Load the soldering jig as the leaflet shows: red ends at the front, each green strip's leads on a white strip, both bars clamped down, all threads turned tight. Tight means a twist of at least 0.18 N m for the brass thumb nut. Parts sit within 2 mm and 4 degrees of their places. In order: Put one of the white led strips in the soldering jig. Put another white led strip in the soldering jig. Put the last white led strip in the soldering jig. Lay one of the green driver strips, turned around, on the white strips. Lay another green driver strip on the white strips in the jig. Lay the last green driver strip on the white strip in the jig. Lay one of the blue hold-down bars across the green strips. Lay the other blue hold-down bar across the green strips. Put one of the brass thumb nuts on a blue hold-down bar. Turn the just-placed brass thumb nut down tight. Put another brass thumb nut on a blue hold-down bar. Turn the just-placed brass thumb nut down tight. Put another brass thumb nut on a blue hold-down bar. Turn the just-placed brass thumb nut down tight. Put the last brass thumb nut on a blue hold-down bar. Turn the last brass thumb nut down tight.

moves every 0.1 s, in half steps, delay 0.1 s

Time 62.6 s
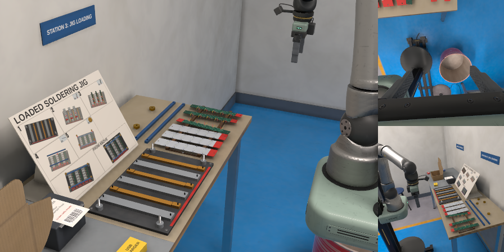C527 R598618624500600500536500593110e618538538

hold
B505500500
B518500500
B534500500
B544500500
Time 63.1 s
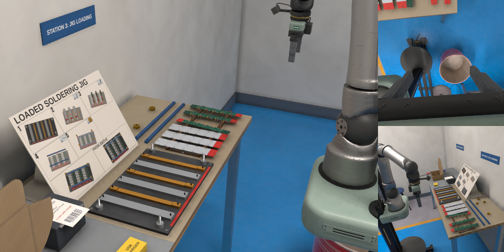C527 R594618626500600500536500593110e616538540

B545500500
B536500500
B521500500
hold
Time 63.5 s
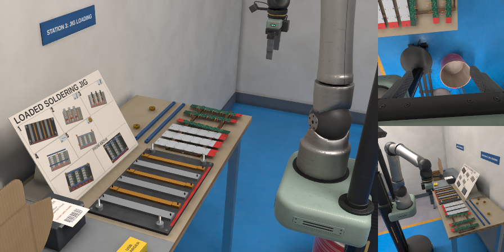C527 R577618633500600500536500593110e599538546

hold
hold
hold
hold
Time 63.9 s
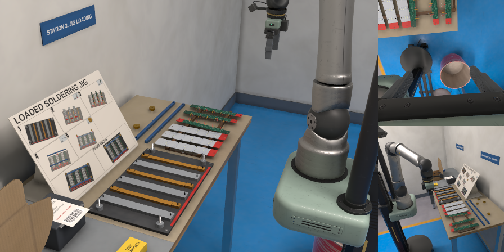C527 R577618633500600500536500593110e597538547

hold
R495504496500500500460
R486512491500500500460
R467528480500500500460
R448544467500500500482
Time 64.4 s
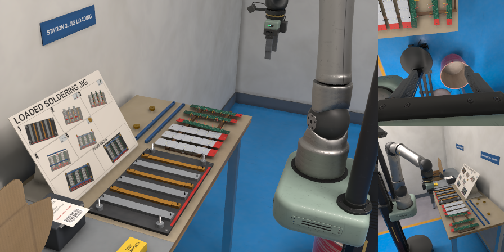C527 R576619632500600500536500593074e597538547

R436554459
R431560455
R428562451
R426562451
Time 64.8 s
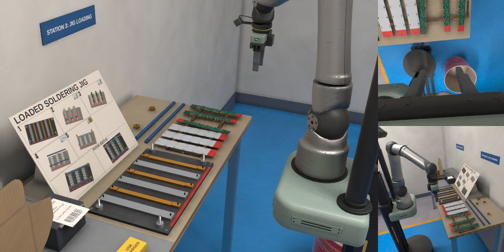C527 R563630623500600500536500593056e595538546

R428560451
R427562453
R427562453
R427560453
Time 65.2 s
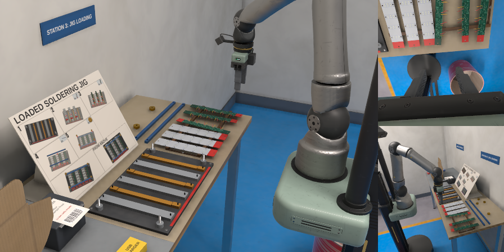C527 R546644612500600500536500593056e590539548

R428560451
R428562451
R427562453
R427562453
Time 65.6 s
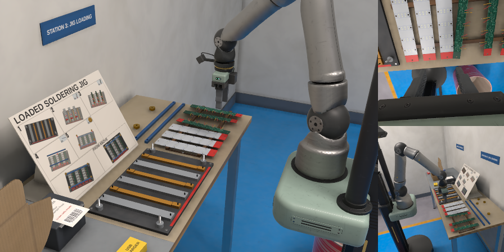C527 R530658602500600500536500593056e581542554

R427562453
R429562454
R434568458
R445570464
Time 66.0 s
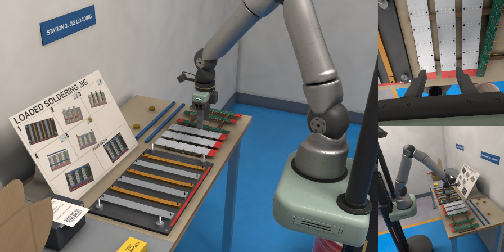C527 R514672591501600500536500593056e568548559

R464554477
R482532490
R495514496
hold
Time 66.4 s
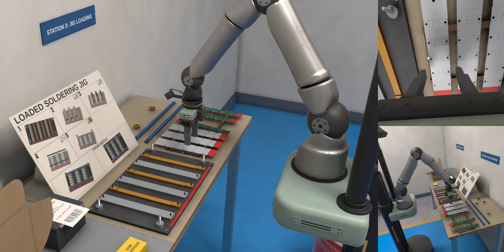C527 R506684586501600500536500593056e557554562

hold
hold
hold
R500502500
R503508499
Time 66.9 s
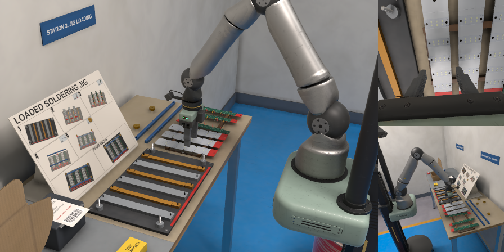C527 R506684586500600500536500593056e557554562

R503516499
R503524499
R500528500
R500526500
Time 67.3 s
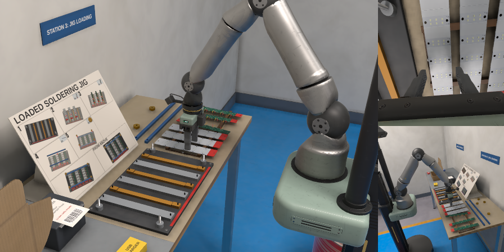C527 R506688586500600500536500593056e555556563

R500518500
R500510500
hold
hold
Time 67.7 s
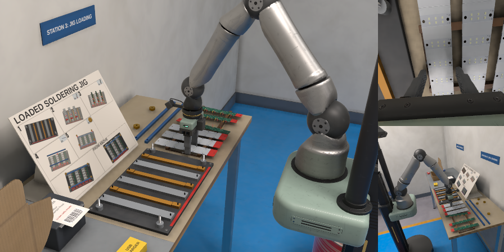C527 R506692586500600500536500593056e553558564

hold
R500500500500500500478
hold
hold
hold
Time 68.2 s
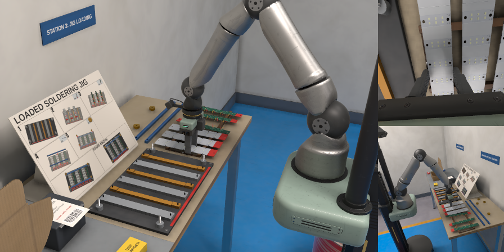C527 R506692586500600500536500593044e553558564

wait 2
R501488498
R498472495
R491452478
R482438455
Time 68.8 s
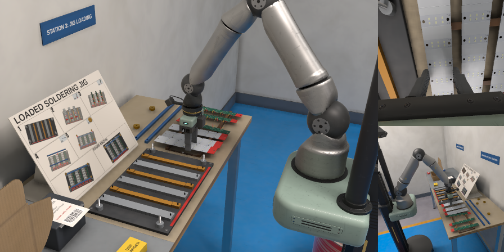C527 R506688585500600500536500593044e554557563

R474452429
R465476412
R460492401
R461496399
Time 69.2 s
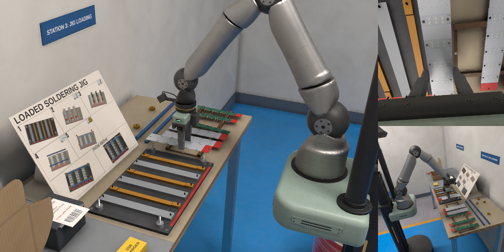C527 R499679568500600500536500593044e556552553

R461500399
R459500399
R459500399e477510464
R461500399e474512465
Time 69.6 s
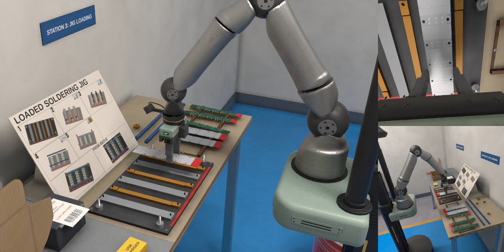C527 R490679545500600500536500593044e551552543

R460500401
R461500399
R461500399
R459500399
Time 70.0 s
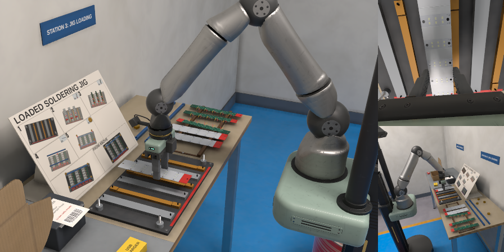C527 R482679523501600500536499593044e545555535

R462506402
R464514409
R471528431
R482538455
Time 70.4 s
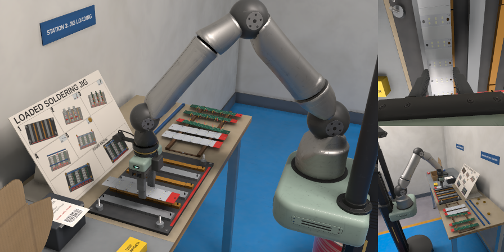C527 R474681502501600500536499593044e538561524

R490532480
R498520493
R500510500
hold
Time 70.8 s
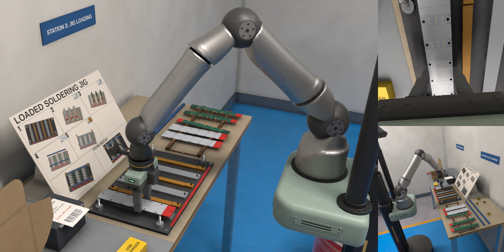C527 R472687498500600500536500593044e534566520

hold
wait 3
R500502500499500502500
R500504500
R499508502
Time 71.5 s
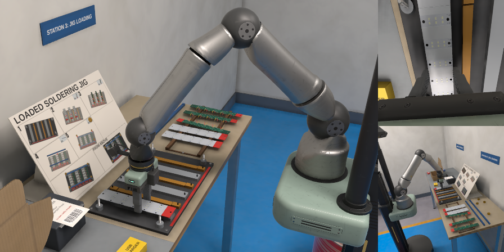C527 R472688498500600500536500593044e533566520

R499512502
R500510500
R500504500
hold
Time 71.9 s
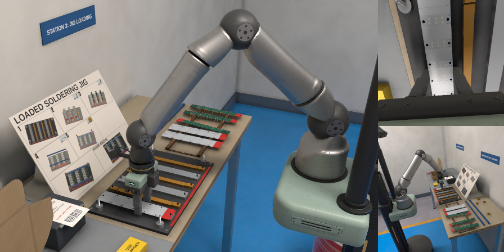C527 R472690498500600500536500593044e533567520

hold
R500500500500500500510
R500500500500500500508
hold
hold
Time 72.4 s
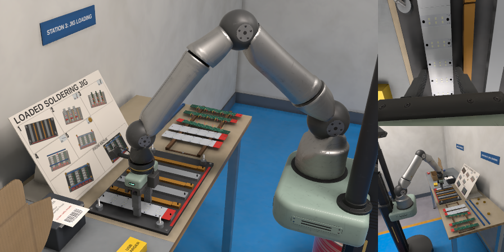C527 R472690498500600500536500593052e532567520

hold
hold
R500488500
R499472502
R505454515
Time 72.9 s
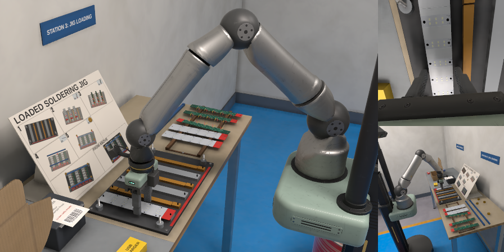C527 R472688498500600500536500593052e533566520

R513448530
R524462557
R532484583500500500503
R538496598
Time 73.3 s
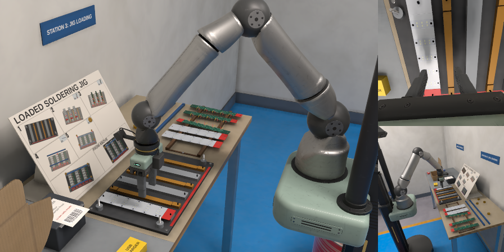C527 R476679508499600500536500593052e539560525

R541500601
R540500603
R540500603
R540500603501500498500
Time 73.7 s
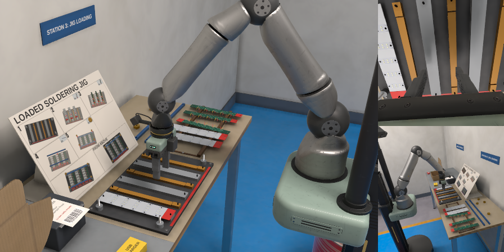C527 R484679531499600499536501593055e546555535

R541500601
R540500603
R540500603
R541502601
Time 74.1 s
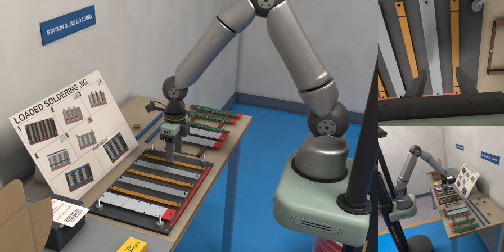C527 R494679553500600499536501593055e552552545

R541500601
R540500603
R540500603
R541502601
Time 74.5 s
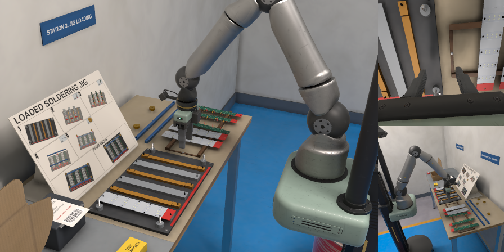C527 R502679576500600499536501593055e557551555

R540504599e521508550
R533518588e513514549
R527530569e500520542
R515528541e495516528
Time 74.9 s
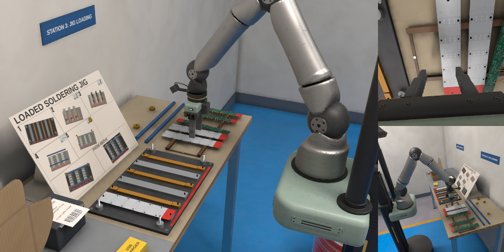C527 R510681595500600499536501593055e561553565

R507520517e493510514
R502510505e496504505
Re500502500
R500500500
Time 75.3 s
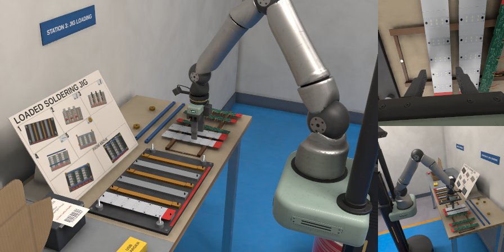C527 R512685600500600499536501593055e560556570

hold
hold
hold
R500506500
R500512500
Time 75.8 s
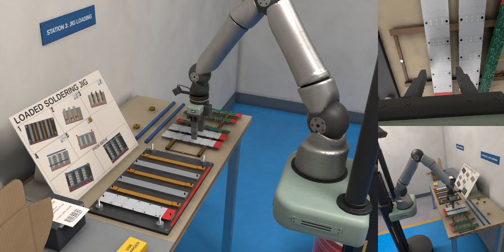C527 R512685600500600500536500593055e560556570

R500522500
R500530500
R500526500
R498516499
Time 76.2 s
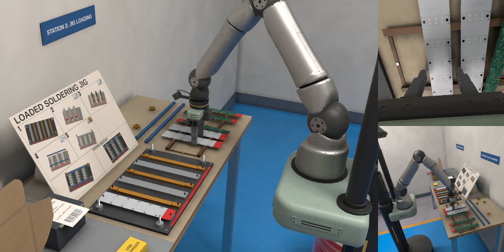C527 R512691600500600499536500593055e558559571

hold
hold
hold
R500500500502500501478
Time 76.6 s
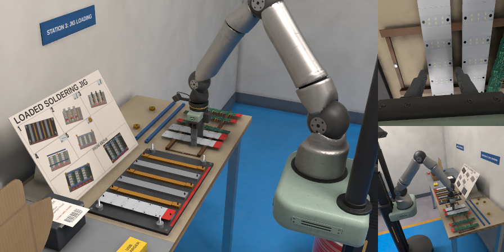C527 R512692600500600500536500593055e557560572

hold
R500500500500500500500
hold
hold
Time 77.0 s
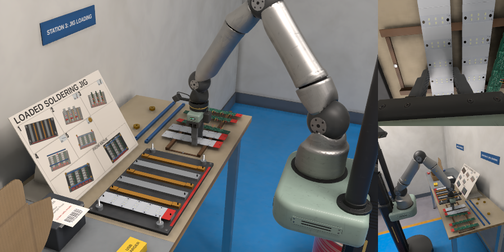C527 R512692600500600500536500593044e557560572

hold
R501488498
R498472493
R492450476
R482438455
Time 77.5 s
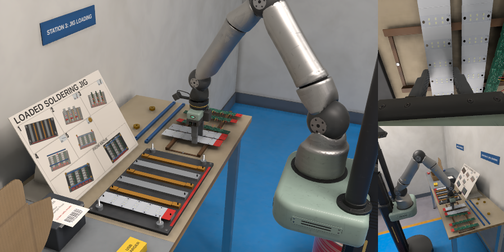C527 R512689600500600500536500593044e558558570

R472450429
R464474409
R461492399
R459498399
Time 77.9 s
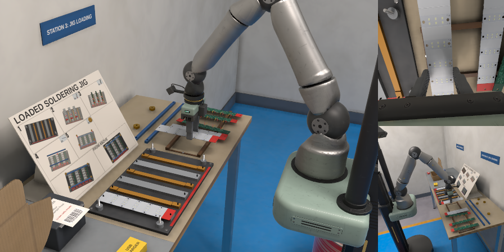C527 R506679585500600500536500593044e560552560

R459500399
R460500397
R460500397
R459500399
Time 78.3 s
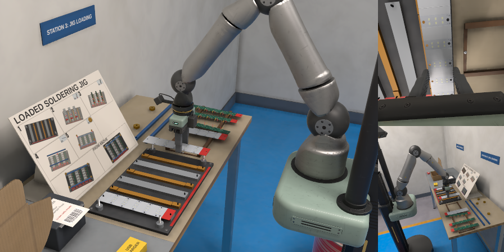C527 R498679565500600500536500593044e555551550

R459500399
R460500397
R463506400
R463514406
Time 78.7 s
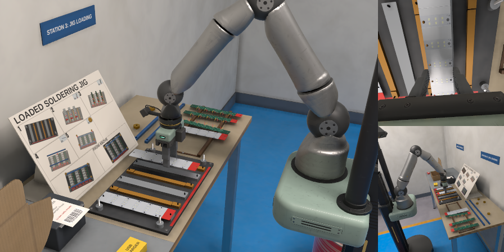C527 R488679540500600501536499593044e549553540

R470528428
R481538451
R492532476
R496520492
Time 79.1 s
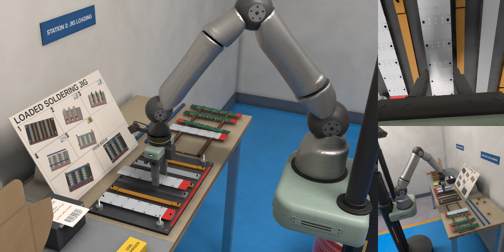C527 R482684523500600501536499593044e542558532

R500508500
hold
hold
R499500502
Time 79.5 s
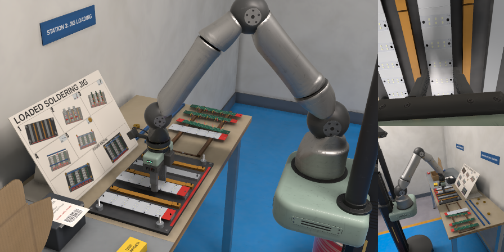C527 R482687522500600500536500593044e540560532

hold
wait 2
R497500501
R497502501
R500506500
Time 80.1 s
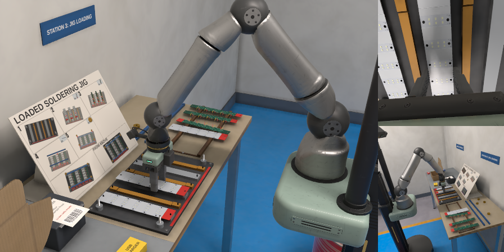C527 R481687523500600500536500593044e540560532

R500510500
R500512500
R500510500
hold
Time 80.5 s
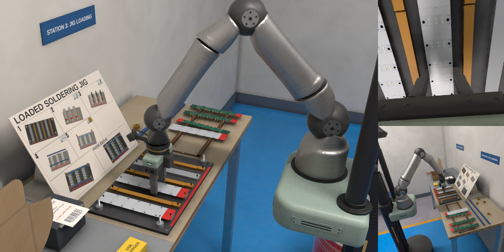C527 R481690523500600500536500593044e538561532

R500502500
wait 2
R500500500499500502510
R500500500499500502508
hold
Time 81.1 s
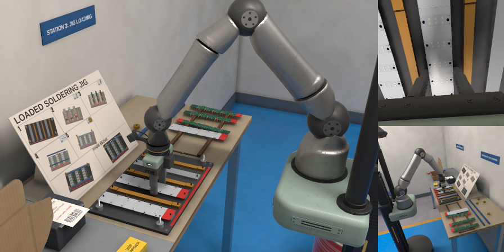C527 R481690523500600500536500593054e538561532

hold
hold
hold
R500490500
R499476502e511488510
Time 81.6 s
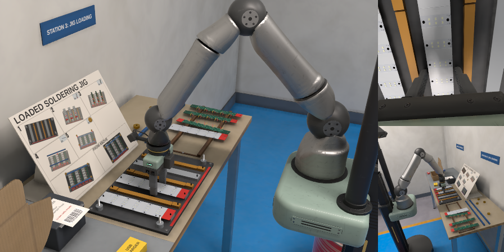C527 R481690523499600500536500593052e538561532

R503456510
R506446525501502498500
R513458549
R516480576500504500481
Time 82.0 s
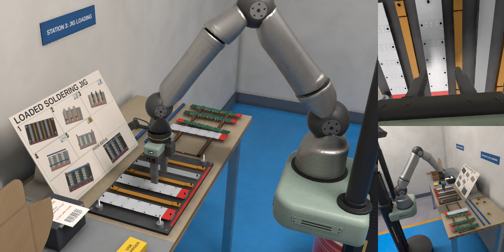C527 R482680526499600500537500593052e543556534

R523494593
R525498598501504498500
R524500600
R524502602501504498500
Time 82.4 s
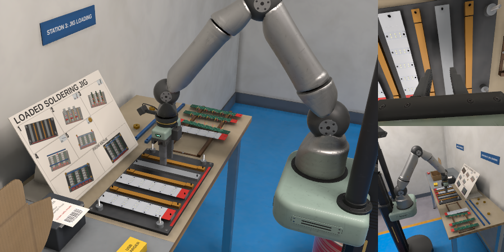C527 R487678547500600500539500592033e549554542

R524500602
R524500600500504500500
R524500600
R524500602501504498500
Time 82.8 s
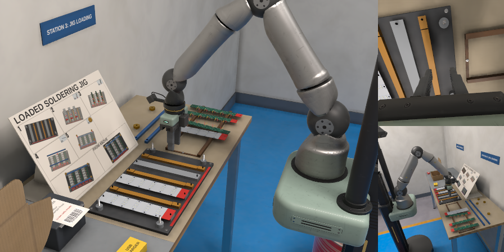C527 R492679569500600500542500591033e552554552

R524502602
R524500600503504499500
R524500600502504501500
R524500600500504500500
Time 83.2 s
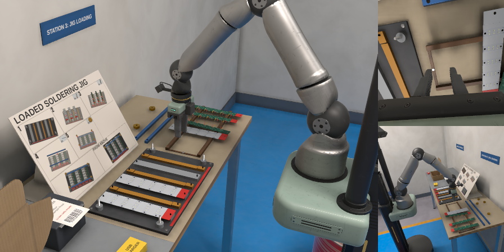C527 R498678592501600501544499590033e554556561

R524500602501504498500
R524500602503504499500
R524502602
R523504599500504500500
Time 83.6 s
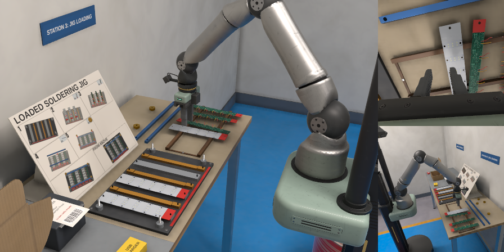C527 R503679614502600501547498588033e556559571

R521516586
R517526572
R511524546503502499500
R505518521
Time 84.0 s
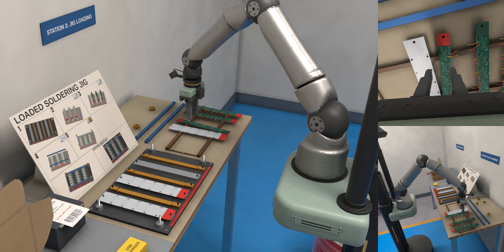C527 R507683632502600501548498587033e557566582

R501508504
hold
R500500500
hold
hold
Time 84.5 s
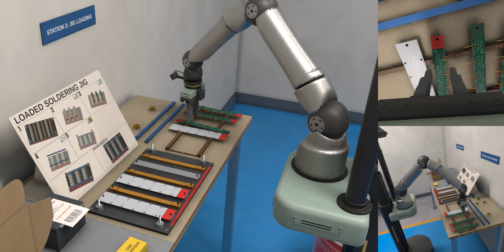C527 R508684633503600502549497587033e556568583

R496504501
R493512502
R493522502
R497528503
R499524502
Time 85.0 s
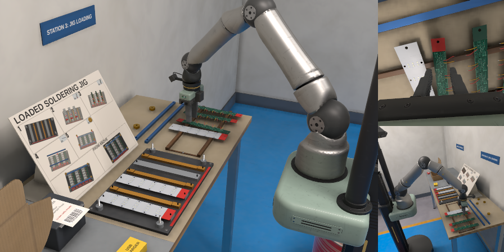C527 R507687634503600502549497587033e555570584

R500516500
hold
hold
R500500500
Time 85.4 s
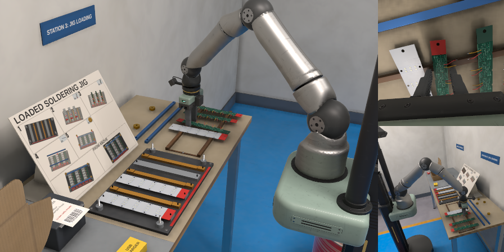C527 R507691634503600502549497587033e554572586

hold
R500500500499500502480
hold
R500500500500500500500
hold
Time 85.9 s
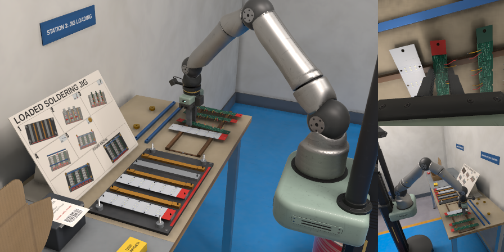C527 R507691634502600501549498587024e554572586

hold
hold
R499494502499492502500
R499490502497484501500
R500488500497482501500
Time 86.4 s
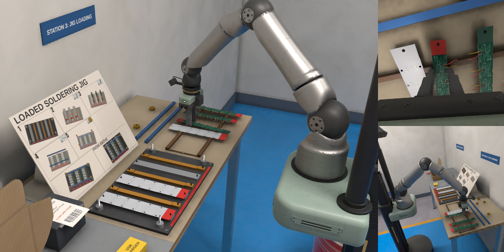C527 R506690634502600501547498588024e554571586

R500488500499484504500
R500492500499490502500
hold
hold
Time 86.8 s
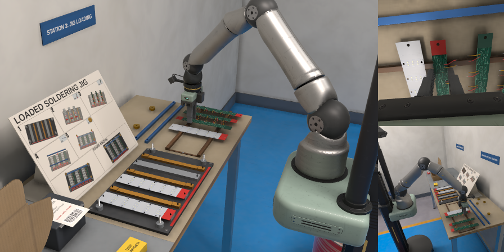C527 R506688634500600500537500593024e557570587

hold
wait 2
R500502500
R500504500
R500510500
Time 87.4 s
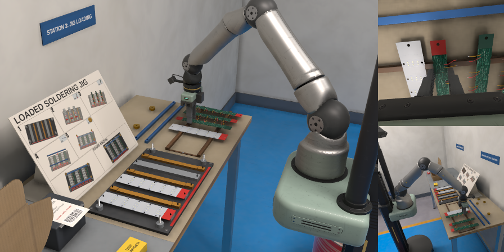C527 R506688634500600500537500593024e557571587

R500514500502500501500
R500512500
R500506500
hold
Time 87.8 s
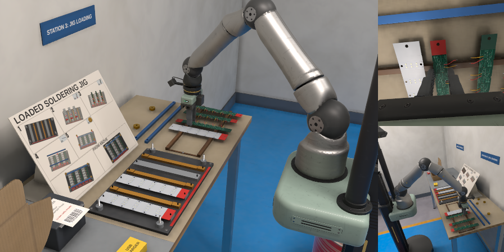C527 R506691634500600501537499593024e556572587

hold
R500502500500500500510
R500502500500500500508
hold
hold
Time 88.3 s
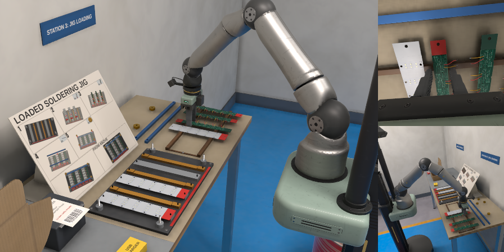C527 R506691634500600501537499593032e556572587

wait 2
R500490500
R501478498
R506462489
R512452479
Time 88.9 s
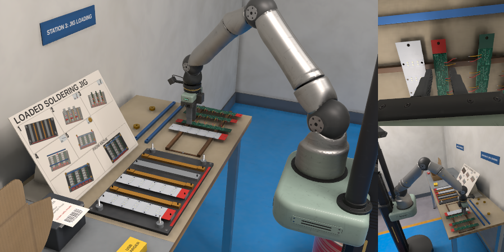C527 R507688633500600501537499593032e556570586

R523464457
R532486439498500499523e530460470
R536506434
R533520442
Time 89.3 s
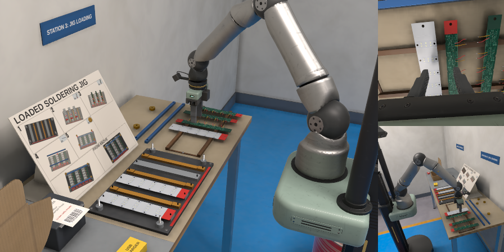C527 R512682623500600501537499593056e562562580

R521520459
R512512479
R505506493
hold
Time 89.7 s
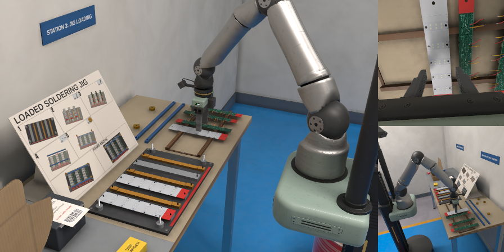C527 R516685616500600500537500593055e563559577

hold
hold
R500504500
R500512500
R501522498
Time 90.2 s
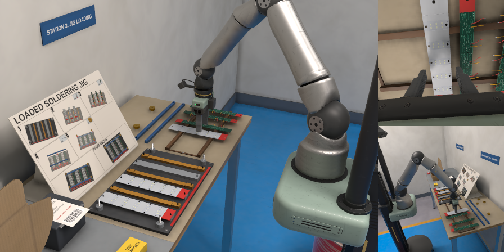C527 R516686616500600500537500593055e563559577

R501530498
R500526500
R499516502
hold
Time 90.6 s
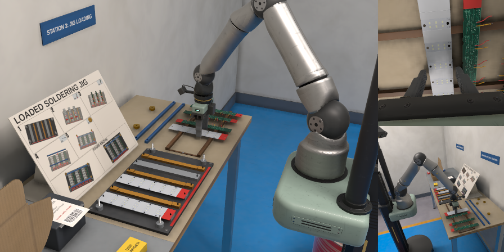C527 R516691615500600500537500593055e561562579

hold
hold
R500500500500500500478
hold
hold
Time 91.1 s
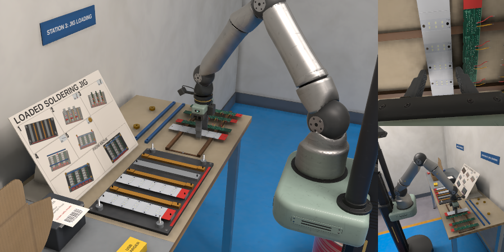C527 R516692615500600500537500593050e560562580

hold
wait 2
R499488497
R498472493
R490450475
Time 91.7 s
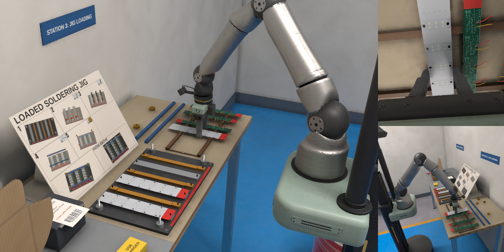C527 R516691615500600500537500593044e561562579

R480436453
R471450426
R465478405
R460494397
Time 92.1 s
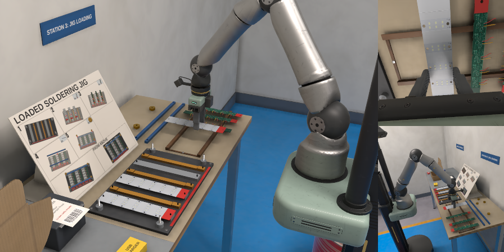C527 R512680605500600500537500593044e563555570

R458498396
R458500396
R460500397
R460500397
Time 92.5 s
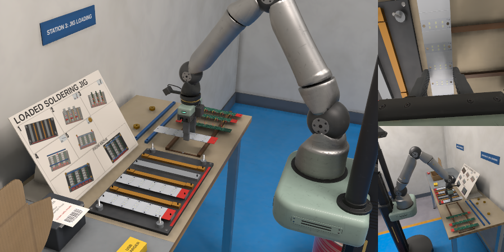C527 R503679582500600501537499593044e558552559

R460500397
R460504397
R462512402
R471528424
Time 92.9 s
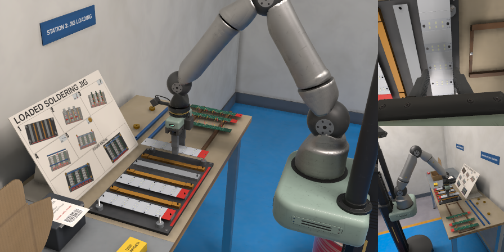C527 R495679559501600501537499593044e553552549

R479538450
R488532475
R496520492
R500510500
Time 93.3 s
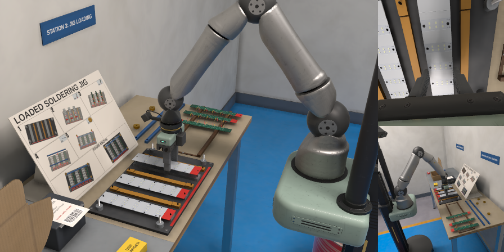C527 R490686547501600501537499593044e546556544

hold
hold
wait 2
R499500502
R499502502
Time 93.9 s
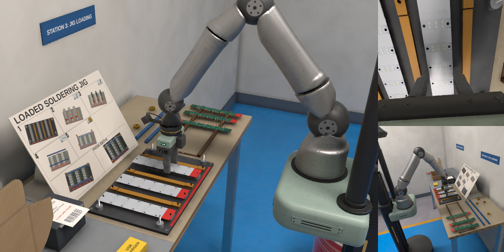C527 R490687547500600500537499593044e545557544

R500506500
R500510500
R500512500
R500510500499500502500
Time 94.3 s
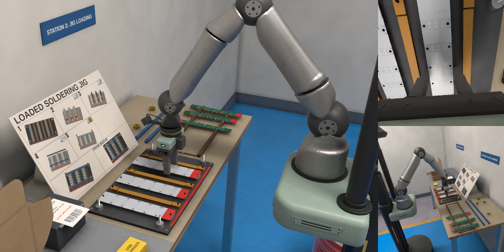C527 R490689547501600500537499593044e544558545

hold
R500502500
hold
hold
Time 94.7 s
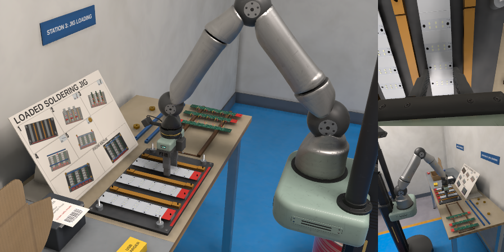C527 R490690547500600500537500593044e543558545

R500500500502500501510
R500500500502500501508
hold
hold
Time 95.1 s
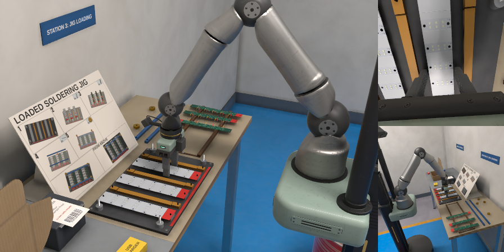C527 R490690547500600501537499593052e543558544

hold
hold
R500490500
R499476502500502500500
R502456511500514500500
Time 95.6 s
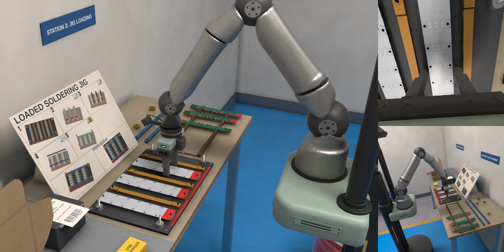C527 R490689547500600501537499593052e544558544

R506444525500530500500
R516460550500558500500
R522482576500582500481
R527494592500594500500
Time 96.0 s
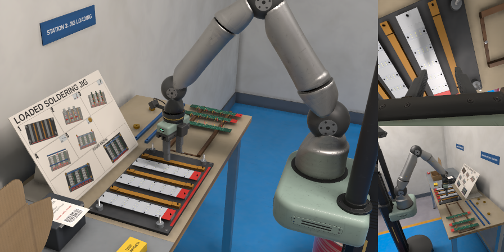C527 R492679556500600501565499576051e551553544

R530498597500600500500
R530500597500600500500
R530502597502600501500e498506523
R530502597502600501500
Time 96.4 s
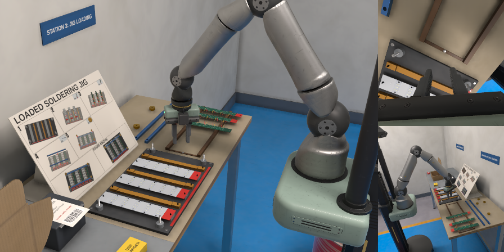C527 R498679577501600501600499510033e552553547

R531500600502600501500
R529500599502598501500
R530500597502598501500
R529500599502600501500
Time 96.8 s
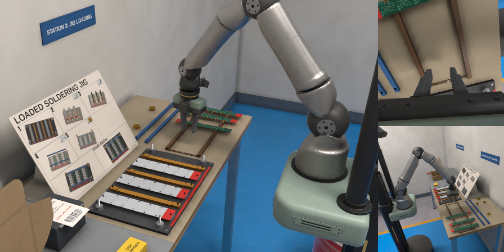C527 R505679599501600501578500438033e550555552

R530500597502600501500
R530502597502600501500
R529506593504598501500
R522518576504590501500
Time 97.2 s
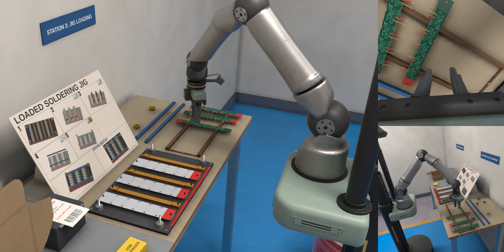C527 R511679620502600501513501401033e545561558

R515526554502576501500
R508526530502550501500
R504518512502524501500
R502508501
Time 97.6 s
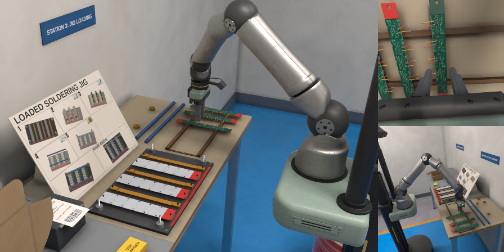C527 R514684631502600502465502406033e539569563

R500504500
hold
R500500500500500500500
hold
R500504500
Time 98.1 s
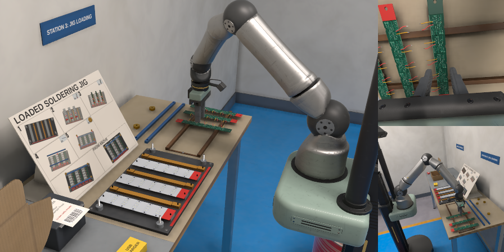C527 R514685631502600502463502407033e538569563

R498512499
R498522499
R500528500
R500524500
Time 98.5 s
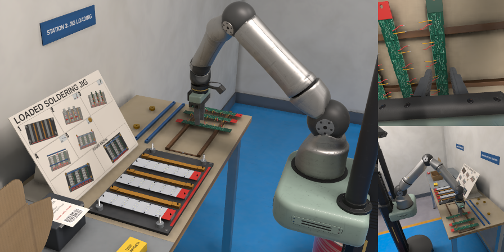C527 R514688631502600502463502407033e537571564

R500516500
R500508500
hold
hold
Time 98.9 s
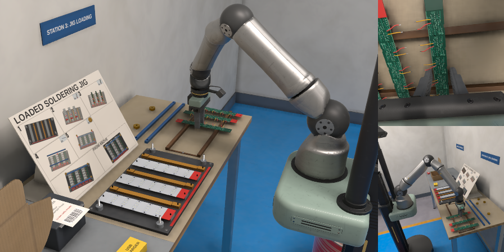C527 R514691631502600502463502407033e536573565

hold
R500498500500500500480
hold
hold
hold
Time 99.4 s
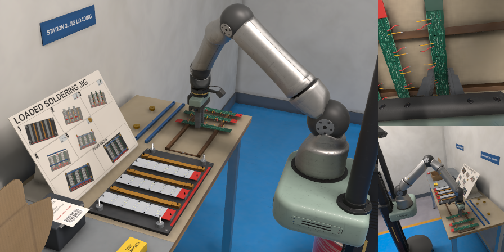C527 R514691631502600502463502407024e536573565

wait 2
R500490500500498500500
R498474493500494500500
R490452473500478500500
R484440450500458500500
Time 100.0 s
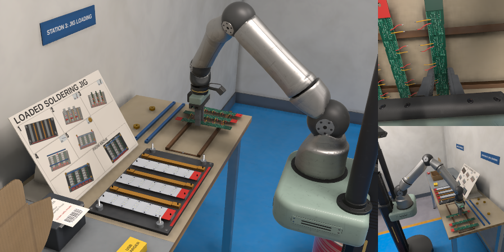C527 R514687629502600502467502406024e537571564

R475454419500438500500
R467478400500426500500
R462492389501420498500
R463498387501420498500
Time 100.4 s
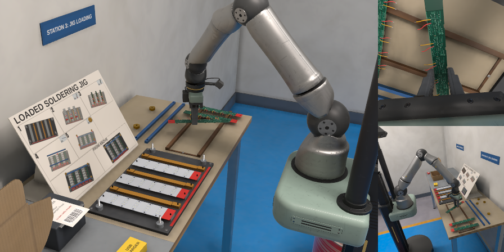C527 R508679611500600503516503401024e544560554

R463500387500420500500
R463500387498420499500e521478471
R464500386499420497500
R463500387501420498500
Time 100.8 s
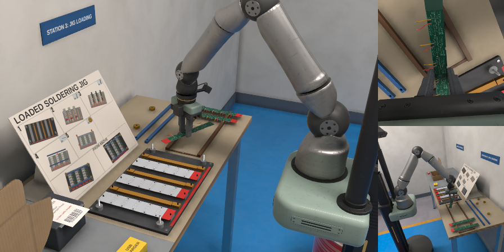C527 R500679586499600503571503429024e548555545

R463500387500420500500
R463500387498420499500
R463500387499420497500
R463500387499420497500
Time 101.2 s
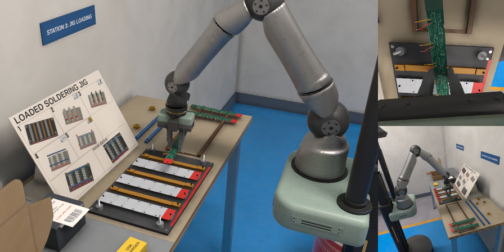C527 R492679560498600502599502484024e549553538

R463500387498420499500
R463500387500420500500
R463500387501420498500
R465500388499420497500
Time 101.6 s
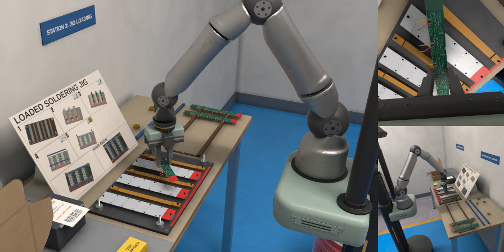C527 R484679535498600502589501545024e547554532

R466506397498422499500
R468514408498424499500
R479528433501440498500
R487538464500458500500
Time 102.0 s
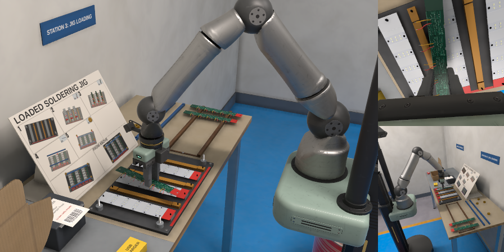C527 R476681514500600500549500587024e541558527

R495532485498478499500
R499520497
R500508500500500500500
hold
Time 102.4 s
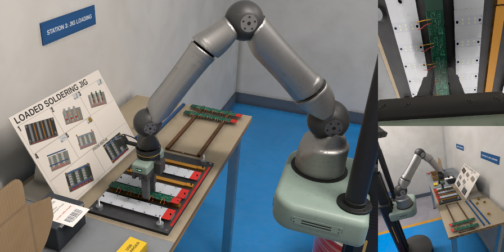C527 R476687511500600500537500593024e536563527

hold
R502500501499500502500
hold
hold
R497500501499500502500
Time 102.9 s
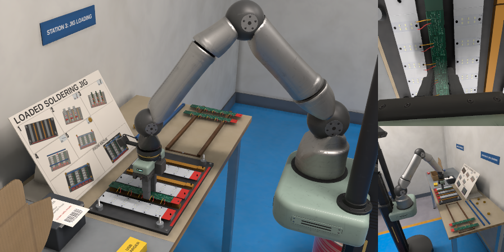C527 R476687511499600500537500593024e536562527

hold
R500500500497500501500
R500504500
R500508500
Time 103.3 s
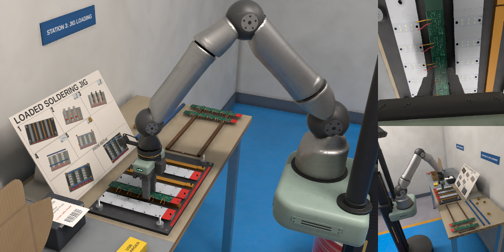C527 R476687511498600499536502593024e537562527

R500510500
R500510500
R500508500
R500506500
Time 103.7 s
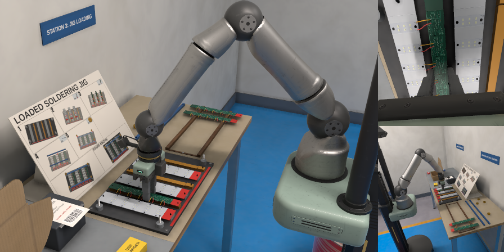C527 R476689511498600498537502593024e536563527

hold
R500502500
hold
hold
R500502500502500501510
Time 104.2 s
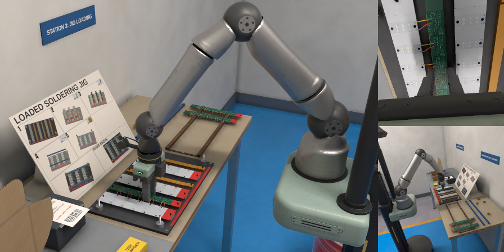C527 R476690511499600498537502593024e535564527

R500502500502500501508
hold
hold
hold
hold
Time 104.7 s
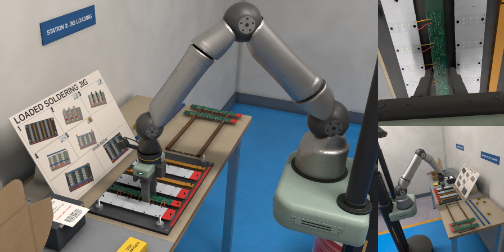C527 R476690511498600499537501593032e535564527

R500486500
R501472503
R506454513
R511446529
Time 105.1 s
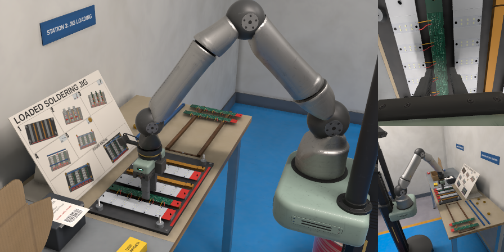C527 R476686511498600499536501593032e537562527

R522462559
R532484583
R538496598
R541500601
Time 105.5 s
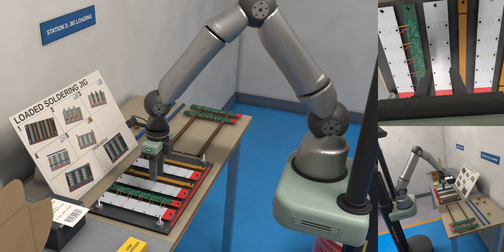C527 R481679526498600499537502593032e544556533

R540500603e528488552
R542500604501500498500
R540500603
R539500601
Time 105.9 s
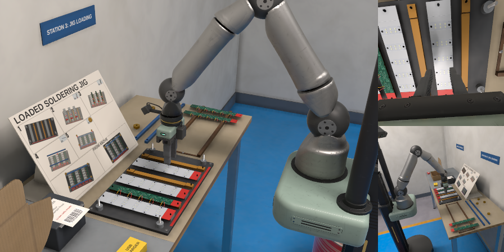C527 R489679546499600499537502593032e551553544

R541500601
R540500603
R540500603
R540500603501500498500
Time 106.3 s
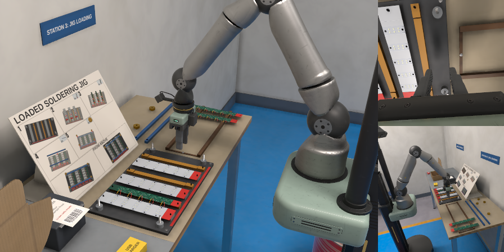C527 R499679571499600499536502593032e556552554

R541500601
R540500603
R540500603
R541500601
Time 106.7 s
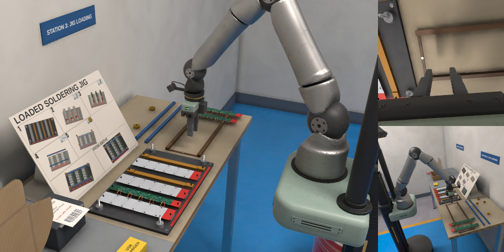C527 R508679594499600499536501593032e561553564

R541500601503500499500
R540500603
R540500603
R540500603
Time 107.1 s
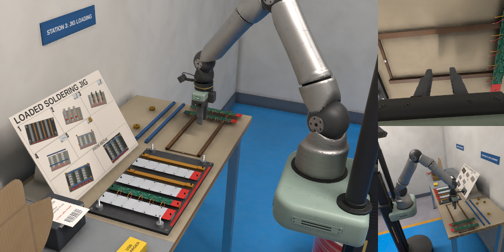C527 R517679617500600500536500593032e565556573

R541502601
R540504599
R534516590
R529528576
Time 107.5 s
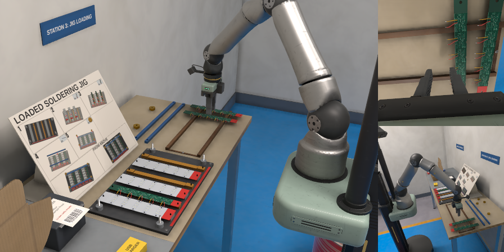C527 R526679639500600500536501593032e569561584

R518528546e507528534
R508518520e504516518
R502508505e500506506
Re499500502
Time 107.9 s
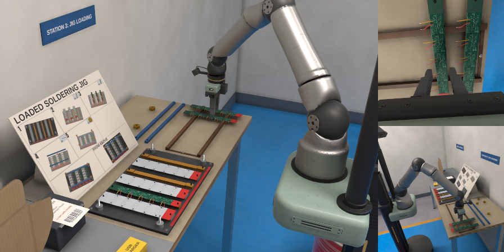C527 R529684648500600499536501593032e571567592

R500500500
hold
R500502500
R500506500
R500512500
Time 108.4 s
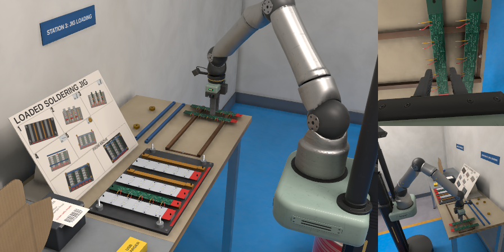C527 R529685648500600500536500593032e571567592

R500522500
R500528500
R500524500
R498516499
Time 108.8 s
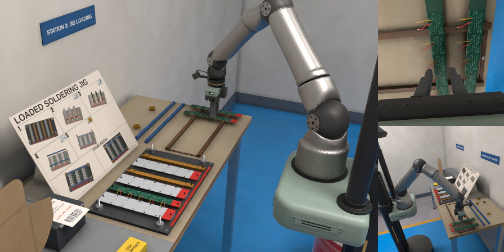C527 R530689648500600500536500593032e570570594

hold
hold
hold
R500500500500500500481
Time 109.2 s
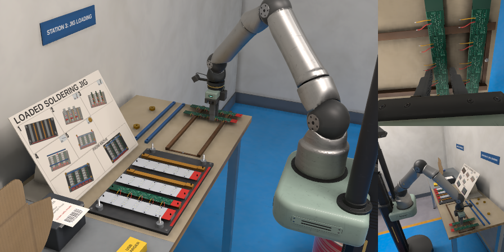C527 R529691648500600500536500593032e569571595

hold
hold
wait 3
R501488498
R498472493
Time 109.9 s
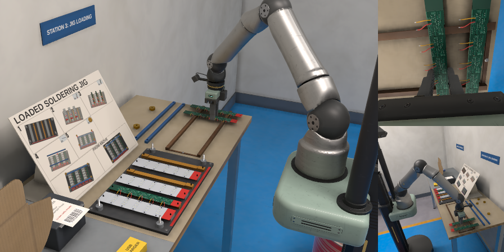C527 R529691648500600500536500593024e569571595

R490450473
R479440450
R471454426
R465480407
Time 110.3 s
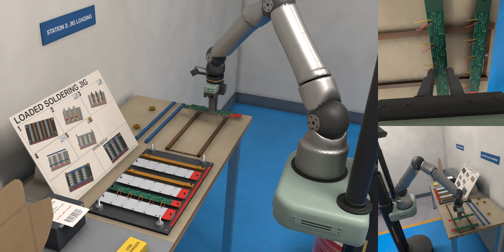C527 R527681642500600500536500593024e570564588

R459494399
R459498399
R459500399
R460500397
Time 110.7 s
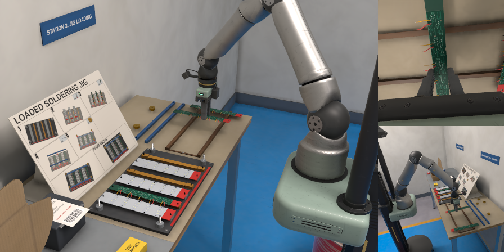C527 R520679623500600500536500593024e566557576

R460500397
R459500399
R459500399
R459500399
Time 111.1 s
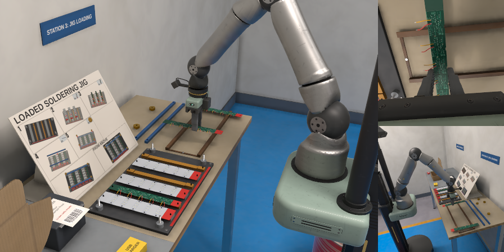C527 R510679598500600500536500593024e562553566

R460500397
R460500397
R459500399
R459500399497500501500
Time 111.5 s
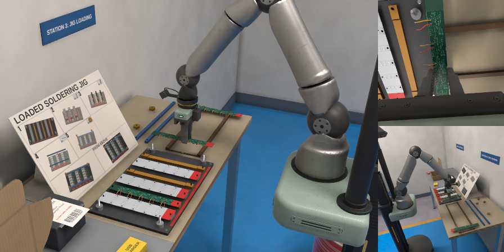C527 R501679575500600500536500593024e557552555

R459500399
R459500399
R461504399e475510464
R463512405e471514469
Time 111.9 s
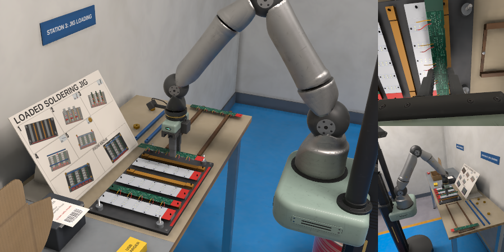C527 R492679553500600499537501593024e552552546

R471526426
R480538448
R490534475
R496520492
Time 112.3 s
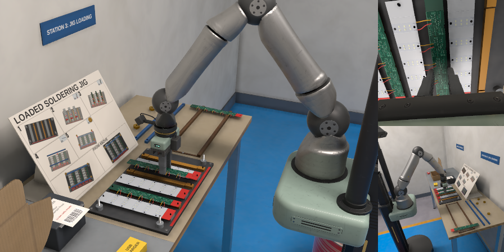C527 R485684536500600499537501593024e544557540

R499508502
hold
hold
R502500501
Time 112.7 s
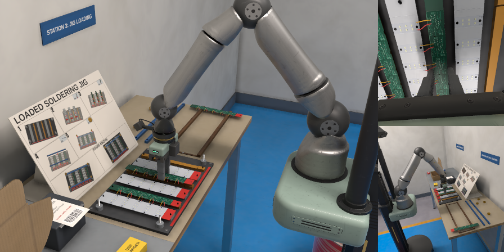C527 R485687535500600499537501593024e542558540

hold
R500500500
hold
R500502500
R500506500
R500510500
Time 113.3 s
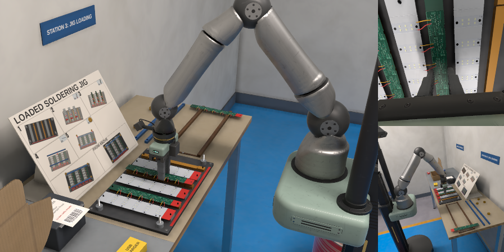C527 R485687535500600499537501593024e542558540

R500512500497500501500
R500510500
R499506502500500500500
R500502500
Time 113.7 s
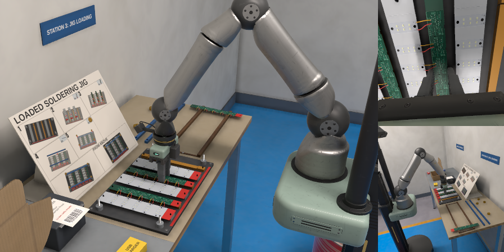C527 R485689535499600498536502593024e541559541

hold
hold
R500502500500500500510
R500502500500500500508
hold
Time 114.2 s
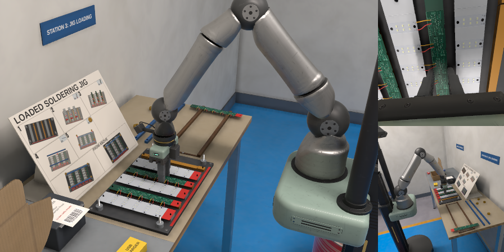C527 R485690535499600499536502593035e541559540

hold
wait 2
R500486500
R501470503
R505454515
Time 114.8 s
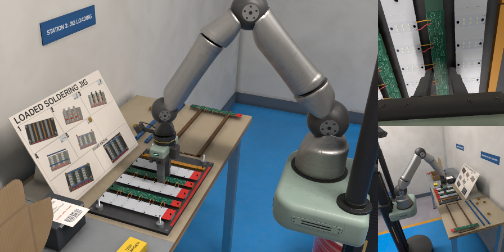C527 R485689535499600499536502593032e541559540

R512446532
R524462559
R534484584
R540498599
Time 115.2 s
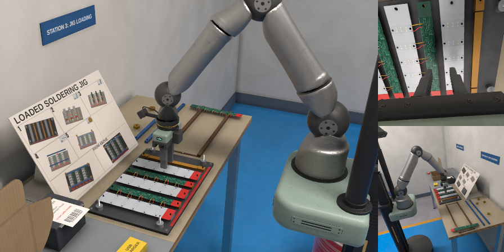C527 R488679543499600499536502593032e549553543

R541500601500502500500
R543500602
R542500604503502499500
R540500603
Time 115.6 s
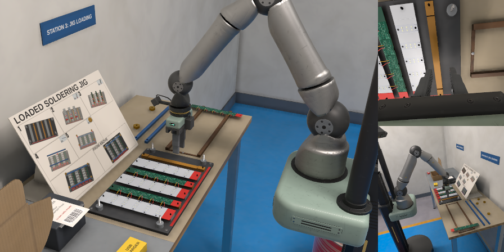C527 R497679565499600498537502593032e556552552

R540500603
R542500604
R542500604
R542500604500502500500
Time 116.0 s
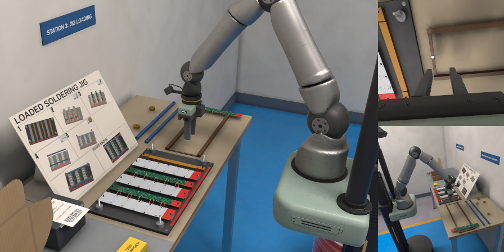C527 R506679588499600499538501593032e560552562

R542500604
R541500601
R541502601503502499500
R542500604
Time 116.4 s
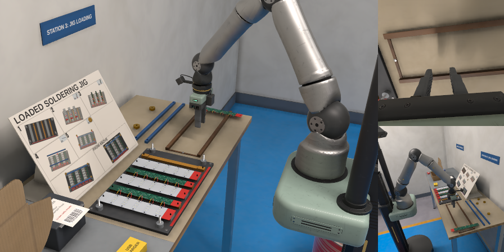C527 R515679610499600499538501592032e565555572

R542500604
R542500604
R540500603e523530555
R540500603
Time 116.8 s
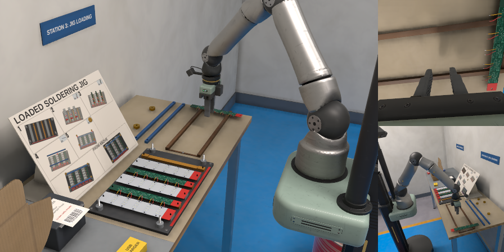C527 R525679633500600499539501592032e569560582

R541504601500502500500
R536516591
R530528576503502499500
R520528547
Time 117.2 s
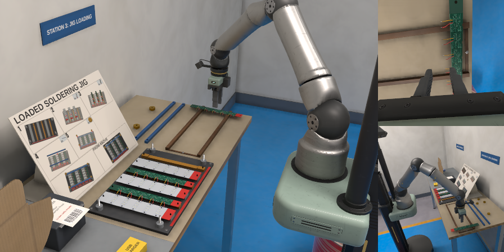C527 R533680655500600499540501592032e573568594

R509520522
hold
hold
hold
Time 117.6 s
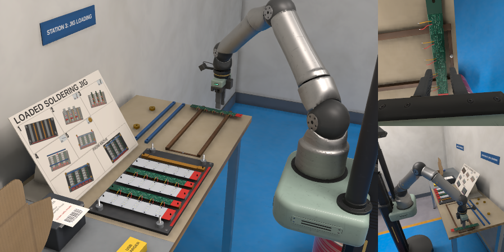C527 R536685662500600500541500591032e573573599

hold
R500506500
R500512500
R498522499
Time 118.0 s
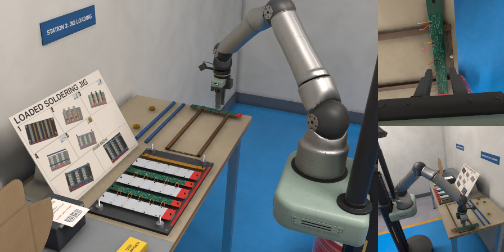C527 R536685662500600500541500591032e573573599

R498528499
R500524500
R503516499
hold
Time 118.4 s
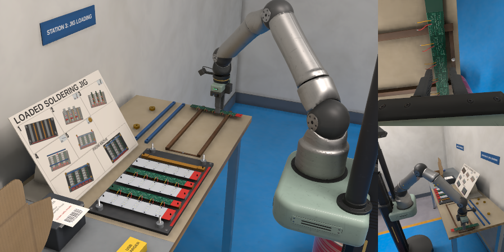C527 R536690662500600500541500591032e572576600

R500502500
hold
hold
R500500500500500500481
hold
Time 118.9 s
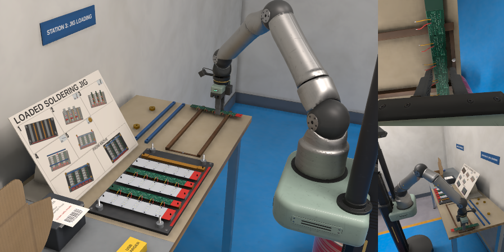C527 R536691662500600500541500591032e572576601

hold
hold
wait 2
R498486499
R496472492
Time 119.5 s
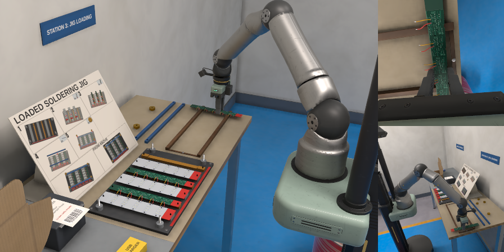C527 R536691662500600500541500591024e572576601

R488452473
R480440448
R470454424500498500500
R462480404
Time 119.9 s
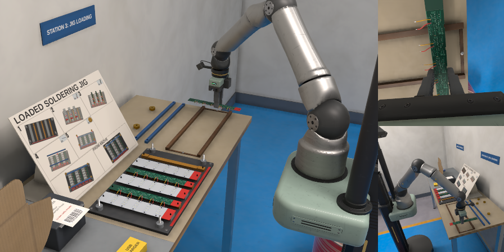C527 R533680654500600501540499591024e572569594

R458496396
R458498396497500501500
R459500399497498501500
R459500399
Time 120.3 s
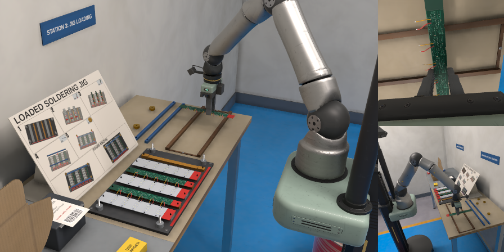C527 R524679631500600500540500592024e569560583

R458500396
R458500396
R458500396500498500500
R459500399
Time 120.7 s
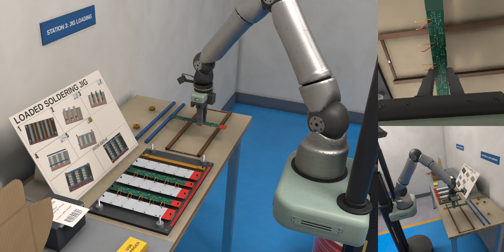C527 R514679608500600500539500592024e565555572

R459500399498498499500
R457500398
R458500396
R460500397
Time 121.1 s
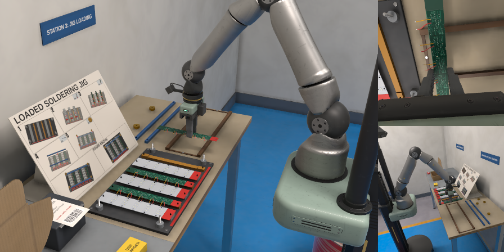C527 R505679585500600500538500593024e560552561

R461504399499498502500
R461510406e476506471
R469526426
R480538448
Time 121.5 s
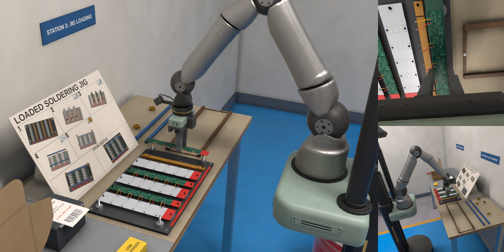C527 R497681564500600500537500593024e555552553

R488534473
R496522492
R499510502
hold
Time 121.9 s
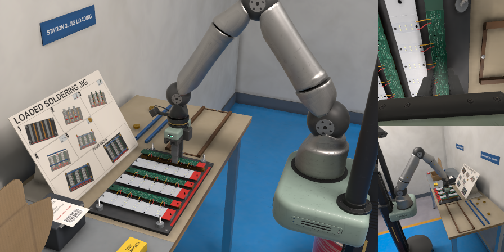C527 R495687559500600500537501593024e549556551

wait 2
R500500500499498497500
R500502500
R500506500
R500510500
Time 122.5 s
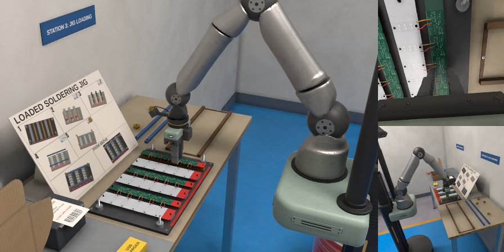C527 R495687559501600499536501593024e548556552

R500512500
R499510502
R500506500
hold
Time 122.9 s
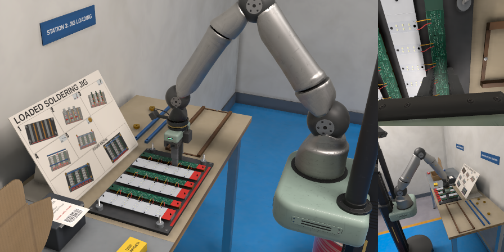C527 R495689559500600499536501593024e547557552

hold
R500504500500500500510
R500504500500500500508
hold
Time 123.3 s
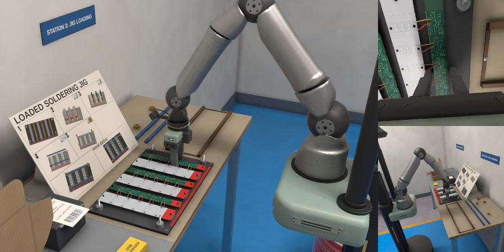C527 R495690559500600499536500593034e547557552

hold
hold
hold
R500486500
R501470503500502500500
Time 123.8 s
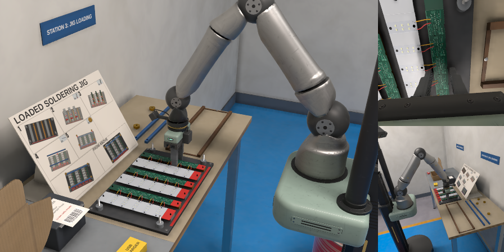C527 R495690559500600499536501593032e547558552

R498454516500512500500
R493446538500524500500
R489462573500542500500
R485484603500558500495
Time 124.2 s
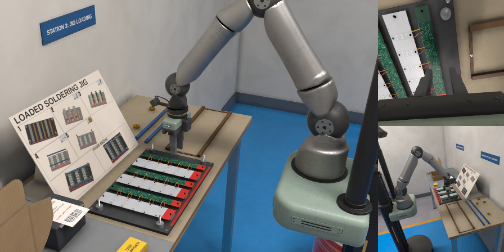C527 R494680565500600499548501588032e552554551

R480498622498566499500
R479500626500568500500
R480500629501568498500
R480500629501568498500
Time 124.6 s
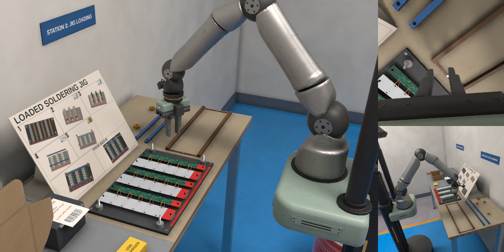C527 R489679592500600499585500553027e549558559

R480502631502568501500
R480502629502568501500
R481504627502568501500
R481510621502566501500
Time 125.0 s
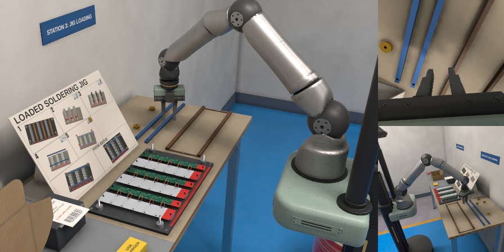C527 R485679621501600499600500503027e542569569

R485524598502556501500
R489536573502542501500
R494532540502524501500
R497520514502510501500
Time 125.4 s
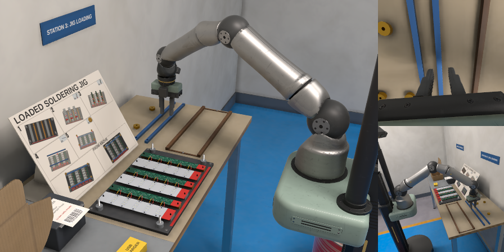C527 R482685640501600499594499465027e536584579

R498508499
hold
R500500500
hold
hold
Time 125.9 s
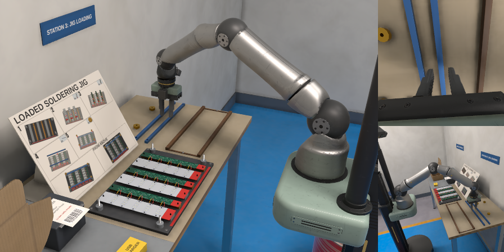C527 R482686641500600500593500463027e535586580

R500504500
R500512500
R500522500
R501530498
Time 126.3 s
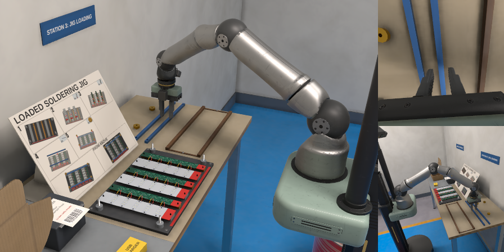C527 R482688641500600500593500463027e535587580

R501526498
R500516500
hold
hold
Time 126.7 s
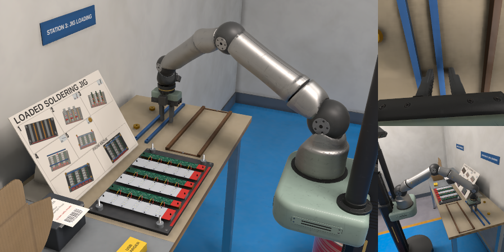C527 R482693641500600500593500463027e534590581

hold
R500500500500500500472
hold
hold
hold
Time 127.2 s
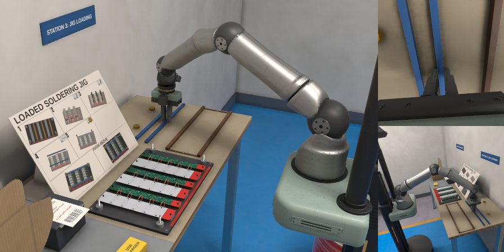C527 R482693641500600500593500463011e534590581

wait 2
R500490500
R499476497
R497448490
R495428479
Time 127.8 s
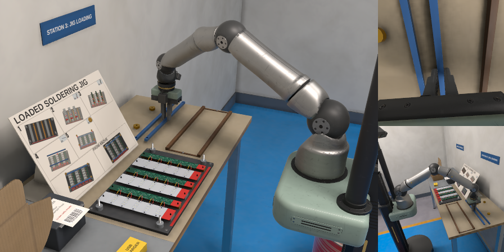C527 R482689640500600500593500463011e534588581

R489432452
R483450426
R477474409
R475490402e498464451
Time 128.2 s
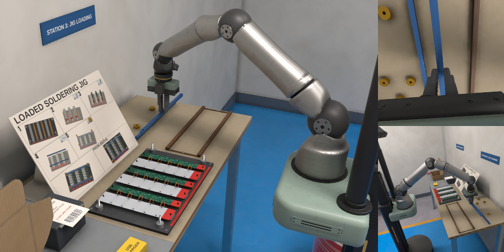C527 R479676628500600501593500463011e536578572

R474498398
R476500398
R474500398
R474498398
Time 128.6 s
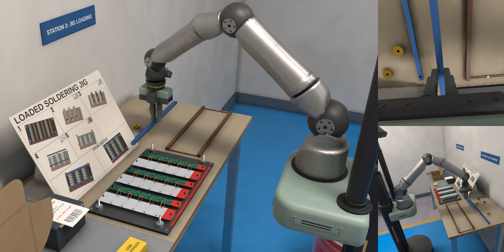C527 R474676608500600501593500463011e536571561

R474500398
R474500398
R474500398
R476498398
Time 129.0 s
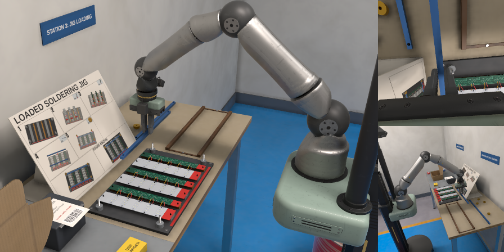C527 R468676583500600501593500463011e534567549

R474498398
R474500398
R476500398
R476502400
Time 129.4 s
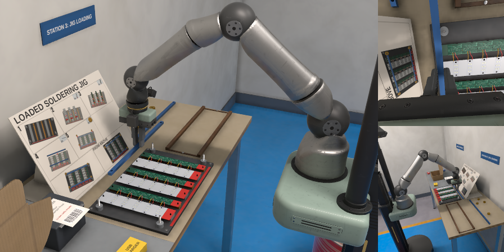C527 R462676560500600501593500463011e533566537

R477512407
R479522421
R487520447
R493514472
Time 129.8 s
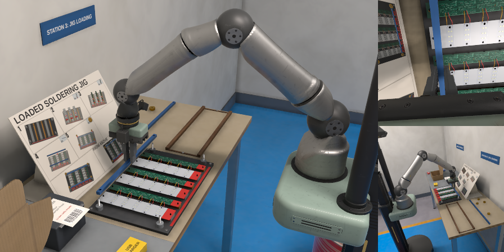C527 R458679541501600501593500463011e531568527

hold
R499500497
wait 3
R501500503
R501504503501500498500
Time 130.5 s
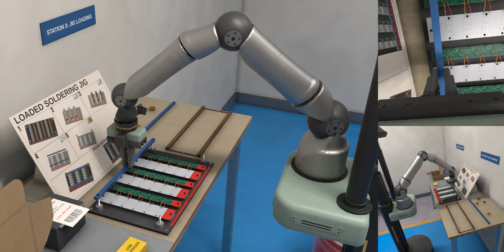C527 R457680539500600500593500463011e530569526

R500510500
R498516499
R500520500
R502522501
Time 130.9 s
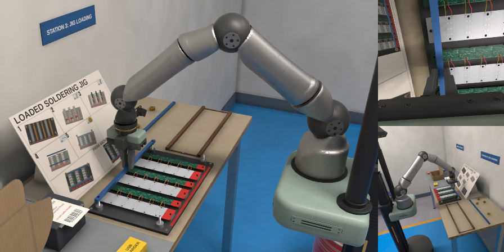C527 R457683539501600501593499463011e529571526

R500520500
R500514500
R500510500
hold
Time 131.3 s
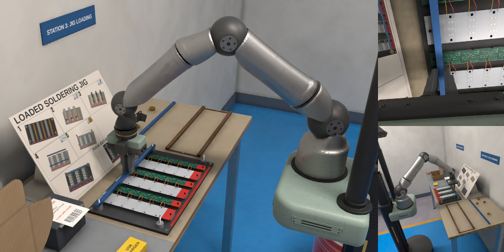C527 R457687539501600501593499463011e527573526

hold
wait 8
R500502500500500500510
R500502500500500500508
hold
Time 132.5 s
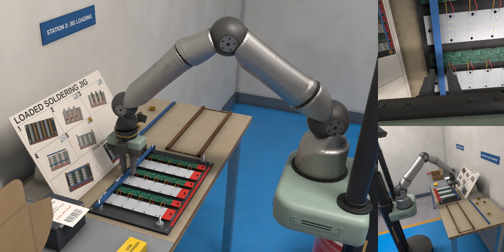C527 R457687539501600500593499463020e527573526

hold
hold
hold
R499488502
R500474506
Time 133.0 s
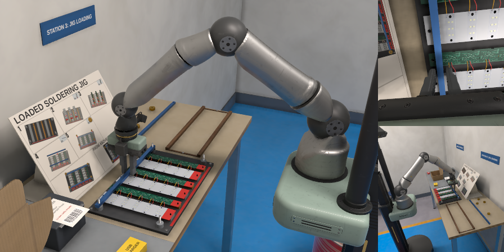C527 R457687539501600500593499463019e527573526

R504462525
R508458545500500500509
R510472574
R512490593
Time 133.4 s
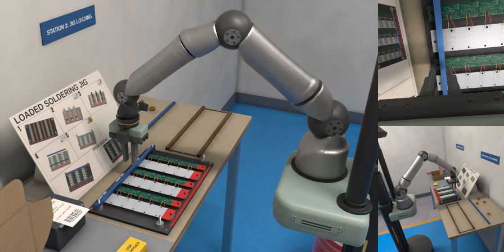C527 R458679546501600500593499463019e530569528

R512500604
R515500607
R515500607
R514500606
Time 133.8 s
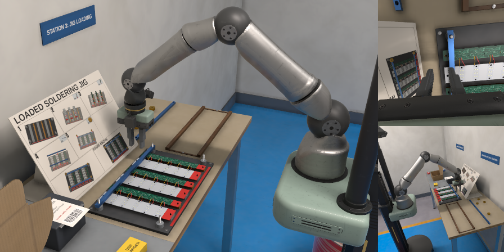C527 R461679570501600500593499463028e530569539

R514500606
R515500607
R515500607
R514502606
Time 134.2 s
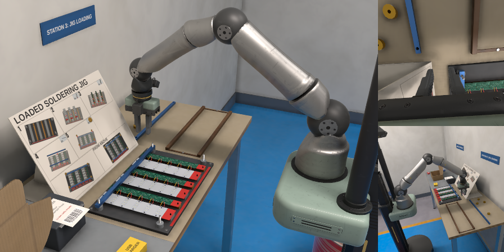C527 R465679593501600500593499463028e530573551

R514500606
R515500607
R515500607
R515502607
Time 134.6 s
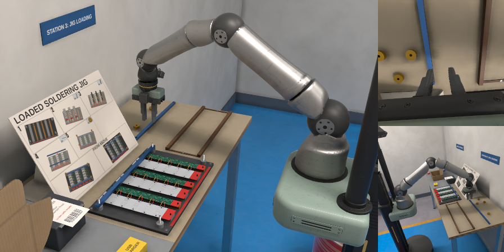C527 R468679617501600500593499463028e530579564

R514504605499500502500
R514510598
R512524581
R506536555
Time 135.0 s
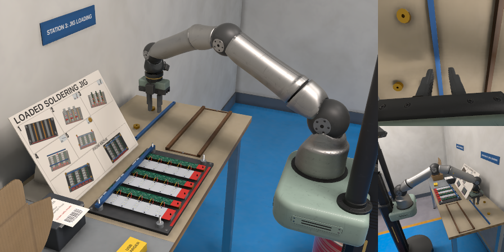C527 R471680639500600500593499463028e531590578

R503532529
R500520511
R499508502
hold
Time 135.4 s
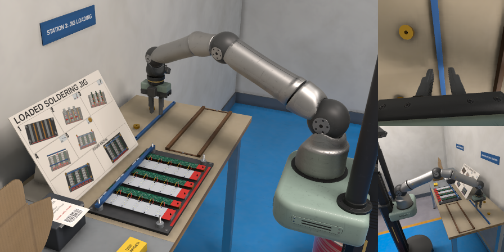C527 R471686645500600500593500464028e531598584

hold
hold
R500506500
R500512500
R501524498
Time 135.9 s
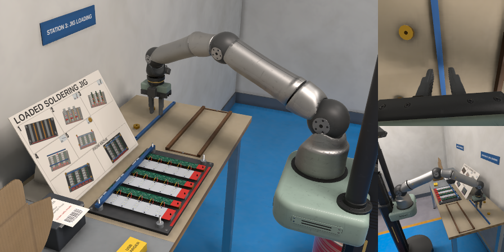C527 R472687645500600500593500463028e531598584

R501530498
R500524500
R500514500
R500508500
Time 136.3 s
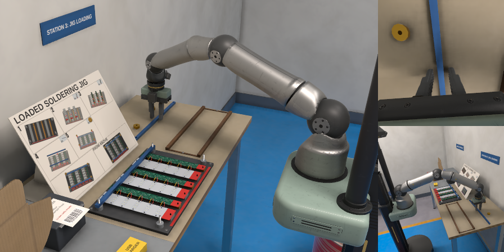C527 R472692645500600500593500463028e530601584

hold
hold
hold
R500500500500500500472
hold
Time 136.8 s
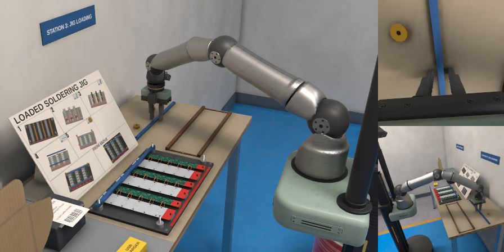C527 R472693645500600500593500463028e530601584

hold
hold
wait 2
R500488500
R501474498
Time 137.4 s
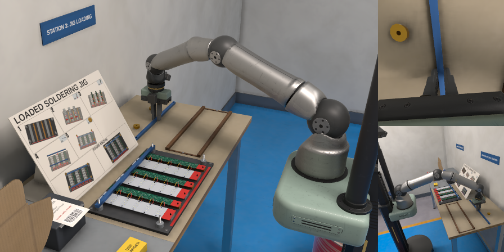C527 R472693645500600500593500463011e530601584

R508446494
R522426486
R542430470e533412473
R558450450e539402463
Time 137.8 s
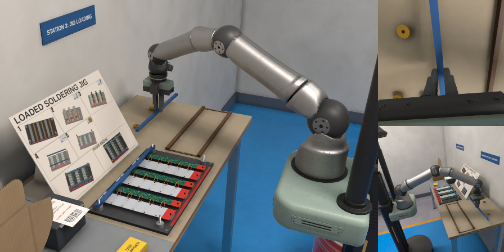C527 R474683643500600500593500463011e533593582

R553474427e534410451
R539490408
R527500399
R519498397
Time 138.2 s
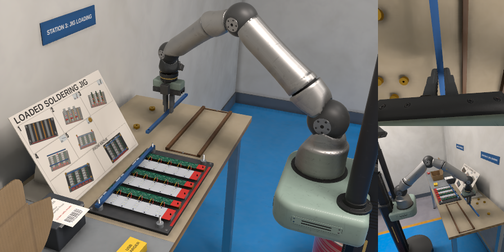C527 R485676625500600500593500463011e540573572

R515498395
R515500395
R515500395
R514500395
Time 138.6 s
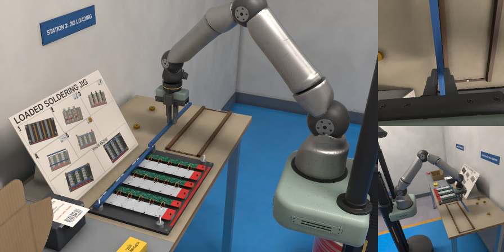C527 R489676602500600500593500463011e544562559

R514498395
R515498395
R515500395
R515500395
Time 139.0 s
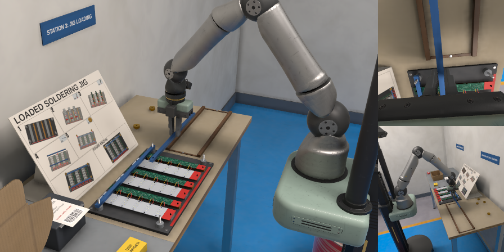C527 R492676579500600500593500463011e548555546

R515498395
R515498395
R515500395
R515500395
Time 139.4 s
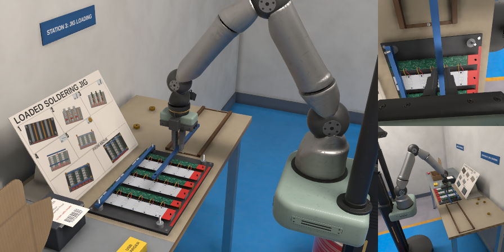C527 R496676556500600500593500463011e552551536

R516500393
R515502395
R512512405
R512520417
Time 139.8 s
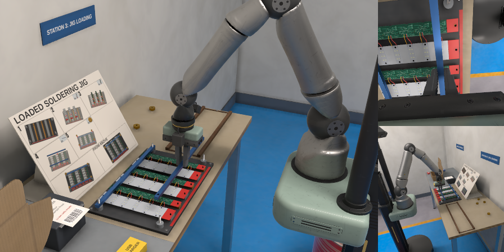C527 R499676532500600500593500463011e556548526

R509520444
R504514472
R501506490
hold
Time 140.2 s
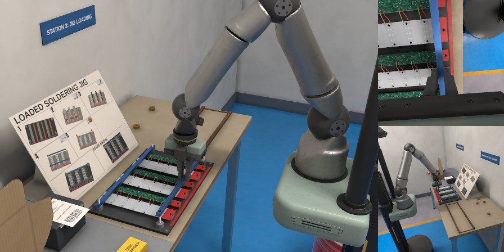C527 R501680522500600500593500463011e555549520

hold
hold
R499500502
R499500502501500498500
R499506502
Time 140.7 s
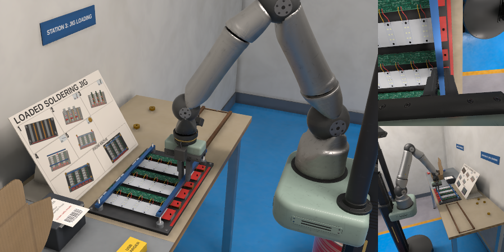C527 R501680522500600500593500463011e555549520

R500512500
R500516500
R500520500
R500522500
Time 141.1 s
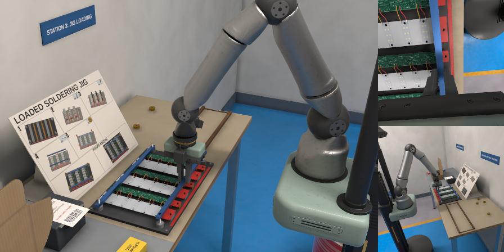C527 R501683522501600500593499463011e553550520

R500520500
R500514500
R500508500
R500504500
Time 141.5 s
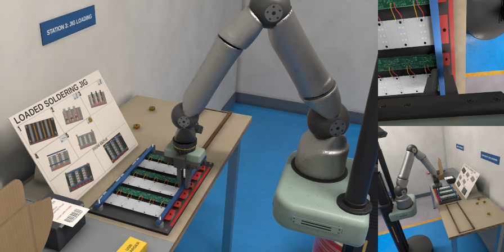C527 R501687522501600500593499463011e550553519

hold
hold
R500502500500500500510
R500502500500500500508
hold
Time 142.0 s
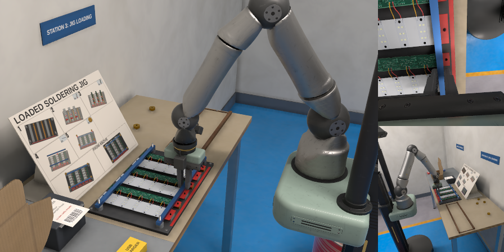C527 R501688522501600500593499463016e549553520

hold
hold
hold
R500488500
R499474504501498498500
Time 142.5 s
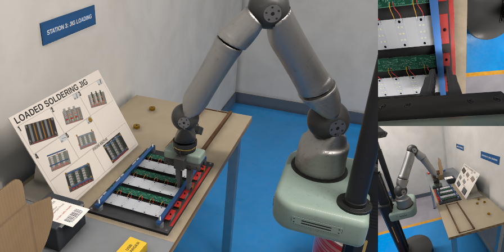C527 R501688522501600500593499463019e549553520

R492462518500492500500
R483458536500484500521
R474470563500478500500
R463488582500470500500
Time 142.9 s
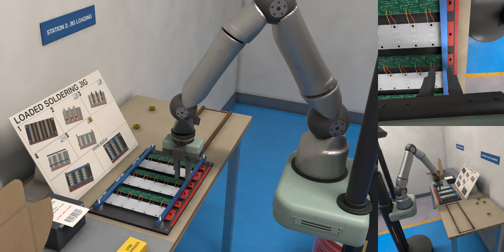C527 R499680526501600500595499469036e554550522

R459498594500468500500
R458500596500468500500
R456500595500466500500
R456502595500466500500e474524561
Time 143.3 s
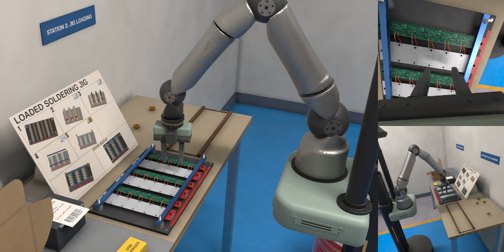C527 R490679546501600500600499492040e549553532

R458500596500468500500
R457500597500468500500
R456500595500468500500
R456500595499468502500
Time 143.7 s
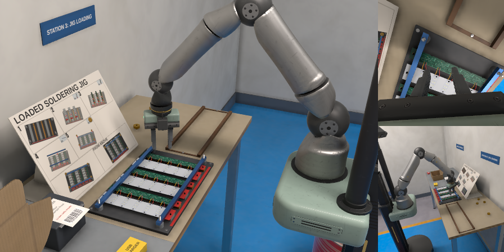C527 R481679567501600500598499518040e543559546

R458500596499468502500
R458502596502466501500
R456502595502466501500
R456500595500468500500
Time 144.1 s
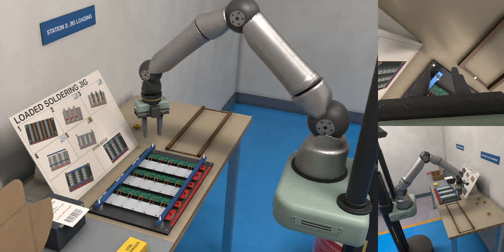C527 R471679588501600500591499542040e538567558

R458500596499468502500
R458502596499468502500
R459504594502468501500
R458510589502468501500
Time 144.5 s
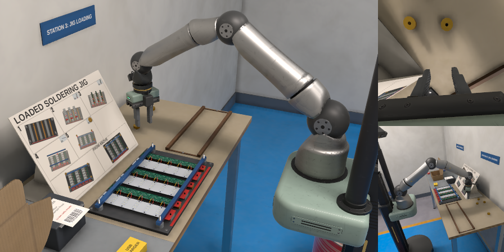C527 R462679609501600500577500563040e533581571

R466522573499472502500
R476532555499480502500
R485528531502488501500
R492518510
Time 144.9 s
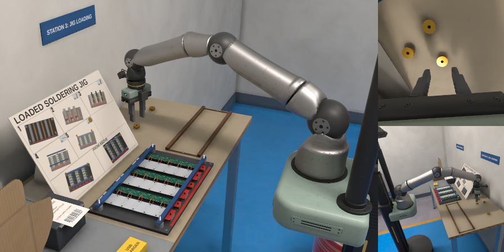C527 R455683626501600499563500578040e528599581

R497508501
hold
hold
hold
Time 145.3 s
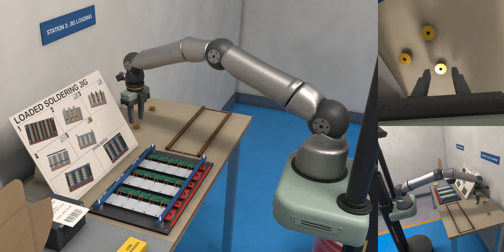C527 R454686627501600500561499579040e527602581

R500506500
R500514500
R500526500
R500532500
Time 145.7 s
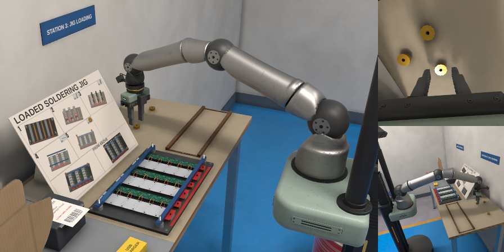C527 R454688627501600500561499579040e527603581

R500528500
R501518498
hold
R500502500
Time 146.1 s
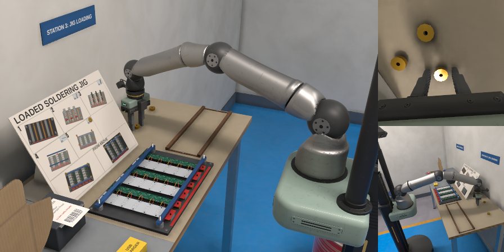C527 R454693627501600500561499579040e527606582

hold
hold
R500500500500500500473
hold
hold
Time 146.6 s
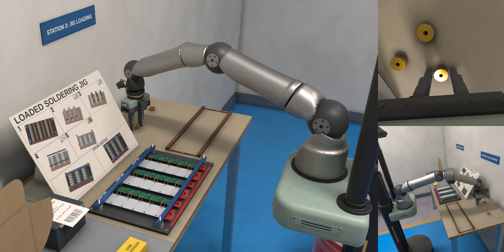C527 R454693627500600500561499579023e527606582

hold
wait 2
R500488500
R500474500
R504448495499490502500
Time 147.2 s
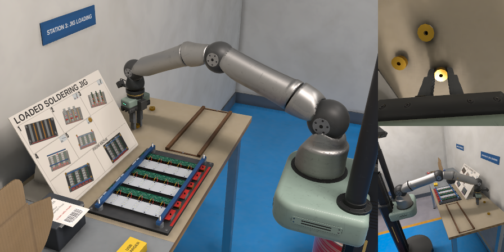C527 R454692627500600500561499579023e527605582

R513428488500478500500
R526432473500456500500
R538454458498436499500
R547476451499426497500
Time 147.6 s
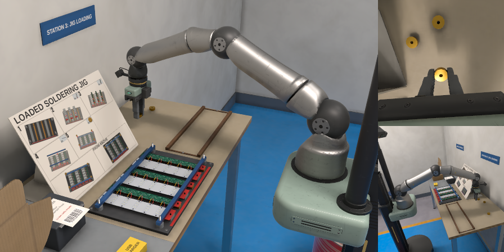C527 R458679623500600500539500592023e531593580

R552490448501420498500
R553500445500418500500
R553500446500420500500
R553500446498420499500e547454504
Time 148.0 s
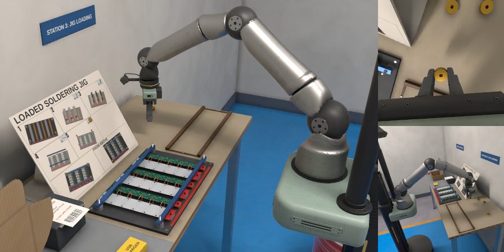C527 R469677611500600500480500598023e541577578

R551500444498420499500e547460504
R553500446500420500500e544464501
R551498444501420498500
R553498446501418498500
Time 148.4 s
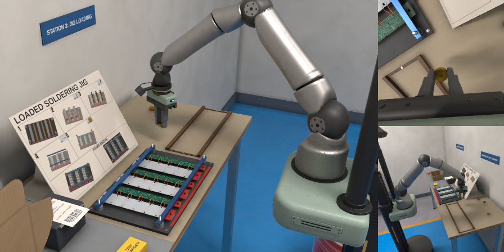C527 R481677599500600500427500568023e551567578

R553500446498418499500
R553500446498420499500
R553500446500420500500
R551500446500420500500
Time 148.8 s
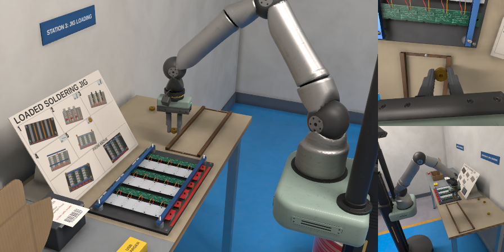C527 R492676587500600500401500512023e560561577

R553500446498420499500
R553500446498420499500
R553500445500420500500
R551500446500420500500
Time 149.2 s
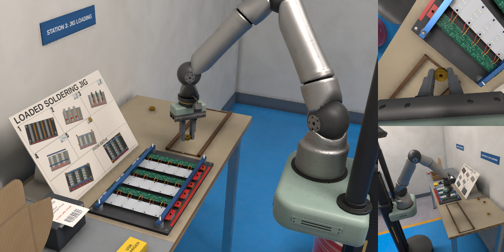C527 R504676575500600500412500452023e569556576

R550502448498420499500
R544512454498424499500
R536522464500432500500
R521520478500452500500
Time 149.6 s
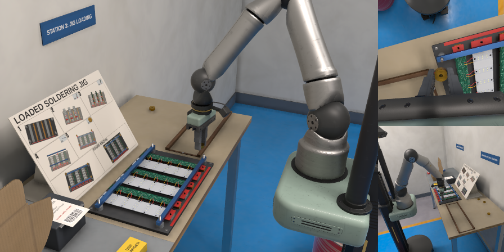C527 R514678564500600499454500411023e575553575

R510514491498474499500
R503508497498490499500
R500502500500498500500
hold
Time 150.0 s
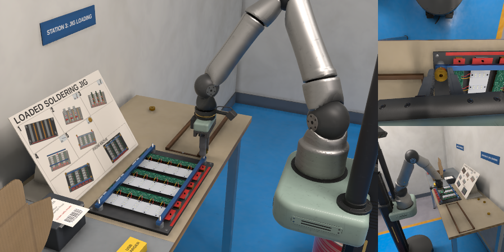C527 R517681562501600499471499404023e574554577

hold
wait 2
R499504502
R499508502
R500512500
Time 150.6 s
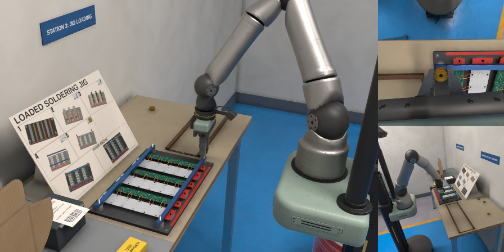C527 R517681562500600499471499404023e574554577

R500512500
R500512500
R500508500
R500506500
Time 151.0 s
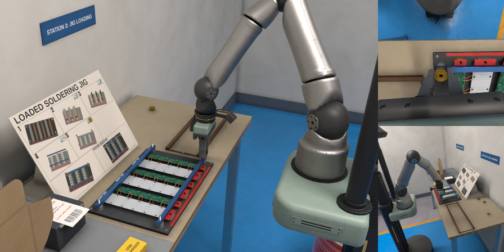C527 R516684562500600499471499404023e572556578

hold
hold
R500500500500516500500
R500500500500538500500
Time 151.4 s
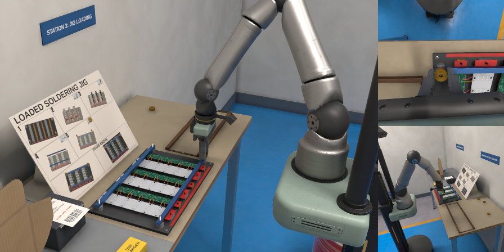C527 R517685562501600499471499404023e572556578

R500500500500568500500
R500500500500592500500
R500500500501602498500
R500500500501606498500
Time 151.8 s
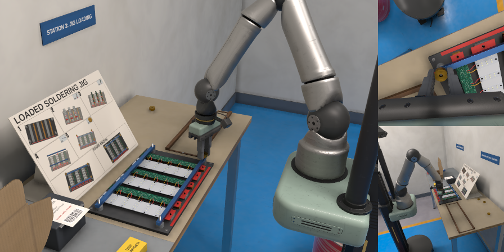C527 R517685562500600499430499429023e570553573

R500500500501606498500
R500500500501606498500
R500500500501606498500
R500500500499606497500
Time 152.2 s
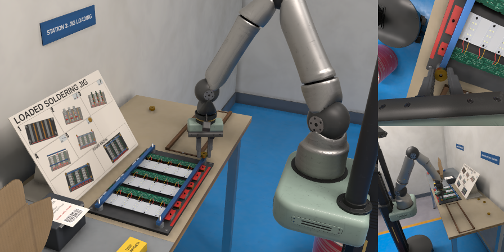C527 R517685562500600499400500502023e567550564

R500500500499606497500
R500500500501606498500
R500500500501604498500
R500500500501606498500
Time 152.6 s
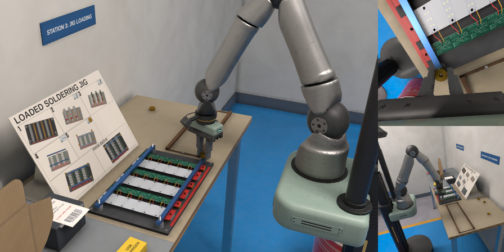C527 R517685562500600499433500574023e564549557

R499500502501606498500
R499500502498606499500
R499498502500606500500
R499498502501606498500
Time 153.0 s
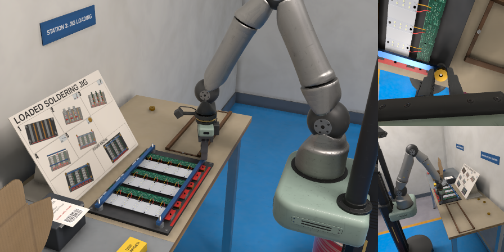C527 R517685562500600499508501600023e562548551

R499498502500606500500
R499498502500606500500
R499498502501606498500
R499498502500606500500
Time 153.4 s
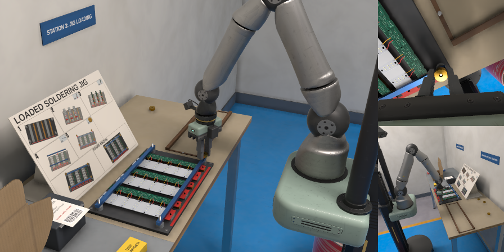C527 R517685562500600500578500563023e559548544

R499498502500606500500
R499498502501604498500e490502480
R499498502501604498500
R499498502500606500500
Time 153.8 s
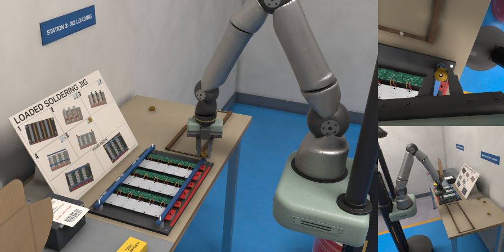C527 R517685562500600500600500497023e557548539

R499498502501606498500
R499498502501606498500
R499498502500606500500
R499498502501606498500
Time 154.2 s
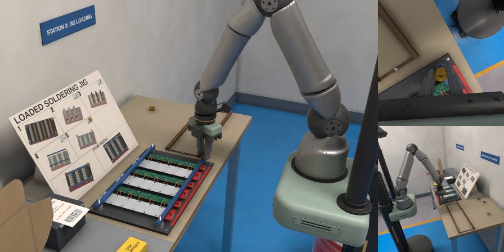C527 R516685562501600499559499419023e554549533

R499498502501606498500
R499498502500600500500
R499498502500578500500
R499498502501550498500
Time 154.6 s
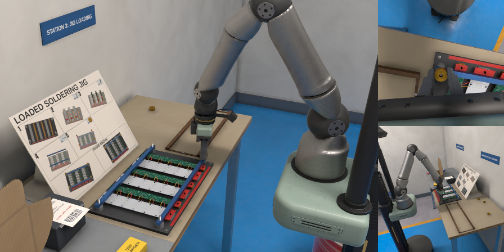C527 R516685562500600499483499401023e551551526

R499498502501524498500
R499498502500508500500
hold
hold
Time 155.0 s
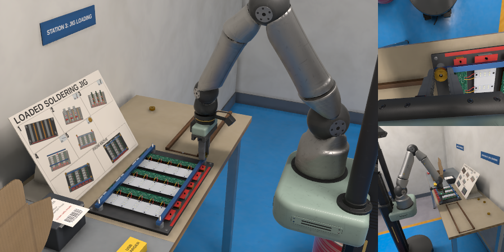C527 R516685562501600499460499408023e550552523

R499498502500498500512
hold
hold
hold
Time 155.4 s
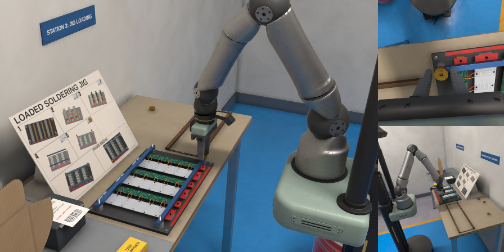C527 R516684562501600499460499408035e550552523

R503502499500496500500
R503502499500482500500
R500500500500464500500
R500500500500434500500
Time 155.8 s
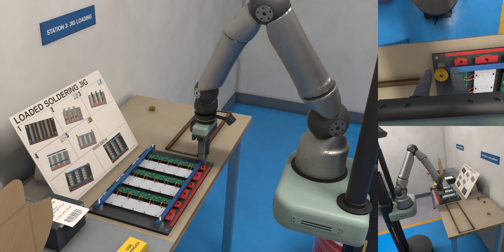C527 R516685562501600499463499407035e550552524

R500500500500408500500
R500500500499398502500
R500498500499396502500
R500500500500396500500
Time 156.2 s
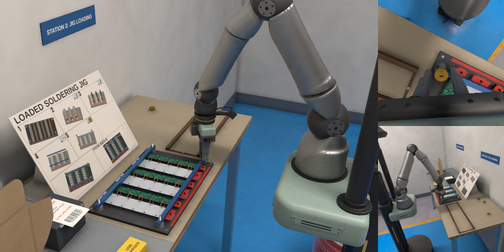C527 R516685562501600499527499404035e553550529

R498500499500396500500
R500500500499396502500
R502500501499398502500
R500500500500398500500
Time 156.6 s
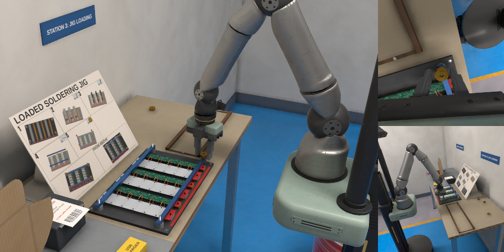C527 R516685562500600500588500453035e556549536

R498500499500396500500
R500498500500396500500
R500498500500396500500
R500500500500396500500
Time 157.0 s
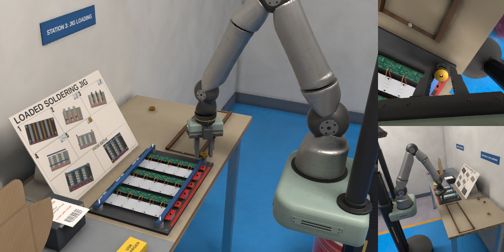C527 R516685562500600500596500530035e558548542

R500502500500396500500
R500500500500398500500
R500500500500396500500
R500500500500396500500
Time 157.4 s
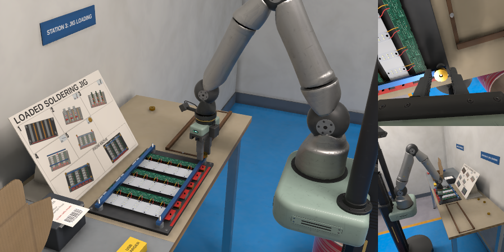C527 R516685562500600500546500589035e560548548

R500500500500396500500
R500500500500396500500
R500500500500396500500
R500500500499396502500
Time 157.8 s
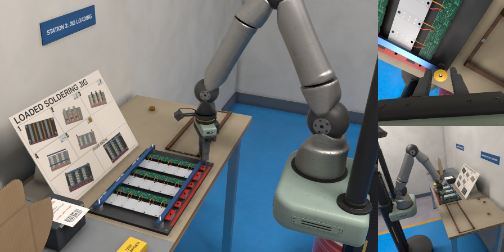C527 R516685562500600500468500595035e563548554

R500500500499398502500
R500500500500398500500
R500500500500396500500e513510541
R500500500500396500500
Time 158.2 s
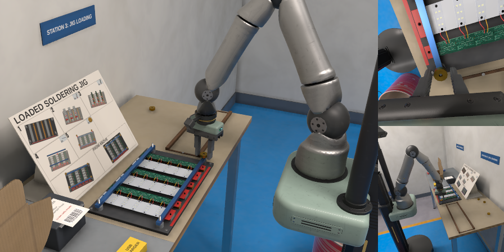C527 R516685562500600499410500544035e565549560

R500500500500396500500
R501500498500396500500
R500500500499396502500
R500502500499398502500
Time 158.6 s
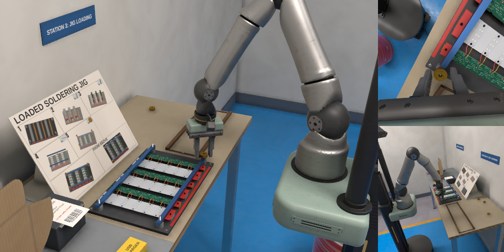C527 R516684562500600499406500465035e568552569

R500500500500402500500
R500500500500424500500
R500500500500450500500
R500500500500476500500
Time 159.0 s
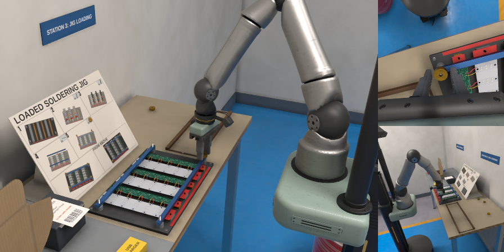C527 R516685562500600499451500413035e571555576

hold
hold
R500500500500500500478
hold
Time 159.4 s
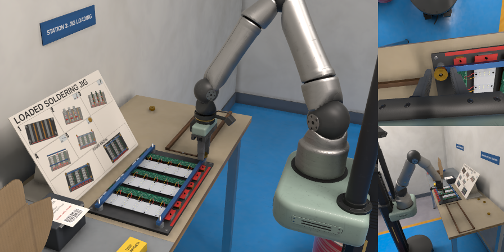C527 R516685562500600499460500408035e571556578

hold
hold
R500500500500504500500
R500500500500518500500
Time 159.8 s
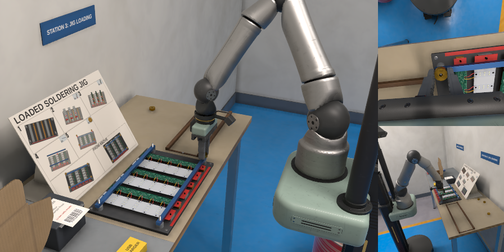C527 R516685562500600499460500408023e571556578

R500500500500538500500
R500500500500566500500
R500500500500592500500
R500500500500604500500
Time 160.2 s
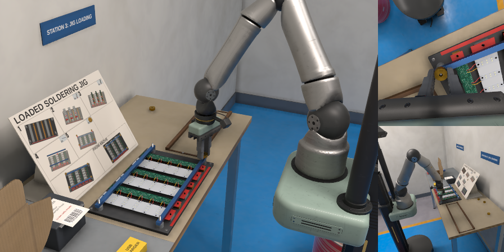C527 R516685562500600499428500430023e570554574

R500500500500606500500
R500500500500606500500
R500500500498606499500
R498500499498606499500
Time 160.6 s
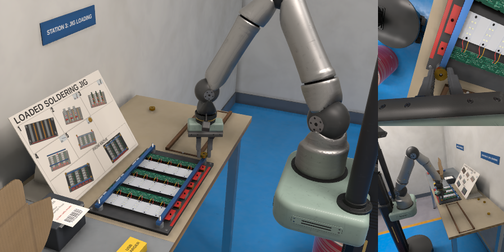C527 R517685562500600499400500504023e567551566

R498500499501606498500
R498500499501606498500
R498500499498606499500
R498500499498606499500
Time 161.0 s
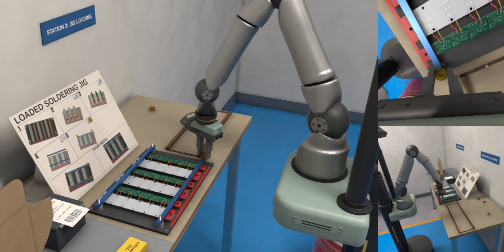C527 R517685562500600499434500575023e564549558

R498500499501606498500
R498500499501606498500
R497500501500606500500
R497500501500606500500
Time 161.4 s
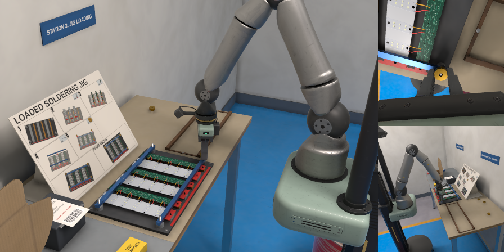C527 R517685562500600500509500600023e562548551

R497500501500606500500
R497500501500606500500
R497500501500606500500
R499500502500606500500
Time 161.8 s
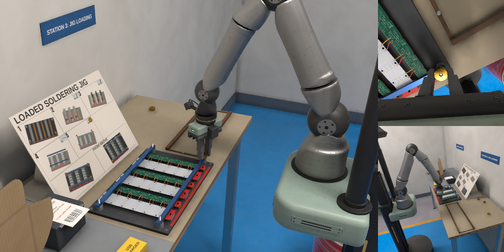C527 R517685562500600500579500562023e559548545

R499500502500606500500
R499500504498606499500
R499500502498604499500
R499500502501606498500
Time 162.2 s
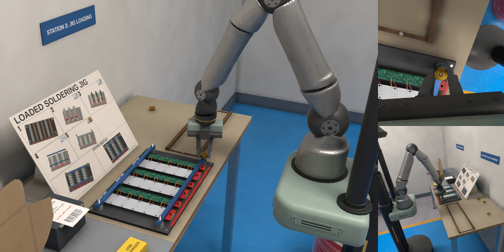C527 R516685562500600499599500485023e557548539

R499500502501606498500
R501500503501606498500e492504476
R501500503501606498500
R501500503501606498500
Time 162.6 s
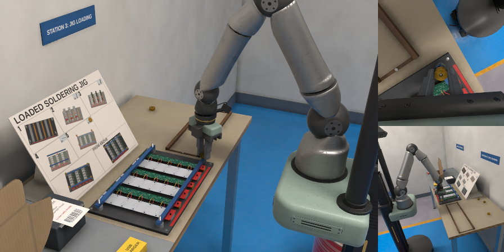C527 R516685562500600499557500418023e555549533

R501500503501606498500
R501500503499606497500
R502500501499600497500
R502500501501576498500
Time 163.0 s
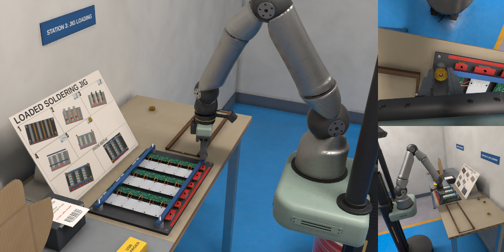C527 R516685562500600499480499402023e552551526

R502498501501550498500
R502498501501526498500
hold
hold
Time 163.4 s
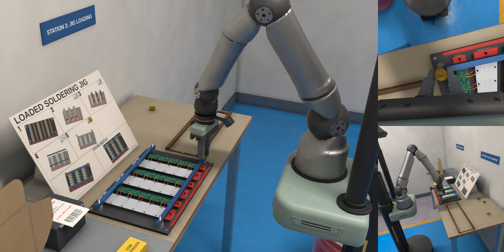C527 R516685562500600499450499414023e550552522

R502498501500498500512
hold
hold
R498502499501500498500
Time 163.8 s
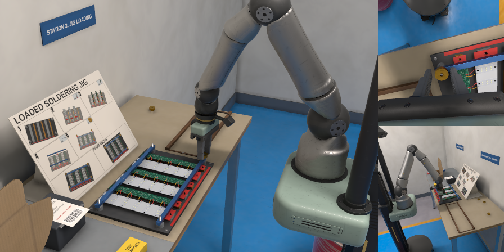C527 R517684562500600499450499413035e550552522

R500502500501498498500
R500500500500484500500
R500500500500464500500
R500500500500434500500
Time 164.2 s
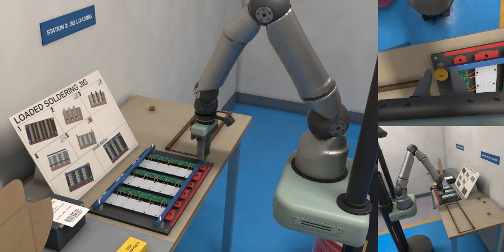C527 R516685562500600499458500409035e550552523

R500500500500408500500
R500500500499398502500
R500500500499396502500
R500500500500396500500
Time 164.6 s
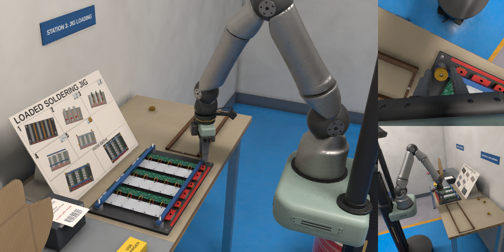C527 R516685562500600500526499403035e553550528

R500498500500396500500
R500498500500396500500
R500500500500398500500
R500500500500398500500
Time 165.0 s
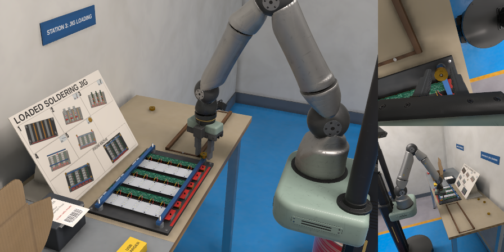C527 R517685562500600500587500451035e555549535

R500500500500396500500
R500500500498396499500
R500500500498396499500
R500500500499396502500
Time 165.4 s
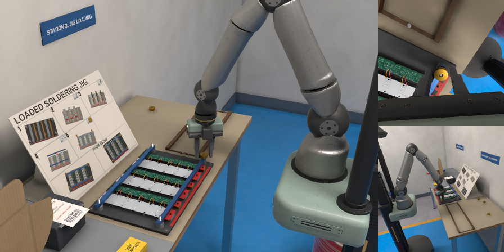C527 R516685562501600500596500528035e558548541

R500500500499396502500
R500500500500396500500
R500500500500396500500
R500500500500398500500
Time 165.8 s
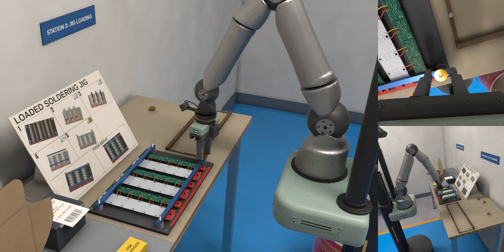C527 R516685562500600499547500588035e560548547

R500500500500398500500
R500500500500396500500
R500500500499396502500
R500500500499396502500
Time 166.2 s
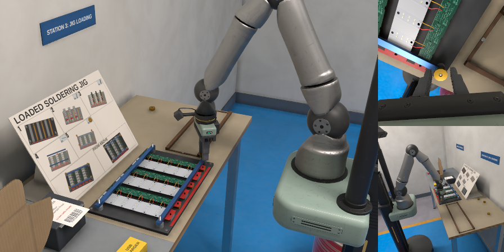C527 R516685562500600499470501595035e562548553

R500500500500396500500
R500500500500396500500e513506536
R500500500500396500500
R500500500499398502500
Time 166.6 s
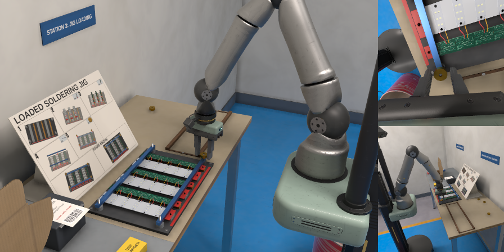C527 R516684562500600499415501553035e565549560

R499500497499396502500
R502502501500396500500
R500500500500396500500
R500500500499398502500
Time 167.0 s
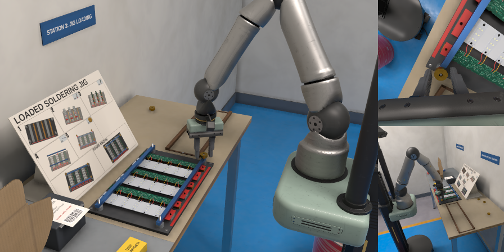C527 R516685562501600499406500467035e568552568

R500500500499402502500
R500500500500424500500
R500500500500452500500
R500500500500476500500
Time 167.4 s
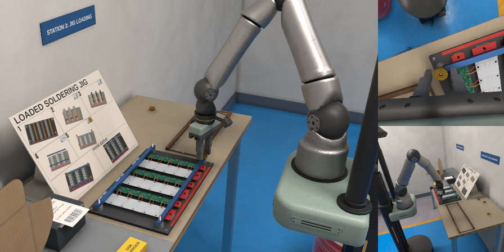C527 R516684562501600499444500417035e570554575

hold
hold
R500500500499500502478
hold
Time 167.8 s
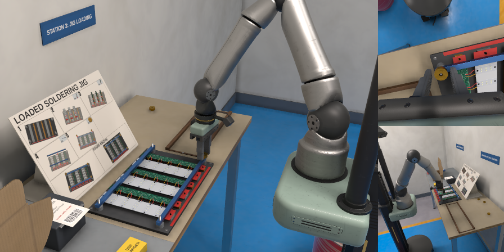C527 R516684562501600499450500413035e571555576

hold
hold
R500500500500504500500
R500500500500518500500
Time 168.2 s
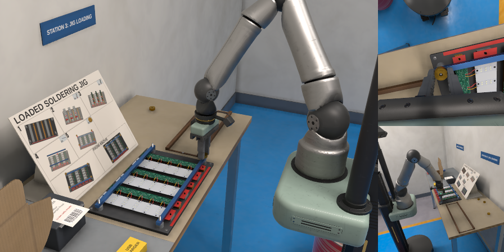C527 R516685562500600499450499413023e571555576

R500500500501538498500
R500500500501568498500
R500500500500592500500
R500500500500602500500
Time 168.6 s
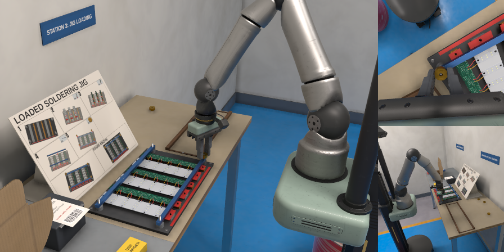C527 R516685562500600499421500439023e570553573

R501500498501606498500
R501500498501606498500
R498500499499606497500
R498500499499606497500
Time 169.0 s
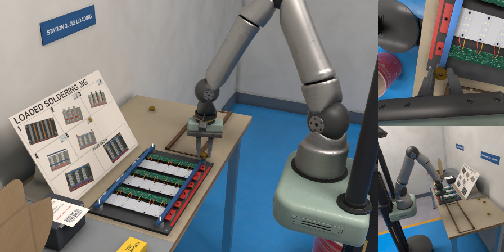C527 R517685562500600499401500515023e567550564

R498500499500606500500
R498500499500606500500
R498500499501606498500
R498500499501606498500
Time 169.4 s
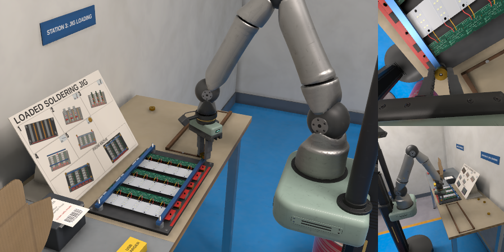C527 R517685562500600499443500582023e564549557

R498500499500606500500
R497500501500604500500
R497500501500606500500
R497500501500606500500
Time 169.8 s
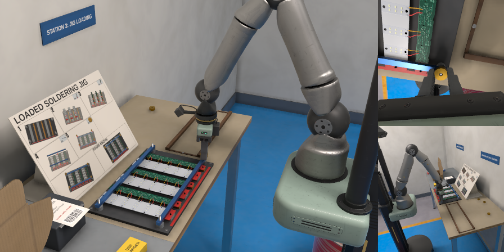C527 R517685562500600500520500598023e562548550

R497500501500606500500
R497500501498606499500
R497500501498606499500
R499500504500606500500
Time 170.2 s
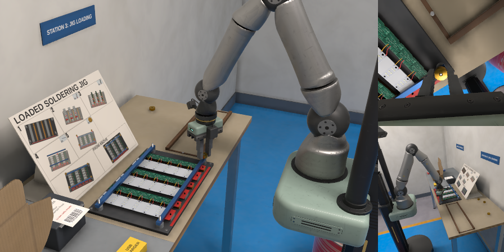C527 R517685562500600499585500552023e559548544

R499500504501606498500
R499500504501606498500
R499500504501606498500e491502478
R499500502501606498500
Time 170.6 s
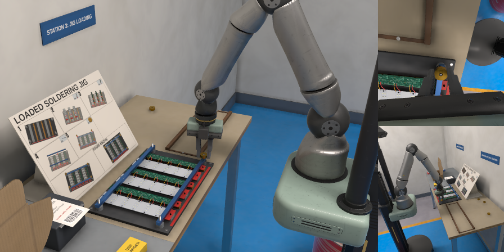C527 R516685562500600499597500474023e557548538

R501500503501606498500
R501500503501606498500
R501500503501606498500
R501500503501606498500
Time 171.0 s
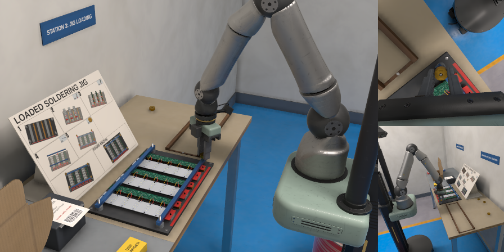C527 R516685562500600499548500412023e555549533

R501500503499606497500
R501500503499606497500
R502500501501600498500
R502500501501578498500
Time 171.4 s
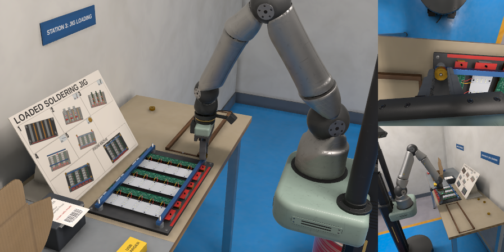C527 R516685562500600499470499405023e551551525

R502500501501550498500
R502500501500526500500
hold
hold
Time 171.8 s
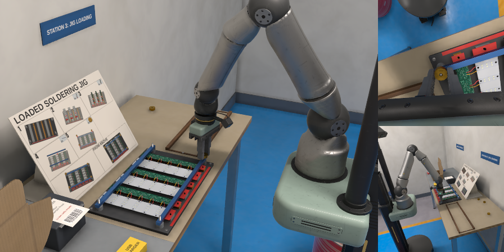C527 R516685562500600499442499419023e550552521

R502500501500504500512
hold
hold
hold
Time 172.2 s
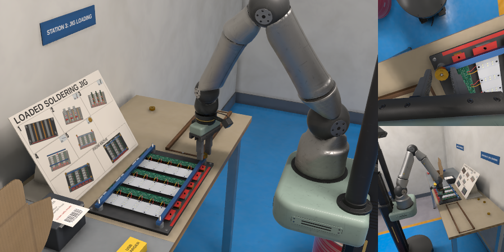C527 R517685562500600499440499420035e550552521

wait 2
R498486499
R497474503500496500500
R491470520500480500500
R480474544502460501505
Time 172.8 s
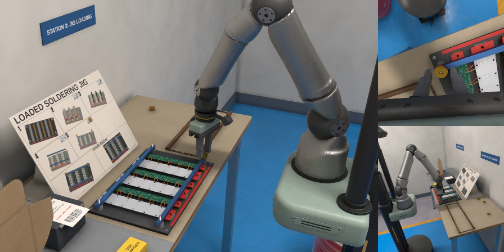C527 R516682562500600499441499419035e552551520

R465486575504436501500
R452496600506418502500
R446500612508412503500
R445500614508410503500
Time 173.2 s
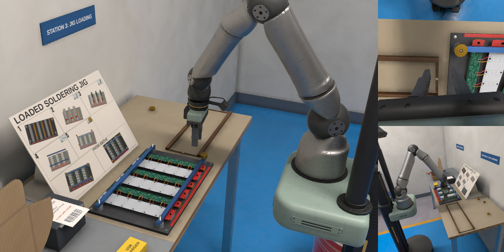C527 R509678578499600502483502402040e549553530

R445500614508410501500
R444500616508410501500
R445500614511410500500
R446500617511410500500
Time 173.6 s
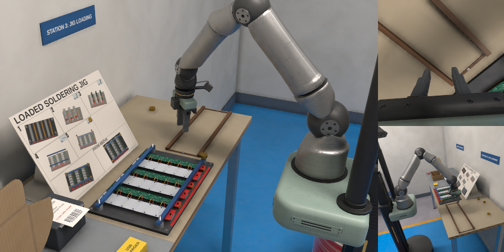C527 R497678603496600505549507413040e542560547

R444500616511410498500
R444500616513410498500
R443500614513410498500
R445500614514410496500
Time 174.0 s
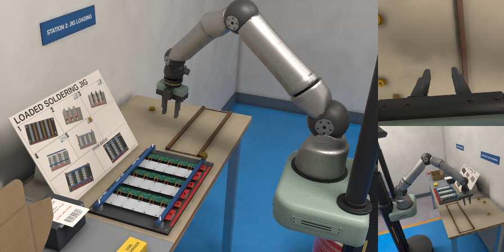C527 R484678629492599510593511465040e539570566

R445500614515410495500
R444500612517412495500
R450504601517420495500
R455506586515428495500
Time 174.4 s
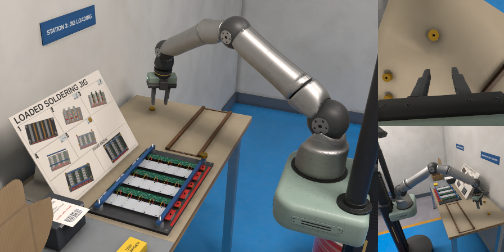C527 R472678654488598513594507533040e538588585

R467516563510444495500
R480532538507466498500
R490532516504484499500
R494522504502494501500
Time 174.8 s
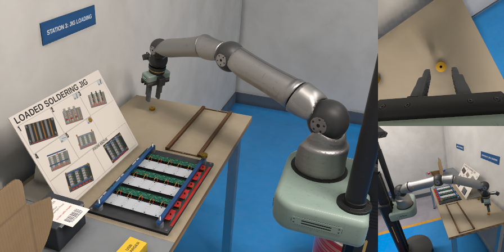C527 R466682668486598515573500569040e536610595

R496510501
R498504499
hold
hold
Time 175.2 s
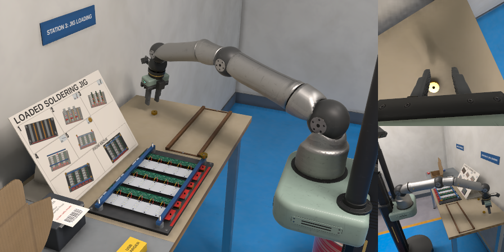C527 R465685669485598515571500571040e536613596

R501488498
R502476494499500497500
R509478475493502491500
R513490458486504487500
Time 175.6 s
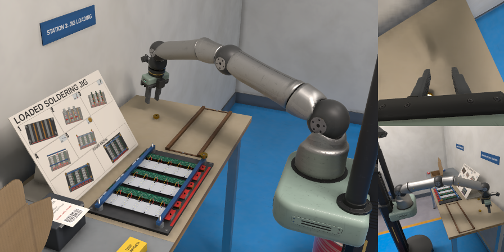C527 R465683668486598515571500571040e536612595

R513504458486502487500
R511516468487502489500
R506522483
R500520494499500497500
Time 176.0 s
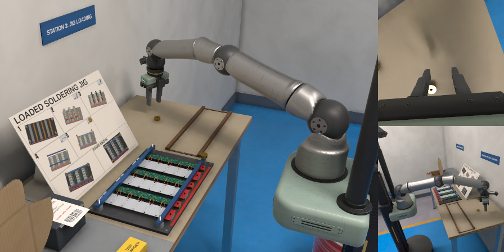C527 R468683660495600505572500569040e535612594

R501512498
hold
hold
hold
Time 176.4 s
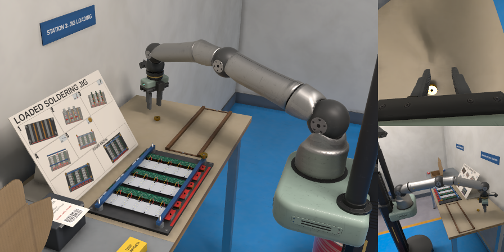C527 R468686660496600505572499569040e534613594

R500488500
R501478496
R503478484498500499500
R509486467497500497500
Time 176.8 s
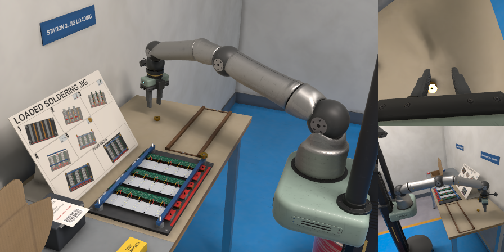C527 R468683659496600505572499569040e534611594

R516494448495500496500
R519498439493500495500
R515510452495500496500
R507520473
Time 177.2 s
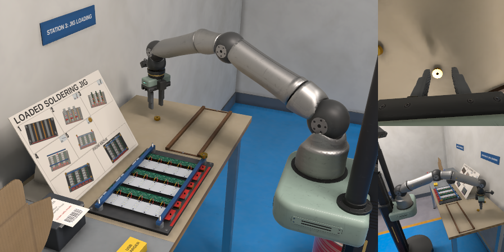C527 R471681649499600501572500569040e535598589

R503520491499500497500
R501516498
R500510500
hold
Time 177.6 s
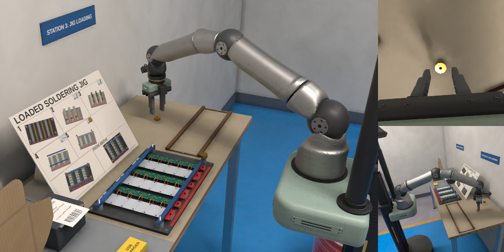C527 R472685646500600500572500569040e535597587

hold
hold
R500504500
R500508500
R500516500
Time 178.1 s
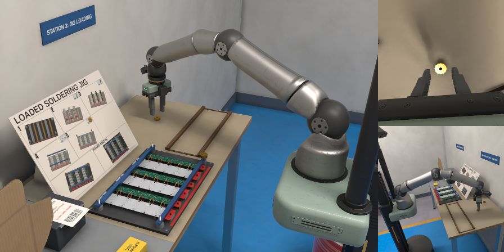C527 R472686646500600500572500569040e535597587

R498522499500498500500
R498528499
R500526500
R500518500
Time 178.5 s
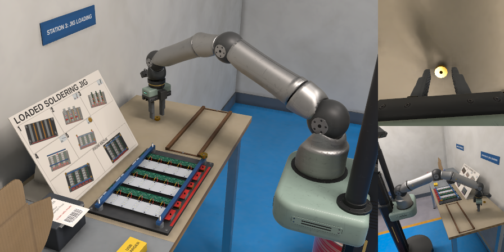C527 R472691646500600500572500570040e534600588

R500510500
hold
hold
hold
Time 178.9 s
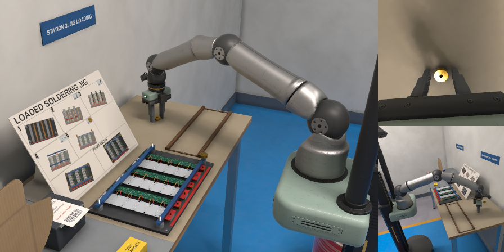C527 R472693645500600500572500570040e534601588

R500500500500500500473
hold
hold
hold
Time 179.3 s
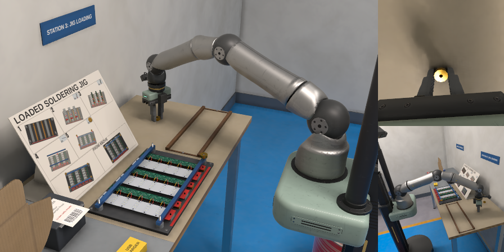C527 R472693645500600500572500570024e534601588

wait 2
R500490500
R501474498
R501448490500492500500
R502428477500478500500
R503432448500456500500
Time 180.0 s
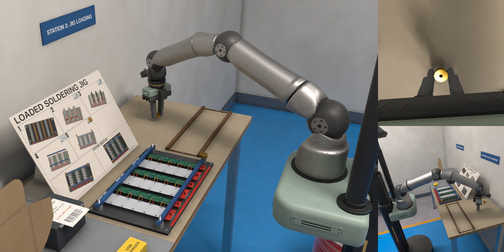C527 R472688645500600500570500571024e535597587

R506452422500436500500
R507474403500426500500
R507490394500422500500
R508500393499420497500
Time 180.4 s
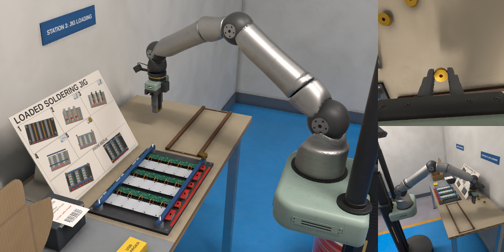C527 R474677629499600501533500594024e540580580

R508500393499420497500
R508500393500420500500
R509498391500420500500
R508500393498420499500
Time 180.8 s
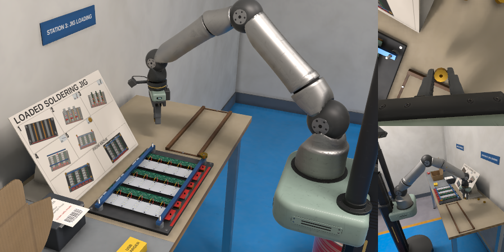C527 R475676605500600501472499596024e544569572

R508500393498420499500
R510500393500420500500
R508500393500420500500
R508500393501420498500
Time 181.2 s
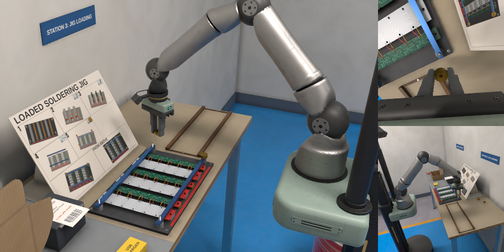C527 R477676584500600500426500568024e548562566

R507500394500420500500
R508500393498420499500
R508498393498420499500
R508500393500420500500
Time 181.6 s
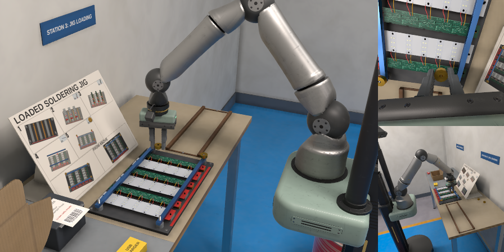C527 R479677558500600500400500504024e548560561

R508500393500422500500e489502488
R508500393498422499500
R507500394498420499500
R510500393500420500500
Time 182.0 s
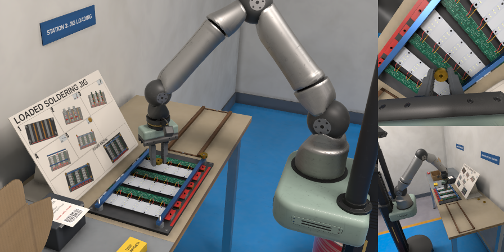C527 R481676534500600500416500446024e546560557

R510500393500420500500
R508500393500422500500
R506500392500422500500
R508500393498420499500
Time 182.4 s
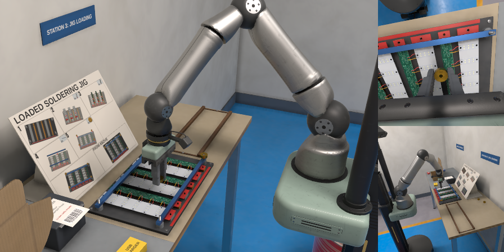C527 R483676510500600500463500407024e541562552

R509502397498420499500
R506512411500426500500
R506522428500432500500
R504520459497452501500
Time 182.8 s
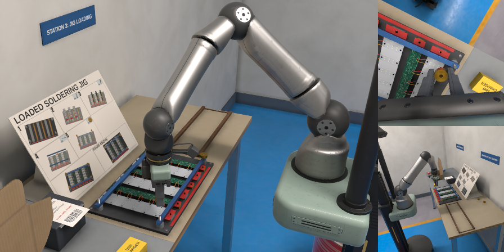C527 R485678488501600500522500403024e532569546

R502514484497474501500
hold
R499502497500498500500
R500500500
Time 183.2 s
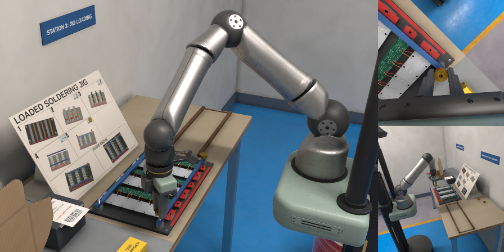C527 R485681482500600499545499411024e528573545

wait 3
R499500502
hold
R500502500
R500508500
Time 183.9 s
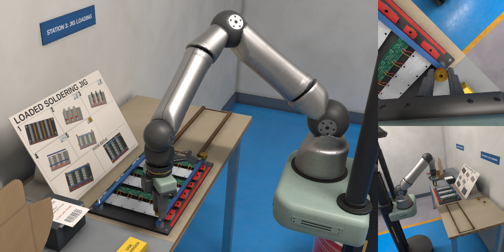C527 R485681482500600500545499411024e528573545

R500512500
R500514500
R502514501
R502510501
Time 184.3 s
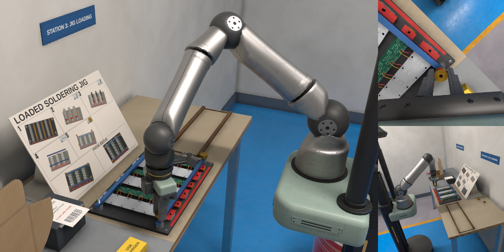C527 R485683482500600499545499411024e527574544

R500506500
hold
hold
R500500500500516500500
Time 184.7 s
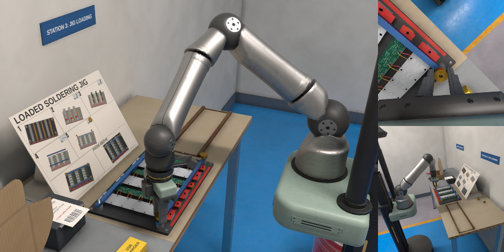C527 R485685482500600500545500411024e527575544

R500500500500538500500
R500500500501568498500
R500502500501592498500
R499502502500604500500
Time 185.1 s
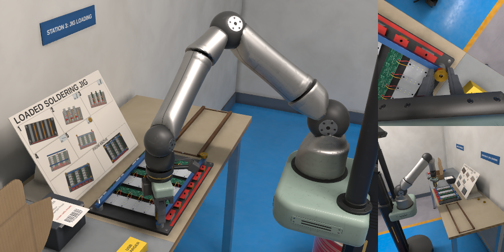C527 R485685482501600500518500402024e528573541

R499500502500606500500
R499500502501606498500
R499500502503606499500
R499500502502606501500
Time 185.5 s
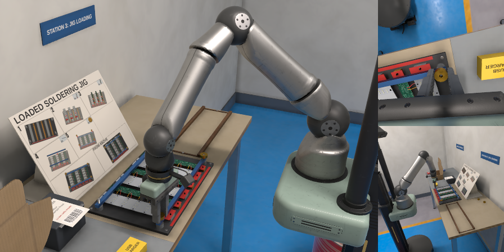C527 R485685482501600499442500419024e531568534

R499500502502606501500
R499500502501606498500
R499500502501606498500
R501500503501606498500
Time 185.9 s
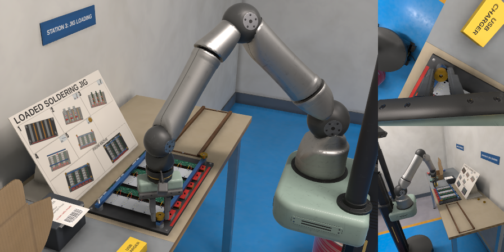C527 R485685482500600499403500477024e535564526

R501500503501606498500
R501500503501606498500
R501500503501606498500
R501500503501606498500
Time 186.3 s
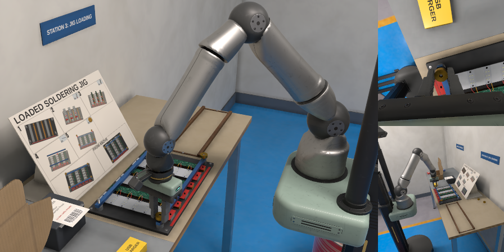C527 R485685482500600499422500563024e538562518

R501500503501606498500
R501500503501606498500
R501500503501606498500
R501500503501606498500
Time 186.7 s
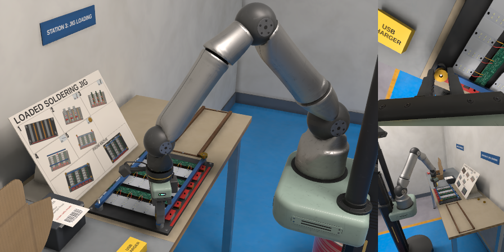C527 R485685482500600500492500600024e541561510

R501500503501606498500
R502500501500606500500
R502500501500606500500
R502500501501606498500
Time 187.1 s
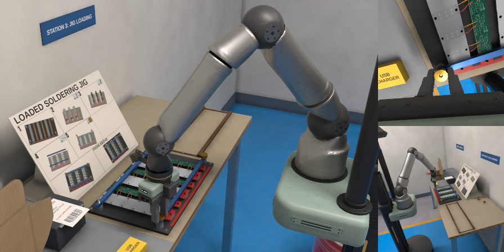C527 R485685482500600500567500574024e544561502

R502500501501606498500
R502500501501606498500
R502500501503606499500
R500500500503606499500
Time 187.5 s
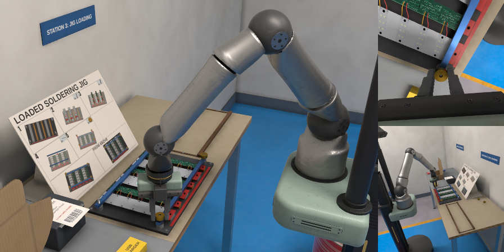C527 R485685482500600499600500502024e547562495

R500500500500606500500
R499500502500604500500
R499500502500600500500
R499500502500578500500
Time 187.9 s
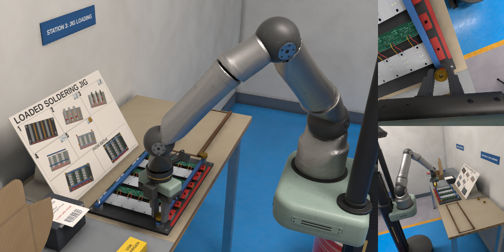C527 R485685482501600500571499429024e550564487

R499500502500550500500
R499500502500526500500
hold
hold
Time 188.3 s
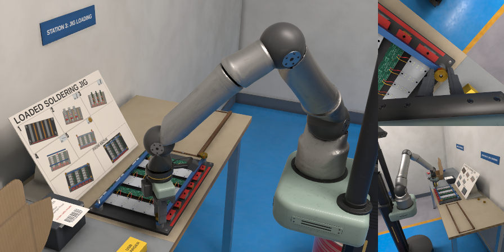C527 R485685482500600500535499406024e552565483

R499500502500498500511
hold
hold
hold
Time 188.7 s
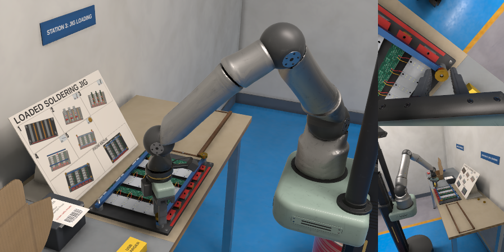C527 R485685482500600500535499406035e552565483

R500500500500496500500
R500500500500482500500
R500500500500462500500
R500500500500432500500
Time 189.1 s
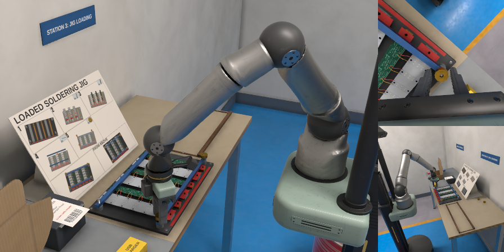C527 R485685482501600500544499410035e552565483

R500500500500406500500
R500500500500396500500
R500500500500392500500
R500500500500392500500
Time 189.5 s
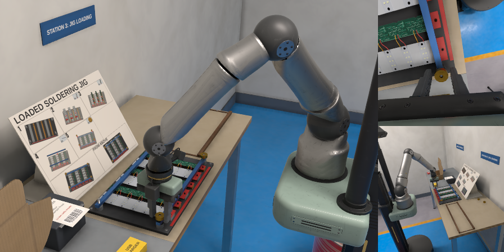C527 R485685482501600500592499460035e549563489

R500500500500392500500
R501500498500392500500
R500500500498392499500
R500500500498392499500
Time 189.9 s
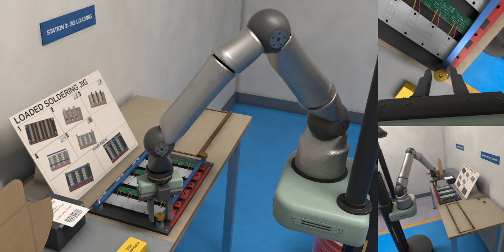C527 R485685482500600500591500541035e546561497

R500500500500392500500
R500500500500392500500
R500498500500394500500
R500498500500392500500
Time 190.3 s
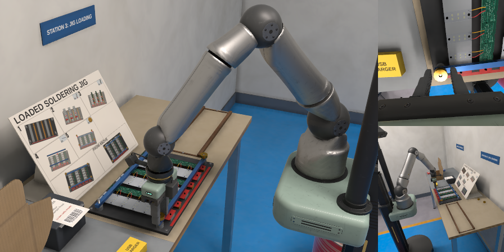C527 R485685482500600500531500595035e543561505

R500500500500392500500
R500502500500394500500
R500500500500392500500
R500500500500392500500
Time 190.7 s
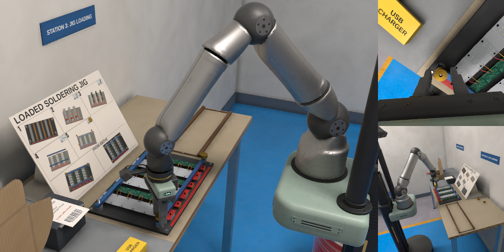C527 R485685482500600500452500587035e540561513

R500500500500392500500
R500502500500392500500
R500500500500392500500
R500500500500394500500
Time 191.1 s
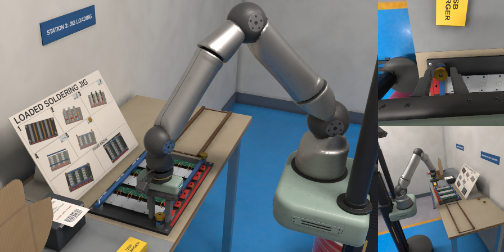C527 R485685482500600500403500523035e537563521

R500500500500394500500
R500500500500392500500
R500500500500392500500
R502502501500392500500
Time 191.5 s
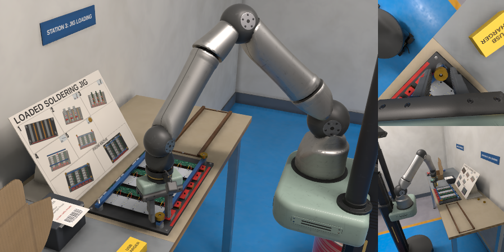C527 R485685482500600500412500453035e533565529

R500500500500392500500
R500500500500392500500
R500500500498392499500
R500500500500392500500
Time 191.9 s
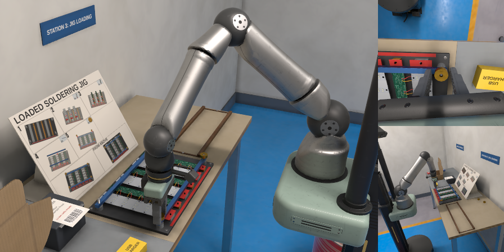C527 R485685482500600500485500401035e530570537

R500500500500398500500
R501500498500422500500
R500500500500450500500
R501500498500474500500
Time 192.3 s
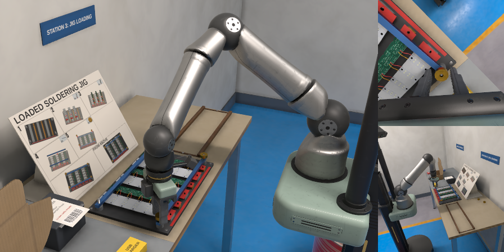C527 R485685482500600500550500413035e527575544

hold
hold
R500500500498502499478
hold
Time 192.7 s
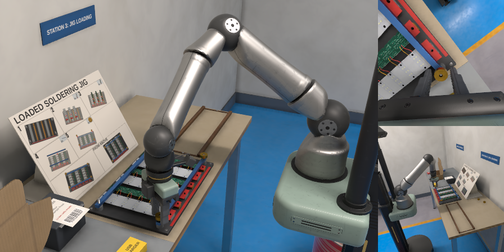C527 R485685482500600500556500417035e526575545

R500500500500500500500
hold
R500500500500502500500
R500500500500518500500
R500500500500538500500
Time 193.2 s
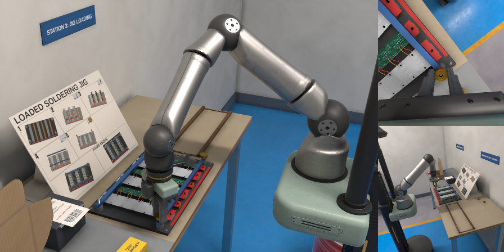C527 R485685482501600500555499417023e526575545

R500500500500566500500
R500502500500592500500
R500502500500604500500
R500500500501606498500
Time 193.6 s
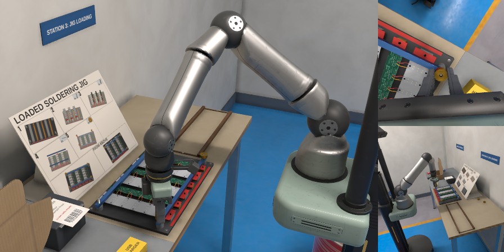C527 R485685482500600499510499401023e528572540

R500500500501606498500
R499500502500606500500
R499500502502606501500
R499500502503606499500
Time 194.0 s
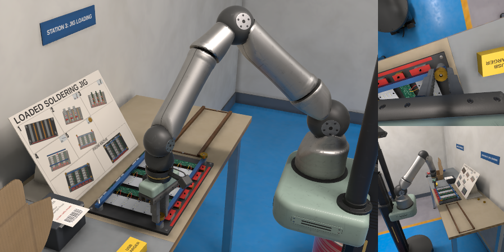C527 R485685482500600499435500424023e532567532

R499500502501606498500
R499500502500606500500
R499500502503606499500
R501500503503606499500
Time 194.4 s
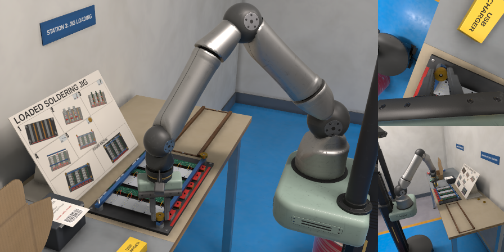C527 R485685482500600499400500495023e535564524

R501500503500606500500
R501500503500606500500
R501500503501606498500
R501500503501606498500
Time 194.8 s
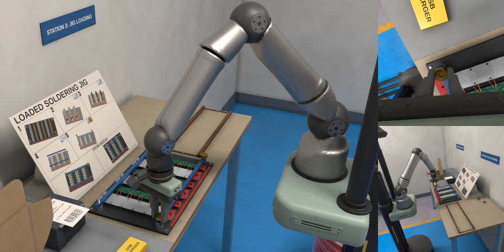C527 R485685482500600499428500569023e539561516

R501500503501606498500
R501500503501606498500
R501500503501606498500
R501500503501606498500
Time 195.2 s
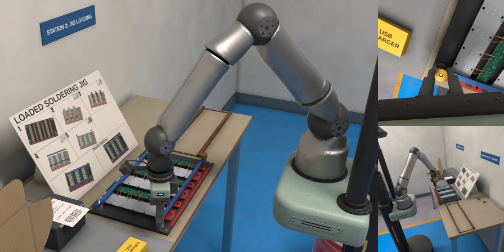C527 R485685482500600500501500600023e542560509

R501500503501606498500
R501500503501606498500
R501500503501606498500
R501500503501606498500
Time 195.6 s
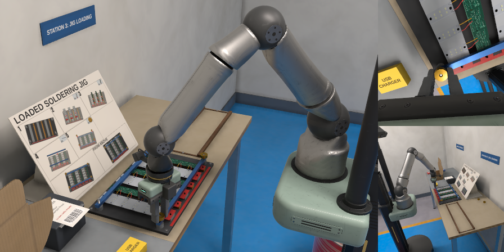C527 R485685482500600500573500568023e545561501

R501500503501606498500
R501500503501606498500
R501500503503606499500
R501500503503606499500
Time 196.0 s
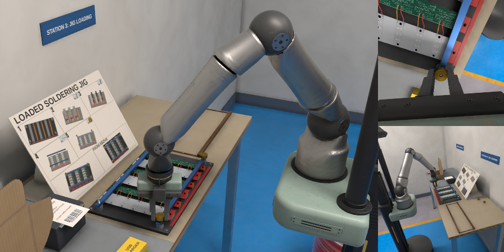C527 R485685482500600499600500494023e548562494

R501500503501604498500
R501500503501600498500
R501500503501578498500
R501500503501550498500
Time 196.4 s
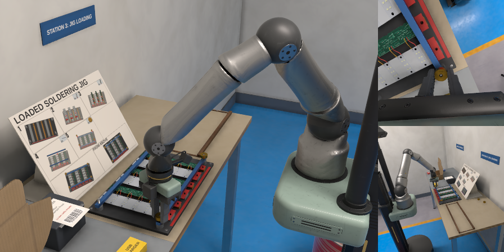C527 R485685482500600499565499424023e551564486

R501500503501524498500
hold
R501500503501500498500
hold
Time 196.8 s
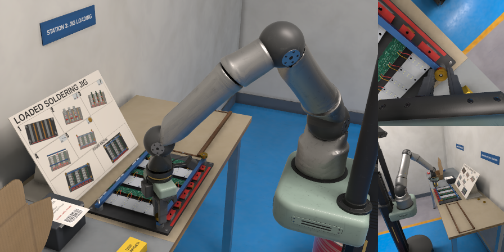C527 R485685482500600499545499411023e552565483

R501500503501498498512
hold
hold
hold
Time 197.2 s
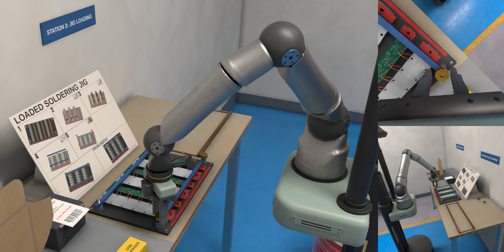C527 R485685482500600500545499411035e552565484

R500500500500496500500
R500500500500482500500
R501500498500464500500
R501500498500436500500
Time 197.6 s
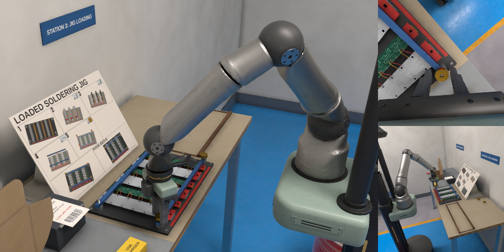C527 R485685482501600500554499416035e551565484

R499500502500410500500
R499500502500398500500
R500500500500396500500
R501500498500396500500
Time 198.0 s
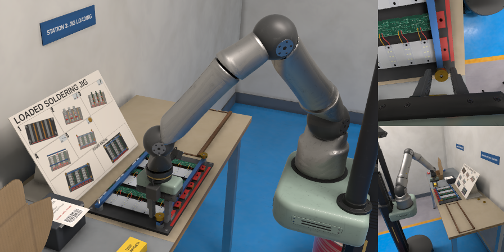C527 R485685482501600500595500469035e549563490

R500500500500396500500
R500500500498396499500
R500500500498396499500
R500500500500396500500
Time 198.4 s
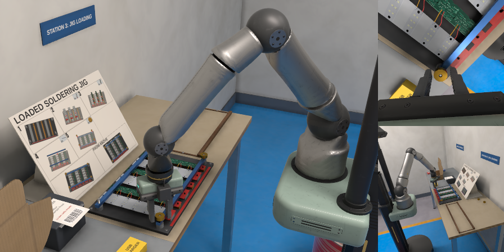C527 R485685482501600500589500546035e546561498

R500500500500396500500
R500500500500396500500
R500500500500396500500
R500500500500396500500
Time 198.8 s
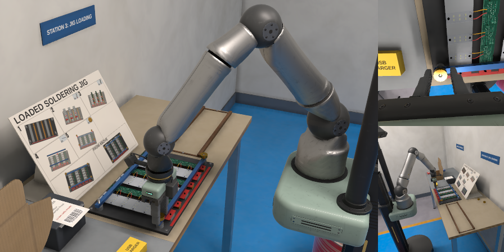C527 R485685482500600500528500596035e543561505

R500500500500396500500
R500500500500396500500
R500500500500398500500
R500500500500396500500
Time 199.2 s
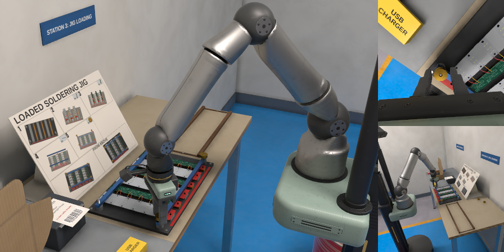C527 R485685482500600500451500587035e540561512

R500500500498396499500
R500500500500396500500
R500500500500396500500
R501500498500396500500
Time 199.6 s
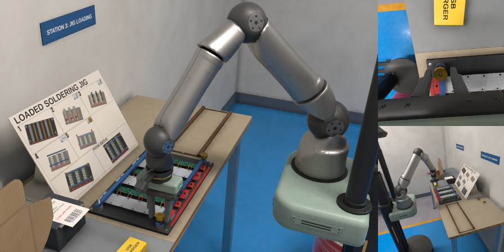C527 R485685482500600500403500526035e537562520

R500500500500398500500
R500500500500398500500
R500500500500396500500
R500502500500396500500
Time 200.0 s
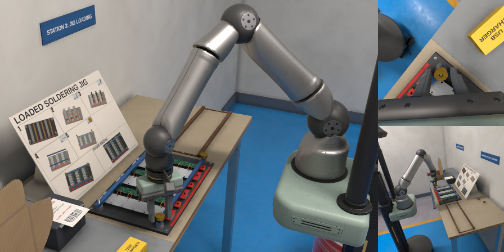C527 R485685482500600500414500449035e534565528

R500500500500396500500
R500500500500396500500
R500500500498396499500
R500500500498396499500
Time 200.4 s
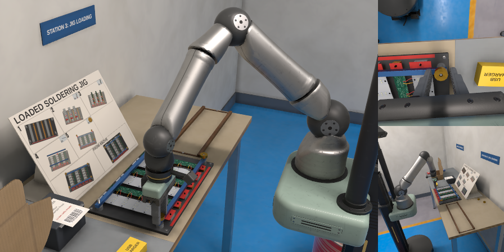C527 R485685482501600500476500403035e530569536

R500500500499402502500
R500500500499424502500
R500502500500450500500e490518522
R499500502500476500500
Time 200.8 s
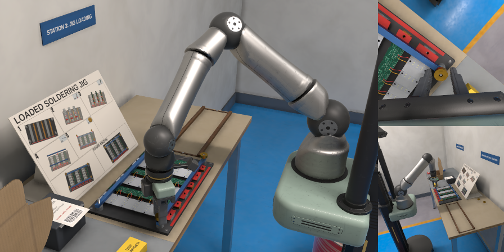C527 R485685482500600500540500408035e527574543

hold
hold
R500502500500500500478
hold
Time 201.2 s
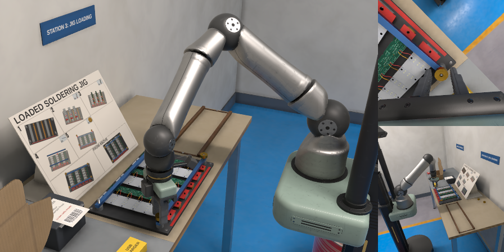C527 R485685482500600500546500411035e527575545

hold
hold
R500500500500504500500
R500500500500518500500
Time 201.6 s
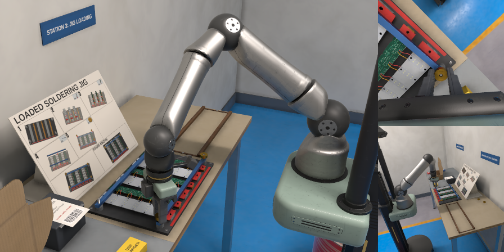C527 R485685482500600500546500411023e527575544

R500500500501538498500
R500500500501568498500
R500500500500592500500
R500500500500604500500
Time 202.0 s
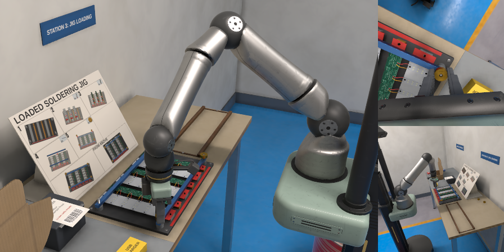C527 R485685482501600500508500400023e528573542

R500500500500606500500
R499500502500606500500
R499500502501606498500
R499500502501606498500
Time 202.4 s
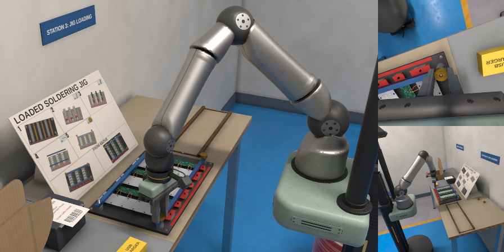C527 R485685482500600499434500425023e531568534

R499500502500606500500
R499500502503606499500
R499500502503606499500
R499500502503606499500
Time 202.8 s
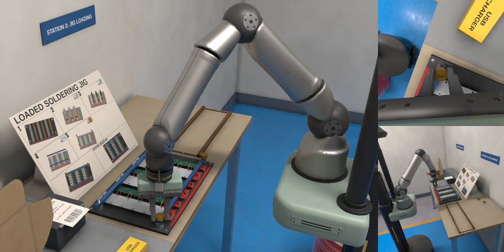C527 R485685482500600499400500497023e535564526

R501500503501606498500
R501500503500606500500
R501500503501606498500
R501500503501606498500
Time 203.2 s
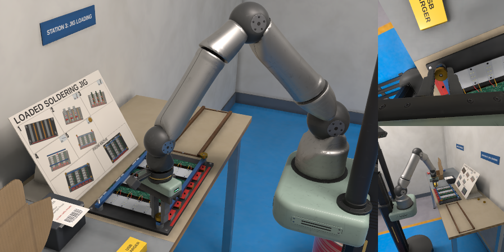C527 R485685482500600499429500570023e538562518

R501500503501606498500
R501500503501606498500
R501500503501606498500
R501500503501606498500
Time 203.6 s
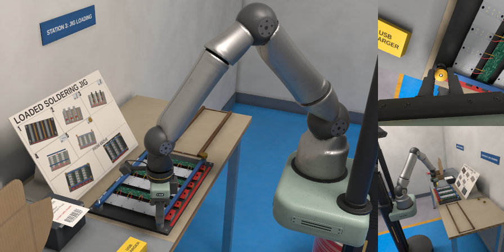C527 R485685482500600500502500600023e541561510

R501498503501606498500
R501498503501606498500
R501498503501606498500
R501498503501606498500
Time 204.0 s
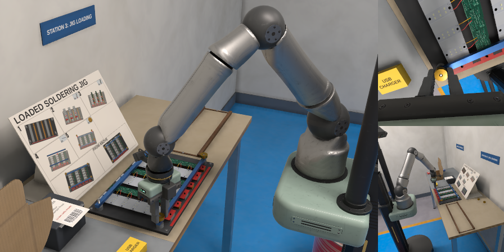C527 R485685482500600500574500567023e544561503

R501498503501606498500
R501498503501606498500
R501498503503606499500
R501498503503606499500
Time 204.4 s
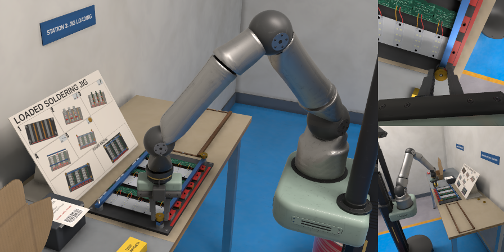C527 R485685482500600499600500492023e547562495

R501498503501606498500
R501498503501604498500
R501498503501600498500
R501498503501578498500
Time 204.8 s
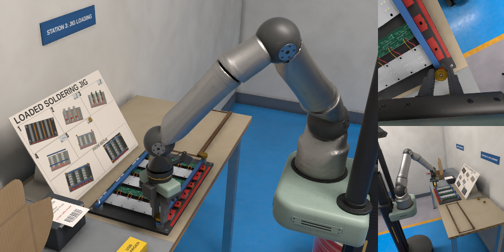C527 R485685482500600499564499423023e550564487

R501498503503552499500
R501498503502528501500
R499498502500510500500
hold
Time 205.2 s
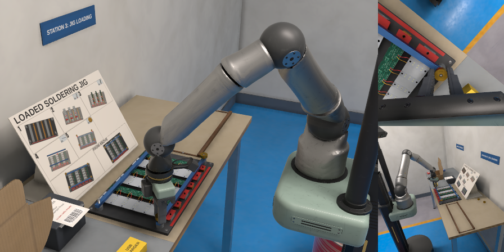C527 R485685482500600500536500407023e552565483

hold
R499498502500502500512
hold
hold
hold
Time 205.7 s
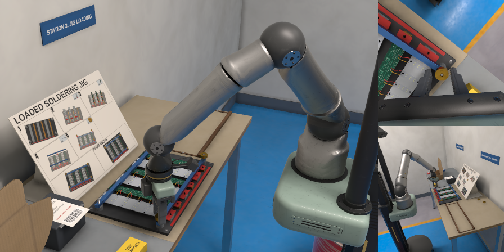C527 R485685482500600500535500406035e552565483

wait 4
R503502499
hold
hold
hold
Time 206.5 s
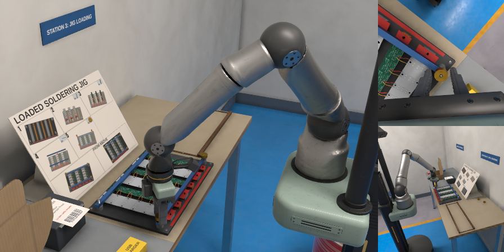C527 R485685482500600500535500406035e552565483

R499488502
R499474504500498500500
R498468518500490500500
R492472540502482501500
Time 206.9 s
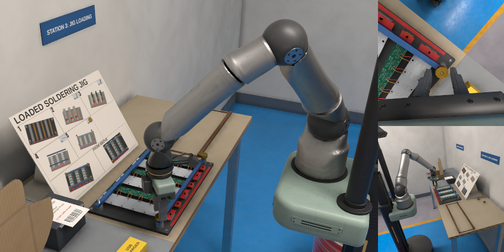C527 R485681483500600500537500407035e553564483

R485484573503472503500
R480494599503460503505
R479500615503456503500
R479500620503456503500
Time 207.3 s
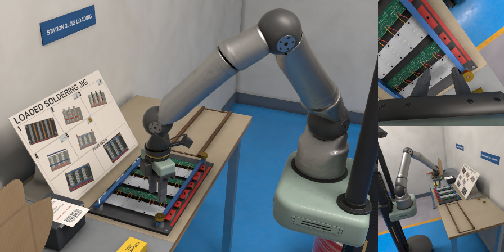C527 R482678500498600501558502419040e551560492

R479498620506454502500
R477500621506454502500
R477500619506454502500
R479500622506454502500
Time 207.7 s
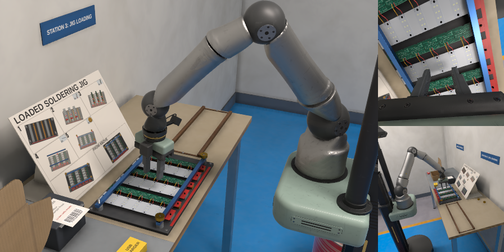C527 R477678527495600504582506443040e545559507

R477500621506454502500
R477500621508456503500
R477500621508456503500
R479500620506454502500
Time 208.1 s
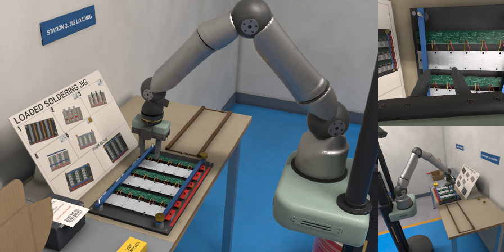C527 R472678554492599506596509475040e540560522

R479500622508454501500
R479500622508456501500
R477500619508456501500
R477500621508454501500
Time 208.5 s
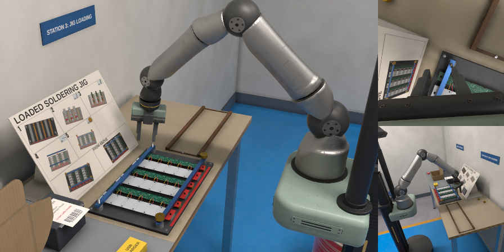C527 R467678581489599508599510510040e536564539

R475498619508454501500
R472500617510456501500
R459500611511456500500
R442500600511456500500
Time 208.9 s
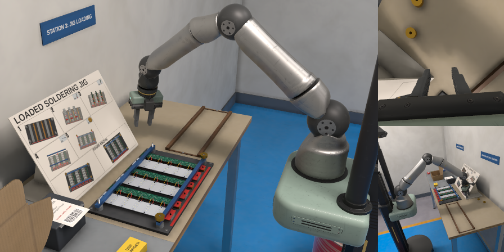C527 R461678607485598511590509544040e534571556

R425500592511456500500
R418502588511456500500
R424504573511460500500
R434506562508466501500
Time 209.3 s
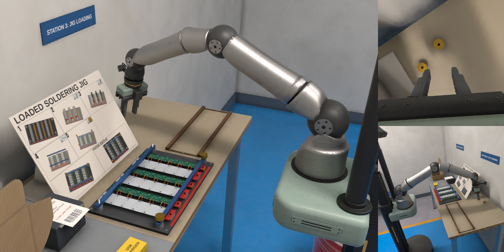C527 R445679627483598513570503571040e527589571

R454516541506476500500
R475532523504486501500
R487530508504492501500
R494522504
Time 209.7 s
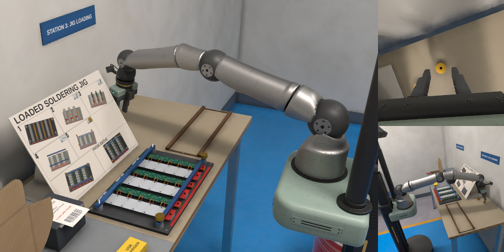C527 R437683635481597513558500582040e523611578

R497512501
hold
hold
hold
hold
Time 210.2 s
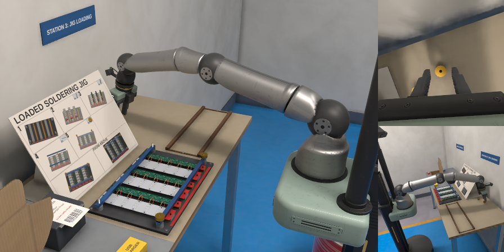C527 R436685635481597514557500582040e522614579

R499502497
R499506497
R500516500
R500524500
R500526500
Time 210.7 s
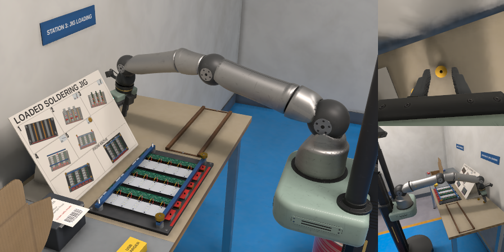C527 R436688635481597514557500582040e522614579

R500526500
R500520500
R500510500
R500502500
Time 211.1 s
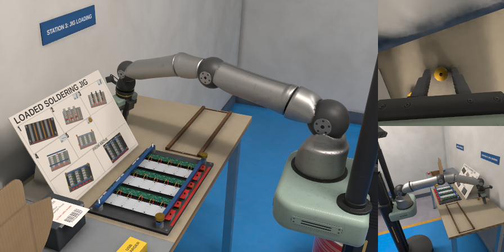C527 R436693635481597514557500582040e522617579

hold
hold
R500500500500500500473
hold
hold
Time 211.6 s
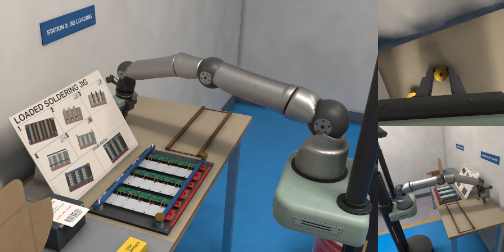C527 R436693635481597514557500582025e522617579

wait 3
R500490500
R501476498500498500500
R509450493500494500500
R519432481500488500500
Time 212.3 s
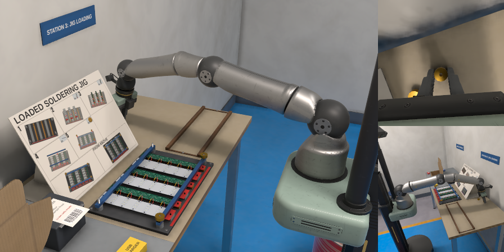C527 R436690635481597514556500583024e522615579

R537436462500476500500
R552454442498466499500
R560470426500458500500
R564486408501450498500
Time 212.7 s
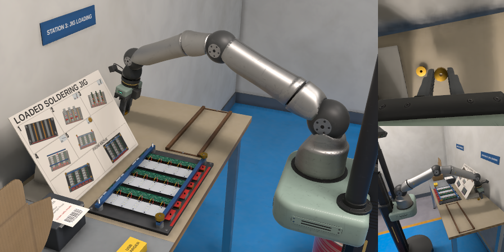C527 R443678627478597510542500591024e529591575

R564498395499446497500
R562502395499446497500
R560502394498444499500
R560504394498444499500
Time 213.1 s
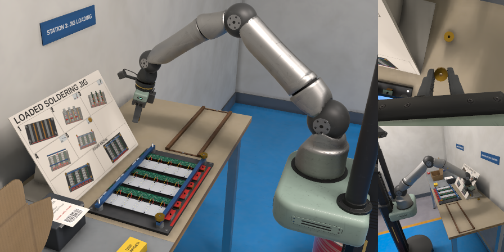C527 R457676606476597502503499600024e541572571

R558510402499446497500
R550520412499450497500
R538522435498460499500
R522518461500476500500
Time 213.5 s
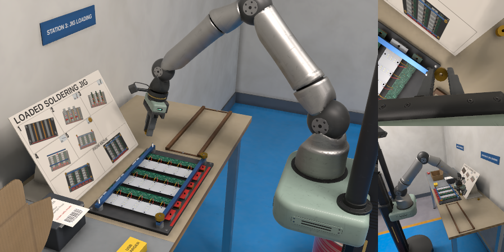C527 R469678584478597492463499593024e549563569

R510510482500490500500
R503504492
hold
hold
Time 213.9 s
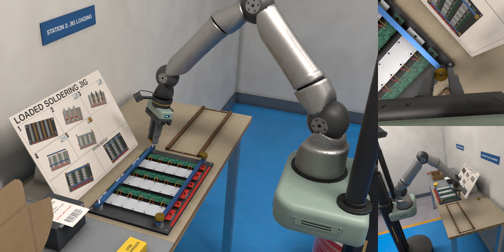C527 R473681579479597489452499588024e550562570

hold
R500502500
R500504500
R500508500
R500512500
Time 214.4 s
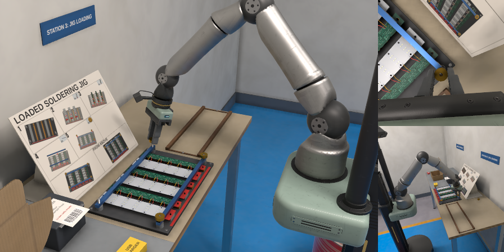C527 R473681579479597489453499588024e550563570

R500514500
R500512500
R500508500
R500504500
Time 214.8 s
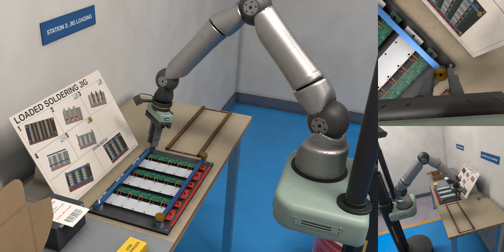C527 R472684579479597489453499588024e549564570

hold
hold
R501502498500498500510
hold
R500502500500500500500
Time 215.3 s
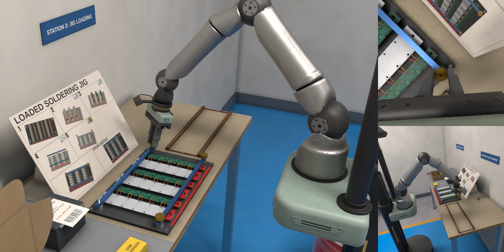C527 R473684579479597489452499588033e549564571

hold
R500500500501494496500
R500500500505482491500
R500502500512460485500
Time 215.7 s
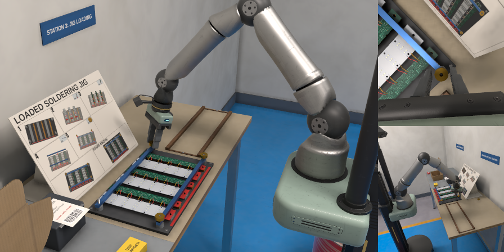C527 R473684579480597489450500587034e548565571

R502504501521430478500
R502504501522410478500
R499500502517402489500
R501500503508402496500
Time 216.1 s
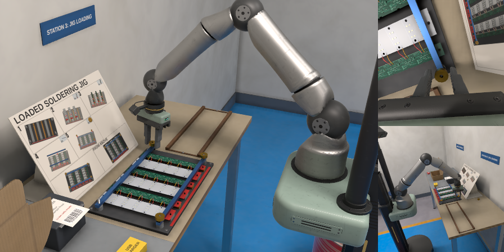C527 R473685579498600497416500554034e543568569

R502500501503402499500
R501500498502400501500
R500500500500400500500
R500500500500402500500
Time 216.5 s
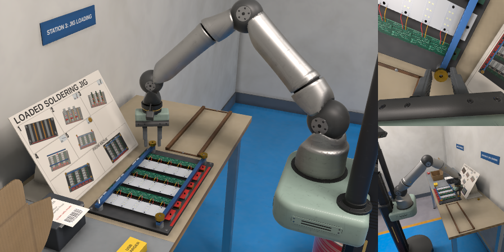C527 R473685579500600500402500480034e544571574

R500502500500404500500
R500500500500420500500
R498500499500448500500
R500500500500472500500
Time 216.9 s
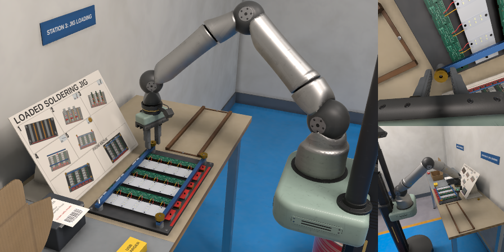C527 R473685579501600500438500422034e546574581

R500500500
hold
hold
R500500500500500500478
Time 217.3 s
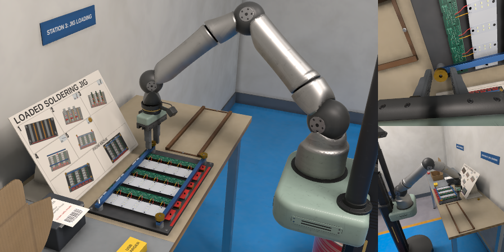C527 R473685579500600500448500415034e547574582

hold
hold
hold
R500500500500502500500
R500500500500518500500
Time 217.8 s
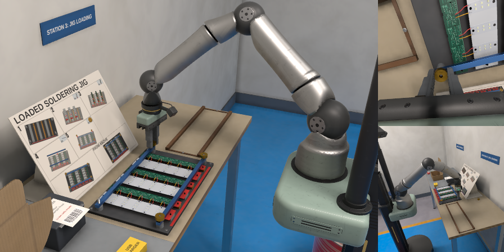C527 R473685579501600500448500415023e547574582

R500500500500538500500
R500500500500566500500
R500500500500592500500
R500500500500604500500
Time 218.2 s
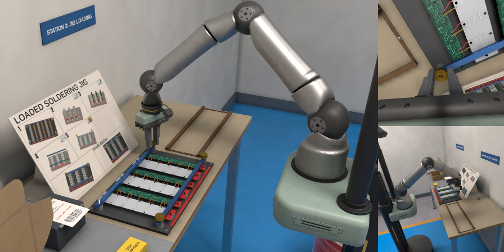C527 R473685579501600500425500433023e546573579

R500500500500606500500
R500500500500606500500
R500500500500606500500
R500500500500606500500
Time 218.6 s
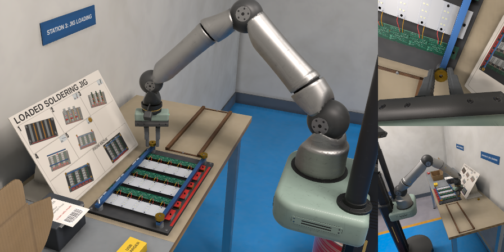C527 R473685579501600500400501507023e543570571

R500500500500606500500
R500500500500606500500
R500500500500606500500
R500500500500606500500
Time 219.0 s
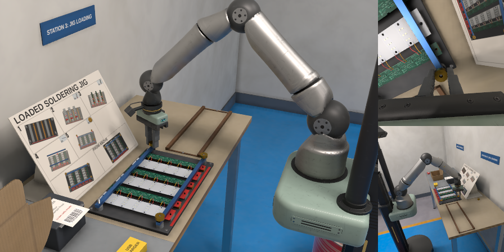C527 R473685579500600500429501571023e540568564

R500500500500606500500
R502500501500606500500
R503500499500606500500
R503500499500606500500
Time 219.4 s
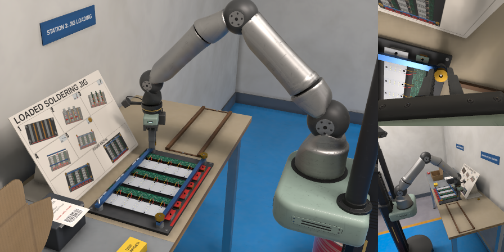C527 R473685579500600500513500599023e537567556

R503500499500606500500
R503500499500606500500
R503500499500606500500
R503500499501606498500
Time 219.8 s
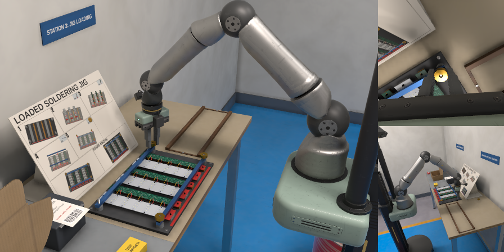C527 R473685579500600500581500559023e534567549

R503500499501606498500
R503500499500606500500
R503500499500606500500
R503500499501606498500
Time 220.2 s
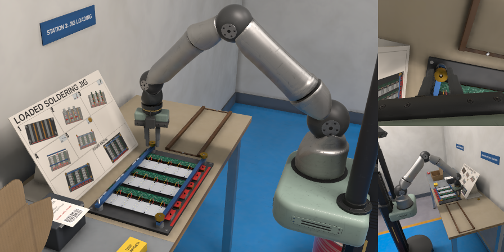C527 R473685579500600500598500481023e531569541

R501500498500606500500
R501500498500604500500
R502500501500606500500
R502500501500606500500
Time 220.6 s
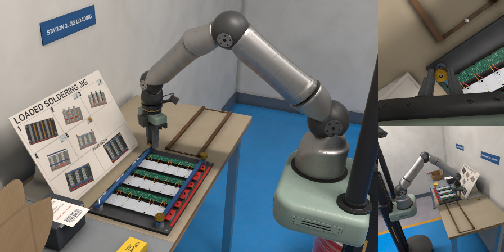C527 R473685579500600500555500416023e528571533

R502500501500606500500
R502500501500606500500
R502500501500600500500
R502500501500578500500
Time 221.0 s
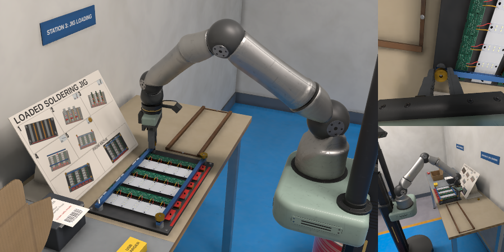C527 R473685579500600500477500403023e525575526

R502498501500550500500
R502498501500526500500
hold
hold
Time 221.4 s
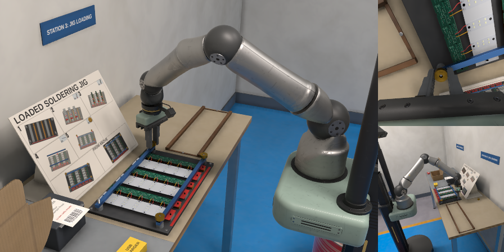C527 R473685579500600500439500421023e524577522

R502498501500498500512
hold
hold
hold
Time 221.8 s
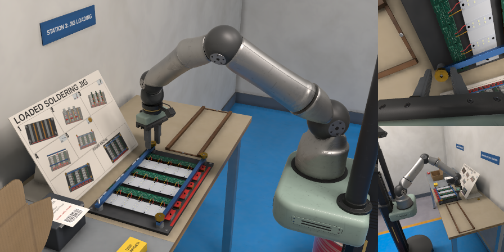C527 R473685579500600500438500421035e524577522

R500502500500496500500
R500502500500482500500
R500500500501464498500
R500498500501436498500
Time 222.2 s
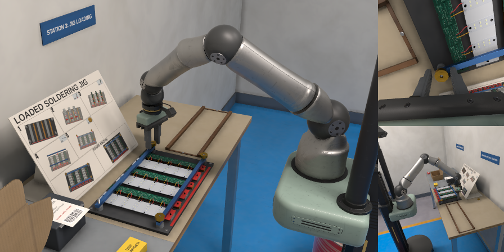C527 R473685579500600500443500418035e524577523

R498500499500410500500
R500500500498398499500
R500500500498396499500
R500500500500396500500
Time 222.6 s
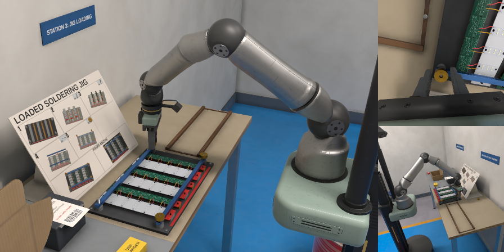C527 R473685579501600500502500400035e526574528

R500500500500396500500
R500498500500396500500
R500500500500396500500
R500500500498396499500
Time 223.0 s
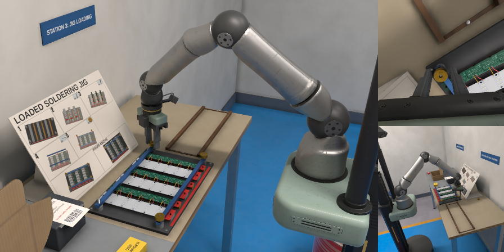C527 R473685579500600501573500431035e529570535

R500500500498396499500
R500500500500396500500
R501500498500396500500
R500500500500396500500
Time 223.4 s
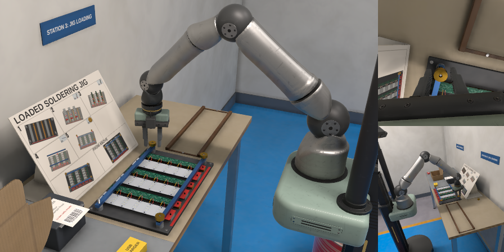C527 R473685579500600500600500505035e532568543

R499500502500396500500
R500500500500396500500
R500500500500396500500
R500498500500398500500
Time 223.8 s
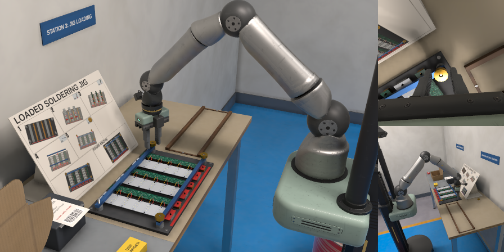C527 R473685579500600500566500575035e535567551

R500498500500398500500
R500500500500396500500
R500502500501396498500
R500500500501396498500
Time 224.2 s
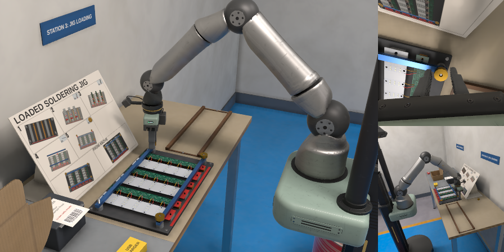C527 R473685579500600500493500600035e538567558

R500500500500396500500
R500500500500396500500
R500500500500396500500
R501500498498396499500
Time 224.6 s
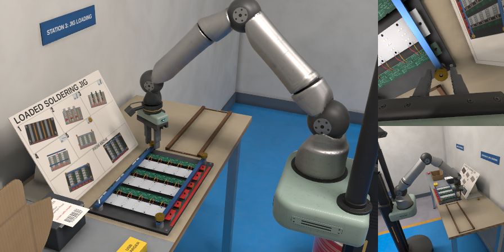C527 R473685579500600500424500565035e541568566

R500500500500396500500
R498500499500396500500
R500502500500396500500
R502502501500398500500
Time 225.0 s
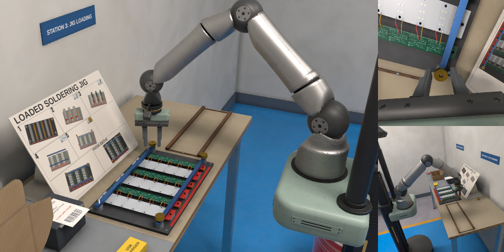C527 R473685579500600500400500490035e544570574

R500500500500402500500
R500500500500424500500
R500500500500450500500
R501500498500476500500
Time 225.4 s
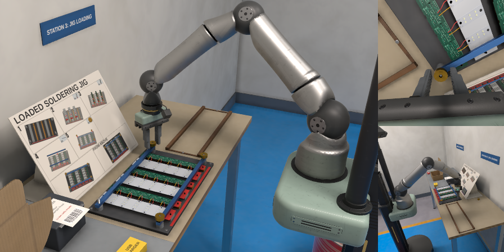C527 R473685579500600500430500428035e546573580

hold
R500500500500500500500
R500500500500500500478
hold
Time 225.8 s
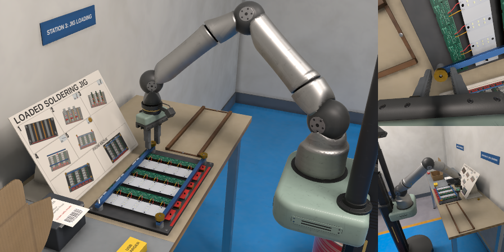C527 R473685579500600500439500421035e547574581

hold
hold
R500500500500504500500
R500500500500518500500
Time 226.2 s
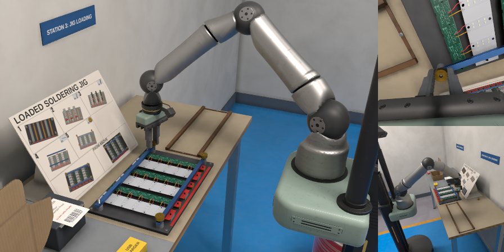C527 R473685579500600500439500421023e547574581

R500500500500538500500
R500500500500566500500
R500500500500592500500
R500500500500604500500
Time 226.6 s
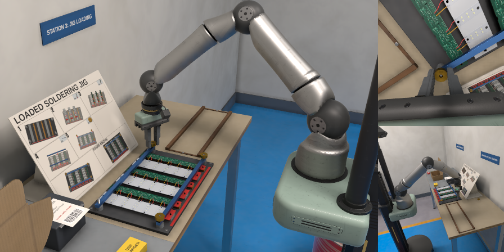C527 R473685579500600500418500443023e546572578

R500500500500606500500
R500500500500606500500
R500500500500606500500
R500500500500606500500
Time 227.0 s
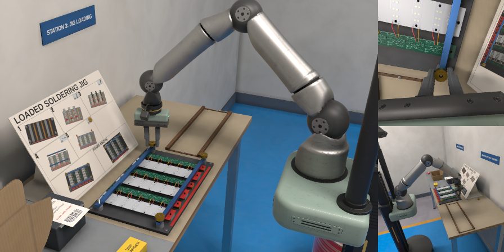C527 R473685579500600500402500519023e543570571

R502500501500606500500
R502500501500606500500
R502500501500606500500
R502500501500606500500
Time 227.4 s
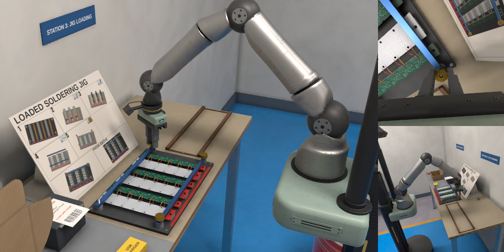C527 R473685579500600500438500579023e540568563

R502500501501606498500
R503500499501606498500
R503500499500606500500
R503500499500606500500
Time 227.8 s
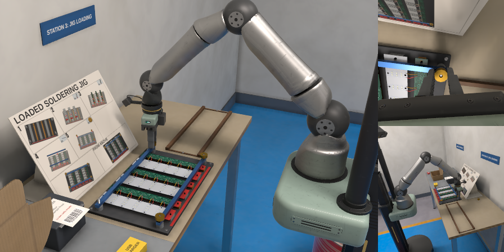C527 R473685579500600500525500597023e537567555

R503500499501606498500
R503500499501606498500
R503500499500604500500
R503500499500604500500
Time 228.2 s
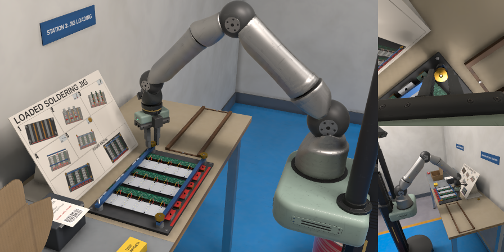C527 R473685579500600500587500549023e534567548

R503500499500606500500
R501500498500606500500
R501500498500606500500
R501500498500606500500
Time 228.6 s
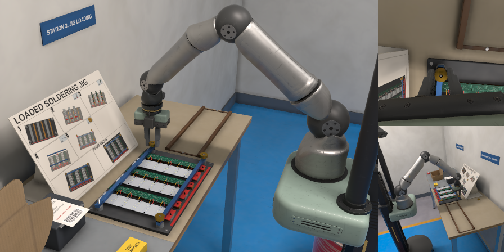C527 R473685579500600500596500471023e531569540

R501500498500606500500
R501500498500606500500
R501500498500606500500
R500500500500606500500
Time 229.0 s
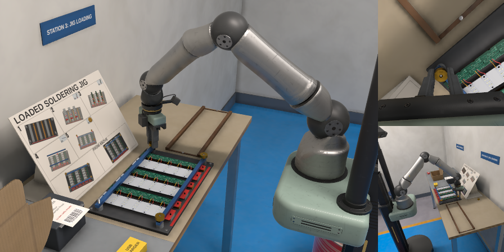C527 R473685579500600500544500410023e528572532

R500500500500606500500
R500500500500606500500
R500500500500600500500
R500498500500576500500
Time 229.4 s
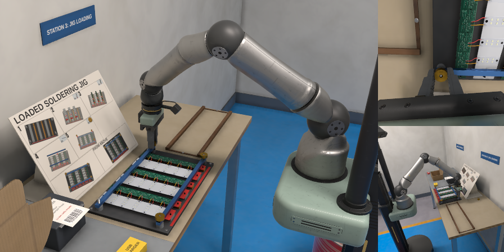C527 R473685579500600500465500406023e525576525

R500498500500550500500e490518475
R502498501500526500500
hold
hold
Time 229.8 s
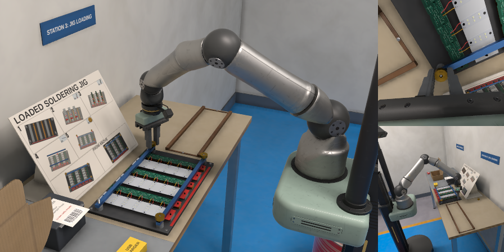C527 R473685579500600500430500429023e523579520

R500498500500500500512
hold
hold
hold
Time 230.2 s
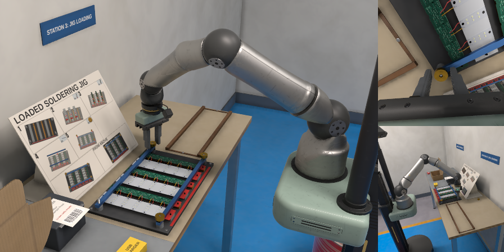C527 R473685579500600500430500429035e523579520

R502502501500496500500
R502502501500482500500
R500500500500464500500
R498500499500434500500
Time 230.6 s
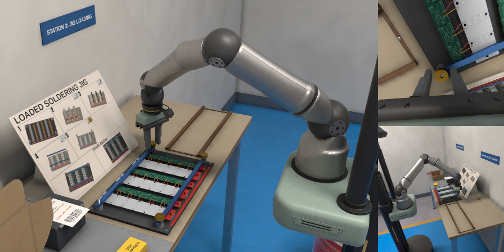C527 R473685579500600500434500425035e523579521

R500500500500410500500
R500500500500398500500
R500498500500396500500
R500500500500396500500
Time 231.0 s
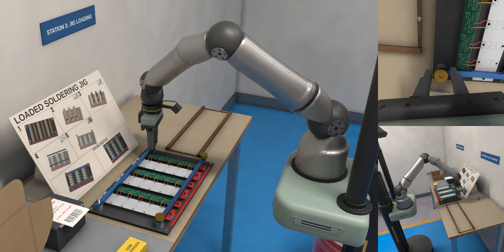C527 R473685579500600500490500400035e525575526

R500500500500396500500
R500500500500396500500
R500498500500396500500
R500500500500396500500
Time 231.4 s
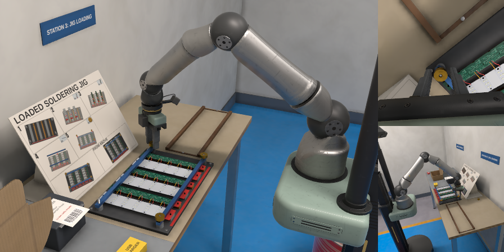C527 R473685579500600500564500423035e528571533

R500500500500396500500
R500500500500396500500
R500500500500396500500
R500500500500396500500
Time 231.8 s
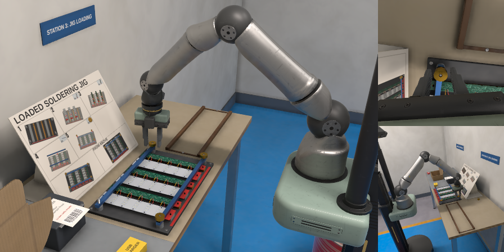C527 R473685579500600500600500493035e532568541

R500500500501396498500
R500500500501396498500
R500500500500398500500
R500500500500398500500
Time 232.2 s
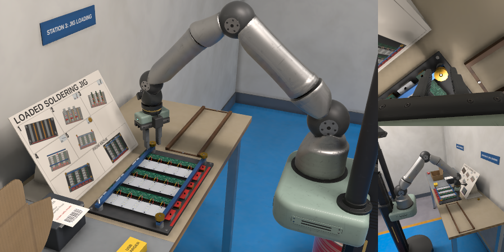C527 R473685579500600501574499567035e534567548

R500500500498396499500
R500500500498396499500
R500500500500396500500
R501500498500396500500
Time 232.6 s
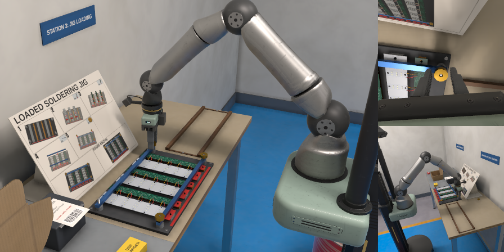C527 R473685579500600500505500600035e537567556

R500500500500396500500
R499500502500396500500
R500500500500396500500
R500500500500396500500
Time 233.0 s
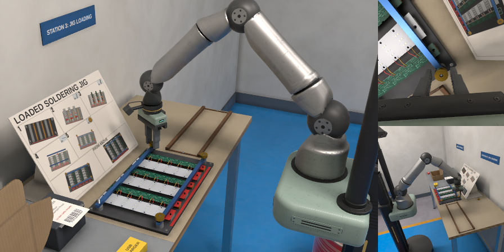C527 R473685579500600500432500573035e540568564

R500500500500396500500
R500500500500396500500
R500500500500398500500
R500500500500398500500
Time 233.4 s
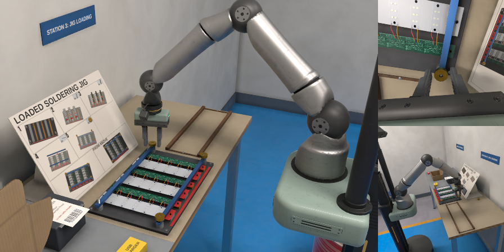C527 R473685579500600500400500502035e543570571

R500500500500402500500
R500500500500424500500
R500502500500450500500
R500500500500474500500
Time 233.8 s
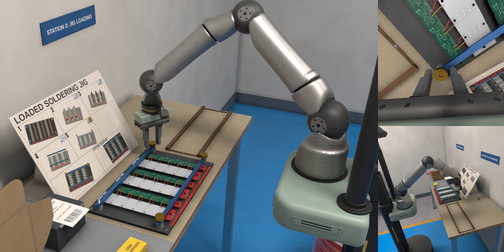C527 R473685579500600500422501437035e545572578

hold
hold
R500500500500502500478
hold
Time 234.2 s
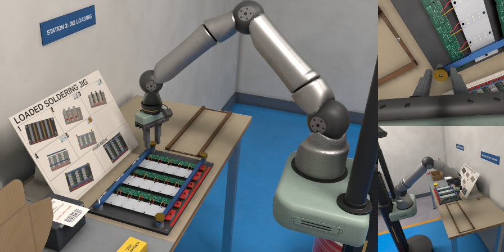C527 R473685579501600500430501428035e546573579

hold
hold
R500500500500502500500
R500500500500518500500
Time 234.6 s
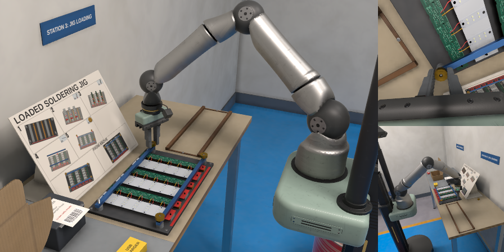C527 R473685579501600500430501429023e546573579

R500500500499538502500
R500500500499566502500
R500500500500592500500
R500500500500604500500
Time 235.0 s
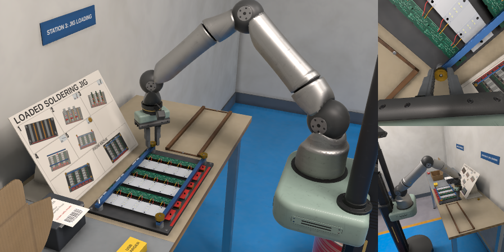C527 R473685579500600500408500461023e545571576

R500500500500606500500
R500500500500606500500
R500500500500606500500
R500500500500606500500
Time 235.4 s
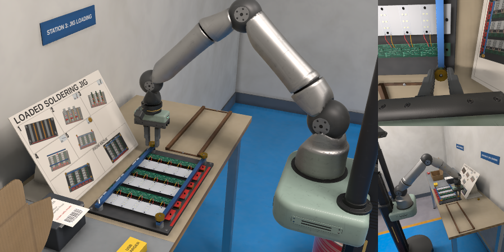C527 R473685579500600500408500540023e542569569

R500500500500606500500
R502500501500606500500
R502500501500606500500
R502500501500606500500
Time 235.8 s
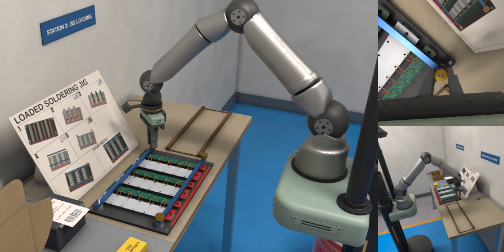C527 R473685579500600500466500594023e539567561

R503500499500606500500
R503500499500606500500
R503500499500606500500
R503500499500606500500
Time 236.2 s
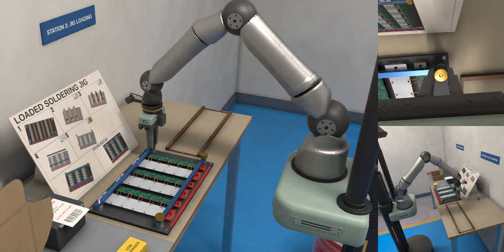C527 R473685579500600500545500589023e536567553

R503500499500604500500
R503500499500606500500
R503500499500606500500
R503500499500606500500
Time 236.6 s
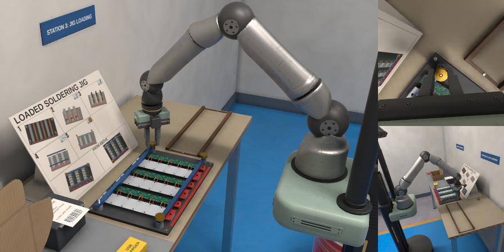C527 R473685579500600500596500529023e533567546

R503500499500606500500
R501500498500606500500
R501500498500606500500
R501500498500606500500
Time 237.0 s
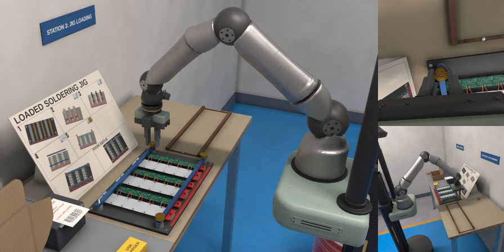C527 R473685579500600500587500451023e530569538

R501500498500606500500
R501500498500606500500
R500500500500606500500e484520461
R500500500500606500500
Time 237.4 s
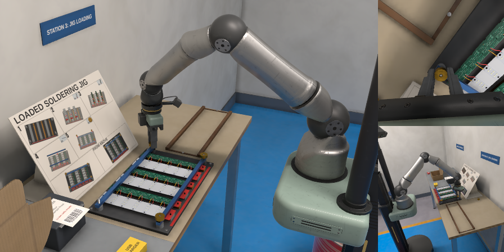C527 R473685579500600500524500403023e527572530

R500500500500606500500
R502500501500606500500
R502500501500600500500
R502500501500578500500
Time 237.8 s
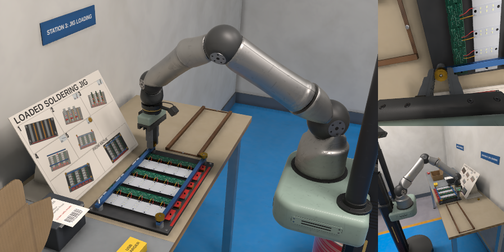C527 R473685579500600500447500415023e524577523

R502500501500552500500e481536457
R502500501500526500500
Re492518480
R502500501501504498500
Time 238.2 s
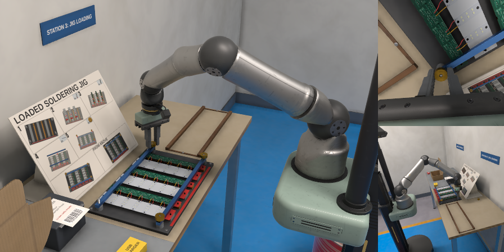C527 R473685579500600500423499436023e521583516

hold
hold
R502500501500502500512
hold
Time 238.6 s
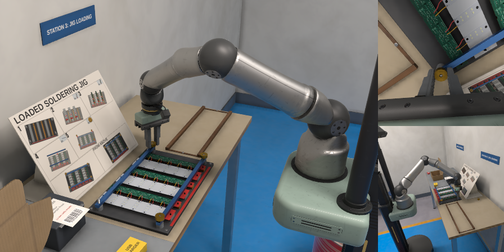C527 R473685579500600500423500437024e520584515

hold
hold
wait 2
R500486500
R497474501500496500500
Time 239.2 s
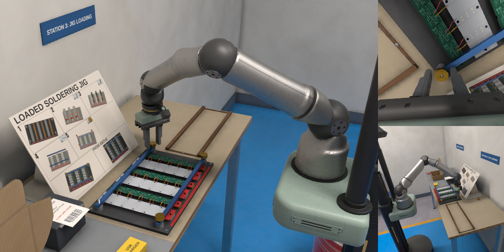C527 R473685579500600500422500437035e521584515

R495470509500478500500
R490474518500454500505
R483484530499428502500
R477496541499408502500
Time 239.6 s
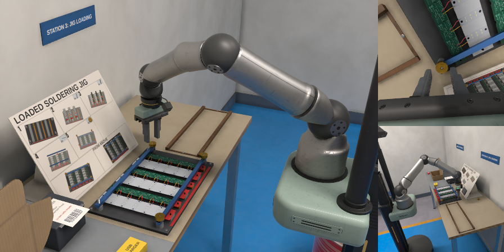C527 R472679581500600500434500424039e522581517

R473500548499398504500e496502560
R473500546501396504500
R473500546501396504500
R473500548501396504500
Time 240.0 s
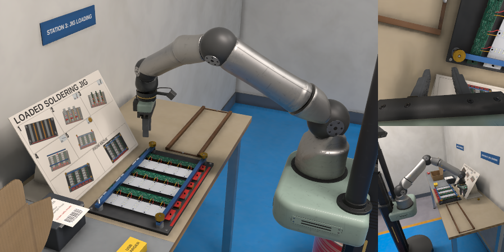C527 R466679590498600499503499400040e521580530

R473500548502396505500
R473500546502396505500
R473500548502396505500
R473500548502396507500
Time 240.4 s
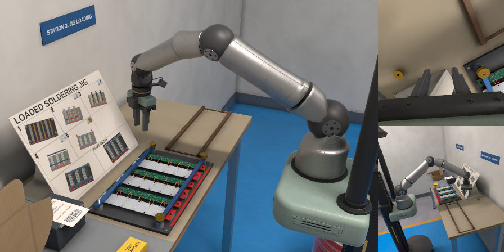C527 R460679601496600498574501433040e522583545

R473500546504396508500
R473500548504396508500e504530556
R473500548506396508500e500536555
R473500546506396506500
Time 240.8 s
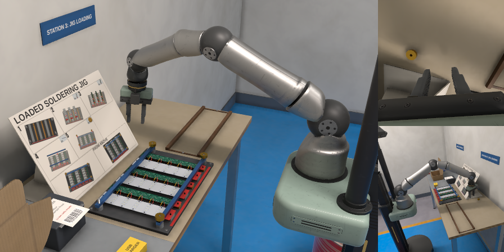C527 R454678611494600496600506506040e522588558

R473500546506396506500
R471500545506396508500
R470500532507398509500
R468500514507398509500
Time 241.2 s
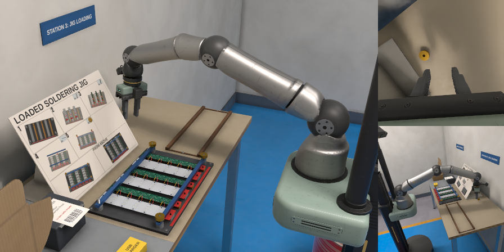C527 R448679622492600494565509575040e523599571

R465500492507396509500
R466502477509398510500
R466502469509402510500
R471508473507410509500
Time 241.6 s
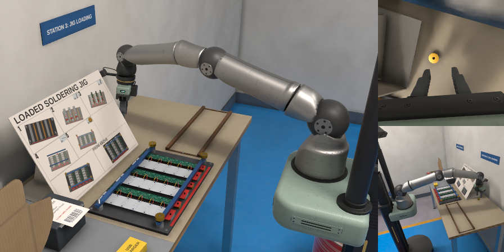C527 R441678621490599493492506599040e522608576

R484522484506436506500
R494534492505466504500
R497530497501486503500
R498520499
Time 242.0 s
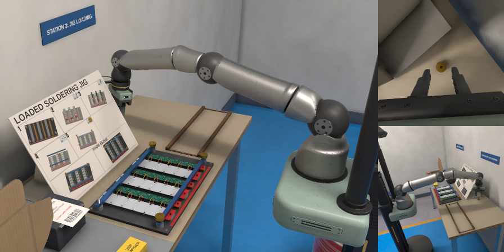C527 R437683617489599493446500584040e521612575

R499508502500500500500
hold
hold
hold
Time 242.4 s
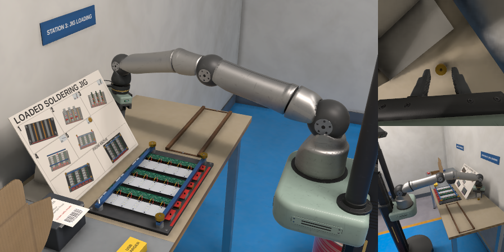C527 R437686617488599492444500583040e520614575

R500504500
R500508500
R501516498
R501522498500498500500
R498526499
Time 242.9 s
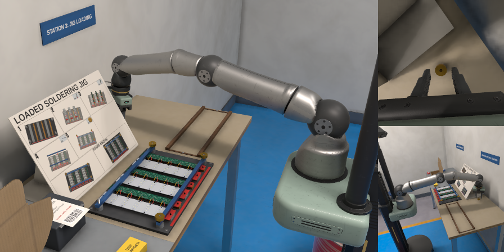C527 R437687617488599492444500583040e520614576

R499526502
R500520500
R500510500
hold
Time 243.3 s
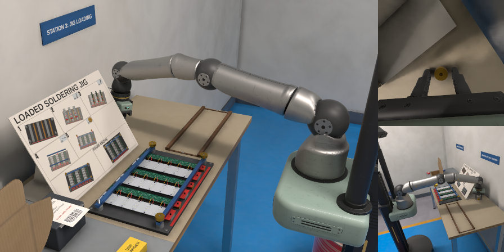C527 R437693617489599492443500582040e520617576

hold
R500500500
hold
R500500500500500500473
hold
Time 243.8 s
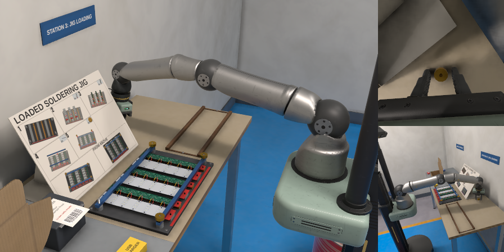C527 R437693617489599492443500582035e520618576

hold
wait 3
R500490500
R503476499
R510448497
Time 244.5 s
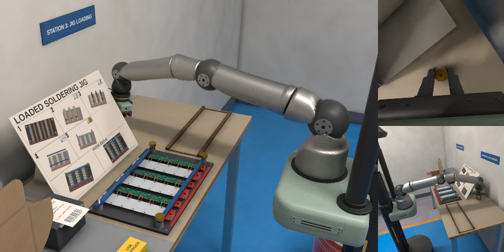C527 R437692617489599492443500582024e520617576

R521428495500498500500
R546432491500494500500e526392481
R569452484500490500500
R583474474500488500500
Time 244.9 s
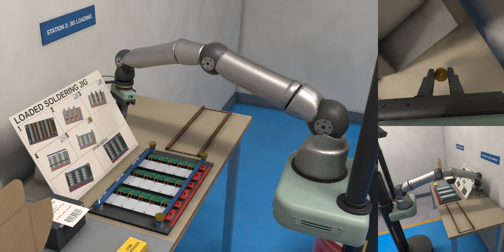C527 R440681616488599492442500582024e523600573

R584490466499486497500
R559500446499486497500
R530502426501488498500
R505502408501488498500
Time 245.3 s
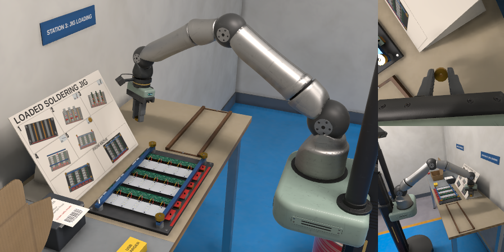C527 R458676608489599491434500575024e533579568

R488500401498488499500
R481500398498488499500
R481500398500486500500
R481500396500486500500
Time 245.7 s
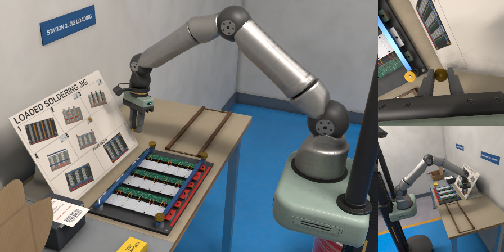C527 R457676587490599490427500569024e533573559

R481500396500488500500
R481500396500488500500
R481500398498488499500e490496450
R481500398498488499500
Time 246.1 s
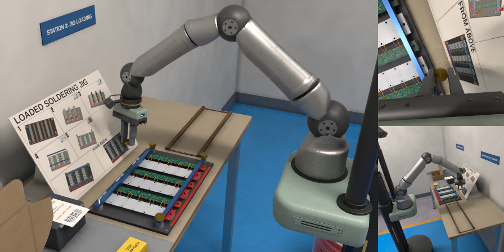C527 R453676563491599489421500561024e532570549

R481500396500486500500
R481500398500488500500
R481500398500488500500
R481500396499490502500
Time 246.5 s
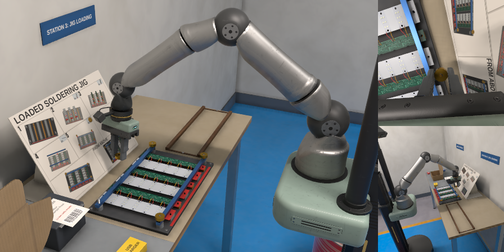C527 R449676541493599488415500553024e529571538

R483500397
R483500399500498500500
R481502398
R482510405
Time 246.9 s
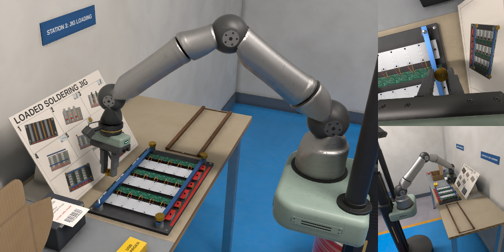C527 R445676518493599488413500549024e527573528

R486520419
R490522444
R493516470
R500506489
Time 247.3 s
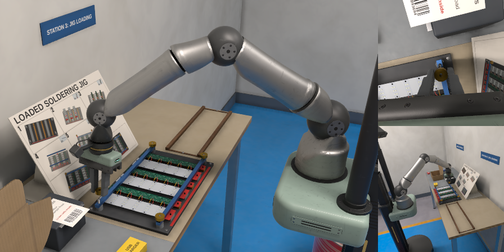C527 R442680500493599488413500549024e524578519

hold
R500498500
hold
hold
hold
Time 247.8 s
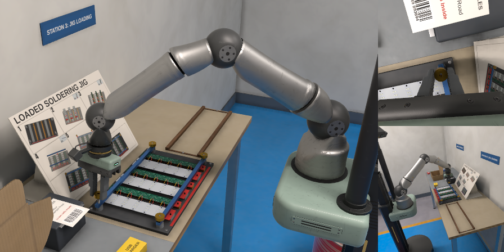C527 R441681499493599488413500549024e524578519

R500502500
R500504500
R500508500
R499512502
R499512502
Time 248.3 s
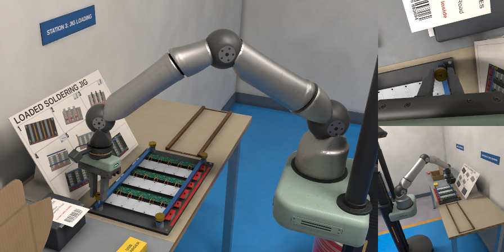C527 R441682499493599488413500549024e523579519

R500512500
R500510500
hold
hold
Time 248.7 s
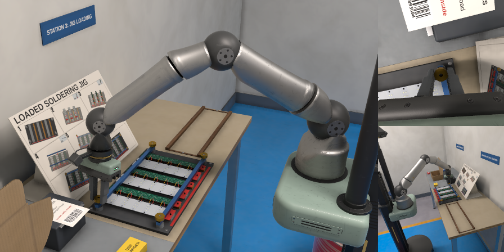C527 R441684499493599488413500549024e522580519

R500500500500500500511
hold
hold
hold
R500500500502498501500
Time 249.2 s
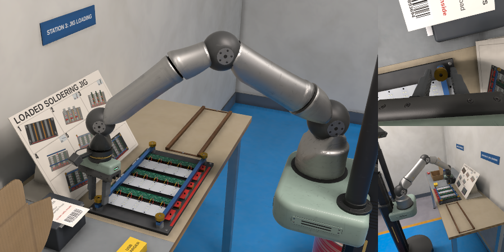C527 R441684499493599488413500549035e522580519

R500502500508488496500
R502502501513472494500
R500504500517444495500e491518484
R500502500517418495500
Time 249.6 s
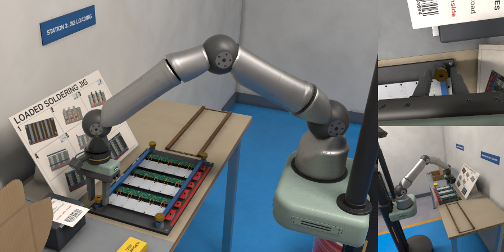C527 R441685499497600494406499534035e521582517

R500502500511404498500
R499500502504400499500
R502498501500400500500
R500500500500400500500
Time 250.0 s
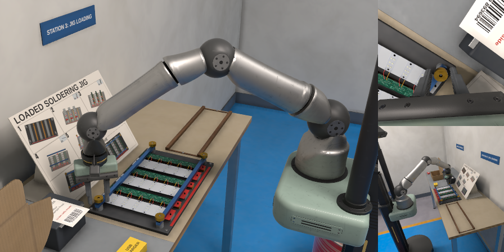C527 R441685499500600500407500462035e519585518

R500500500500400500500
R500502500500400500500
R500500500499400502500e497502520
R500500500500406500500
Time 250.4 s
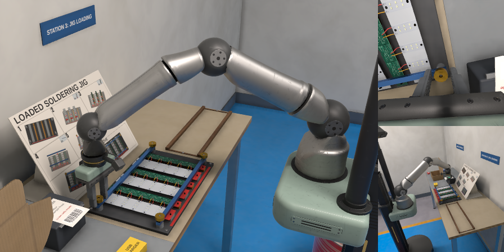C527 R441685499501600500459500409035e518586524

R500500500500432500500
R500500500500460500500
R500500500500482500500
hold
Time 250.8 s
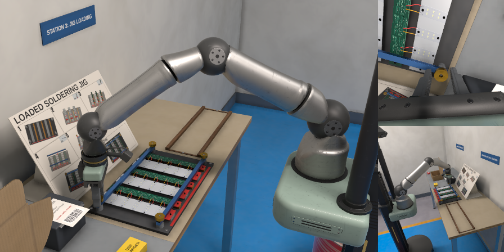C527 R441685499500600500503500400035e518587528

R500500500
hold
R500500500500500500478
hold
hold
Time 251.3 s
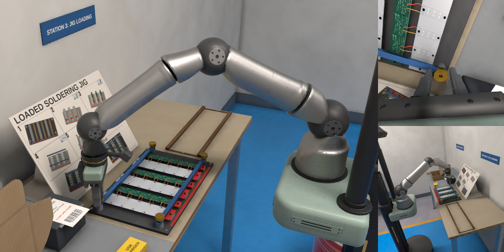C527 R441685499500600500504500400023e518587528

hold
R500500500500504500500
R500500500500518500500
R500500500500538500500
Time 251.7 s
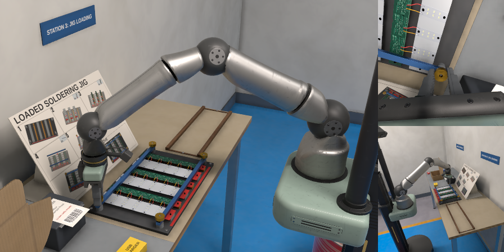C527 R441685499500600500501500400023e518587528

R500500500500566500500
R500500500500592500500
R500500500500604500500
R500500500500606500500
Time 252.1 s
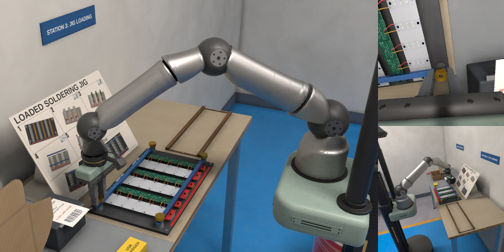C527 R441685499500600500447500415023e518586524

R500500500500606500500
R500500500500606500500
R500500500500606500500
R500500500500606500500e507498467
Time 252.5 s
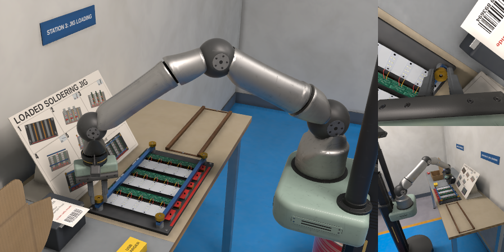C527 R441685499500600500402500480023e519585519

R500500500500606500500
R500500500500606500500
R500500500500606500500
R500500500500606500500
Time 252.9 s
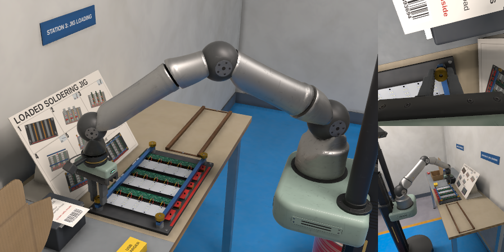C527 R441685499500600500418500557023e521585512

R500500500500606500500
R500500500500606500500
R500500500500606500500
R500500500500606500500e506508466
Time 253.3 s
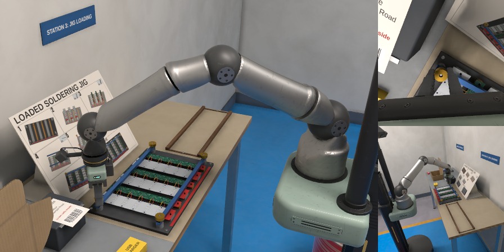C527 R441685499500600500485500599023e522585506

R500500500500606500500
R500500500500606500500
R500500500500606500500
R499500502500606500500
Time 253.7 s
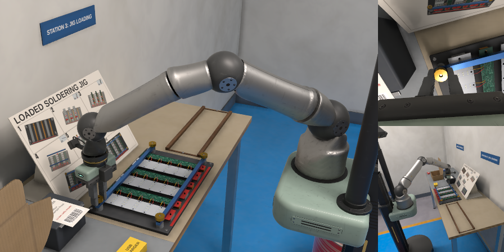C527 R441685499500600500561500579023e523587499

R499500502500606500500
R499500502500606500500
R499500502500608500500
R499500502500608500500e504518470
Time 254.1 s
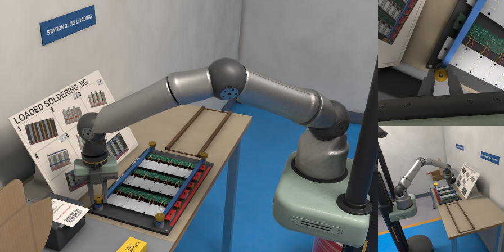C527 R441685499500600500600500510023e524589494

R499500502500606500500
R499500502500606500500
R499500502500606500500
R501500503501606498500
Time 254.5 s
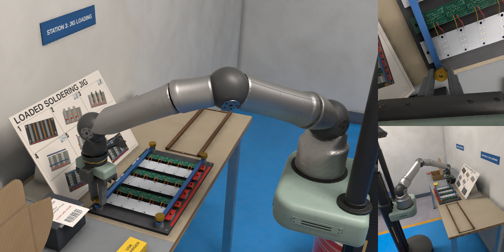C527 R441685499500600500575500434023e525593488

R501500503501606498500
R502500501501600498500
R502500501500578500500
R502500501500552500500
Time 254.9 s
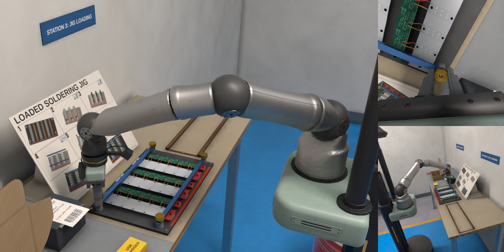C527 R441685499500600500509500400023e525596485

R502500501501526498500
hold
hold
R500500500500500500512
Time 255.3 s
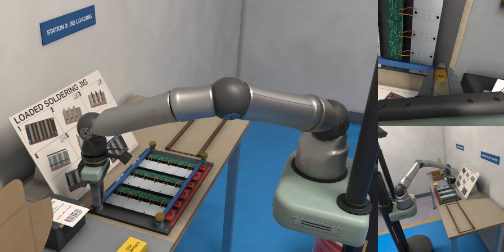C527 R441685499500600500491500400023e526597483

hold
hold
hold
R500500500500496500500e500506494
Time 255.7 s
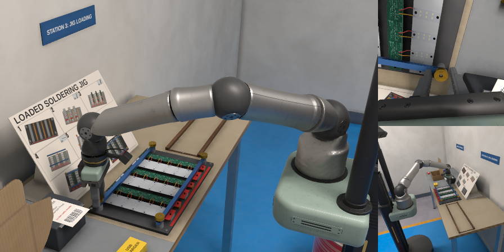C527 R441685499500600500491500400035e526597483

R500500500500482500500
R500500500500462500500
R502500501500434500500
R500500500500410500500
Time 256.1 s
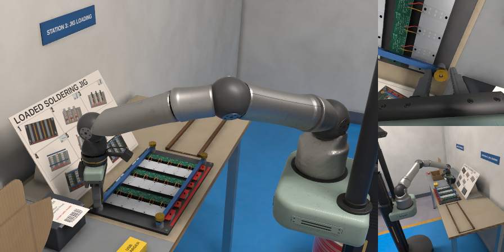C527 R441685499500600500513500401035e525597483

R500500500500398500500
R499500502500396500500
R500498500500396500500
R500500500500396500500e498488516
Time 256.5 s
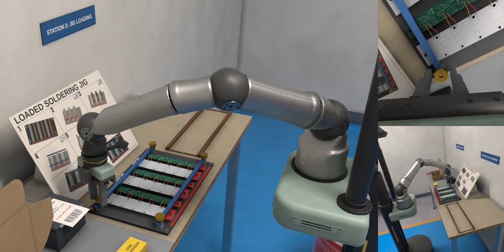C527 R441685499500600500578500438035e525593488

R500500500500396500500
R500500500500396500500
R500498500500396500500
R500500500500396500500
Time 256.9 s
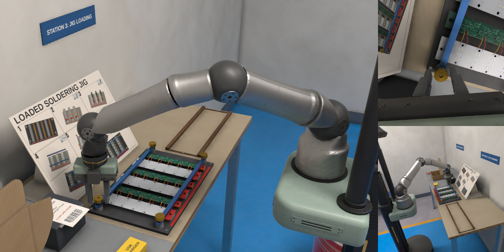C527 R441685499500600500600500503035e524590492

R500500500500396500500
R500500500500396500500
R500498500500396500500
R500500500500396500500e495494521
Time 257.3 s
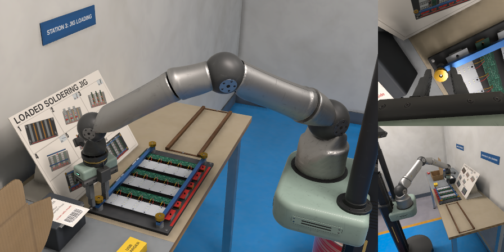C527 R441685499500600500560500580035e523587498

R500502500500396500500
R500500500500396500500
R500498500500396500500
R500500500500396500500
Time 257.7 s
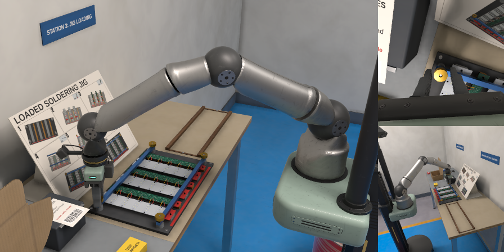C527 R441685499500600500485500599035e522586504

R500500500500396500500
R500500500500396500500
R500500500500396500500
R500500500500396500500e495500520
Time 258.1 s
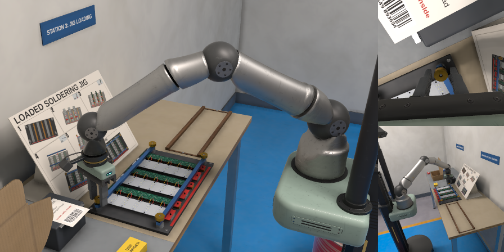C527 R441685499500600500419500558035e521585511

R500500500500396500500
R501500498500396500500
R500500500500396500500
R500500500500396500500
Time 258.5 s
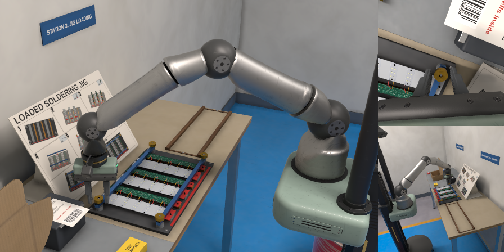C527 R441685499500600500402500483035e520585516

R500500500500396500500
R500500500500396500500
R500500500500396500500
R500500500500400500500
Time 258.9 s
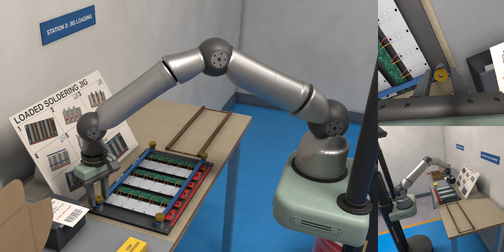C527 R441685499501600500444500417035e519586522

R500500500500424500500
R500500500500452500500
R500500500500476500500
hold
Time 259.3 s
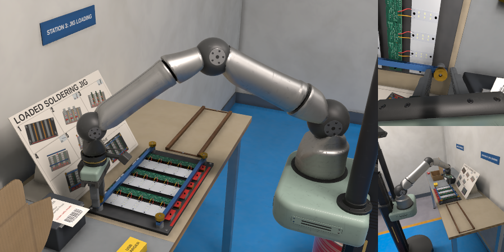C527 R441685499500600500491501400035e518587527

hold
R500502500498500499478
hold
R500500500
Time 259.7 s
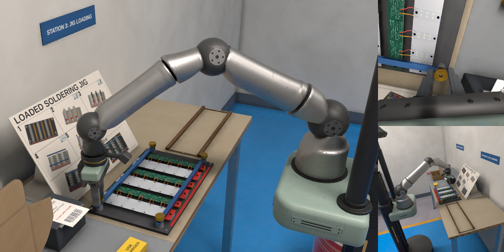C527 R441685499501600500492500400023e518587527

hold
R500500500500504500500
R500500500500518500500
R500500500500538500500
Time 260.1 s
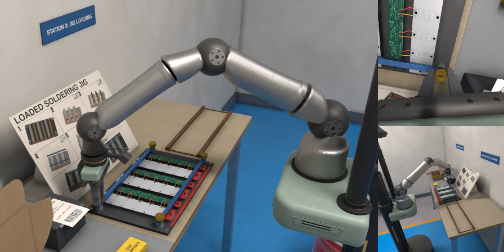C527 R441685499501600500489500401023e518587527

R500500500500566500500
R500500500500592500500
R500500500500604500500e508490465
R500500500500606500500
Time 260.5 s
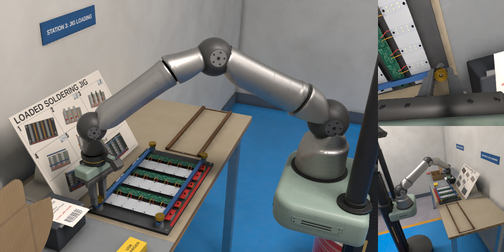C527 R441685499501600499438500422023e518586524

R500500500502606501500
R500500500502606501500
R500500500500606500500
R500500500500606500500
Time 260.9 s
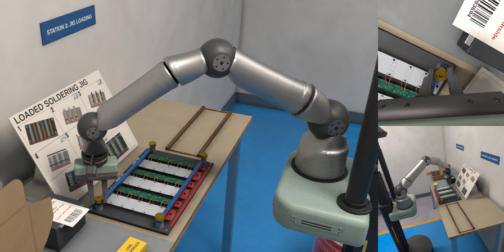C527 R441685499500600500400500491023e520585517

R500500500500606500500
R500500500500606500500
R500500500500606500500
R500500500501606498500
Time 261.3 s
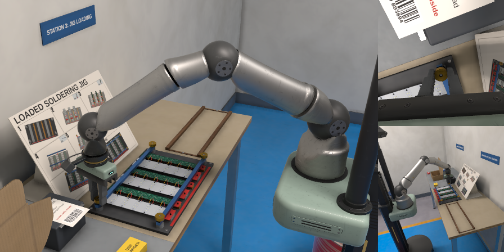C527 R441685499500600500425500566023e521584511

R500500500501606498500
R500500500500606500500e506508466
R500500500500606500500
R500500500500606500500
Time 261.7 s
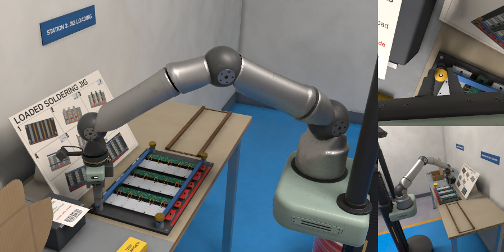C527 R441685499500600500497500600023e522586504

R500500500500606500500
R500500500500606500500
R499500502500606500500
R499500502500606500500
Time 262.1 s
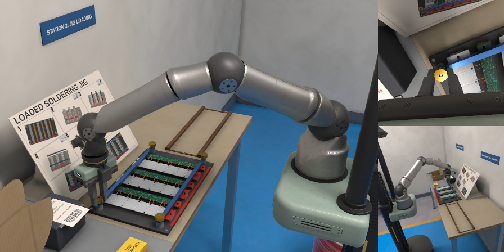C527 R441685499500600500570500571023e523587499

R499500502500606500500
R499500502500606500500e504516470
R499498502500606500500
R499498502500606500500
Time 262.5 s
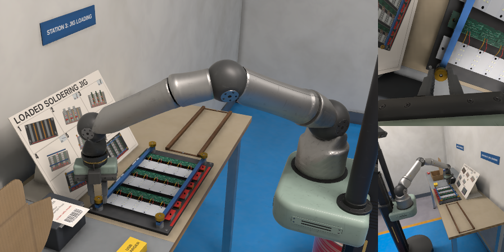C527 R441685499500600500600500498023e524590493

R499498502500606500500
R499498502501606498500
R501498503501608498500
R501498503502606501500
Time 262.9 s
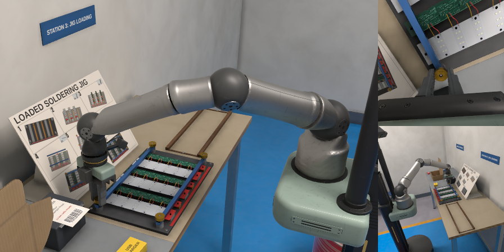C527 R441685499500600500567499426023e525593488

R501498503500606500500e504520476
R501498503500602500500
R502498501501576498500
R501500503501550498500e504534472
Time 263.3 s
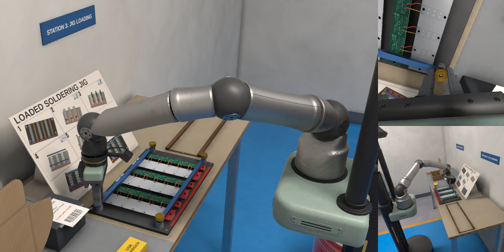C527 R441685499500600499497499400023e526597483

R502498501501526498500e505538468
R502498501502508501500
hold
hold
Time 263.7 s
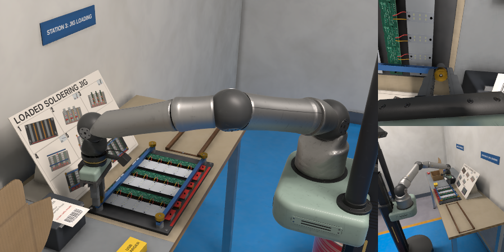C527 R441685499500600500480499402023e526603479

R502498501501500498512
hold
hold
R500502500
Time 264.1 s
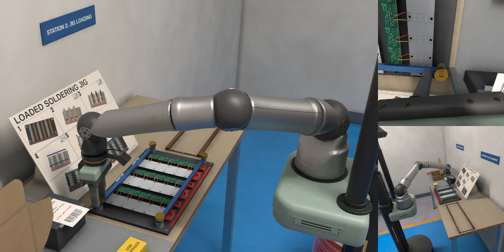C527 R441685499500600500480500402035e526603479

R500502500500492500500
R500500500500478500500
R500500500500456500500
R500500500500426500500
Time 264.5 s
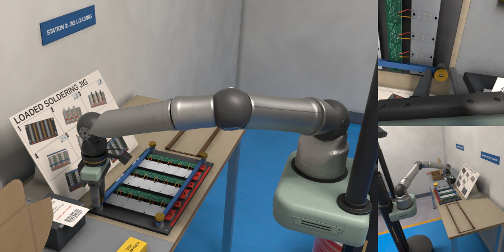C527 R441685499501600500492500400035e526602479

R499500502500404500500e499488510
R500500500500396500500
R501500498500396500500
R500498500500396500500
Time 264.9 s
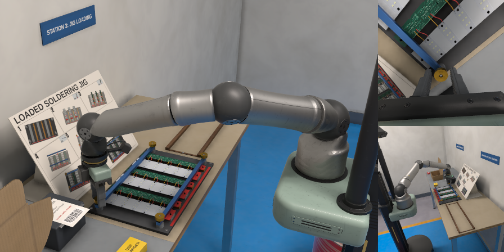C527 R441685499501600500560500420035e526599481

R499500502500396500500
R498500499500396500500e498486516
R500500500500396500500
R501500498500396500500
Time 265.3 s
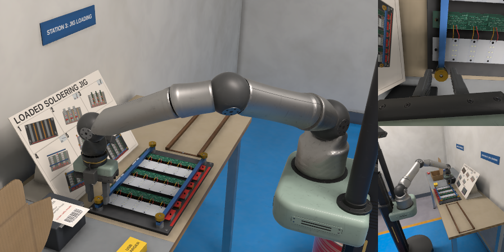C527 R441685499500600501599500487035e525595486

R500498500500396500500e498484518
R500500500500396500500
R500500500500396500500
R499500502501396498500
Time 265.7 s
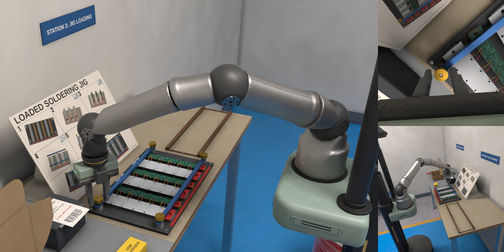C527 R441685499500600500579500562035e525592490

R500500500501396498500e495490521
R500500500500396500500
R502500501498396499500
R500500500500396500500
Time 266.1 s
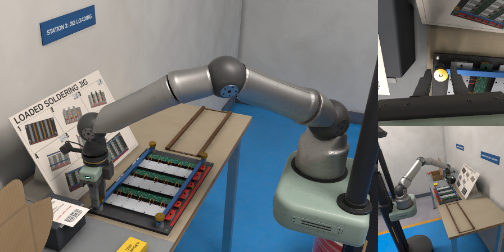C527 R441685499500600500520500598035e524589495

R498498499500396500500e497492522
R500500500500396500500
R500502500500396500500
R500500500500396500500
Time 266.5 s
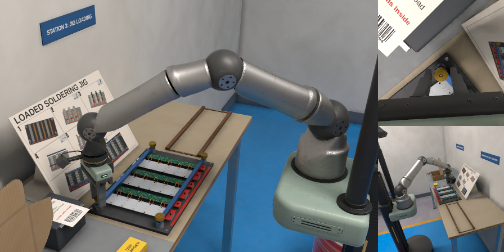C527 R441685499500600500436500577035e523587501

R500498500500396500500
R500498500500396500500e497496522
R500500500500396500500
R501502498500396500500
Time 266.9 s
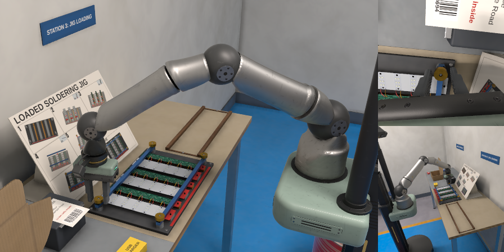C527 R441685499500600500400500508035e522585507

R500500500500396500500
R500500500500396500500
R500500500500396500500
R500500500500396500500
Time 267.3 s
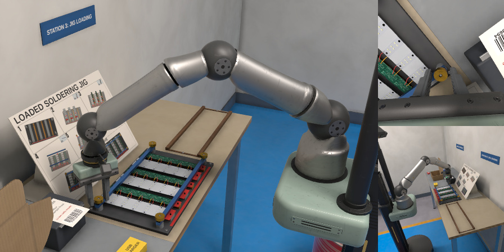C527 R441685499500600500425500434035e520585514

R500500500500406500500e497500520
R500500500500432500500
R500500500500458500500
R500500500500482500500
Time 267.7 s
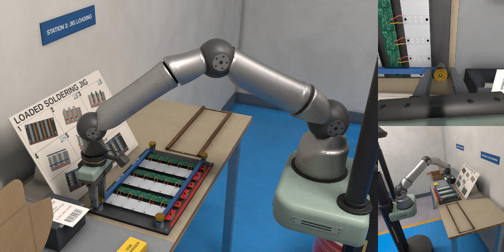C527 R441685499500600500476500403035e519585518

hold
hold
R499500502500500500478
hold
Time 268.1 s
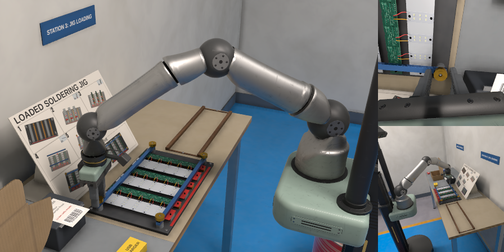C527 R441685499500600500481500402035e519585519

hold
hold
R500502500500508500500
R500502500500524500500
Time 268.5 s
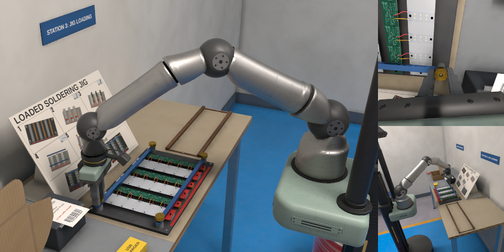C527 R441685499500600500481500402023e519585519

R500502500500546500500
R501502498500576500500
R501502498500596500500
R501502498500604500500
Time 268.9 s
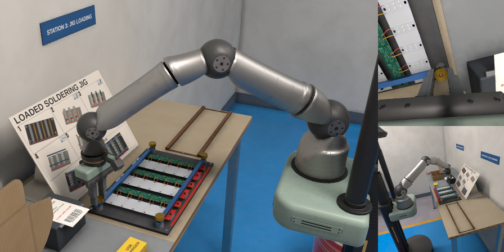C527 R441685499500600500440500420023e520585517

R501502498500606500500e509498467
R501502498500606500500
R501502498500606500500
R500502500500606500500
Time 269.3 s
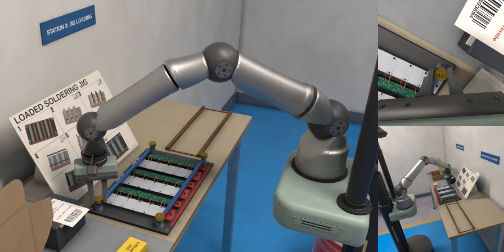C527 R441685499500600500401500488023e521585510

R500500500500606500500e507504467
R500500500500606500500
R500500500500606500500
R500500500500606500500
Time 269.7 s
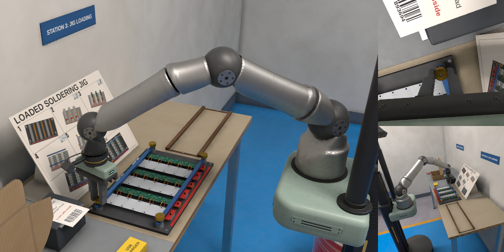C527 R441685499500600500423500564023e522586504

R498500499500608500500
R498500499500606500500
R498500499500606500500e505514468
R500500500500606500500
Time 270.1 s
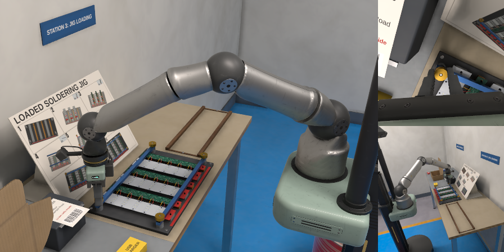C527 R442685499500600500484500599023e523587498

R500500500500606500500
R499500502500606500500
R499500502500606500500
R499500502500606500500
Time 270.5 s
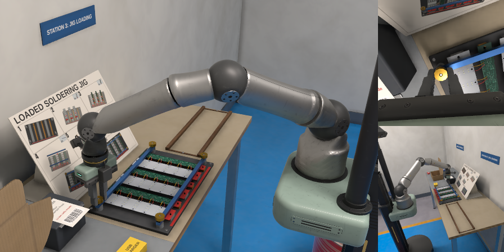C527 R441685499500600500568500573023e524590492

R499500502500606500500e503520473
R499500502500606500500
R499500502500608500500
R499500502501606498500
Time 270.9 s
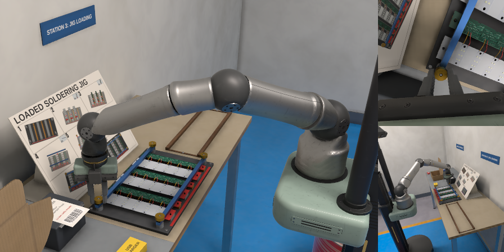C527 R441685499500600500600500501023e525594487

R501500503501606498500
R501500503500606500500e502522477
R501500503500606500500
R501500503501606498500
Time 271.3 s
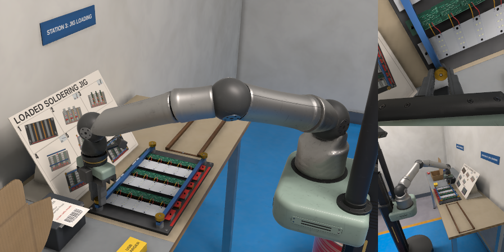C527 R441685499500600499570500428023e526598483

R501500503501608498500
R501500503501606498500
R502500501501590498500e503520484
R502500501500554500500
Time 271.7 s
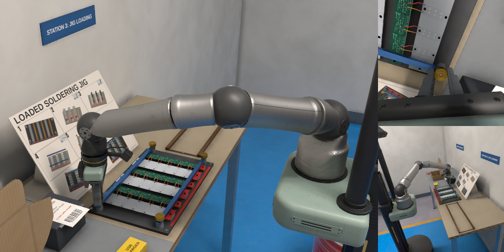C527 R441685499500600500506500400023e526601480

R502500501500524500500e501514490
R502502505501516498500e502530484
R501502503501514498500e503550473
R502502511503516499500e500576468
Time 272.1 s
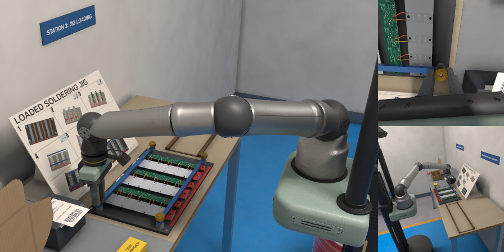C527 R441685499500600499478499403023e526606477

R502504520503518499500e498616470
R502500507502512501500e498650474
R503500499504502501500
hold
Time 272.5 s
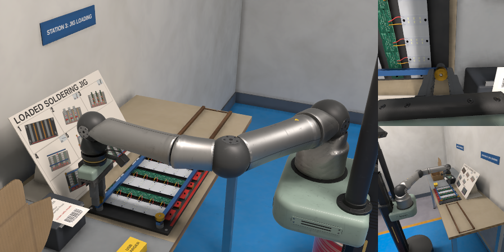C527 R441685499500600499470499405023e527629470

R503500499
hold
R503500499501500498512
Re500524500
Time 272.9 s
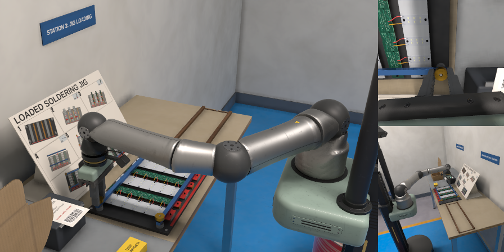C527 R441685499500600499470499404025e527632470

R502500501e499524502
R499502504500490500500e496520505
R497500503500476500500
R499500504500452500500
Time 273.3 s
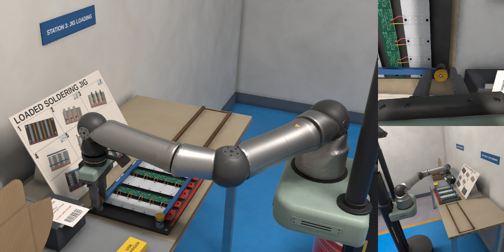C527 R441685499500600500476500403035e527635470

R500504500501428498500e502504501
R500498500500416500500
R500498500500414500500e500502500
R500500500500414500500
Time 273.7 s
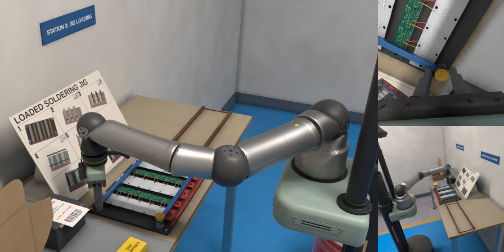C527 R441685499500600500530500405035e526635471

R500502500500414500500e499510502
R500500500500414500500
R500500500500416500500e500504500
R500500500500432500500
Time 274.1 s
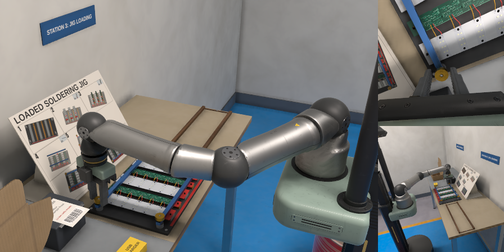C527 R441685499500600500582500443035e526636471

R500498500500454500500
R500498500500476500500
hold
hold
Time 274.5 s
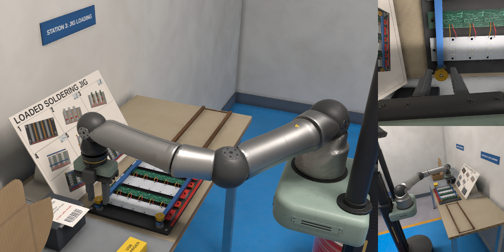C527 R441685499500600500595500469035e527636471

R500500500500500500478
hold
hold
hold
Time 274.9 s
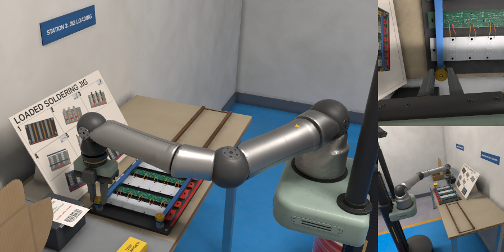C527 R441685499500600500595500470023e527636471

R500500500500502500500
R500500500500512500500e499508502
R500500500500526500500
R500500500500534500500
R500500500500536500500
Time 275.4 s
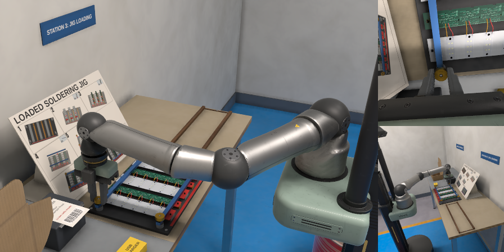C527 R441685499500600500591500459023e526637471

R500500500500526500500
hold
hold
R500500500500504500511
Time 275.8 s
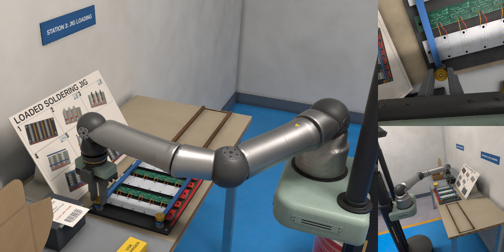C527 R441685499500600500585500448023e527636471

hold
hold
hold
R500492500
R500480500
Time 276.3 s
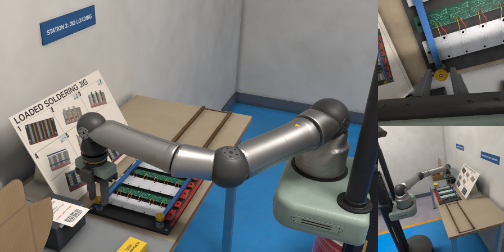C527 R441685499500600500585500447034e527636471

R500454500
R500428500500500500540
R504412501500500500540e501436503
R512410502500500500540e509422499
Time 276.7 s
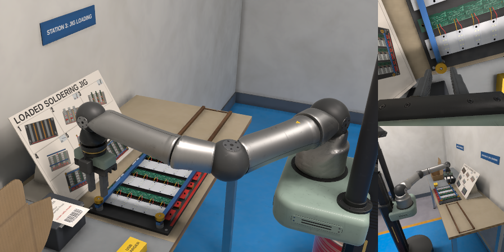C527 R441675499500600500585500447039e526630471

R532420505e525424483
R554434510e538432471
R564454512
R564468512e544466465
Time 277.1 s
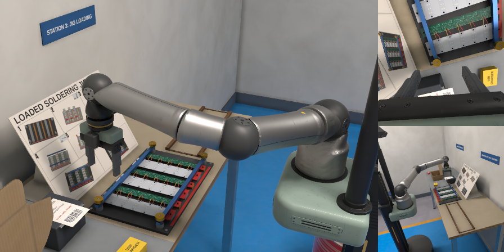C527 R448657500500600500585500447079e531614468

R546480508e533466478
R526490505e520474490
Re507486498
hold
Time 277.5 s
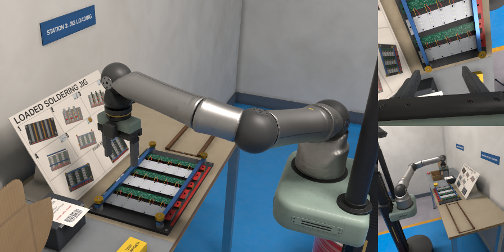C527 R458652502500600500585500447079e539607462

hold
hold
hold
hold
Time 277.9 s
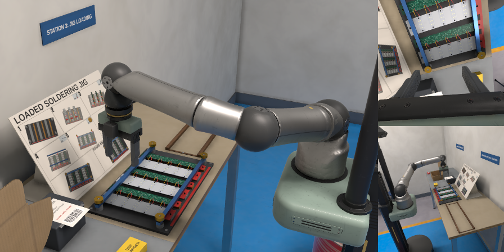C527 R459652502500600500585500447079e539606462

hold
hold
hold
hold
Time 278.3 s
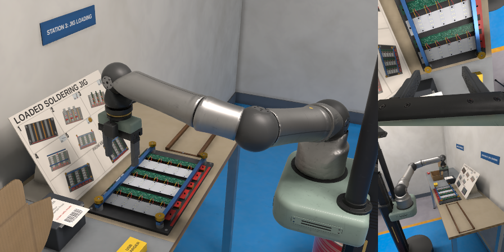C527 R458652502500600500585500447079e539606462

hold
hold
hold
hold
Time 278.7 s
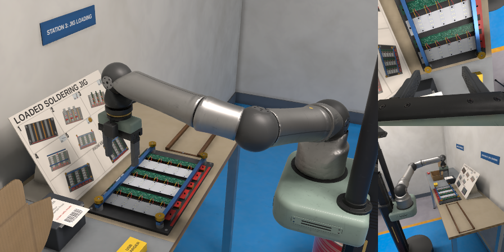C527 R458652502500600500585500447079e539606462

done
